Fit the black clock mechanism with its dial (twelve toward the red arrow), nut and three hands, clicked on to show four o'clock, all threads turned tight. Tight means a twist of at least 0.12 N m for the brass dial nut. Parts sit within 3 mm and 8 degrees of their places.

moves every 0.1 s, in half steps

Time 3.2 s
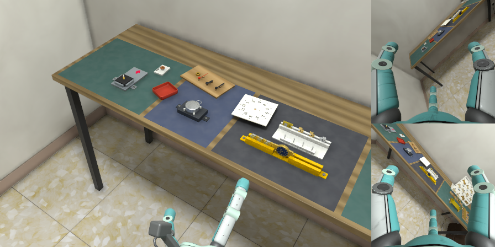C543 R512627329529528591595482475142t500418647i571541647m429541647e513660230 L328657392579519558557511419142t500582647i571459647m429459647e268714352

R498498498 L498498498
R498506502498502502500
R499518510495504508500
R502536522489508517500 L500498498
R503556534482514524500
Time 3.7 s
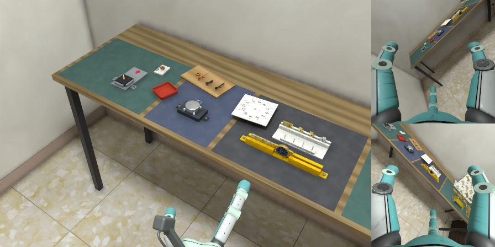C543 R512632332530534589595487473142t500418647i571541647m429541647e514661233 L328657392579519558557511419142t500582647i571459647m429459647e268714352

R504578548475518532500
R503596558471522541500
R506606566468524545500
R506610566468526545500
R506610566466526545500
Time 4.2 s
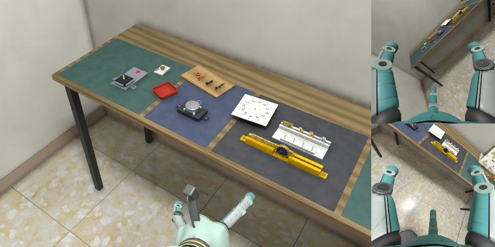C543 R514657346528564572589510456142t500418647i571541647m429541647e518663252 L328657392579519558557511419142t500582647i571459647m429459647e268714352

R506610566466526547500
R505602562470524543500
R505592556473520538500
R506572542478516530500
R505552530484512521500
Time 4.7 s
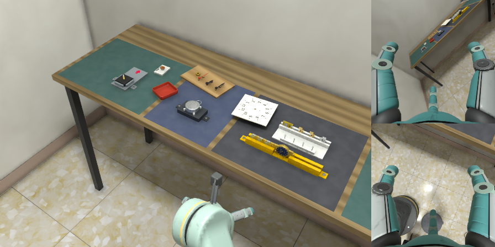C543 R515679359515585551575524438142t500418647i571541647m429541647e518667270 L328657393579519558557511419142t500582647i571459647m429459647e268714352

R501528516491508513500
R501512506
hold
hold
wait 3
R500496496
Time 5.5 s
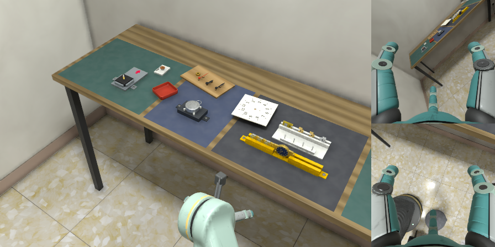C543 R515682360513587548572525436142t500418647i571541647m429541647e518668273 L328657392579519558557511419142t500582647i571459647m429459647e268714352

R500494496
hold
hold
hold
B501500501
B504498505
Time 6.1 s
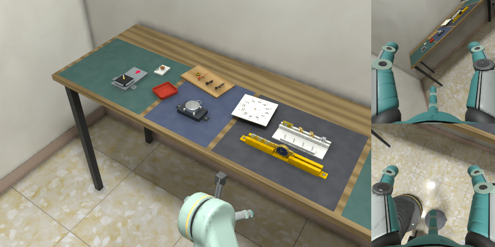C543 R515682360513587548573525436142t500418647i571541647m429541647e518667273 L328657392579519558557511419142t500582647i571459647m429459647e268714352

B511494514
B519491524
B527488533
B534484541
B540481549
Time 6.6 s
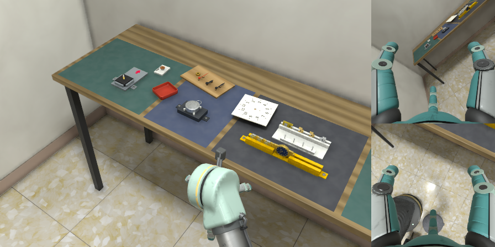C543 R517681380508587549578525443142t500418647i571541647m429541647e528667294 L328657394573518566565511425142t500582647i571459647m429459647e272714348

B546479557
B552478563
B556476569
B560475573
B563473577
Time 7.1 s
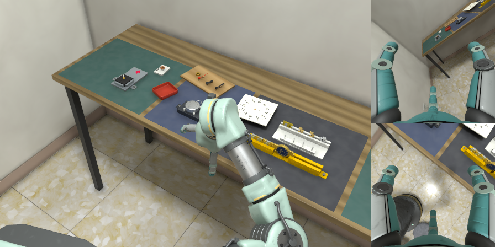C543 R514682429496587550590525464142t500418647i571541647m429541647e546667348 L327657398555519581581511442142t500582647i571459647m429459647e284714340

B565473579
B566472581
B566473580
B565473579
B563474577
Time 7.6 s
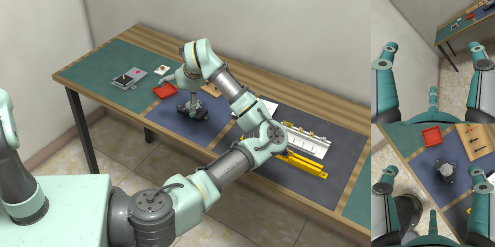C543 R495682488481587546596525492142t500418647i571541647m429541647e548667419 L326657403529519594594511469142t500582647i571459647m429459647e301714334

B560474574
B556476569
B551478563
B546480557
B540482550
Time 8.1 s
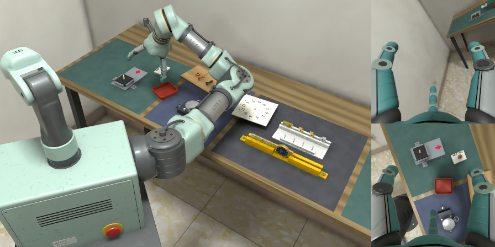C543 R465682530470587540595525516142t500418647i571541647m429541647e534667477 L322657406505519598599511493142t500582647i571459647m429459647e315714333

B534484542
B527487533
B519491524
B511495515
B504498506
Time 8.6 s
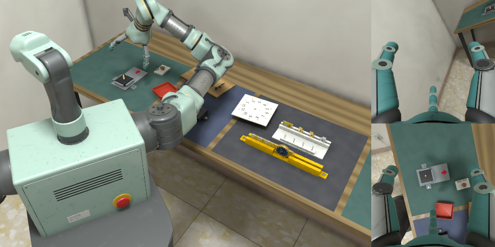C543 R448682547466587536593525527142t500418647i571541647m429541647e523667502 L321657407493519598599511505142t500582647i571459647m429459647e322714333

hold
hold
hold
hold
hold
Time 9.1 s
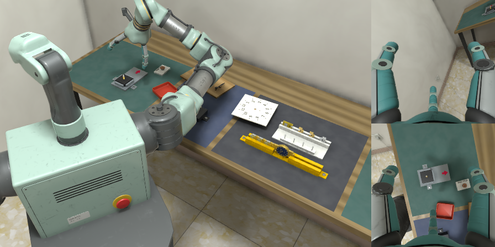C543 R448682546466587537593525527142t500418647i571541647m429541647e523667502 L320657406493519598599511505142t500582647i571459647m429459647e322714333

Rt500494497i505503497m495503497
Rt500485491i514508492m487508492
Rt500478485i521512486m479512486
R502496498t500478483i520512484m480512484
Rt500486488m486508488
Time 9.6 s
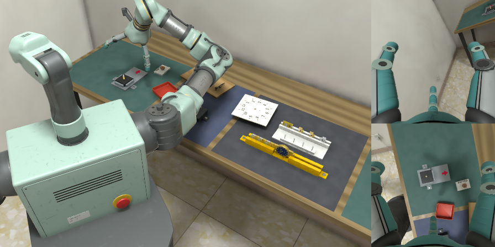C543 R448682546466587537593525527142t500397633i589551635m411551635e523667502 L320657406493519598599511505142t500582647i571459647m429459647e322714333

hold
hold
hold
R517496492498506502500t500505504i495497503m505497503
R535496485496510504500t500512510i489493508m511493508
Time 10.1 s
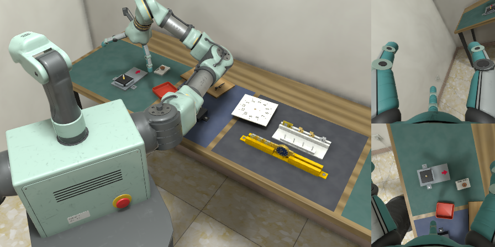C543 R449681546466587537593526525142t500393629i591553632m407554631e524667502 L320657406493519598599511505142t500582647i571459647m429459647e322714333

R562496475494516504500i489493508m511493508
R583496467492520505500t500508507i498499502m506497505
R609492457490524503500t500508504i489494506m511494506
R626494451490526503500t500503502i497498503m503498503
R636494446490528503500t500508504i488493507m512493506
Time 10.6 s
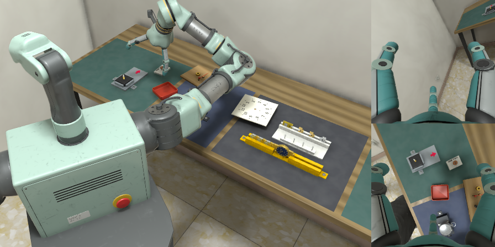C543 R472681537470588537595530506142t500406639i580546640m420546640e540666491 L321657406493519598599511505142t500582647i571459647m429459647e322714333

R638496444490528503500t500518507i475486509m525486509
R638496444490528501500t500501500i498499501m502499501
R636498446490526501500t500494498i508505496m491505496
R636498446490526501500
R636500444492528501500
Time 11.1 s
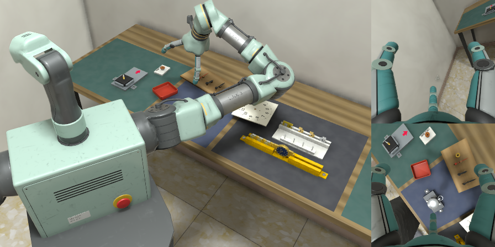C543 R504681525477590536594531483142t500407640i579546641m421546640e564658464 L321657406493519598599511505142t500582647i571459647m429459647e322714333

R636502444492528501500
R634506446492528501500
R620510452494526503500
R605514459494524503500e518482402
R579516467496520502500
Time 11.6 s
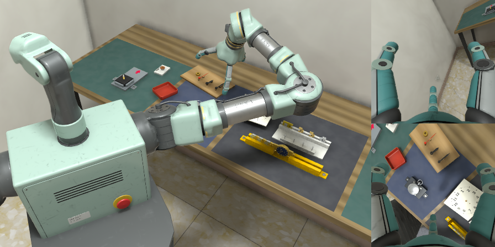C543 R532683513482592536587531462142t500406640i581547640m419547640e573646434 L321657406493519598599511505142t500582647i571459647m429459647e322714333

R556518477496516502500
R533516485498510502500
R517514492
R506508496500502500500
R502502498
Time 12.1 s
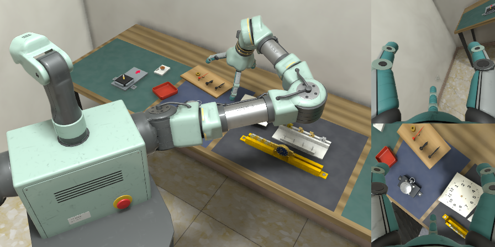C543 R538687511483592536584532457142t500406640i581547640m419547640e574646426 L321657406493519598599511505142t500582647i571459647m429459647e322714333

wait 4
R498498498
hold
hold
hold
R511506493496498504500
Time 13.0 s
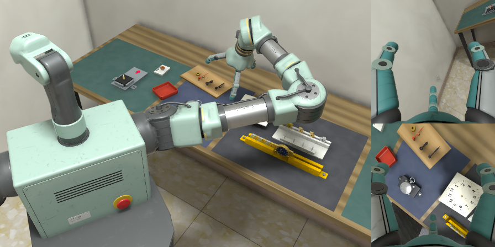C543 R538687511484592536584532456142t500406640i581547640m419547640e574646426 L321657406493519598599511505142t500582647i571459647m429459647e322714333

R525518488495498508500
R544534480489496515500
R556550475484492521500
R564562472482492524500
R560566475484492523500
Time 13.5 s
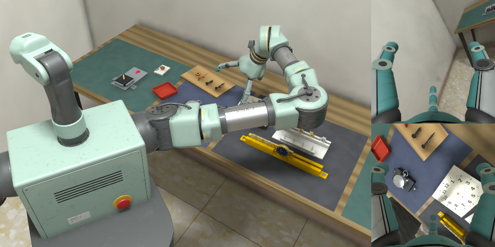C543 R547696507470592526582538457142t500406640i581547640m419547640e574648422 L321657406493519598599511505142t500582647i571459647m429459647e322714333

R543560482489494517500
R525550488493496509500e502516504
R509534493e502516502
R504522498
R500510498
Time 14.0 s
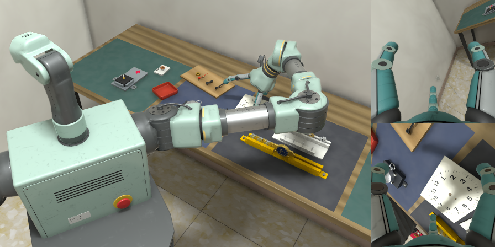C543 R553707504463591520580542457142t500406640i581547640m419547640e575651422 L321657406493519598599511505142t500582647i571459647m429459647e322714333

hold
hold
hold
R500502498t500503502i498499502m502499502
R500508498t500506503i496497503m505497503
R500512498t500503502i498499502m502499502
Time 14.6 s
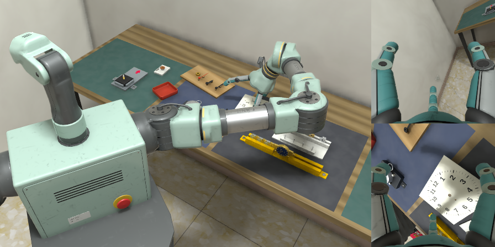C543 R553709504463591520580542457142t500409641i579546641m420546641e575651422 L321657406493519598599511505142t500582647i571459647m429459647e322714333

R500516498502502500500
R500516498
R500514498
R500510498500500500500
R500506498
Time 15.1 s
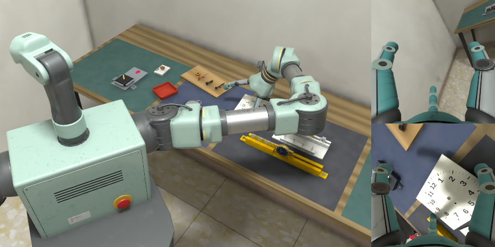C543 R553712504463591521579542456142t500410642i579546642m421546642e575652422 L321657406493519598599511505142t500582647i571459647m429459647e322714333

hold
hold
hold
Rt500509505i491495505m509495505
Rt500512505i488493505m513493505
Rt500511504i488493504m512493504
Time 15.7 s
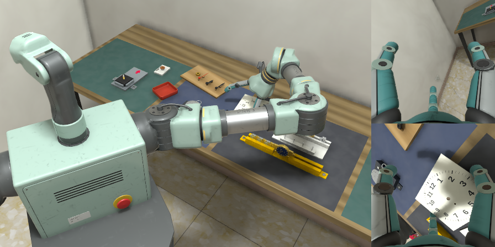C543 R553713504463591520579542456142t500419646i573541645m427541645e575653422 L321657406493519598599511505142t500582647i571459647m429459647e322714333

Rt500508501i501501499m499501499
Ri503503499m497503499
R500498498
Rt500493499i490495504m510495504
Rt500495499i485492505m515492505
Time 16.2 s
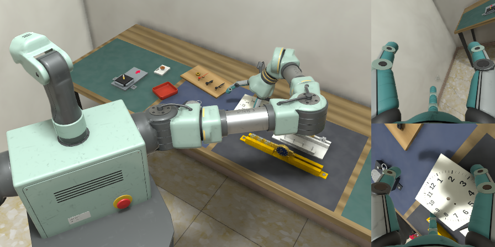C543 R553713504463591520579542456142t500421646i573541645m427541645e575653422 L321657406493519598599511505142t500582647i571459647m429459647e322714333

Ri501501499m498501499
Rt500503501i495499502m506499502
Rt500507502i490497504m511497504
Ri488495505m512495505
Ri489495504
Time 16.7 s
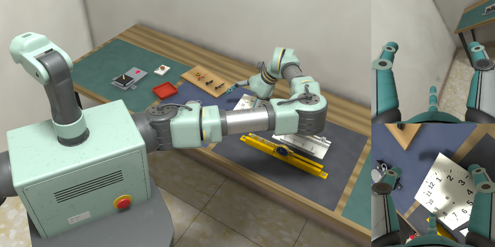C543 R553713504463591520579542456142t500425648i572539646m428538646e575653422 L321657406493519598599511505142t500582647i571459647m429459647e322714333

Rt500502501
hold
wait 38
R500492500
R500488500
R500480498
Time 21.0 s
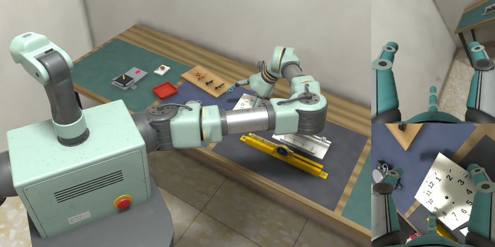C543 R553712504463591520579542456141t500427649i572537646m428538646e575652422 L321657406493519598599511505142t500582647i571459647m429459647e322714333

R500476498
R500474498
R500476498
R500484498
hold
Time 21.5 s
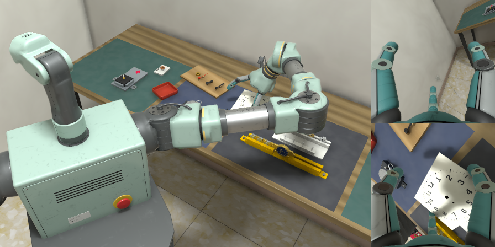C543 R553708504463591520579542456141t500427649i572537646m428538646e575651422 L321657406493519598599511505142t500582647i571459647m429459647e322714333

hold
hold
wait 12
R492484501500506500500
R482472506500514500500
R459462516500526500500
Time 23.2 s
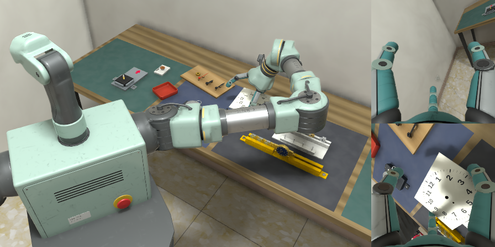C543 R551705505464591522577542452141t500427649i572537646m428538646e575650421 L321657406493519598599511505142t500582647i571459647m429459647e322714333

R434460528500536500500e501506510
R405462540500546500500
R386464550500550500500
R374470553500552500500
R370476555502552502500
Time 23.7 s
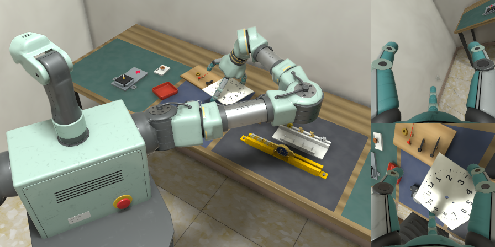C543 R528697516475591533555542427141t500427649i572537646m428538646e574651431 L321657406493519598599511505142t500582647i571459647m429459647e322714333

R368480555502552502500
R370484555500552502500
R368488555500550502500
R368490557502550502500
R368492557502550502500e394554672
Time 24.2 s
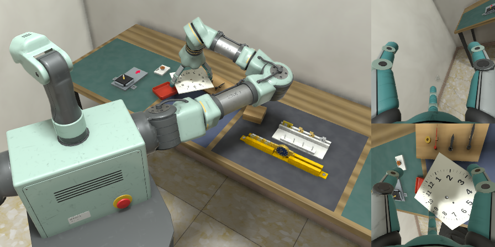C543 R498695529490591541522542412141t500427649i572537646m428538646e563660465 L321657406493519598599511505142t500582647i571459647m429459647e322714333

R368492557502550500500e373536661
R368494557500550500500e362510644
R368500555500550500500e358484625
R368504555502550500500e356460603 Le498498500
R370506555502550500500e349442585
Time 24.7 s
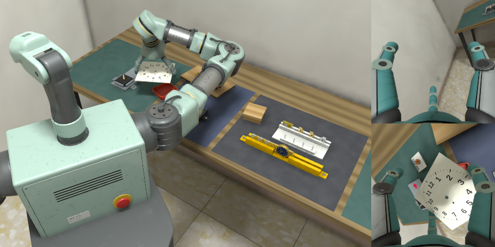C543 R468695543507591542485542411141t500427649i572537646m428538646e532661497 L320657406493519598599511505142t500582647i571459647m429459647e322714333

R372510557502550500500e345442569
R376516555502552500500e342446554
R390526548502550500500e347460539
R411532540502546500500e370474523
R444536525502532502500e409494514
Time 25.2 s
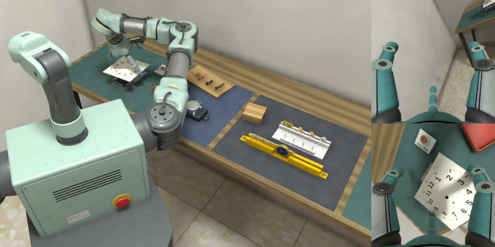C543 R442701555524590537452543424141t500427649i572537646m428538646e498650509 L320657406493519598599511505142t500582647i571459647m429459647e322714333

R473538512500518502500e450504506
R492532503e478508504
R500524500e494504501
hold
hold
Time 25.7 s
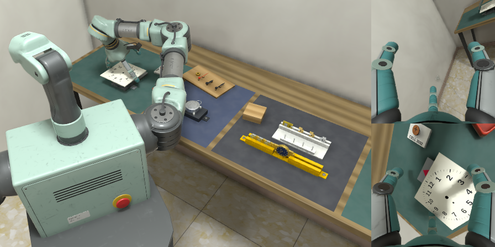C543 R440707556525590535448543426141t500427649i572537646m428538646e491650510 L320657406493519598599511505142t500582647i571459647m429459647e322714333

hold
hold
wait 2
R504498500
R506498499
hold
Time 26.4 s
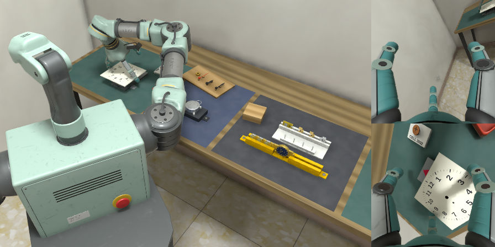C543 R440707556524590535448543426141t500427649i572537646m428538646e492650510 L320657406493519598599511505142t500582647i571459647m429459647e322714333

hold
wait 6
R502502498502500500500
R502506498
R502512498
R502514498
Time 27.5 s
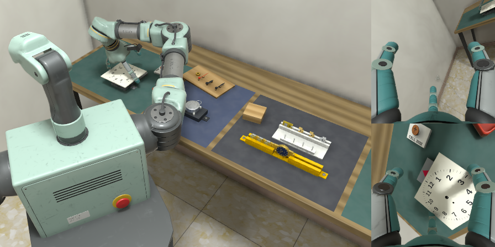C543 R440709556525590536448544426141t500427649i572537646m428538646e492651510 L320657406493519598599511505142t500582647i571459647m429459647e322714333

R502514498
R502512498
R504512500
R504512500
R504512500
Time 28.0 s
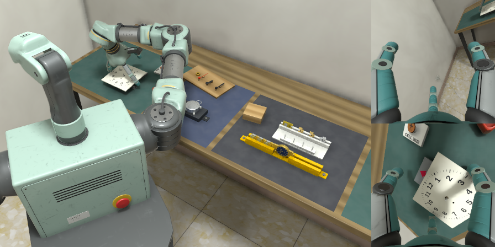C543 R440712556524590536448544426141t500427649i572537646m427538646e492653510 L320657406493519598599511505142t500582647i571459647m429459647e322714333

R504514500
R504510500
hold
hold
hold
R504502500
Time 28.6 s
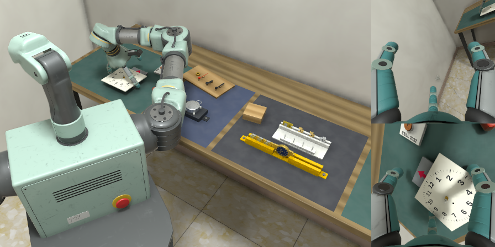C543 R440714556525590536448544426141t500427649i571537646m427538646e492654510 L320657406493519598599511505142t500582647i571459647m429459647e322714333

hold
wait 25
Rm511497503
Rt500497499i493500502m509499502
Rt500492497i499503500m503502500
Rt500487496i503506498m498505499
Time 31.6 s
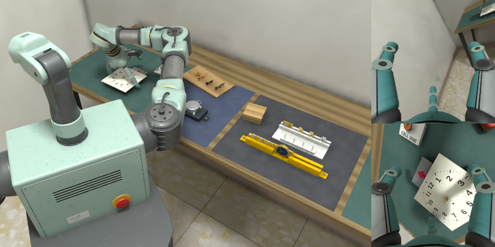C543 R441714556525590536448544426142t500422647i572539646m426538645e492654510 L320657406493519598599511505142t500582647i571459647m429459647e322714333

Rt500489496i504506498m497505499
R502498498i504505498m498506499
Rm500504499
Ri501500499m501503499
hold
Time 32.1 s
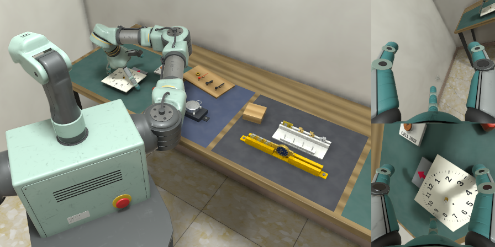C543 R441714556525590536448544426142t500413644i576544644m423545643e492655510 L320657406493519598599511505142t500582647i571459647m429459647e322714333

hold
hold
R502490498m501500501
R502482498m502499501
R502468498
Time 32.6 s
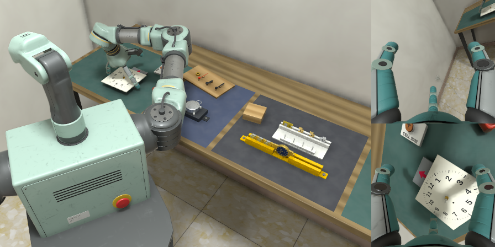C543 R440713556525590536448544426142t500413644i576544643m424545643e492654510 L320657406493519598599511505142t500582647i571459647m429459647e322714333

R502458500m501498500
R502456500m500499500
R502462500
R502474498
hold
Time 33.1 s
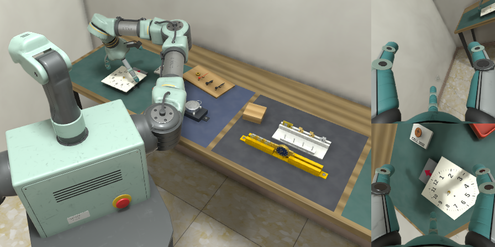C543 R440705556525590536448544426142t500413644i576544643m425544643e492649510 L320657406493519598599511505142t500582647i571459647m429459647e322714333

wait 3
Ri499500501m500499501
Rt500502501i498499501m502499501
Rt500504502i496498502m503498502
Rt500505503i496498503m504497503
hold
Ri498499502
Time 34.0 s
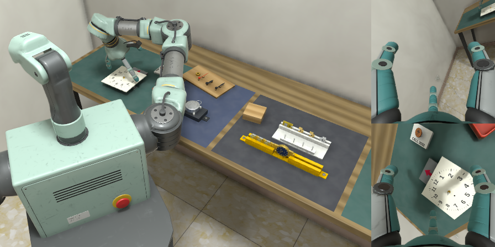C543 R440705556525590536448544426142t500418646i572542646m428541646e492648510 L320657406493519598599511505142t500582647i571459647m429459647e322714333

hold
hold
R506484499500496500500t500502500i497498500m503499500
R514468501498490500500t500511500i490494500m510495500
R532452501497476512500t500511500i490494500m510494500
R556450503496462526500t500510499i491495499m509495499
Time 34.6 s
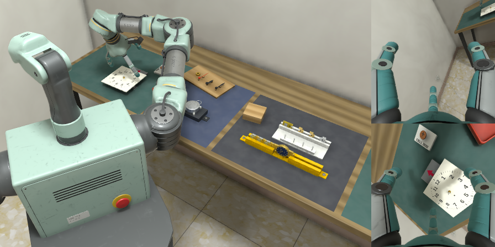C543 R442700556521591537453542423129t500427647i563536647m437536647e496646509 L320657406493519598599511505142t500582647i571459647m429459647e322714333

R589456506501446538500t500507499i491495499m509495499
R613466508508436542500t500506500i491495500m510495500
R629480509512434525500t500506500i490494500m511494500
R633492509516436505500t500506500i489494500m511494500
R633506511519440482500t500507500i490494500m510494500
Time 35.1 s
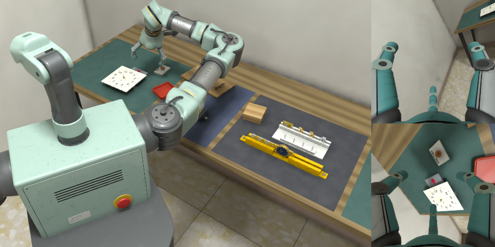C543 R466694558482589542486539409101t500437647i549529647m451528647e534654496 L321656406493518598599511505142t500582647i571459647m429459647e322714333

R631516511515444469500t500508500i490494500m510494500
R629526511505446459500t500508500i490494497m510494497
R625534511490446457500t500509500i490494493m510494493
R618546514468446459500t500509500i490494489m510494489
R605552513451446462500t500509500i489494489m511494489
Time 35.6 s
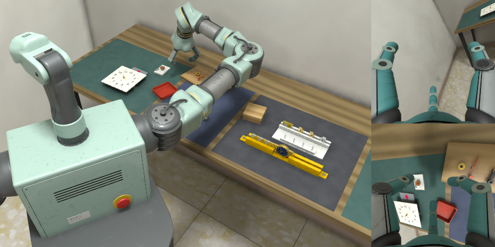C543 R496701561490594533537534414068t500450647i533519640m467519640e545655487 L321657406493519598599511505142t500582647i571459647m429459647e322714333

R583556511447452470500t500512493i490494492m510494492
R563556509454458480500t500512490i490494496m510494496
R541552505471470490500t500512488i492495499
R524546500486480495500t500511492i495497500
R512534497t500509495
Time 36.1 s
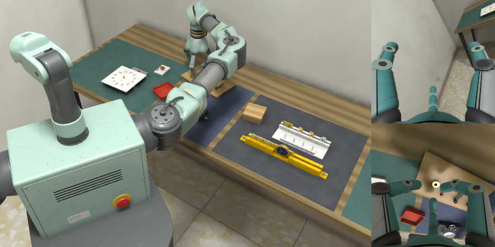C543 R510714562499600501564501423036t500468635i520512633m480512632e535655495 L320657406493519598599511505142t500582647i571459647m429459647e322714333

R504522498t500507498m501499500
R500510500500500500500t500505499
Rt500505500
hold
hold
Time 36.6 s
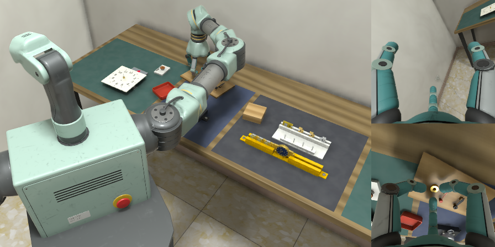C543 R510718562500600500565500424029t500477633i519511633m481511632e534656496 L321657406493519598599511505142t500582647i571459647m429459647e322714333

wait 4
R498496498
hold
hold
hold
R501500494500494500500
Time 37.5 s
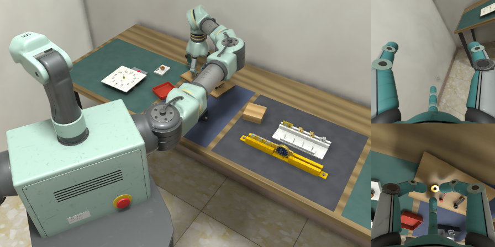C543 R510718562500600500565500424028t500478633i519511633m481511632e534656496 L321657406493519598599511505142t500582647i571459647m429459647e322714333

R501502490500490500500
R501506490500488500500
R501510492500492500500
R502514496
R502514498500498500500
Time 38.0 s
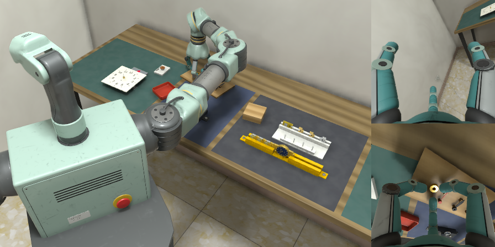C543 R510720561500600500570500429028t500478633i519511633m481511632e535657495 L321657406493519598599511505142t500582647i571459647m429459647e322714333

R500512498
R500510498
R500506498
R500502498
R500502498
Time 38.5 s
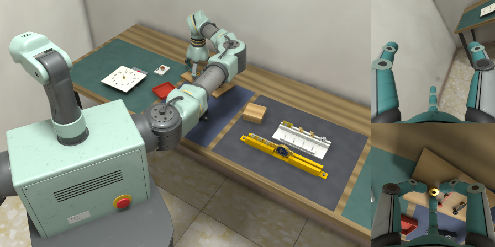C543 R510722561500600500570500429028t500478633i519511632m481511632e535658495 L321657406493519598599511505142t500582647i571459647m429459647e322714333

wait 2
Rt500504500i496498500m504498500
hold
Rm504498500
Rt500504500i496497500m504498500
Ri496497500m504498500
Rt500504500m504498500
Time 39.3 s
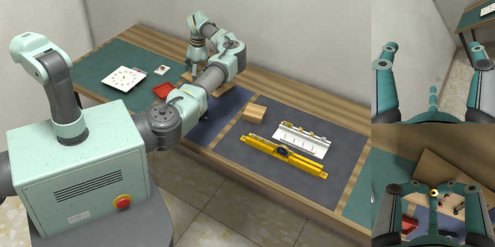C543 R510722561500600500571500429017t500483633i515508632m486508632e535658495 L321657406493519598599511505142t500582647i571459647m429459647e322714333

Rt500504500i496498500m504498500
Rt500500499i499499499m501499499
Rt500501498i496498497m503498497
Rt500502498i495497497m504497497
R502498498
R500490496m504498498
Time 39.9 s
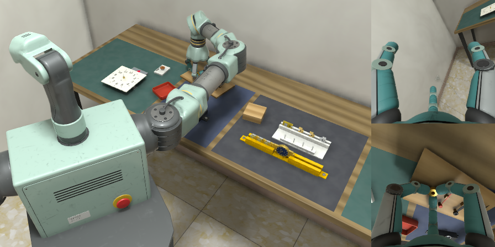C543 R510722561500600500571500429014t500484632i513507632m487507632e535658495 L321657406493519598599511505142t500582647i571459647m429459647e322714333

R500484498i496498498
R500480498
R502480498
R502482498
R502486498
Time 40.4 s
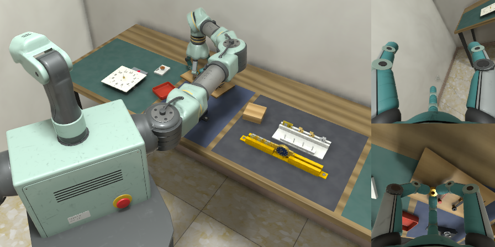C543 R510719561500600500571500429014t500484632i513507632m487507632e535657495 L321657406493519598599511505142t500582647i571459647m429459647e322714333

hold
hold
hold
R496484498502494500500
R492468497504484500500
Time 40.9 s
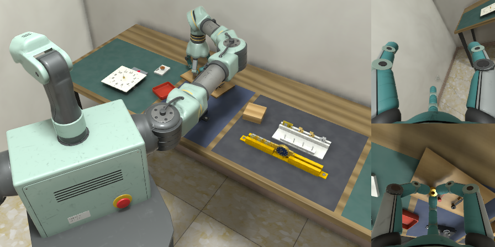C543 R510717561500600500572500431014t500484632i513507632m487507632e535656495 L321657406493519598599511505142t500582647i571459647m429459647e322714333

R479452494512468501500
R465446489524454502500
R446444485540438503500
R432446482550428502500
R420452479554422497500
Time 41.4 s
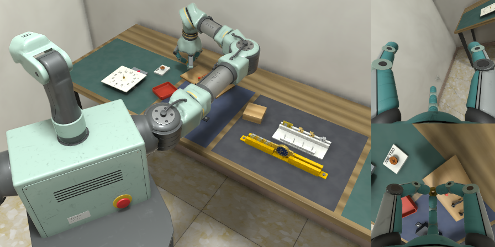C543 R499706559494596526594514470014t500484632i513507632m487507632e543654489 L321657406493519598599511505142t500582647i571459647m429459647e322714333

R410458480552420494500
R400466480541416488500
R394472479531414483500e483486513
R392476481520414478500
R390480481516414475500
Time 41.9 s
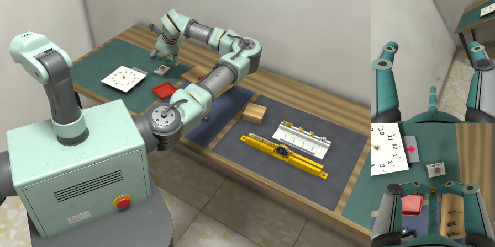C543 R475698556480588543592501540014t500484632i513507632m487507632e544652488 L321657406493519598599511505142t500582647i571459647m429459647e322714333

R390486481512414471500
R390494479507414469500
R394500483497414464500
R398506487487416461500
R405512488474418456500
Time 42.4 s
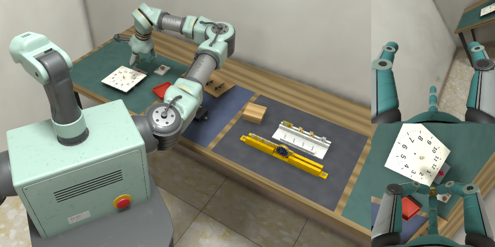C543 R450699552480594527543484589014t500484632i513507632m487507632e525646499 L321657406493519598599511505142t500582647i571459647m429459647e322714333

R411520488468420457500
R425530490469428461500
R441536491473438470500
R463540493482454481500i496497497m504499498
R482538496491468491500
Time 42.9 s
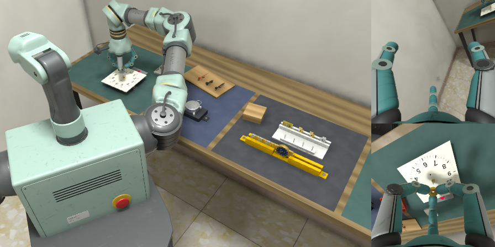C543 R435707549499600500493500600014t500484632i513507632m487507632e495641508 L320657406493519598599511505142t500582647i571459647m429459647e322714333

R496532498
R500522498500494500500
R502510498
hold
hold
R502498500
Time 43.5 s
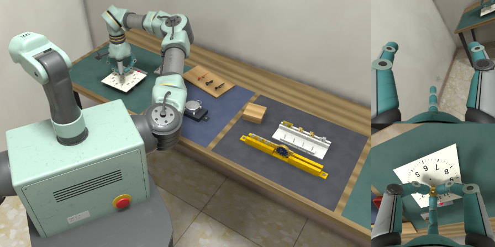C543 R435711549500600500488500599014t500484632i513507632m487507632e493644509 L320657406493519598599511505142t500582647i571459647m429459647e322714333

hold
Rt500504498i495498497m505498498
R502500500t500506497i492496495m507496496
R502504500t500506496i491496494m508496495
R504510500i491495494
R504512500
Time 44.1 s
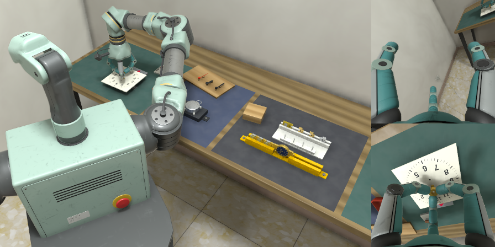C543 R435713549500600500488500599013t500485632i513507632m488507632e492644509 L320657406493519598599511505142t500582647i571459647m429459647e322714333

R504514500
R502512500t500505497
R502512500
R502508498
R502506498
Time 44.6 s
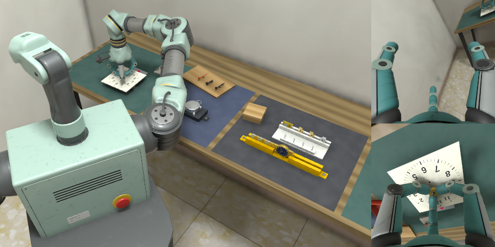C543 R435716550500600500488500599013t500485632i513507632m488507632e492646509 L320657406493519598599511505142t500582647i571459647m429459647e322714333

R502504498500504500500
R502504498500524500500
R502504500500548500500
R502504500500580500500
R502502500500604500500
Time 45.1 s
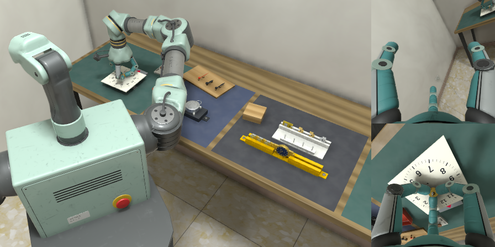C543 R435716550500600500523500597012t500486631i513507632m488507631e492647509 L320657406493519598599511505142t500582647i571459647m429459647e322714333

R502502498500620500500
R502502498500624500500
R502502498500624500500
R502502498500624500500
R502502498500624500500
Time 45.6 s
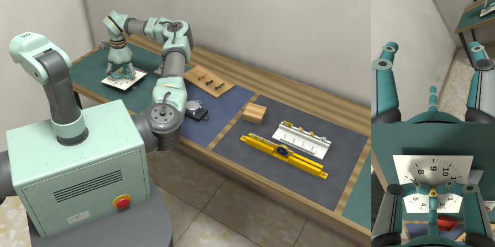C543 R435717549500600500594500535013t500486631i513507632m488507631e493649510 L320657406493519598599511505142t500582647i571459647m429459647e322714333

R502500500500624500500
R502498500500624500500
R502498500500624500500
R502498500500622500500
R502498500500622500500
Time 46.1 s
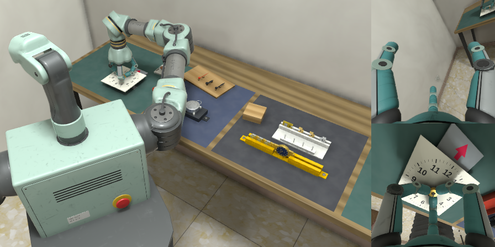C543 R435717549500600500581500442013t500486631i513507632m488507632e493652510 L320657406493519598599511505142t500582647i571459647m429459647e322714333

R502498500500622500500
R502498500500624500500
R502498500500624500500
R502498500500624500500
R502498500500622500500
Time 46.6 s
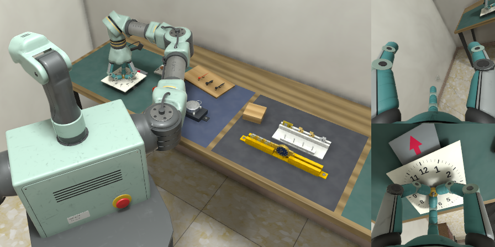C543 R435717550500600500496500400013t500486631i513507632m488507632e494655510 L320657406493519598599511505142t500582647i571459647m429459647e322714333

R502498498500622500500
R502498498500622500500
R502498498500622500500
R502498498500622500500
R502498500500624500500e496528502
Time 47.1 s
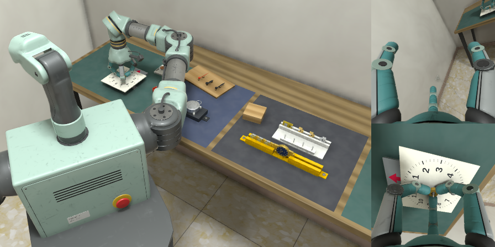C543 R435717550500600500415500447013t500486631i513507632m488507632e494659510 L320657406493519598599511505142t500582647i571459647m429459647e322714333

R502498498500624500500
R502498498500622500500
R502498498500622500500
R502498500500622500500
R502498500500622500500i490496494m508497496
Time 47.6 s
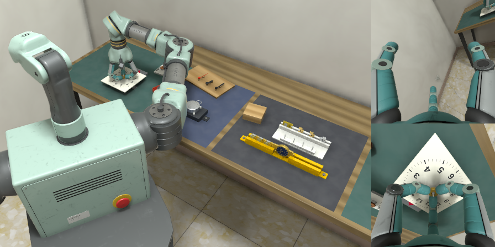C543 R435717550500600499409500542013t500485631i513507632m488507632e493664510 L320657406493519598599511505142t500582647i571459647m429459647e322714333

R500498500500620500500
R500498498500604500500
R500498498500580500500
R502498498500548500500
hold
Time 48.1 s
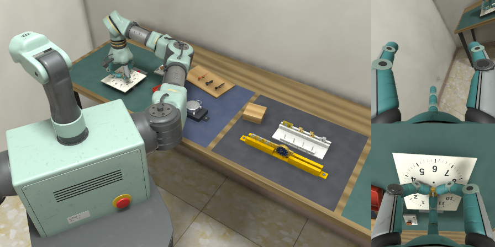C543 R435717549500600499454501589013t500485632i513507632m488507632e493668510 L320657406493519598599511505142t500582647i571459647m429459647e322714333

hold
hold
R500498500502474500500t500504498i493497495m507498496
R500500500500446500500t500501500i497499499m502499499
R502500498500412500500t500499500i501500500m499500500
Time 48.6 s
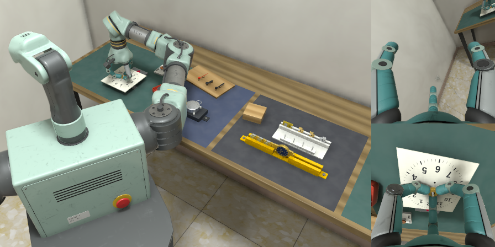C543 R435717550500600500437500578014t500485632i513507632m487507632e493667510 L320657406493519598599511505142t500582647i571459647m429459647e322714333

R502500498500390500500t500498500i502501500m498501500
R502500498500376500500t500497500i503501500m498502500
R502500498500374500500t500497500i503501500m498502500
R502498498500372500500
R502496500500372502500m498502500
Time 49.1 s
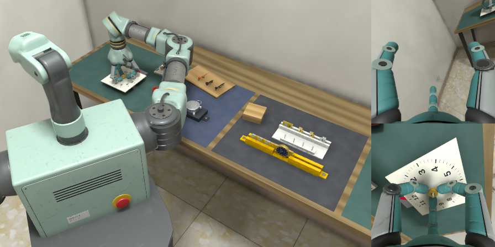C543 R435717549500600500400500490021t500481632i516509632m484509632e493662510 L320657406493519598599511505142t500582647i571459647m429459647e322714333

R502496500500372500500i501501500
R502498500500372500500
R502498498500372500500
R502498498500372500500
R502498498500372500500
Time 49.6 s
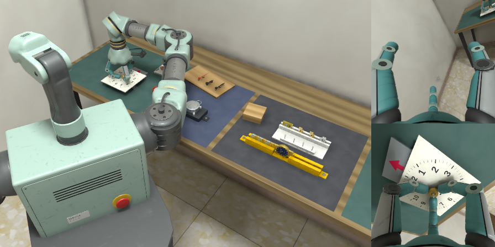C543 R435717550501600500456500410023t500481632i517510632m483510632e494658510 L320657406493519598599511505142t500582647i571459647m429459647e322714333

R502496498500372500500
R502496498500372500500
R502498498500372500500
R502498498500372500500
R502498500500372500500
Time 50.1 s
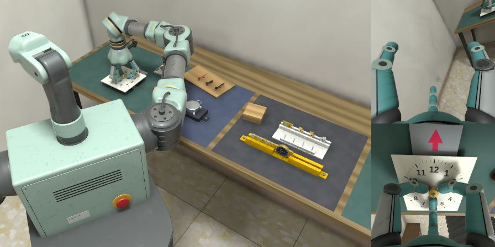C543 R435717549501600500554500416023t500481632i517510632m483510632e493654510 L320657406493519598599511505142t500582647i571459647m429459647e322714333

R504496500500372500500
R502498498500372500500
R502498498498372502500
R502498500500372500500
R504498500500372500500
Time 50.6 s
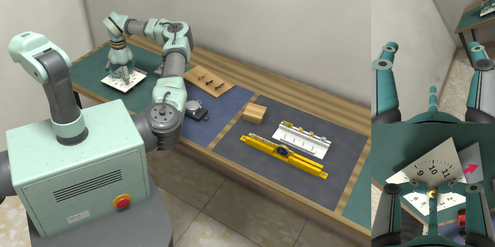C543 R435717550500600500600500503023t500481632i517510632m483510632e493650510 L320657406493519598599511505142t500582647i571459647m429459647e322714333

R502498498500372500500
R502496498500372500500
R502496500500372500500
R502498500500372500500
R502498498500372500500
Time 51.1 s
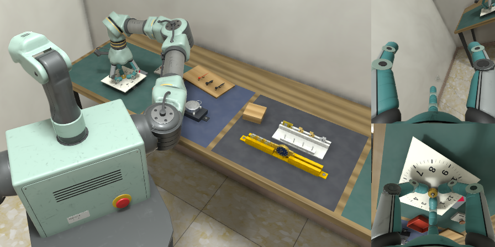C543 R435717550500600500550500587023t500481632i517510632m483510632e493648509 L320657406493519598599511505142t500582647i571459647m429459647e322714333

R502498498500370500500
R502498498500374500500
R502498498498392500500
R502498500498416500500
R502496500500450500500
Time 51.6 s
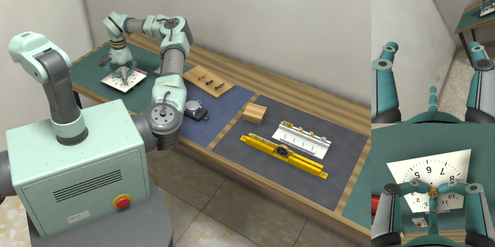C543 R435717549500600499467501594023t500481632i517510632m483510632e492646509 L320657406493519598599511505142t500582647i571459647m429459647e322714333

hold
hold
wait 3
R504498498
R504500498
hold
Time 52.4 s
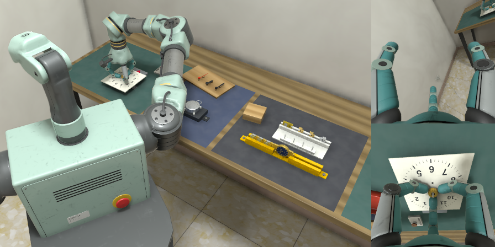C543 R435717549500600500463500593023t500481632i517510632m483510632e492646509 L320657406493519598599511505142t500582647i571459647m429459647e322714333

hold
Rt500505500i496498500m504498500
hold
Rm504497500
Rt500499500m504497500
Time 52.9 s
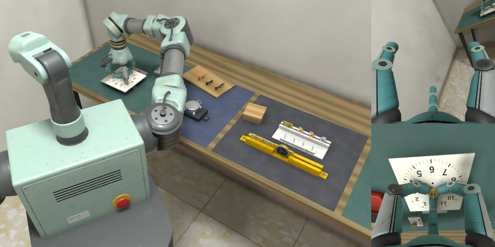C543 R435717549500600500463500593016t500484632i514508632m487508633e492646509 L320657406493519598599511505142t500582647i571459647m429459647e322714333

Rt500499500i500499500m500499500
R502498500t500502499i497498498m503498498
Rt500505497i494496496m505497496
hold
R504498500500512500500t500505498i494497497m506497497
R504496498500536500500
R502496498500568500500m505497497
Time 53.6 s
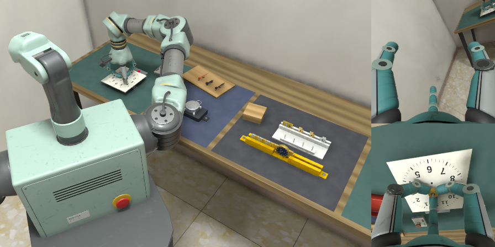C543 R435717549500600500476500597013t500485632i513508632m488508632e492646509 L320657406493519598599511505142t500582647i571459647m429459647e322714333

R502498498500598502500
R502498500500618502500e504516502
R502498500500626500500t500505497i494496496m506496496
R502498500500628500500t500505496i493496495m507495495
R502498500500628500500t500506496i492495494m507495494
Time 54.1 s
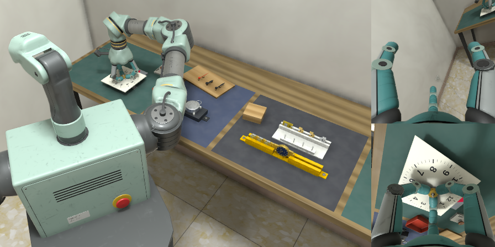C543 R435717550500600500564500577013t500485632i513507632m488507632e493648510 L320657406493519598599511505142t500582647i571459647m429459647e322714333

R502496498500628500500
R502496498500628500500
R502496498500628500500i492496495
R502498500500628500500
R502498500500628500500
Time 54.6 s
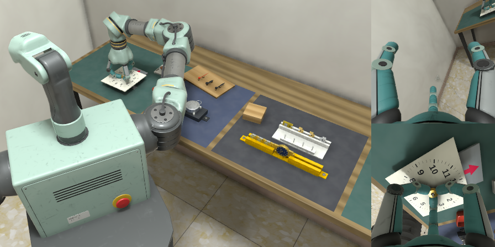C543 R435717549500600500599500485013t500485632i513507632m488508631e493650510 L320657406493519598599511505142t500582647i571459647m429459647e322714333

R502498500500628500500
R502498498502628500500
R502498498500628500500e498518502
R502498500500628500500m506494495
R504498500500628500500
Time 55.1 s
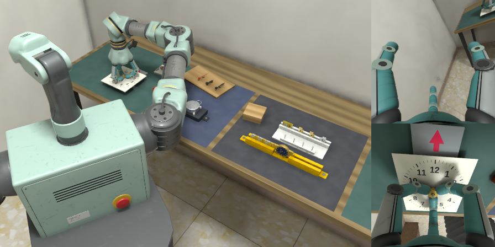C543 R435718549500600500539500408013t500486632i513507632m488507631e494654510 L320657406493519598599511505142t500582647i571459647m429459647e322714333

R502496500500628500500
R502496498500628500500
R502498500500628500500
R502498498500628500500
R502498500500628500500
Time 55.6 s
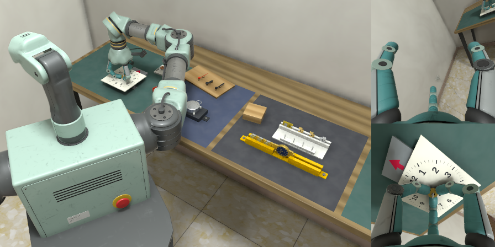C543 R435717549500600500441500419013t500485632i513507632m488507631e494657510 L320657406493519598599511505142t500582647i571459647m429459647e322714333

R502498500500628500500e494526503
R502496500500628500500
R504498498500628500500
R504498498500628500500
R502496500500628500500
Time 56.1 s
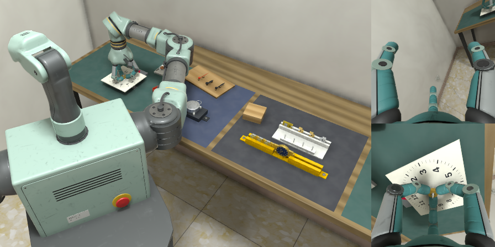C543 R435717549500600500400500508013t500485632i513507632m488507631e494662510 L320657406493519598599511505142t500582647i571459647m429459647e323714333

R502496500500628500500i494495496m505495496
R502498500500628500500t500506496i493495495m506494496
R504498498500618500500
R504498500500598500500
R502496498500568500500t500504497i495497497m503495497
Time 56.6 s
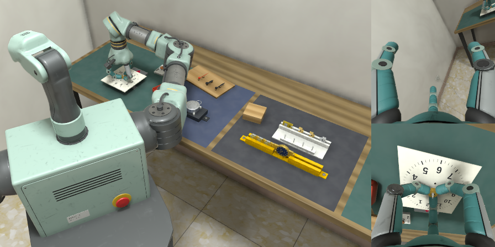C543 R435717550500600499445501583013t500485632i513507632m488507632e493667510 L320657406493519598599511505142t500582647i571459647m429459647e323714333

hold
hold
hold
hold
R502498500500476500500t500503499i497499499m502498499
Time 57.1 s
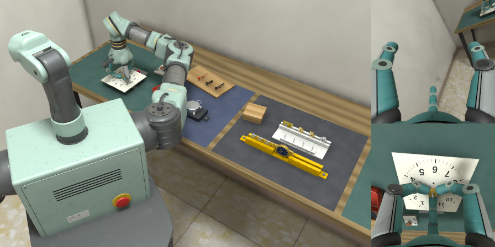C543 R435717549500600499452501588013t500485632i513507632m487507632e493668510 L320657406493519598599511505142t500582647i571459647m429459647e323714333

R502498500500448500500t500500501i500499500m501500500
R502496500502414500500t500498500i501500500m499501500
R504498498500390502500t500497499i503501499m498502499
R504498498500376502500t500497499i503501499m497502499
R502498500500372500500
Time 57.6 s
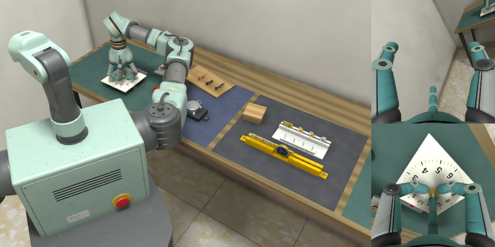C543 R435717549500600500404500530020t500481632i516508632m485508632e494664510 L320657406493519598599511505142t500582647i571459647m429459647e323714333

R500498500500372500500
R500496498500372500500i501501501m499501501
R502498498500372500500
R504496498500372500500t500499501i501501501
R504498500500372500500m499501500
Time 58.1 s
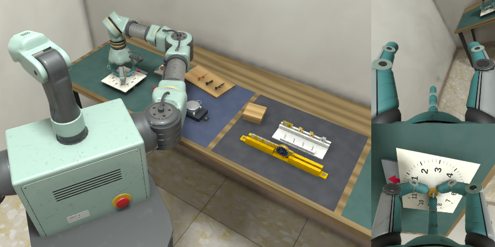C543 R435717549501600500425500434023t500480632i517509632m483509633e494659510 L320657406493519598599511505142t500582647i571459647m429459647e323714333

R502498498500372500500i500501500
R502498498500372500500i500501500
R500498498500372502500
R502498500500372502500
R502498500500372500500
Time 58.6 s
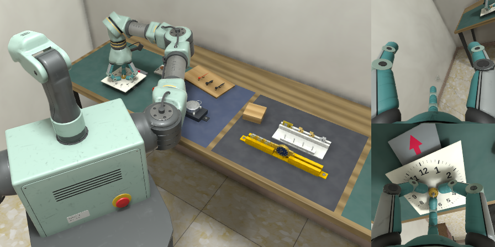C543 R435717550500600500518500402024t500480633i517510633m483510632e494655510 L320657406493519598599511505142t500582647i571459647m429459647e323714333

R502498498500372500500
R502498498500372500500
R502498498500372500500
R504498500500372500500
R502498498500372500500
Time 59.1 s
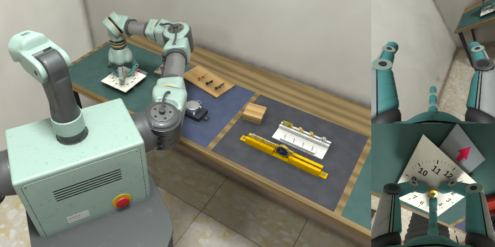C543 R435717550500600500593500464024t500480633i517510633m483510632e493651510 L320657406493519598599511505142t500582647i571459647m429459647e323714333

R502498500500372500500
R502498498500370500500
R502498498500372500500
R502498498500372500500
R502498500500372500500
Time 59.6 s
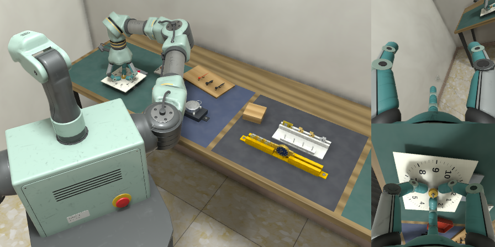C543 R435717549500600500579500561024t500480633i517510633m482510632e493648510 L320657406493519598599511505142t500582647i571459647m429459647e323714333

R504498500498372500500
R502498500500372500500
R502498498500372500500
R502498498500374500500
R502498498500392500500
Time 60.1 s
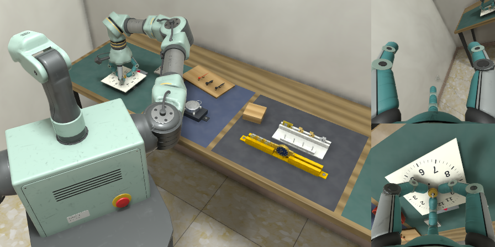C543 R435717549500600500490500599024t500480633i517510633m482510632e492646509 L320657406493519598599511505142t500582647i571459647m429459647e323714333

R502498500500416500500
R502498500500450500500
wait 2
Rt500500499
hold
Rt500504500i497498500m503498500
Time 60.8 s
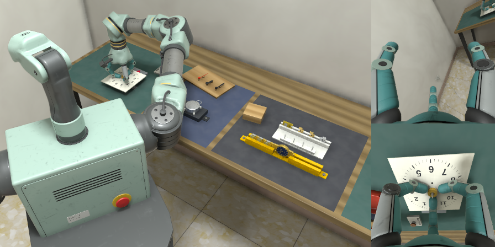C543 R435717550500600500461500592024t500480632i517510632m483510632e492645509 L320657406493519598599511505142t500582647i571459647m429459647e323714333

Ri496498500m504498500
Rt500504500i496498500m504498500
Rt500499500i496498500m504498500
Ri496497500m504497500
Rt500499500i500499500m501500500
Rt500503498i497498497m503498497
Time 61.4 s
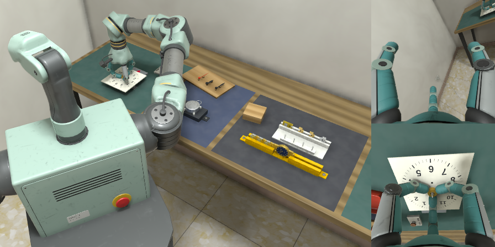C543 R435717550500600500461500592016t500482633i513507633m487507633e492645509 L320657406493519598599511505142t500582647i571459647m429459647e323714333

Rt500506497i493497495m507497495
R502498498500504500500t500507496i491496493m509495493
R502496498500524500500i492496494
R502496498500552502500m508496495e500512502
R502496498500584502500i492496495
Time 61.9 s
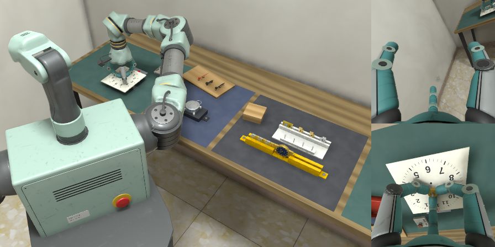C543 R435717550500600500481500598013t500484631i512507631m488507631e492646509 L320657406493519598599511505142t500582647i571459647m429459647e323714333

R504498498500608500500
R502496498500622500500
R502498498500628500500
R502496498500628500500
R502498498500628500500
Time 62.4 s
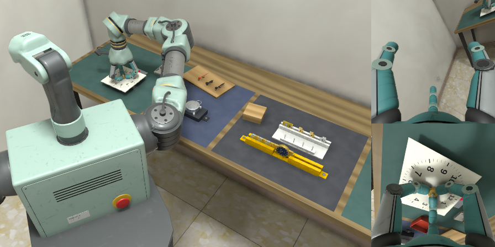C543 R435717549500600500571500571013t500484631i512507632m488507631e493648510 L320657406493519598599511505142t500582647i571459647m429459647e322714333

R502496498500628500500
R502498500500630500500
R502498500502630500500
R502496500502628500500
R502496500502628500500
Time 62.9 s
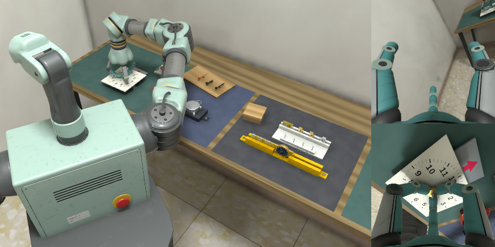C543 R435717549500600500597500476013t500484631i512507632m488507631e493650510 L320657406493519598599511505142t500582647i571459647m429459647e322714333

R500498500500628502500
R502498498500628500500
R502498500500628500500
R502496500500628500500
R502498500500628500500e496522502
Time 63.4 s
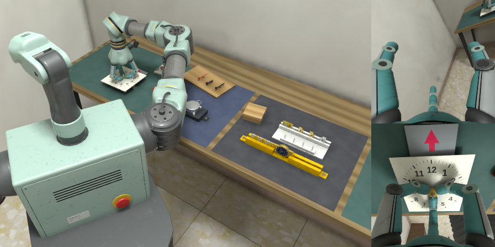C543 R435717549500600500530500405013t500484631i512507632m488507632e494653510 L320657406493519598599511505142t500582647i571459647m429459647e322714333

R502498500500628500500
R502498500500630500500
R502496500500630500500
R502498500500628500500
R502498498500628500500
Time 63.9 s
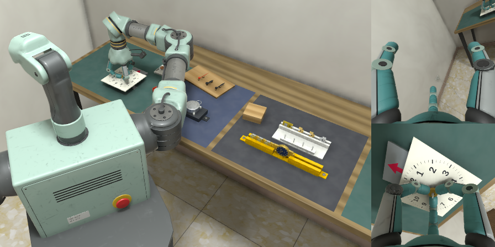C543 R435717549500600500434500425013t500484631i513506632m488508632e494658510 L320657406493519598599511505142t500582647i571459647m429459647e322714333

R502498498500628500500
R504496498500628500500
R504498500500628500500
R502496500500628500500
R502498498500628500500
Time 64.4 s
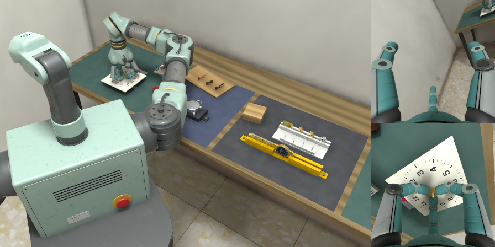C543 R435717549500600500402500518013t500484632i513506632m488507632e494662510 L320657406493519598599511505142t500582647i571459647m429459647e322714333

R502496498500628500500
R502498498500626500500
R502498498500608500500
R502498498500584500500
R502498498500550500500t500503498i493499497m504497498
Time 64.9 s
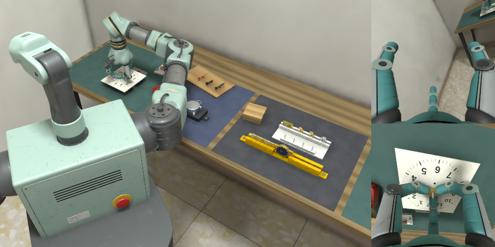C543 R435718549500600500448500586013t500484632i513506632m488508632e493666510 L320657406493519598599511505142t500582647i571459647m429459647e322714333

R502496498
R502496498500506500500
Rm504497497
hold
R502498500500496500500t500503499i495499497m504498498
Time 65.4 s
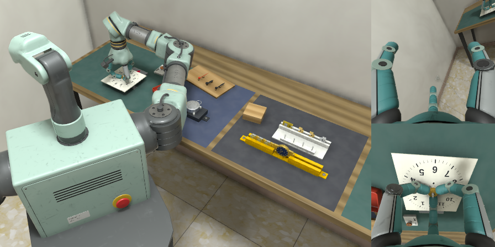C543 R435717549500600500453500588014t500484632i512507632m488508632e493667510 L320657406493519598599511505142t500582647i571459647m429459647e322714333

R504498500500474500500t500501499i498499499m501499499
R504496500500448500500t500499500i501500500m500501500
R504496498500414500500t500498500i502501500m498501500
R502498498500390500500t500497500i503501500m498502500
R502498498500376500500t500497500m498502500
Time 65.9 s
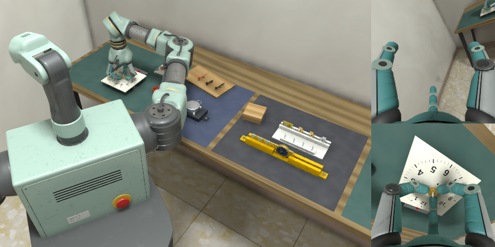C543 R435717549500600500412501548019t500482632i514509632m486509632e494664510 L320657406493519598599511505142t500582647i571459647m429459647e322714333

R502498498500374500500t500499500i502501500
R502498498500372500500i503501500m498501500
R502498500500372502500t500499500i502501500
R502498500500372502500t500499500
R502498500500372500500m499500500
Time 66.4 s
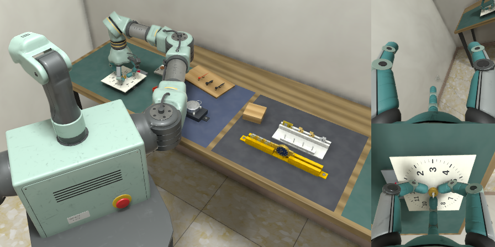C543 R435717550500600500413500450023t500480632i517510632m484510632e494659510 L320657406493519598599511505142t500582647i571459647m429459647e322714333

R502498498500372500500
R502498498500372500500
R502498498500372500500
R502498498500372500500
R502496500500372500500
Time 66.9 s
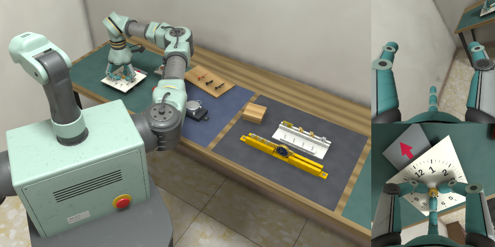C543 R435717549501600500497500400023t500480632i517510632m483510632e494655510 L320657406493519598599511505142t500582647i571459647m429459647e322714333

R502498500500372500500
R502498500500372502500
R502498498500372502500
R504498498500372500500
R504496498500372500500
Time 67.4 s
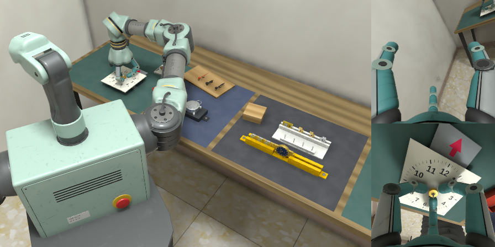C543 R435717549500600500584500446023t500480632i517510632m483510632e493652510 L320657406493519598599511505142t500582647i571459647m429459647e322714333

R502496500500372500500
R502498500500372502500
R502498500500372502500
R504498498500372500500
R502498498500372500500
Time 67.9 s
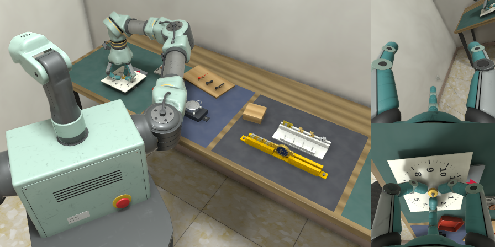C543 R435717549500600500590500544023t500480632i517510632m483510632e493649510 L320657406493519598599511505142t500582647i571459647m429459647e322714333

R502498498500370500500
R502496498500372500500
R502498500500372500500
R502498498500372500500
R502498498500374500500
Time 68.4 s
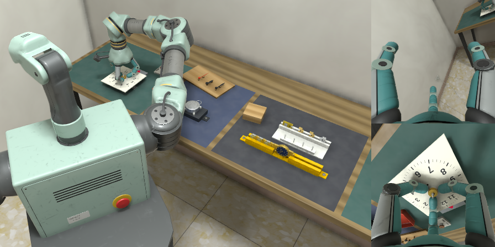C543 R435717549500600500509500600023t500480632i517510632m483510632e492646509 L320657406493519598599511505142t500582647i571459647m429459647e322714333

R502498498500392502500
R502498500500416500500
R502498500500450500500
hold
hold
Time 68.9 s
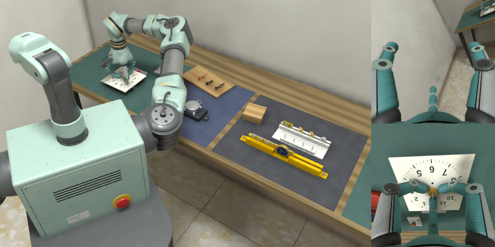C543 R435717549500600500461500592023t500480632i517510632m483510632e492645509 L320657406493519598599511505142t500582647i571459647m429459647e322714333

hold
Rt500504500i497498500m503498500
Rt500505500i496498500m504498500
Ri496498500m504498500
Rt500499500i496498500m504498500
Ri496497500m500499500
Rt500501500i498499499m502499499
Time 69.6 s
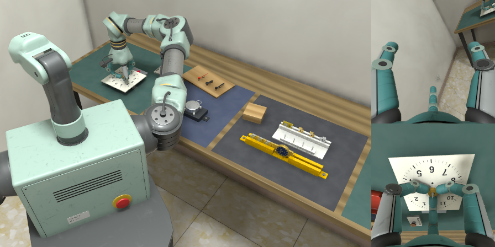C543 R435717550500600500461500592016t500482632i513507633m486507633e492645509 L320657406493519598599511505142t500582647i571459647m429459647e322714333

Rt500505498i495497496m505497496
R504498498t500507497i493496494m508496494
R504498498500504500500t500504498i495497496m506497496
R502496498500524500500
R502496500500552500500
R502498500500584500500i495498497
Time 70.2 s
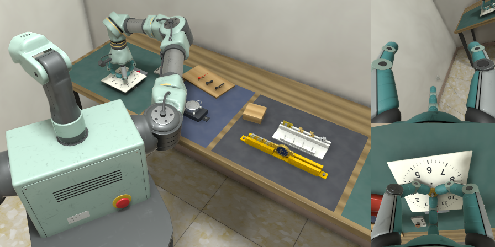C543 R435717549500600500475500597013t500484632i513506632m487508632e492646509 L320657406493519598599511505142t500582647i571459647m429459647e322714333

R504498500500610500500t500503498
R504498498500624502500
R502496498500628502500t500504497i493498496m506496496e504520504
R502496498500628500500t500505497i492498495m507495495
R502498498500628500500m508495495
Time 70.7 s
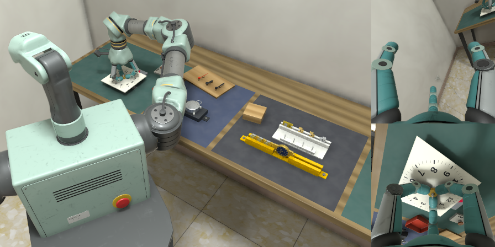C543 R435717549500600500563500577013t500485631i512506632m487508632e493648510 L320657406493519598599511505142t500582647i571459647m429459647e322714333

R502498498500628500500
R502498498500628500500
R502496498500628500500
R502496498500628500500
R502496498500628500500
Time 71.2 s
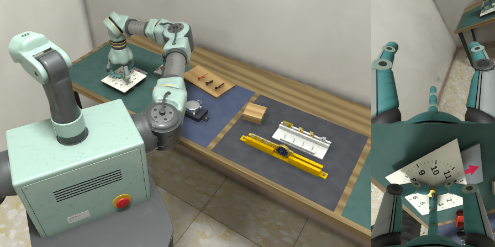C543 R435717549500600500599500486013t500485632i512506631m487508632e493651510 L320657406493519598599511505142t500582647i571459647m429459647e322714333

R502498498500628500500
R502498498500628500500
R502498500500628500500
R502496500500628500500
R502496500500630500500
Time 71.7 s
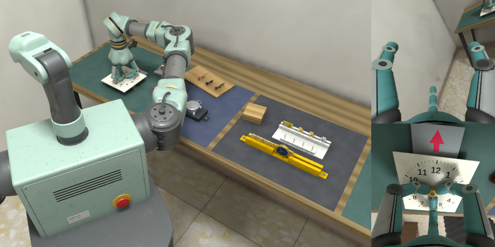C543 R435718549500600500540500408013t500485631i512506631m488508632e494654510 L320657406493519598599511505142t500582647i571459647m429459647e322714333

R502496498500630500500
R502498498500628500500t500505497i492499496
R502498500500628498500
R502496500500628500500
R502498500500628500500
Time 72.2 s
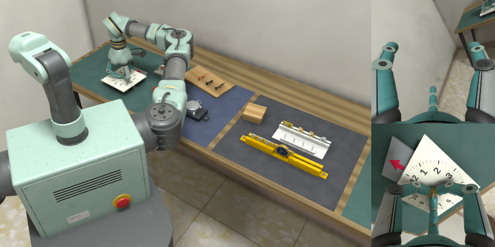C543 R435717549500600500442500419013t500485631i512507632m488508632e494657510 L320657406493519598599511505142t500582647i571459647m429459647e322714333

R502498498500628500500
R502498498500628500500
R502498500500628500500
R502496500500628500500
R502496500500630500500
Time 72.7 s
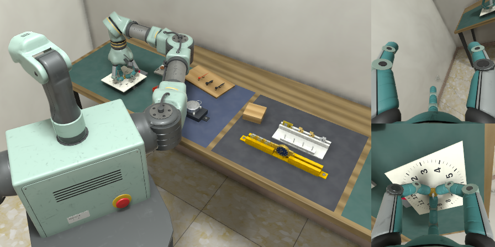C543 R435717549500600500400500507013t500485631i512507632m488508632e494662510 L320657406493519598599511505142t500582647i571459647m429459647e322714333

R502498500500630500500
R502498500500626500500
R502498500500608500500
R502496500500584500500i491500496m507493495
R504498500500550500500
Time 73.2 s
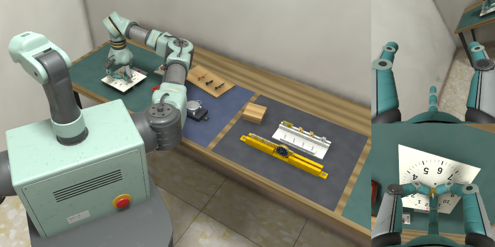C543 R435717549500600499445500583013t500485631i513506632m488508632e493666510 L320657406493519598599511505142t500582647i571459647m429459647e322714333

hold
hold
hold
R504496500500476500500t500503498i494499497m506495496
R502496500500450500500t500501499i497500499m502498499
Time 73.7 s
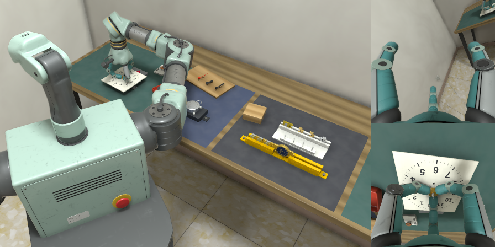C543 R435717549500600500450500586013t500485632i512507632m488508632e493666510 L320657406493519598599511505142t500582647i571459647m429459647e322714333

R502496500500418500500t500499500i501500500m500501500
R502498498500396500500t500498500i502500500m499502500
R502498498500384500500t500497500i504501500m498503500
R502498498500380502500m497502500
R502498498500380500500
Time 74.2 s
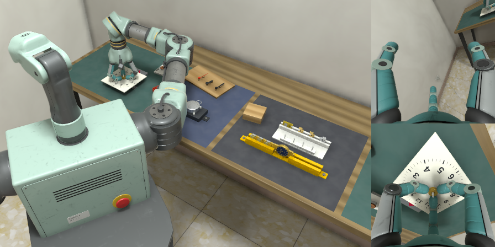C543 R435717549500600500403500525020t500482632i515509633m485509633e494662510 L320657406493519598599511505142t500582647i571459647m429459647e322714333

R502498498500378500500i502501500
R502498498500378500500
R502498498500380500500
R502498498500380500500
R502498498500380500500t500499500
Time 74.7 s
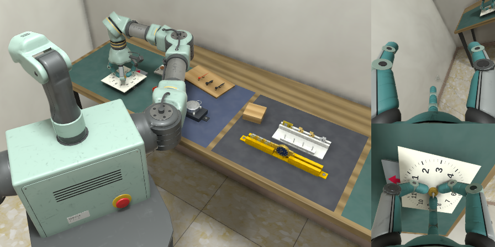C543 R435717549501600500425500434022t500481632i517509632m484510632e494658510 L320657406493519598599511505142t500582647i571459647m429459647e322714333

R502498500500378500500m499501500
R502498500500378500500e494492501
R502498500500378500500
R502498498500380500500
R504496498500380500500
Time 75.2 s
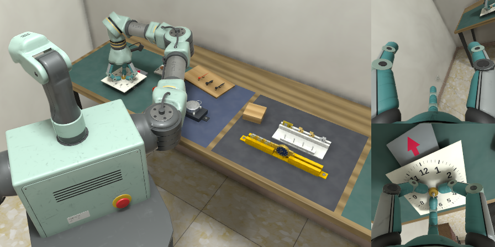C543 R435717549501600500512500401023t500480632i517510632m483510632e494655510 L320657406493519598599511505142t500582647i571459647m429459647e322714333

R502496498500380500500
R502498498500380500500
R502498498500378500500
R504498500500378500500
R502498500500378502500
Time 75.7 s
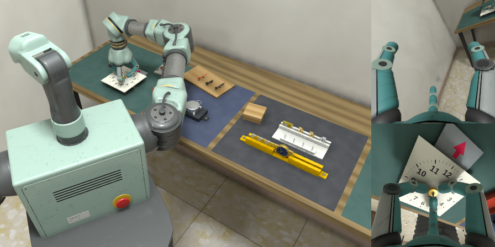C543 R435717549500600500589500454023t500480632i517510632m483510632e493651510 L320657406493519598599511505142t500582647i571459647m429459647e322714333

R502498500500380500500
R502498498500380500500
R502496498500380500500
R502498500500380500500
R502498500500380500500
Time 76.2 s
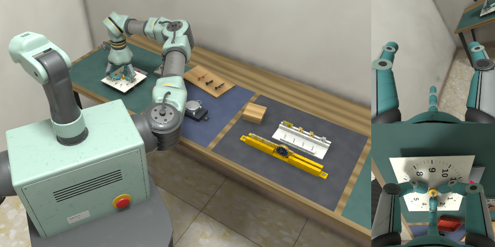C543 R435717549500600500589500546023t500480632i517510632m483510632e493649510 L320657406493519598599511505142t500582647i571459647m429459647e322714333

R504498498500382500500
R502496498500398500500
R502498498500420500500
R502498500500452500500
hold
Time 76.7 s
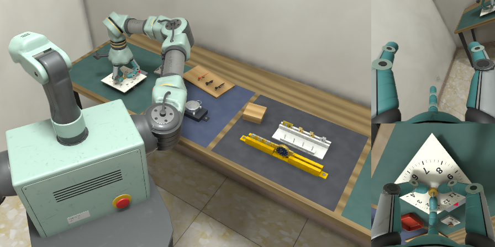C543 R435717549500600500535500594023t500480632i517510632m483510632e493647509 L320657406493519598599511505142t500582647i571459647m429459647e322714333

hold
hold
Rt500504500i497498500m503498500
Ri496498500m504497500
Rt500504500i496498500
Rt500504500i496498500m504497500
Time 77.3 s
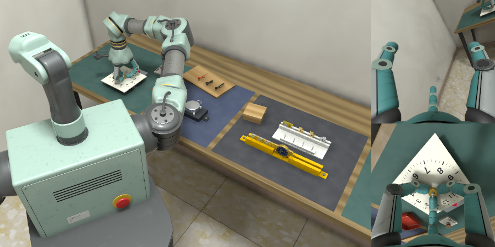C543 R435717549500600500533500594017t500484632i514508632m486508632e493647509 L320657406493519598599511505142t500582647i571459647m429459647e322714333

Rt500499500i496498500m504498500
Rt500500499i498499498m502499498
Rt500503498i495497496m505497496
Rt500506496i492495493m508495493
R502498498500504500500
R502496498500524500500t500506497i492495495m508495495
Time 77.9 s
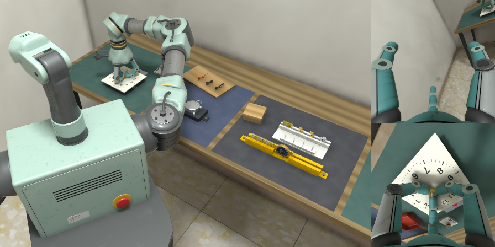C543 R435718550500600500534500594013t500485631i512507631m488507632e493647509 L320657406493519598599511505142t500582647i571459647m429459647e322714333

R502496498500550500500
R502496498500584500500
R502498498500608500500
R502498498500620500500
R502498498500624502500
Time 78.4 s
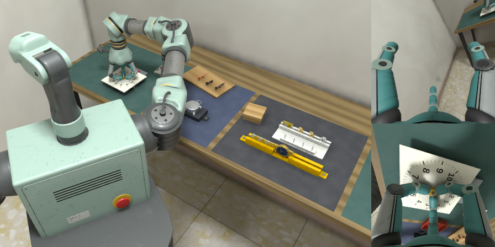C543 R435717549500600500584500554013t500485631i512507632m488508632e493648510 L320657406493519598599511505142t500582647i571459647m429459647e322714333

R502498498500626502500
R502498498500626500500
R502498498500626500500
R502498500500624500500
R502498500500624500500e500522502
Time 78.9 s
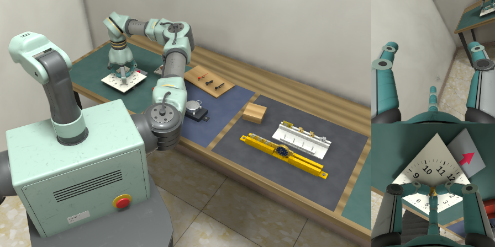C543 R435717549500600500591500458013t500485632i512507632m488508632e494651510 L320657406493519598599511505142t500582647i571459647m429459647e322714333

R502498500500622500500
R502498500500604500500
R502498500500584500500m507493494
R502498500500568500500
R502498500500564500500
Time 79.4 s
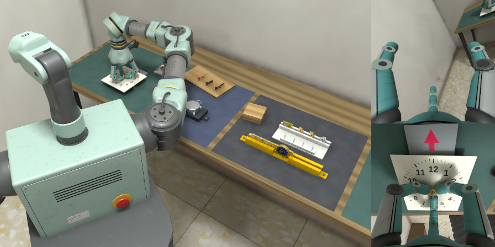C543 R435717549500600500535500406013t500485632i513506632m489509632e494654510 L320657406493519598599511505142t500582647i571459647m429459647e322714333

R502498500500564498500
R502498500500560500500i491498495m506491494
R502498500500542500500
hold
Ri489499494
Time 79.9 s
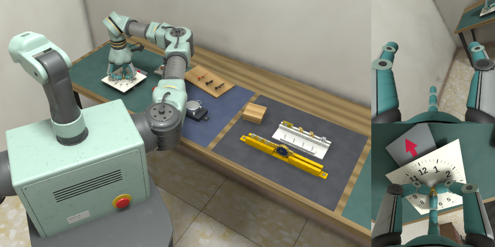C543 R435717549500600500497500400013t500485631i514505633m488508632e494655510 L320657406493519598599511505142t500582647i571459647m429459647e322714333

hold
hold
R502500498500486500500t500502499i494500497m503496498
R502500498500472500500t500501500i499500500m501500500
R502500498500464500500t500498500i501501500m499501500
R504500498500464500500t500497500i503501500m498502500
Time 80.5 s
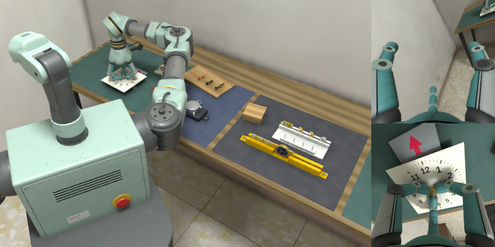C543 R435717549500600500510500401014t500485632i514505633m487508632e494655510 L320657406493519598599511505142t500582647i571459647m429459647e322714333

R504500498500476500500t500496500i504502500m497502500
R502498498500488500500
Rm498501500
hold
hold
Rt500504501i495500500m503498501
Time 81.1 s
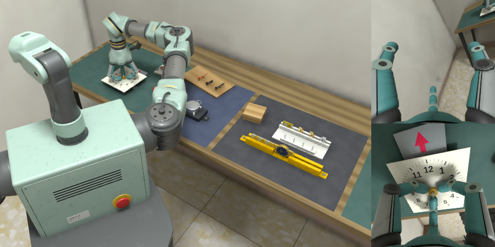C543 R435717549501600500521500402022t500481632i518507633m484510632e494654510 L320657406493519598599511505142t500582647i571459647m429459647e322714333

Rt500505501i494500500
Rm503497501
Rt500499500i495498500m504497500
Rt500502498i495498497m504497497
Rt500508494i488493491m512493491
Rt500515490i482490484m518490484
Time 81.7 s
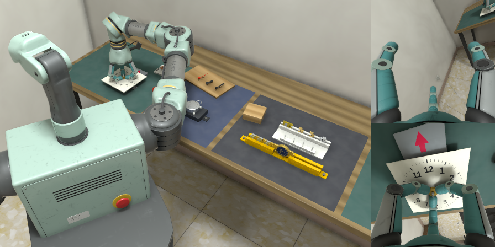C543 R435717549501600500521500402013t500485632i512507632m488507632e494654510 L320657406493519598599511505142t500582647i571459647m429459647e322714333

Rt500515490i481489482m519490483
Ri481489483
R504498500500506500500
R504498500500512500500
R502498498500518500500
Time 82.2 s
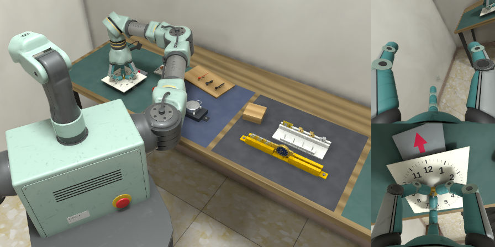C543 R435717549501600500517500401012t500486632i513507632m488507632e494654510 L320657406493519598599511505142t500582647i571459647m429459647e322714333

R502498498500520500500
R504498498500518500500
R504498500500518502500
R504498500500518502500
R504498498500518500500
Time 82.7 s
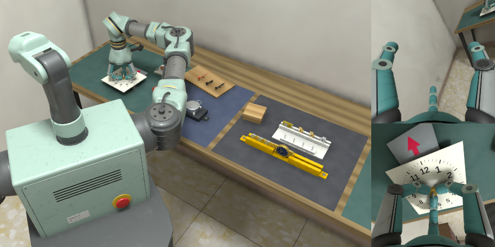C543 R435717549500600500502500400013t500486632i513506632m489508632e494655510 L320657406493519598599511505142t500582647i571459647m429459647e322714333

R502498498500518500500
R502498498500518500500
R502498498500520500500
R502498498500520500500
R502498500500518500500m517487484
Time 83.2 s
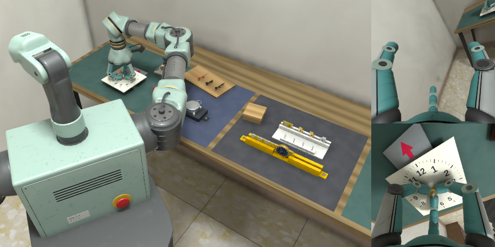C543 R435717549501600500487500401013t500486632i514505632m489509632e494655510 L320657406493519598599511505142t500582647i571459647m429459647e322714333

R502498500500518502500
R502498500500518502500i479492483
R502498500500518502500
R502498500500518500500
R502498500500518500500i478493482m516485483
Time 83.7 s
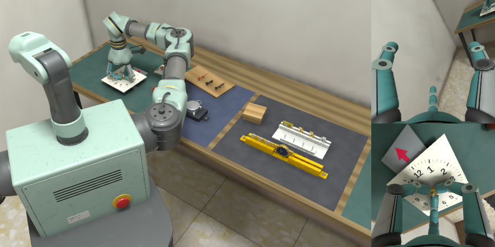C543 R435717549500600500473500404013t500486632i514504632m489509632e494656510 L320657406493519598599511505142t500582647i571459647m429459647e322714333

R502498500500518500500
R502498500500520500500
R502498500500520500500
R502498500500520500500
R502498500500518500500
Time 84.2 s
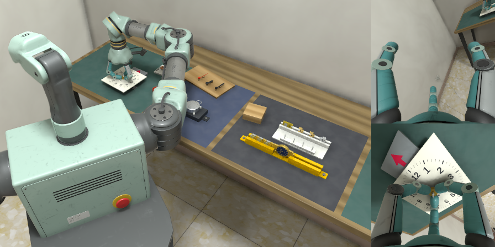C543 R435717549500600500459500409013t500486632i514504632m489510632e494656510 L320657406493519598599511505142t500582647i571459647m429459647e322714333

R502498500500518500500i477494482m515483483
R502498500500518500500
R502498500500520500500
R502498500500520500500
R502498500500520500500i476496482m514482483
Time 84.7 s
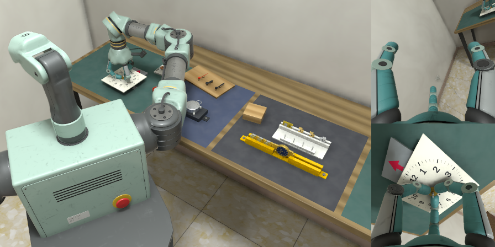C543 R435717549501600500447500415013t500486632i514504632m490510632e494657510 L320657406493519598599511505142t500582647i571459647m429459647e322714333

R502498500502518500500
R502498500502518500500
hold
Ri476497482m514480483
hold
hold
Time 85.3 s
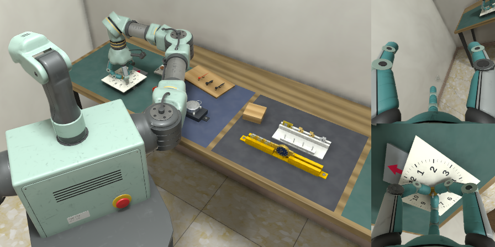C543 R435717549501600500439501421013t500486632i514504632m489510632e494657510 L320657406493519598599511505142t500582647i571459647m429459647e322714333

R502498500500488502500t500507495i488496492m509491492
R502498500500474502500t500500499i500499500m501500500
R502498500500464500500t500498500i502500500m499501500
R502500500500464500500t500497500i503501500m498502500
R502500498500476500500t500496501i503502500m496502500
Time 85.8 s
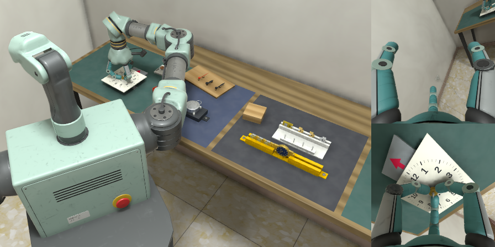C543 R435717549500600500455500411016t500484632i515505632m488511633e494657510 L320657406493519598599511505142t500582647i571459647m429459647e322714333

Rt500496500i503502500
Rt500498500
Rm498501500
Rm498501500
Rt500504500i495501500m501495500
Rt500505500i494500500m502495500
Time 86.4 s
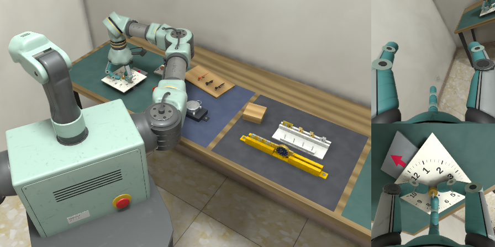C543 R435717549500600500460500409022t500481632i517507632m485512632e494656510 L320657406493519598599511505142t500582647i571459647m429459647e322714333

Rm503495500
Rt500501501i495498500m504497500
Rt500499500i499500500m500499500
Rt500505496i492496494m508495494
Rt500511492i485492487m515491487
R502498500t500515489i480489482m520489482
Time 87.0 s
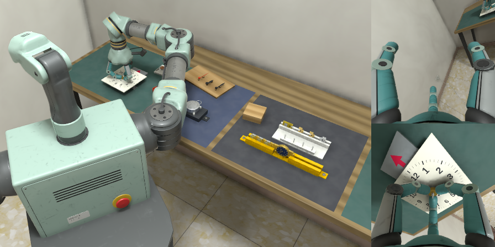C543 R435717549500600500459500409013t500485631i513506632m488507632e494657510 L320657406493519598599511505142t500582647i571459647m429459647e322714333

Ri481490484m518489484
R502496500500506500500t500512492i483491486m517490486
R502496500500512500500t500509494i486493490m513492490
R502496500500518500500
R502498498500518500500t500511493i484492488m515491488
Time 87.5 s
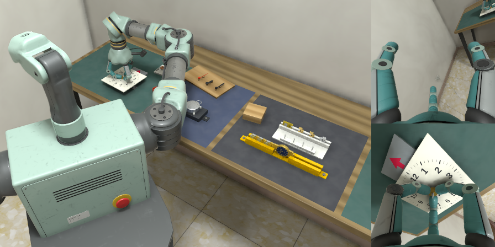C543 R435717549500600500453500412013t500486631i513506632m488508632e494657510 L320657406493519598599511505142t500582647i571459647m429459647e322714333

R502498500500518500500t500512492i482491486m516489486
R502498500500518500500t500513491i480490484m518488484
R502498500500520500500
R502498500500518500500
R502498500500518500500i479491483m517487484
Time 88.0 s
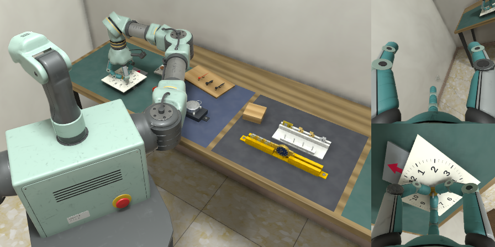C543 R435717549501600500441500420013t500486631i514505632m489509632e494657510 L320657406493519598599511505142t500582647i571459647m429459647e322714333

R504498500500518500500
R504498500500520500500
R504498500500520500500
R504498500500518500500i478493483m516485484
R504498498500518500500
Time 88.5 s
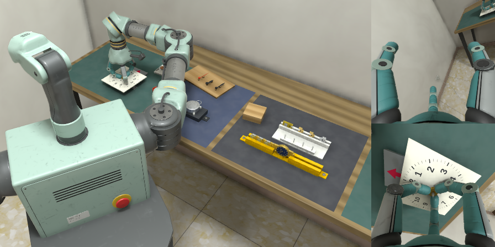C543 R435717549501600500430500429013t500486632i514504632m489510632e494658510 L320657406493519598599511505142t500582647i571459647m429459647e322714333

R504498498500518500500
R502498500500520500500
R502498500500520500500
R502498498500518502500
R504498498500518502500i478494483m515483483
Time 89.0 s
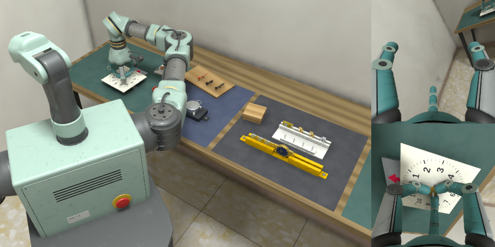C543 R435717549500600500420500440013t500485632i514505632m489510632e494658510 L320657406493519598599511505142t500582647i571459647m429459647e322714333

R504498498500518500500
R504500498500520500500
R502500500500520500500
R502502500500518500500
R502502498500518500500
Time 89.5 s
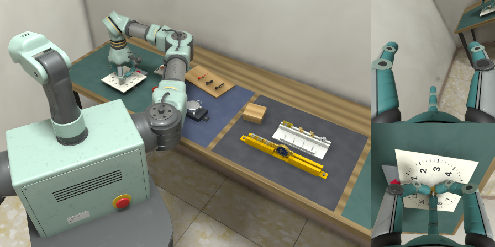C543 R435717549500600500412500452013t500486632i514505632m488507632e494659510 L320657406493519598599511505142t500582647i571459647m429459647e322714333

R502502498500518500500
R504502498500520500500t500514490i477495482m516486484
R502502498500518500500
R502502500500518500500
R502502500500518500500
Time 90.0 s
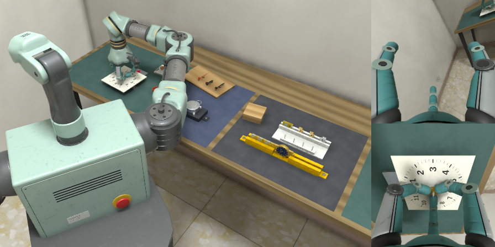C543 R435717549500600500406500465013t500486632i514504632m488508632e494659510 L320657406493519598599511505142t500582647i571459647m429459647e322714333

R502502500500518500500
R502502498500514500500
hold
hold
Ri476497482m515484484
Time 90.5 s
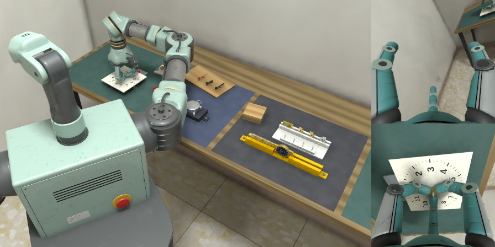C543 R435717549500600500404501472013t500486632i514504632m488508632e494660510 L320657406493519598599511505142t500582647i571459647m429459647e322714333

hold
Rt500510493i481495486m512488489
R502502500t500504498i493499497m505495497
Rt500499500i501500500m500501500
Rt500498500i502501500m498501500
Rt500496500i503502500m497502500
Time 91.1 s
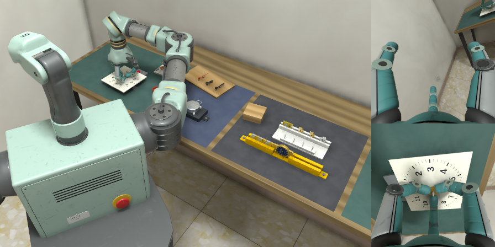C543 R435717549501600500404501472014t500485631i515504632m488509631e494660510 L320657406493519598599511505142t500582647i571459647m429459647e322714333

Rt500496500i504502500m496502500
Ri503502500
hold
R502494498
R502480498
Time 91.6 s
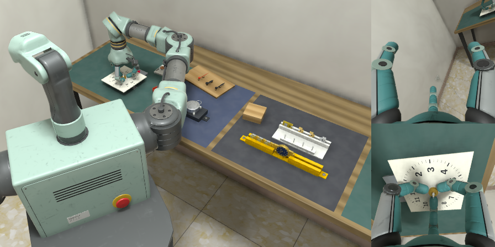C543 R435717549501600500404501472022t500481631i519506632m484511631e494660510 L320657406493519598599511505142t500582647i571459647m429459647e322714333

R504462498500498502500t500499501i499502501m499500501
R516440497504488506500i499503500
R534426495513474509500
R564428493530460518500i499502500
R589442488546452524500m499499500
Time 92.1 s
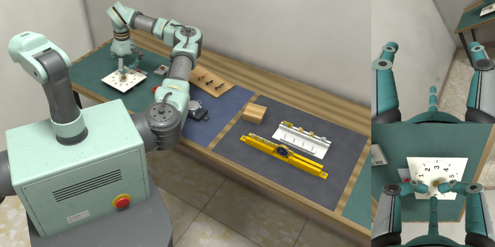C543 R440705549494600508409498459023t500480632i518509632m484511632e504654508 L320657406493519598599511505142t500582647i571459647m429459647e322714333

R615458486554446523500
R627468483557442515500
R635480482550440500500
R639488484539442483500
R643498486528444470500
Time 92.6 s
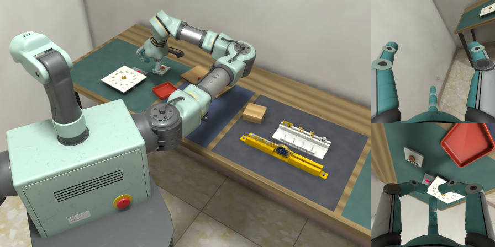C543 R469698547476589539437516424023t500480632i517510633m483510632e543658489 L321657406493519598599511505142t500582647i571459647m429459647e322714333

R643504488521444462500
R641514488509444459500
R637520488496444454500
R630528491476444454500
R620536494458442455500
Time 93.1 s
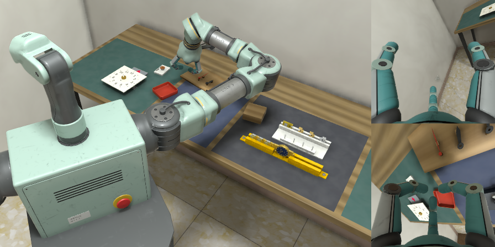C543 R501702544488593534484532407023t500480632i517510633m483510632e557659475 L321657406493519598599511505142t500582647i571459647m429459647e322714333

R602544495449446466500
R582550497452450476500
R556550497467462487500
R534548497481474494500
R516538497494486497500
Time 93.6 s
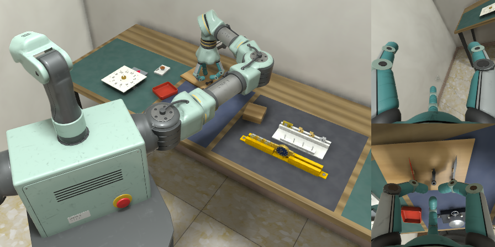C543 R519714543499600501521501402023t500480632i517510633m483510632e553659480 L321657406493519598599511505142t500582647i571459647m429459647e322714333

R506526497
R500512498
hold
R500498498
hold
hold
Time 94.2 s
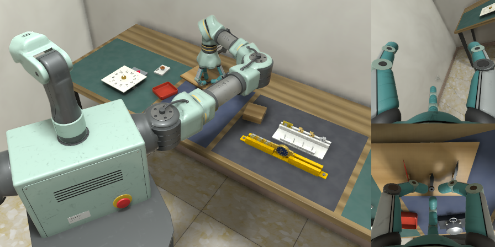C543 R520718543500600500524500403023t500480632i517510633m483510632e553660480 L321657406493519598599511505142t500582647i571459647m429459647e322714333

hold
hold
R498496498
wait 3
R500500498500502500500i499499500m501500500
R498504500500504500500t500504498i495497497m505498497
R498508500500504500500t500502500i498499500m502499500
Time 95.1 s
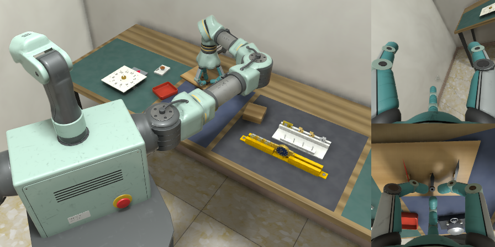C543 R520718543500600500522500403019t500482632i515508632m485509631e552660480 L321657406493519598599511505142t500582647i571459647m429459647e322714333

R498508500500504500500t500504498i495497497m505497497
R500508500t500500501i501501501m499500501
R500506500t500502499i496498498m503498498
R500504498t500499502i502501502m498501502
R500502498t500499501
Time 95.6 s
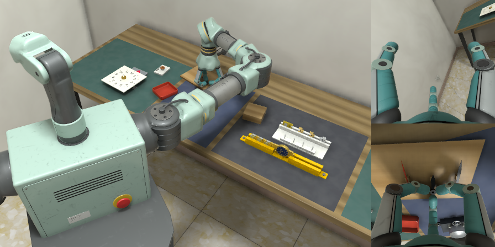C543 R519720543500600500521500402015t500484632i513508631m486508631e552661481 L321657406493519598599511505142t500582647i571459647m429459647e322714333

hold
hold
R500498498
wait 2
Rt500505500i495498500m504498500
hold
Rt500505500i495497500m504498500
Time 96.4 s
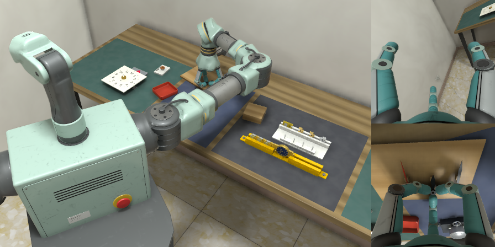C543 R519721543500600500521500402011t500487633i511507633m488507632e552661481 L321657406493519598599511505142t500582647i571459647m429459647e322714333

Rt500504500i495497500m504498500
Rt500499500i500499500m502499500
Rt500501498i497498497m503499498
Rt500503497i495497495m504498496
hold
R500496498i496498498
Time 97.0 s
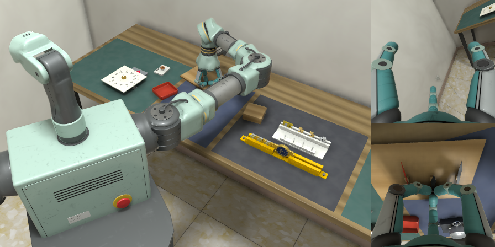C543 R519721543500600500521500402007t500488632i509506632m490506631e552661481 L321657406493519598599511505142t500582647i571459647m429459647e322714333

R500492498m503498499
R500488498
R500482498
R500482498
R500482498
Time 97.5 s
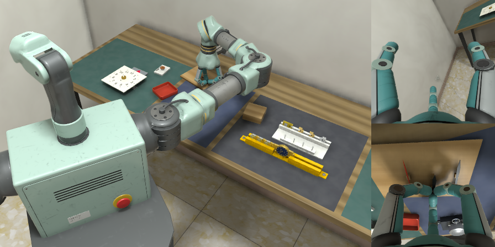C543 R519718543500600500521500402006t500488632i509505632m490505632e552660481 L321657406493519598599511505142t500582647i571459647m429459647e322714333

R502488498
hold
hold
hold
R496482498500506500500
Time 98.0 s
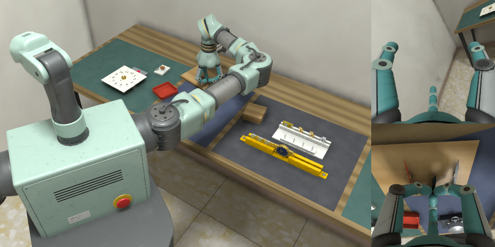C543 R520717543500600500521500402006t500488632i509505632m490505632e552660480 L321657406493519598599511505142t500582647i571459647m429459647e322714333

R488466499504512502500
R470448499514526505500
R452442498529538510500
R430440498542552521500i498498498m503498497
R410444500549560530500
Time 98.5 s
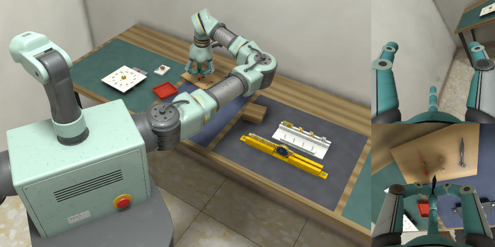C543 R509706544494598521493520402006t500488632i509505632m490505632e554659478 L321657406493519598599511505142t500582647i571459647m429459647e322714333

R392452501544564540500
R380458502532564547500
R372468505512564549500e469494535
R368474507494564547500e447490559
R364480510482562544500
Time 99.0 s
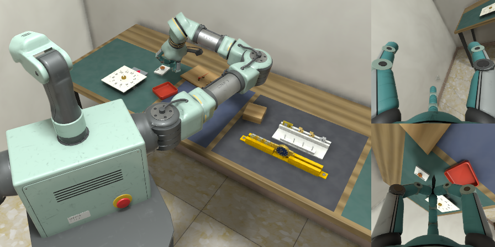C543 R480698546479589542439521424006t500488632i509505632m490505631e551658481 L321657406493519598599511505142t500582647i571459647m429459647e322714333

R364488510475564540500
R364494510469564531500
R368502509457566518500
R372512511448566500500
R382522510443566487500
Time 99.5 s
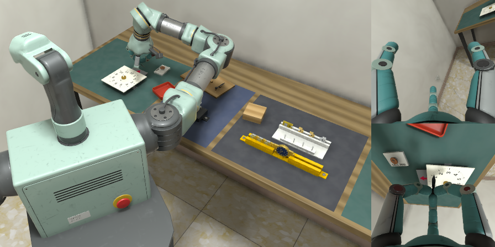C543 R449699548484596523407493465006t500488632i509505632m490505631e524657501 L321657406493519598599511505142t500582647i571459647m429459647e322714333

R400530509448560478500
R422538507458552478500
R450542502475538484500
R474544500487524491500
R492534501
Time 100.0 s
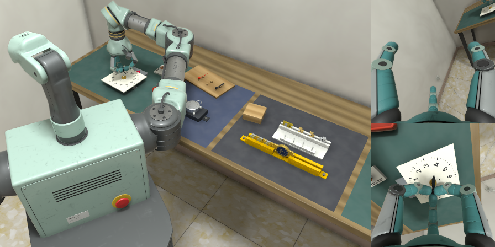C543 R435708549500600499400500498006t500488632i509505632m490505631e494656510 L320657406493519598599511505142t500582647i571459647m429459647e322714333

R500524500500504500500
hold
hold
R502498500
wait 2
Rt500503498i498498499m502497498
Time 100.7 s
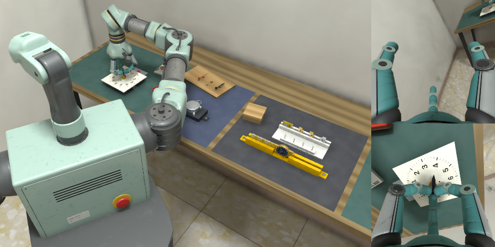C543 R435711549500600500400500499006t500488632i509505632m490505631e493658510 L320657406493519598599511505142t500582647i571459647m429459647e322714333

hold
R504498500
hold
hold
hold
R504498498500504500500
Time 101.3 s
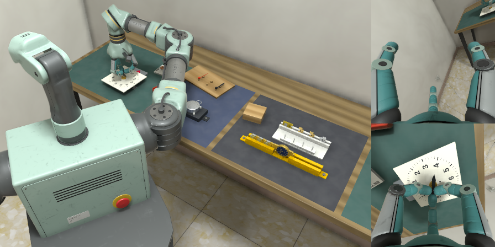C543 R435711549500600500400500499006t500488632i509505632m490505631e494658510 L320657406493519598599511505142t500582647i571459647m429459647e322714333

R502500498500506500500
R502504498500506500500
R502510498
R502512498
R502512498
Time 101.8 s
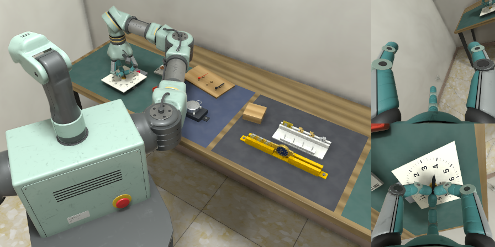C543 R435713549500600500400500502006t500488632i509505632m490505631e494659510 L320657406493519598599511505142t500582647i571459647m429459647e322714333

R502508498t500504497m503499499
R502508500
R504508500
hold
R502508498
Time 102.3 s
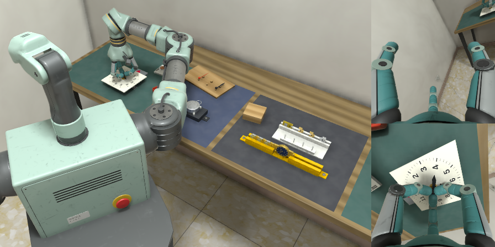C543 R435714549500600500400500502006t500489631i509505632m490505631e494660510 L320657406493519598599511505142t500582647i571459647m429459647e322714333

hold
R502508498
R502508500500500500500
hold
hold
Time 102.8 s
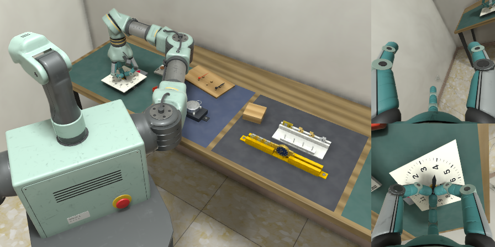C543 R435714549500600500400500503006t500489631i509505632m490505631e494660510 L320657406493519598599511505142t500582647i571459647m429459647e322714333

R502508498t500505498i495496497m504496497
R502510498t500511493i486492489m512492490
R502514498t500517487i479487479m520487480
R502518498t500519485i477486476m523486477
R502522498
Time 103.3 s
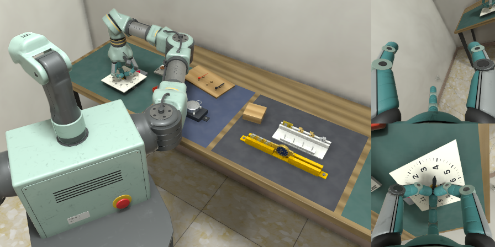C543 R435715549500600501400500503005t500489630i508505631m490506631e494660510 L320657406493518598599511505142t500582647i571459647m429459647e322714333

R502524498m523485477
R502528498498500500500t500518486i477486475m524486476
R502530498
hold
hold
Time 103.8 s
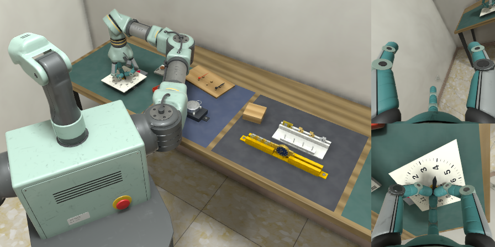C543 R435715549499600501400499503006t500489629i508506630m490506630e494661510 L320657406493518598599511505142t500582647i571459647m429459647e322714333

R502520498t500510495i487491490m514492490
R502510498t500500501i499500500m501500500
R502506498t500498500i501500500m499501500
R502502498t500497500i502501500m498502500
R502498498t500498500
R502490498
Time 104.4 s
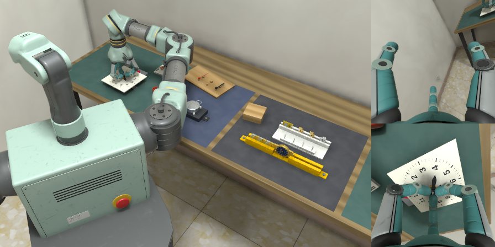C543 R435715549500600500400500503010t500486630i510507631m489507631e494661510 L320657406493519598599511505142t500582647i571459647m429459647e322714333

R504486498
R502486498t500500501i502501501m499500501
Rt500499502i503501501
Rt500498502i504501501m498501501
Rt500498502
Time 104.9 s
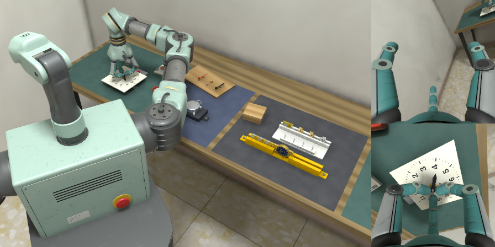C543 R435713549500600500400500503013t500485631i512508632m487507632e494660510 L320657406493519598599511505142t500582647i571459647m429459647e322714333

Ri502500501m499501501
hold
Rt500504501i497498501m503498501
Rt500505500i496498500m504497500
Rt500505500i496497500m504497500
Rt500502498i497498498m503498498
Rt500506496i491495494m508495494
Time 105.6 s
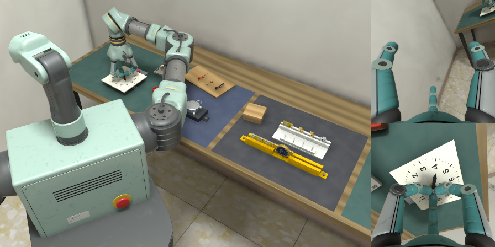C543 R435713549500600500400500503006t500489632i510505632m490506632e494660510 L320657406493519598599511505142t500582647i571459647m429459647e322714333

Rt500502499i497499498m503499498
Rt500504498i494497496m506497496
R504500500t500498502i502502502m498502502
R504502500m499501502
R504506500
R502508498i501500501
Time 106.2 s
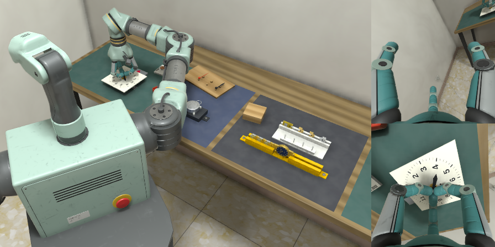C543 R435714549500600500400500503004t500490632i509505632m492505632e494660510 L320657406493519598599511505142t500582647i571459647m429459647e322714333

R502512498i500500501
R502516498
R502522498t500500501
R504528500t500499501
R504532500t500501500i497499499m502499499
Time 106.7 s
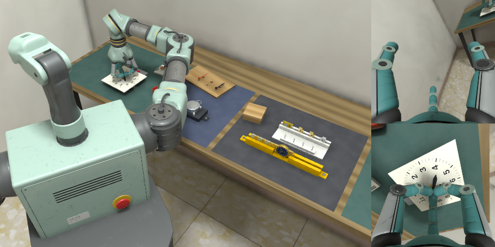C543 R435715549499600501400499503002t500491631i508505631m492504631e494661510 L320657406493518598599511505142t500582647i571459647m429459647e322714333

R504534500t500503499i495497497m505497497
R504534500t500506498i491495495m509495495
Rt500509496i487493491m513493491
Rt500510495i486492490m514492490
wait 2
R504520500t500507497i490495494m510494494
R504512500t500502499i496498498m504498498
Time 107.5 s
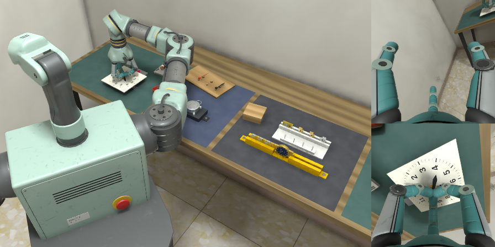C543 R435715549499600501400499503000t500492628i506503628m494504628e494661510 L320657406493518598599511505142t500582647i571459647m429459647e322714333

R504506500t500499500i501500500m499500500
R504502498t500498500i502501500m498501500
R504496498t500497500i503502500m497502500
R504492498
R504488498t500498500
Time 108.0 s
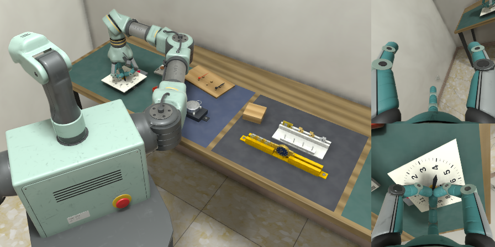C543 R435715550500600500400500503004t500489629i509505628m492505628e494661510 L320657406493519598599511505142t500582647i571459647m429459647e322714333

R504486498t500497502i503502502m497502502
R502488498t500497503i503502503m496502503
Rt500496503i504502503m496502503
Rt500497502i503502502
Ri502501502m498501502
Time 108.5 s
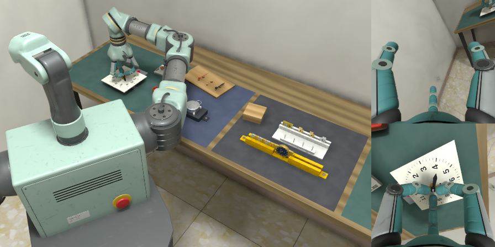C543 R435713549500600500400500503014t500485632i513507631m487507631e494660510 L320657406493519598599511505142t500582647i571459647m429459647e322714333

Rt500499501
R502494500i501501501
R504482500500498500500
R508466497502494502500
R526452494508480505500
R547444490519464512500
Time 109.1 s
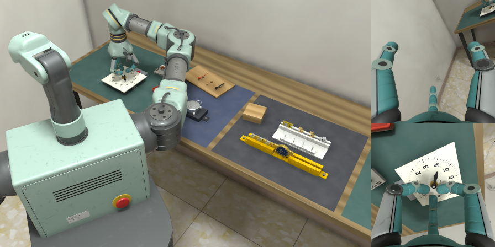C543 R437709549499600502400499498016t500484633i514508632m487508633e496657510 L320657406493519598599511505142t500582647i571459647m429459647e322714333

R577446485536450519500
R601454481548442524500
R619466480554440519500
R625474477553438510500
R627482477546440494500
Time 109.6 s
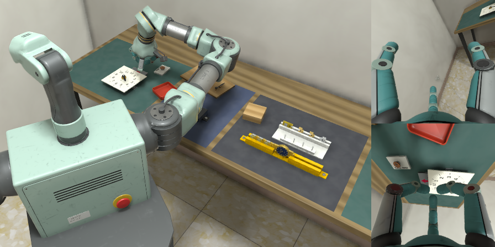C543 R458699546478592532412495453016t500484633i514508632m487508633e533659497 L321657406493519598599511505142t500582647i571459647m429459647e322714333

R629488477536440481500
R630494477528442472500
R633502479521442464500
R633508479517444460500
R631512481510444457500
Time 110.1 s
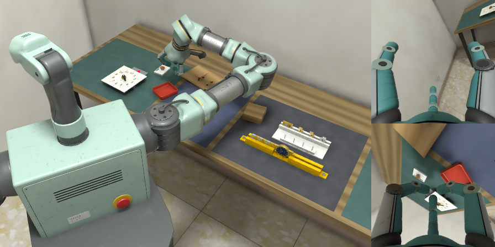C543 R489698542480588542445526420016t500484633i514508632m487508633e556660476 L321657406493519598599511505142t500582647i571459647m429459647e322714333

R627518481498442456500
R623522483482440455500
R615530486466440459500
R607536489455440464500
R590544490453444472500
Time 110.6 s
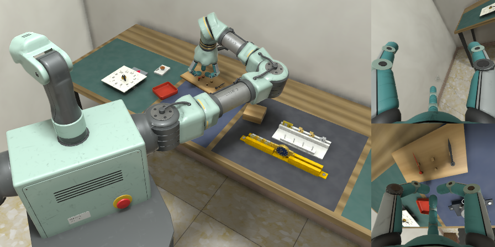C543 R517705538494598521496521402016t500484633i514508632m487508633e561660469 L321657406493519598599511505142t500582647i571459647m429459647e322714333

R571548490460450481500
R547548492473462490500
R528542494488476495500
R512532497496488498500
R506522497
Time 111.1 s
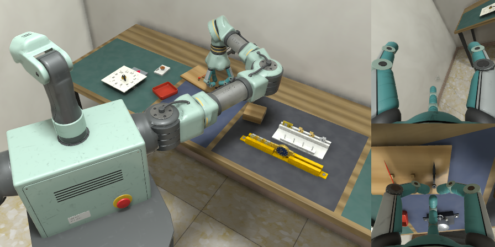C543 R528716536500600500524500403016t500484633i514508632m487508633e558661473 L321657406493519598599511505142t500582647i571459647m429459647e322714333

hold
hold
R498498498
hold
hold
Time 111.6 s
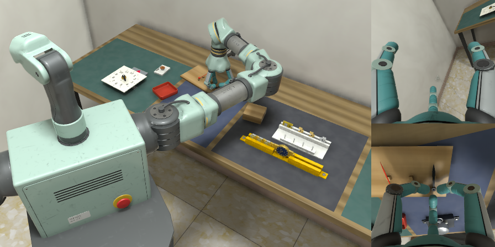C543 R528717536500600500524500403016t500484633i514508632m487508633e558661473 L321657406493519598599511505142t500582647i571459647m429459647e322714333

hold
hold
hold
R498496498
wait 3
R502500496
R502504496
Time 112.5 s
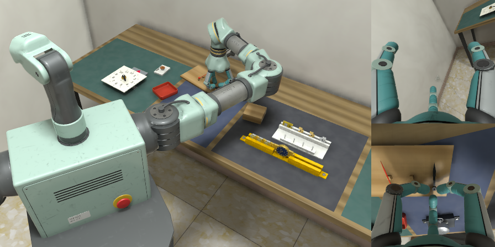C543 R528717536500600500524500403016t500484633i514508632m487508633e558661473 L321657406493519598599511505142t500582647i571459647m429459647e322714333

R501508494
R501510494500498500500
R502508496
R500508498
hold
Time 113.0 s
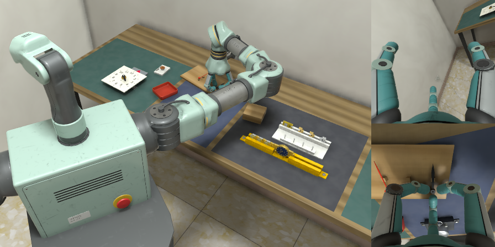C543 R528720535500600500525500403016t500484633i514508632m487508633e559662472 L321657406493519598599511505142t500582647i571459647m429459647e322714333

R500502498
hold
hold
R500498498
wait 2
Rt500505500i496498500m504498500
hold
Rt500505500i496498500m504497500
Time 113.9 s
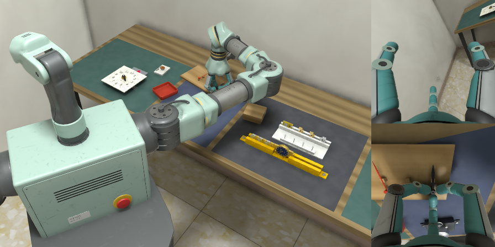C543 R528720535500600500525500403010t500487633i512507633m489507633e559662472 L321657406493519598599511505142t500582647i571459647m429459647e322714333

Rt500505500i496497500m505497500
Rt500502500i496497500m502499500
Rt500501499i498498498m503499498
Rt500502497i495497495m505497495
hold
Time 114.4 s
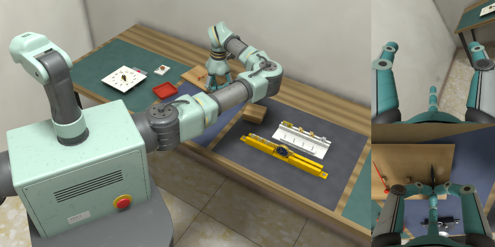C543 R528720535500600500525500403006t500489633i510505632m491505633e559662472 L321657406493519598599511505142t500582647i571459647m429459647e322714333

R500496498i497498497
R500492498i497499498m504498497
R500486498m503499498
R500482498
R502480498
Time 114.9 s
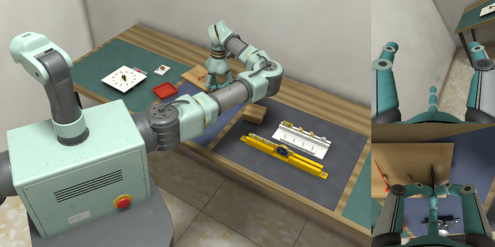C543 R528719535500600500525500403005t500490632i510506632m491505632e559662472 L321657406493519598599511505142t500582647i571459647m429459647e322714333

R502482498
hold
R500492498i497498498m503498498
hold
hold
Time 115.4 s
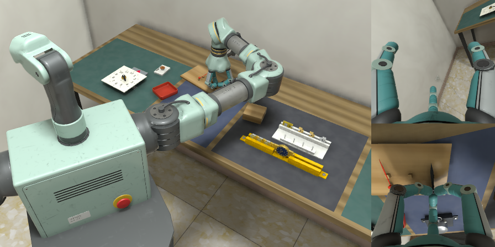C543 R528717535500600500525500403005t500490632i510506632m491505632e559661472 L321657406493519598599511505142t500582647i571459647m429459647e322714333

hold
R496484498502500500500
R488466499504500500500
R468448501516498503500
R444440505531498505500
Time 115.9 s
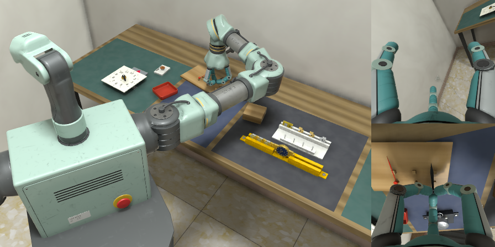C543 R526712536499600503526503403005t500490632i510506632m491505632e559661472 L321657406493519598599511505142t500582647i571459647m429459647e322714333

R416438505547496512500
R392442509556496517500
R374450511552496524500
R367460513540494525500
R361470518522494522500e464490551 Le500498500
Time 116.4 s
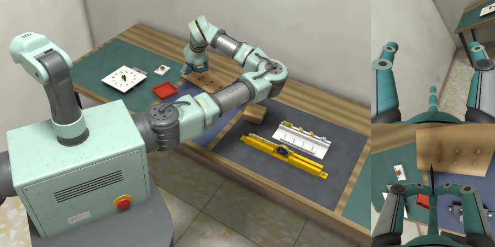C543 R501700539486591540525542413005t500490632i510506632m491505632e560660470 L321657406493519598599511505142t500582647i571459647m429459647e322714333

R359476520508492517500e440484575
R359480522497492512500
R359488520493494509500
R359494520486494501500
R359502520477494494500
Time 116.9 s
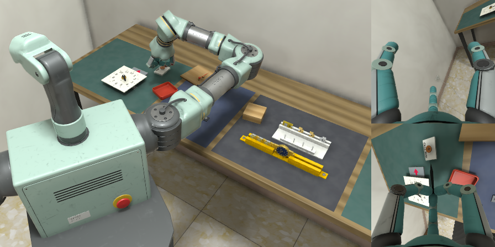C543 R468696545476589538526543414005t500490632i510506632m491505632e543657490 L321657406493519598599511505142t500582647i571459647m429459647e322714333

R359510522464494481500
R365520522453496470500
R381530518453496466500
R405540514461496467500
R440544507476498478500
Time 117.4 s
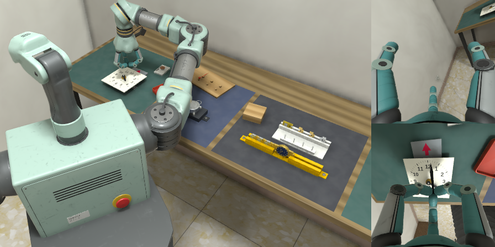C543 R439703549496600505535506406005t500490632i510506632m491505632e501650509 L320657406493519598599511505142t500582647i571459647m429459647e322714333

R470542503
R492534501498500498500
R500522500
R502510500
hold
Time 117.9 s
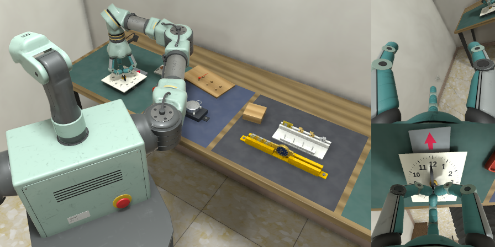C543 R435710549500600500535500406005t500490632i510506632m491505632e493653510 L321657406493519598599511505142t500582647i571459647m429459647e322714333

R502498500
hold
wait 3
R504498500
R506498499
hold
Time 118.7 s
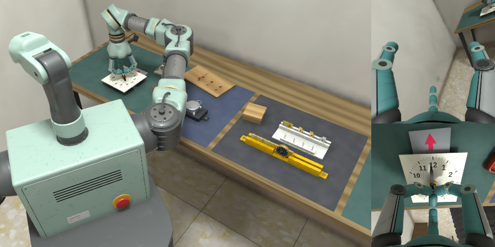C543 R435710549500600500535500406005t500490632i510506632m491505632e494653510 L320657406493519598599511505142t500582647i571459647m429459647e322714333

hold
R502498498
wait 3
R502500498500502500500
R502504498
R502506498
R502508500
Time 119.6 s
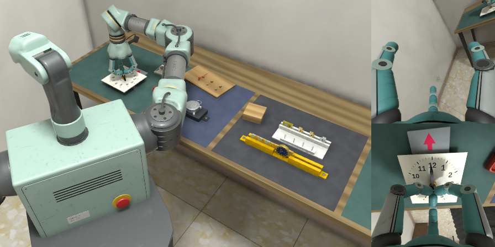C543 R435711549500600500534500406005t500490632i510506632m491505632e494654510 L320657406493519598599511505142t500582647i571459647m429459647e322714333

R502508500
R502508500i497497498m502498499
R502508498
R502506498
Rt500501499i498498498m501499499
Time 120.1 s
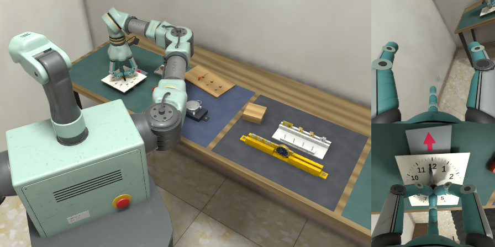C543 R435713549500600500534500406005t500490632i510505632m491504632e494655510 L320657406493519598599511505142t500582647i571459647m429459647e322714333

hold
hold
R502498500500502500500
R502498500500506500500
R502498498500508500500
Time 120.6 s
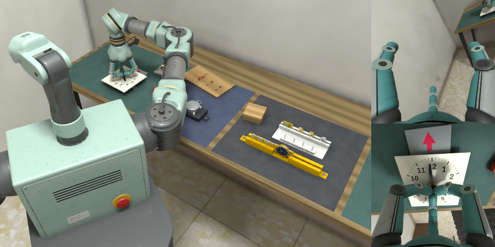C543 R435714549500600500533500406005t500489632i510505632m491504632e494655510 L320657406493519598599511505142t500582647i571459647m429459647e322714333

Rm501499500
R502498498500504500500
hold
R502498500
hold
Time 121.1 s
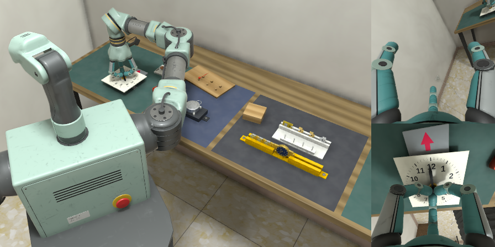C543 R435714549501600500530500405005t500489632i510505632m491504632e494655510 L320657406493519598599511505142t500582647i571459647m429459647e322714333

hold
Ri499499499
Rt500501500m501500500
Rt500499500i501500500m499500500
Rt500497500i502501500m498501500
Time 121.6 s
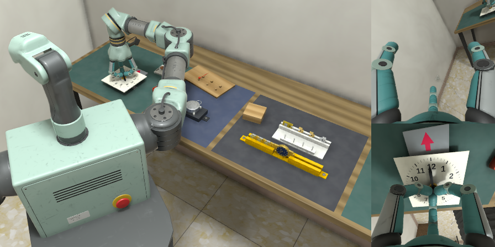C543 R435714549501600500530500405005t500489632i510505632m491504632e494655510 L320657406493519598599511505142t500582647i571459647m429459647e322714333

Rt500496500i503502500m497502500
Rt500498500
Rt500499500m497502500
hold
Rt500499501i500500501
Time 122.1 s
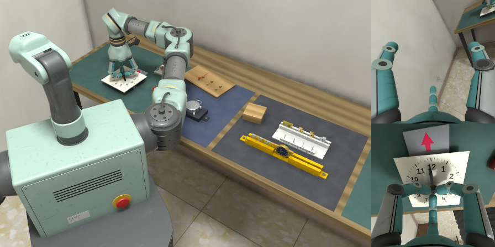C543 R435714549501600500530500405012t500486632i513507632m487507632e494655510 L320657406493519598599511505142t500582647i571459647m429459647e322714333

R504494498
R504492498
R504488498i500501500
R502490500
R502492500
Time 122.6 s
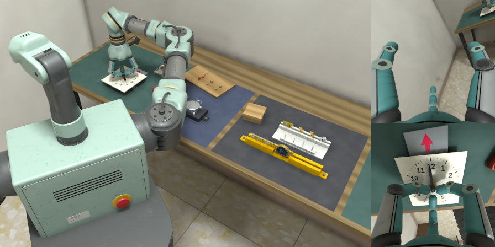C543 R435712549500600500530500405013t500485633i513508632m487507632e494654510 L320657406493519598599511505142t500582647i571459647m429459647e322714333

hold
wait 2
Rt500505500i496497500m504498500
hold
Rt500504500m504498500
Rt500504497i495497496m506497496
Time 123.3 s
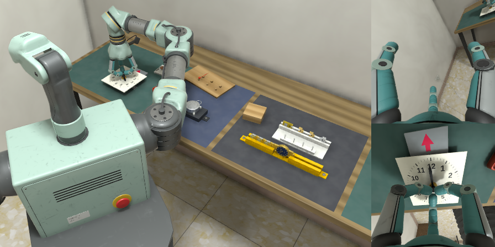C543 R435712550501600500530500405005t500490633i509505633m490505632e494654510 L320657406493519598599511505142t500582647i571459647m429459647e322714333

R502500498t500500499i499500500m501500500
R502502498t500500501
R502504498m499501502
R504506498t500499501
R504508498
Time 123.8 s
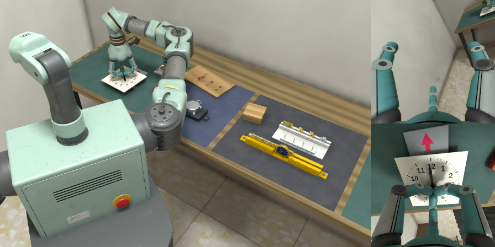C543 R435713549501600500530500405003t500490633i508505632m491505632e494655510 L320657406493519598599511505142t500582647i571459647m429459647e322714333

R504512498
R502516500
R502522500
R502526500498500500500
R504530500t500500501i500499500m501499500
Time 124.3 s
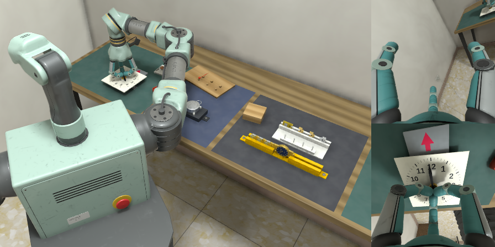C543 R435714549500600501530501405002t500491631i507505630m492505631e494656510 L320657406493518598599511505142t500582647i571459647m429459647e322714333

R504530498t500502500i497498499m504497499
R504530498t500505498i493496496m508495496
Rt500508496i489493492m512493492
Rt500508496i488493492m512492492
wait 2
R504518500t500506497i490494494m510493493
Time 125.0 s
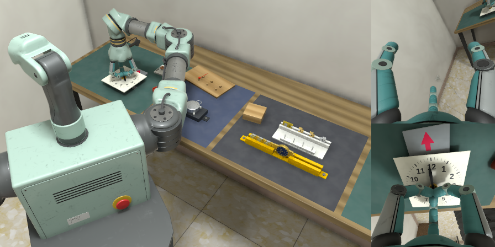C543 R435714549499600501530501405000t500492629i507504628m494505629e494656510 L320657406493518598599511505142t500582647i571459647m429459647e322714333

R504510500t500501500i496498499m503497498
R504504500t500494503i504502503m495502503
R504500500t500492504i507504504m492503504
R504496500
R504492498t500493504
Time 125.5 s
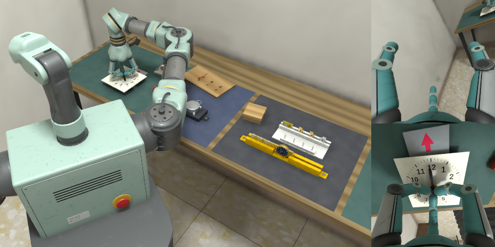C543 R435714550500600500530500405011t500485632i511507631m490506630e494655510 L320657406493519598599511505142t500582647i571459647m429459647e322714333

R504490496t500498501i505503503m494503503
R502486498i502501501
R502488498m499501500
hold
hold
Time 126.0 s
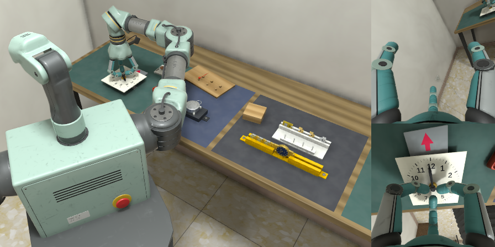C543 R435712549500600500530500405017t500484633i514508633m485508632e494654510 L320657406493519598599511505142t500582647i571459647m429459647e322714333

hold
R506482499t500501500i499500500m501499500
R512466499502500502500
R532448499513502511500
R556444497528502522500
R590446498545502534500
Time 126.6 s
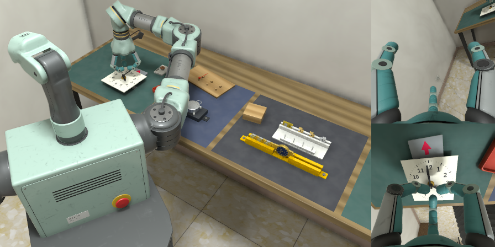C543 R440705550495600508529509405015t500484633i513508633m486508632e504652508 L320657406493519598599511505142t500582647i571459647m429459647e322714333

R614454498553502538500
R632466499549504530500
R638478498536504517500
R641492500522506504500
R641500502512506495500
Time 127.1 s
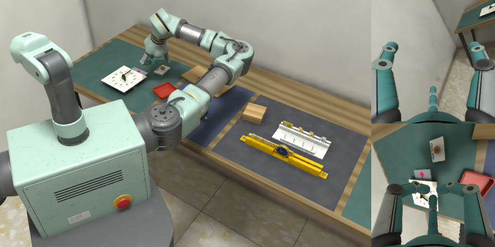C543 R469697551477589540521545413015t500484633i513508633m486508632e541658491 L321657406493519598599511505142t500582647i571459647m429459647e322714333

R641510504499506486500
R639520506484506481500
R633532509464506475500
R621540510448504474500
R599548508442502477500
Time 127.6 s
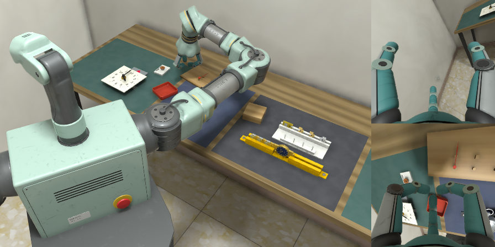C543 R501703552492596525523526406015t500484633i513508633m486508632e549658483 L321657406493519598599511505142t500582647i571459647m429459647e322714333

R575552506448502484500
R548552502467502491500
R528546500484502495500
R512534497
R504522498
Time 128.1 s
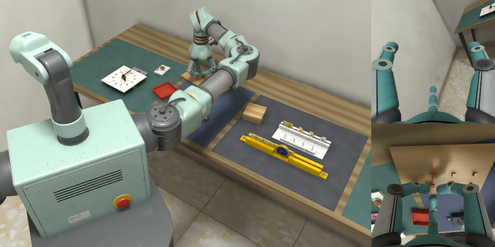C543 R512715552499600500523500403015t500484633i513508633m486508632e544659489 L321657406493519598599511505142t500582647i571459647m429459647e322714333

R500510498
hold
hold
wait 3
R498496498
hold
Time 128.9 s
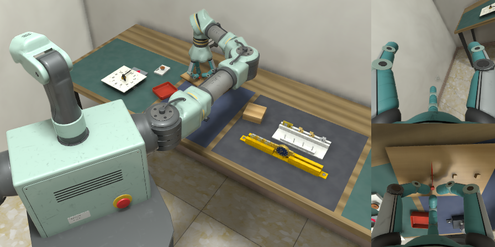C543 R512717552499600500523500403015t500484633i513508633m486508632e544660489 L321657406493519598599511505142t500582647i571459647m429459647e322714333

hold
hold
R500500498500498500500
R500504498500496500500
R500508498500496498500
R500508498500496498500
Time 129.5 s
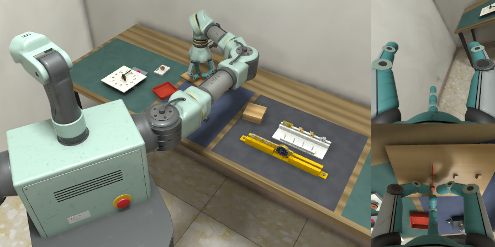C543 R512718552500600500524500403015t500484633i513508633m486508632e543660489 L321657406493519598599511505142t500582647i571459647m429459647e322714333

R500508498
R500508498
R500506498
hold
hold
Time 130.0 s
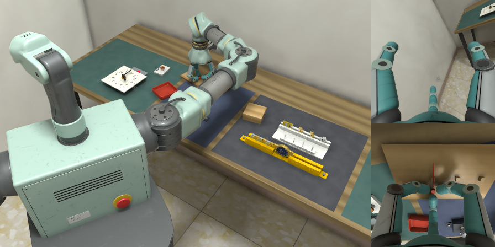C543 R512720552500600500526500403015t500484633i513508633m486508632e543661489 L321657406493519598599511505142t500582647i571459647m429459647e322714333

R502498498
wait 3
Rt500504500i496498500m504498500
Rt500505500i496497500
Rt500505500i496497500m504498500
Rt500505500i496497500m504498500
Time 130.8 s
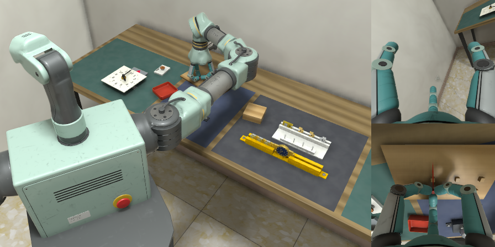C543 R512720552500600500526500403006t500489633i510505633m490506633e543661489 L321657406493519598599511505142t500582647i571459647m429459647e322714333

Rt500505500i495497500m504498500
Rt500501499i499499499m501500499
Rt500502498i497498497m504498497
R500500498t500502496i495498495m505497495
Rt500504497m505497496
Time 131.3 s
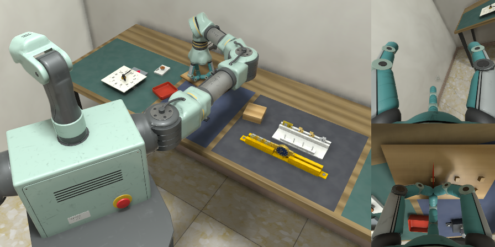C543 R512720552500600500526500403003t500491632i508504632m491505632e543661489 L321657406493519598599511505142t500582647i571459647m429459647e322714333

R500494498t500503498i495498497m505497497
R500490498
R500484498
R500482498
R500482498
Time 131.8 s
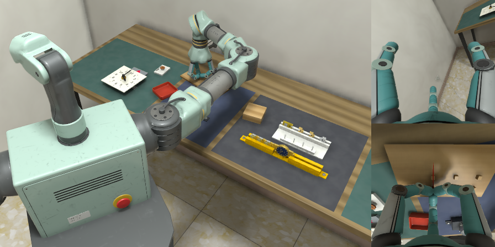C543 R512718552500600500526500403003t500491632i508504632m491505633e543660489 L321657406493519598599511505142t500582647i571459647m429459647e322714333

R500484498
hold
hold
hold
R498482498
R492464499504498502500
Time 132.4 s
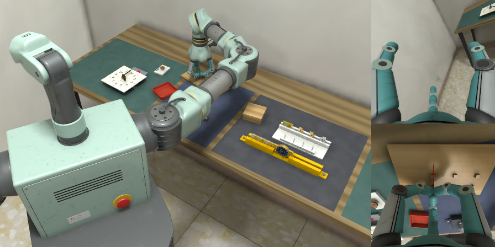C543 R512716552500600500526500403003t500491632i508504632m491505633e543659489 L321657406493519598599511505142t500582647i571459647m429459647e322714333

R472446496518496504500
R451438492535494509500t500503499m506497496
R423436489552494516500
R403438488558494521500e535500465
R381448488550492524500
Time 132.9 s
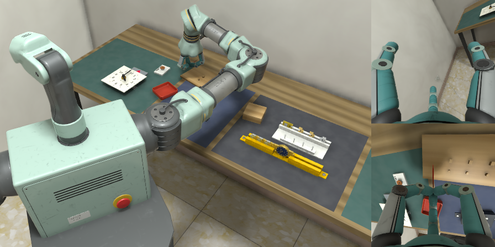C543 R499703552492596528528529409002t500491633i508505632m491505633e549658483 L321657406493519598599511505142t500582647i571459647m429459647e322714333

R369458489534490523500
R361470492516488519500
R361478494503488514500
R359486494491490507500
R359496494482490498500
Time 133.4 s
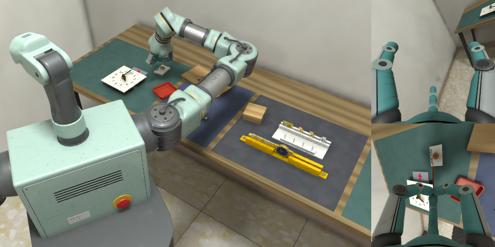C543 R467696551477589539530545416002t500491633i508505632m491505633e539657492 L320657406493519598599511505142t500582647i571459647m429459647e322714333

R363508496464490483500
R371520497451490470500
R390532499449492464500
R411542498457494468500
R446544497474496478500
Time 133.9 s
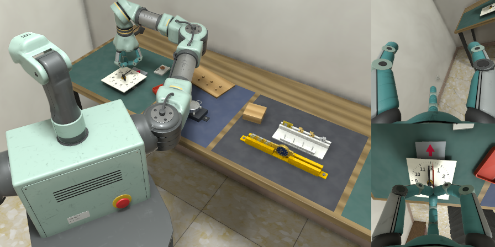C543 R439702550495600505542507409002t500491633i508505632m491505633e501650509 L320657406493519598599511505142t500582647i571459647m429459647e322714333

R474542498487498489500
R494534499
R502524500
R502512500
hold
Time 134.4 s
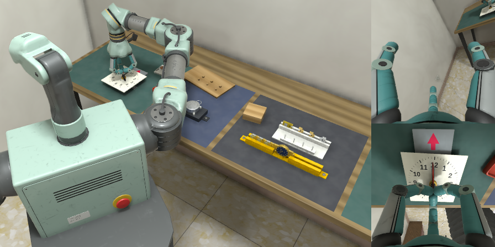C543 R435710549500600499543500410002t500491633i508505632m491505633e494653510 L320657406493519598599511505142t500582647i571459647m429459647e322714333

hold
hold
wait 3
R504498500
hold
hold
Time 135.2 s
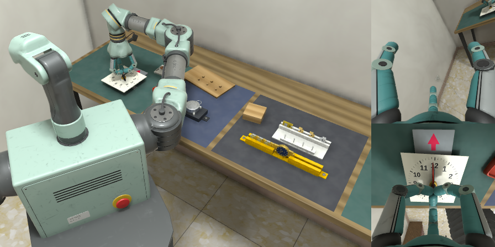C543 R435710550500600500543500410002t500491633i508505632m491505633e494653510 L320657406493519598599511505142t500582647i571459647m429459647e322714333

hold
R504498498500502500500i496499498m506496495
hold
R502498498500504500500
R502500498
Rt500502498m505496496
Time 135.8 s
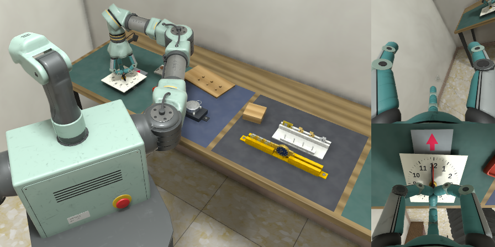C543 R435710549500600500541500409002t500491633i508505633m491505633e494653510 L320657406493519598599511505142t500582647i571459647m429459647e322714333

R502500500t500502499i497500499
R502500500m504497496
Rm505497496
hold
hold
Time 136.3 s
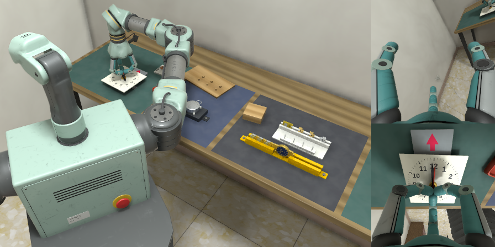C543 R435711550500600500541500409002t500491633i508505633m491505633e494654510 L320657406493519598599511505142t500582647i571459647m429459647e322714333

R502498498500494500500
R502498498502488500500
R502498498502488500500
R502500498
R502502498
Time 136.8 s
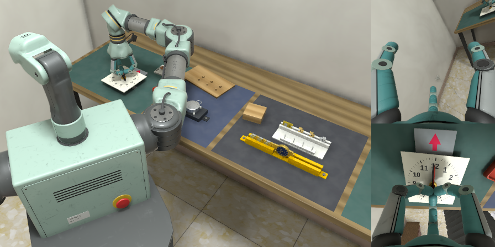C543 R435711549500600500546500411002t500491633i508505633m491505633e494653510 L320657406493519598599511505142t500582647i571459647m429459647e322714333

hold
R502504500
hold
R502502500
R502500498
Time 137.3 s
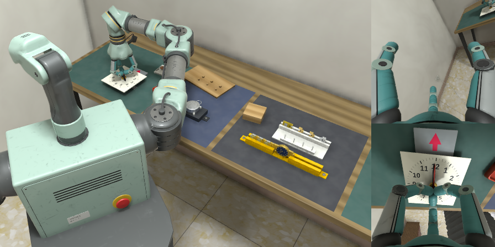C543 R435712549500600500546500411002t500491633i508505633m491505633e494654510 L320657406493519598599511505142t500582647i571459647m429459647e322714333

hold
R502500498
Ri498498498
hold
Ri497498498
Ri498498499m504498497
Rt500501500i499499500m501499499
R502498498t500499500i501500500m499500500
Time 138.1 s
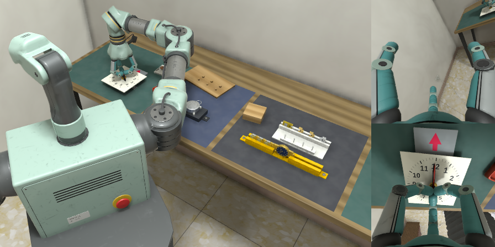C543 R435712549500600501546500411002t500491633i508505633m491505633e494654510 L320657406493519598599511505142t500582647i571459647m429459647e322714333

Rt500497500i502501500m498501500
Rt500496500i504502500m497502500
Rt500494500i505503500m496503500
Rm497502500
hold
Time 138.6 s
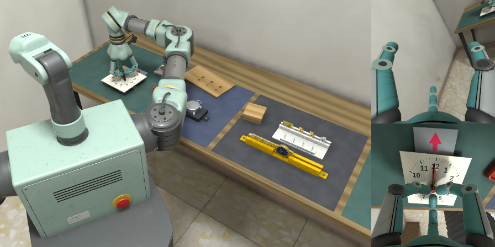C543 R435712549500600500546500411012t500486633i512507633m488507632e494654510 L320657406493519598599511505142t500582647i571459647m429459647e322714333

Ri501500500
R504494500
R504492500
R502490498
R502492498
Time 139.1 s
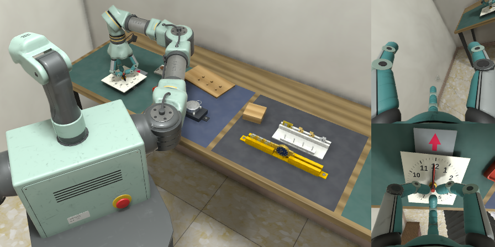C543 R435711549500600500546500411014t500485633i513507633m487507633e494654510 L320657406493519598599511505142t500582647i571459647m429459647e322714333

hold
R502496498
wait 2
Rt500501499i499499499m501500499
Rt500506497i492496495m508496495
Rt500503500i497498500m503499500
Ri498499500
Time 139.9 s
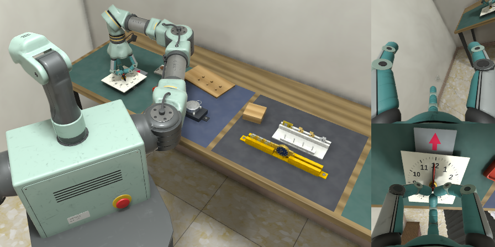C543 R435711549500600500546500411005t500488631i509505631m491506631e494653510 L320657406493519598599511505142t500582647i571459647m429459647e322714333

Rt500506496i492495494m508495494
Rt500502501i499500501m501499501
Rt500504497i494497496m506496496
Rt500499502i502502503m498501503
Rt500499501i502501502
R502500500
R502504498
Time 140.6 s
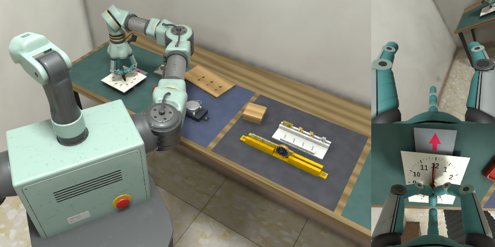C543 R435711549500600500546500411003t500490632i508505632m492505632e494653510 L320657406493519598599511505142t500582647i571459647m429459647e322714333

R502506498
R502508498
R502510500
R502516500t500500501
R504520500
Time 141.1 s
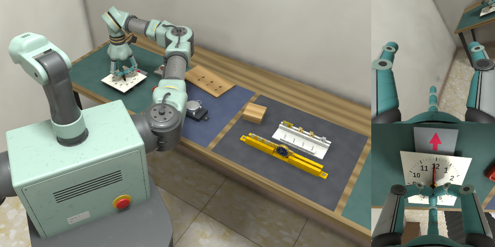C543 R435712549500600501546501411003t500491631i508505631m491505632e494654510 L320657406493518598599511505142t500582647i571459647m429459647e322714333

R504524498498498500500i501500502
R504528498t500499501i500500501m502499499
R504530498t500501500i498498499m505497497
hold
hold
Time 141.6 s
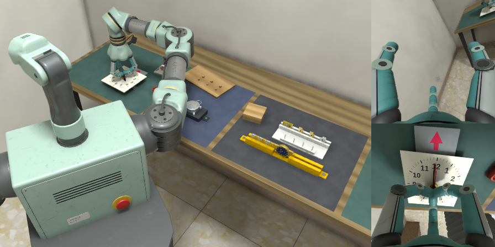C543 R435713549499600501547501412001t500492628i507504628m492505631e494655510 L320657406493518598599511505142t500582647i571459647m429459647e322714333

hold
R506516497i498499502
R506508497t500498503i500500503m502499500
R506504497t500495504i504503504m498502501
R504500498t500493504i507504504m495503502
R504496498t500492504i507505504m494504502
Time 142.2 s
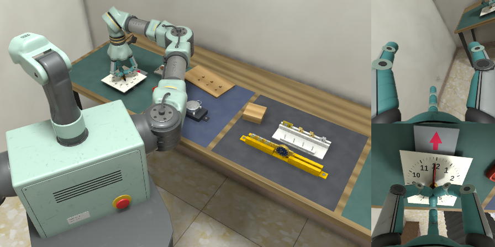C543 R435712549500600500547500412006t500489631i509505630m489506632e494654510 L320657406493519598599511505142t500582647i571459647m429459647e322714333

R504492500t500491504i508505504m495503501
R504488498t500497501i507505504m498501500
R504486498i502501501
R502488498
Ri498499499
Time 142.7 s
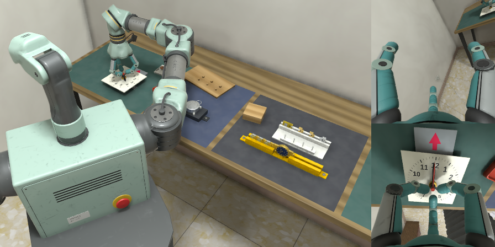C543 R435711549500600500547500412017t500483633i515509633m486508633e494653510 L320657406493519598599511505142t500582647i571459647m429459647e322714333

hold
hold
R504484498t500496500i503502500m496502500
R504468496t500488500i511506500m489506500
R509446491504500504500t500483503i518510506m482510506
R515428483511500509500t500484506i516509507m484509507
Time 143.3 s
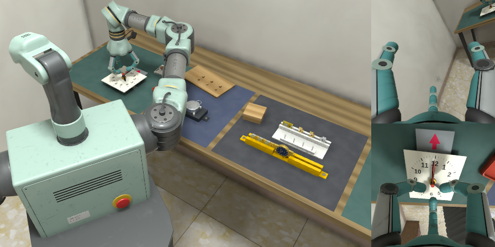C543 R436706549499600501547501412036t500473634i522513634m478513634e495650510 L320657406493519598599511505142t500582647i571459647m429459647e322714333

R526410472522500518500
R537402461530502526500t500495503
R540410456535502531500
R539424461533500529500
R529444467526500524500
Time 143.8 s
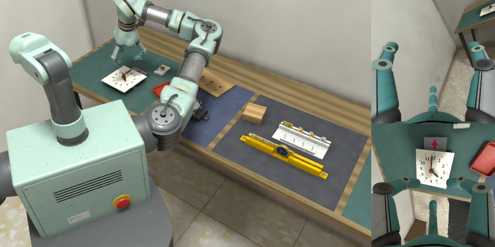C543 R442686541481595523544530415058t500463639i532519640m467519640e517646503 L321657406493518598599511505142t500582647i571459647m429459647e322714333

R522460476519500516500
R515474483511500511500t500499501
R509482487
R505490492502500502500
hold
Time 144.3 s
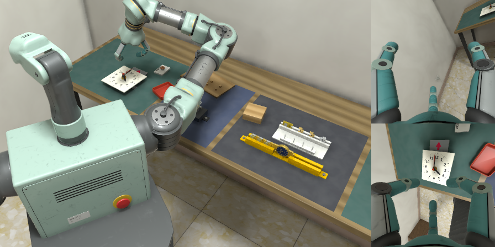C543 R445680538473591532541541418059t500462640i532519640m467519640e526647500 L320657406493519598599511505142t500582647i571459647m429459647e322714333

R502498498
hold
hold
hold
hold
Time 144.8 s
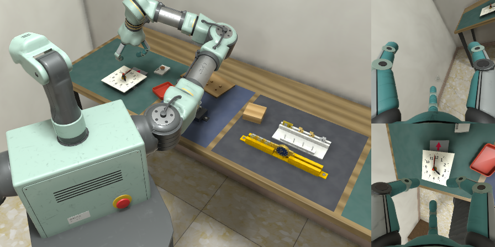C543 R445680538473591533541541419059t500462640i532519640m467519640e526647499 L320657406493519598599511505142t500582647i571459647m429459647e322714333

hold
hold
hold
hold
hold
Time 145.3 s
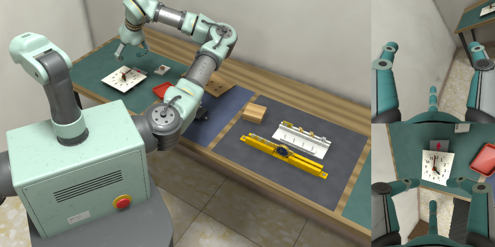C543 R445680538473591533541541419059t500462640i532519640m467519640e526647499 L320657406493519598599511505142t500582647i571459647m429459647e322714333

done
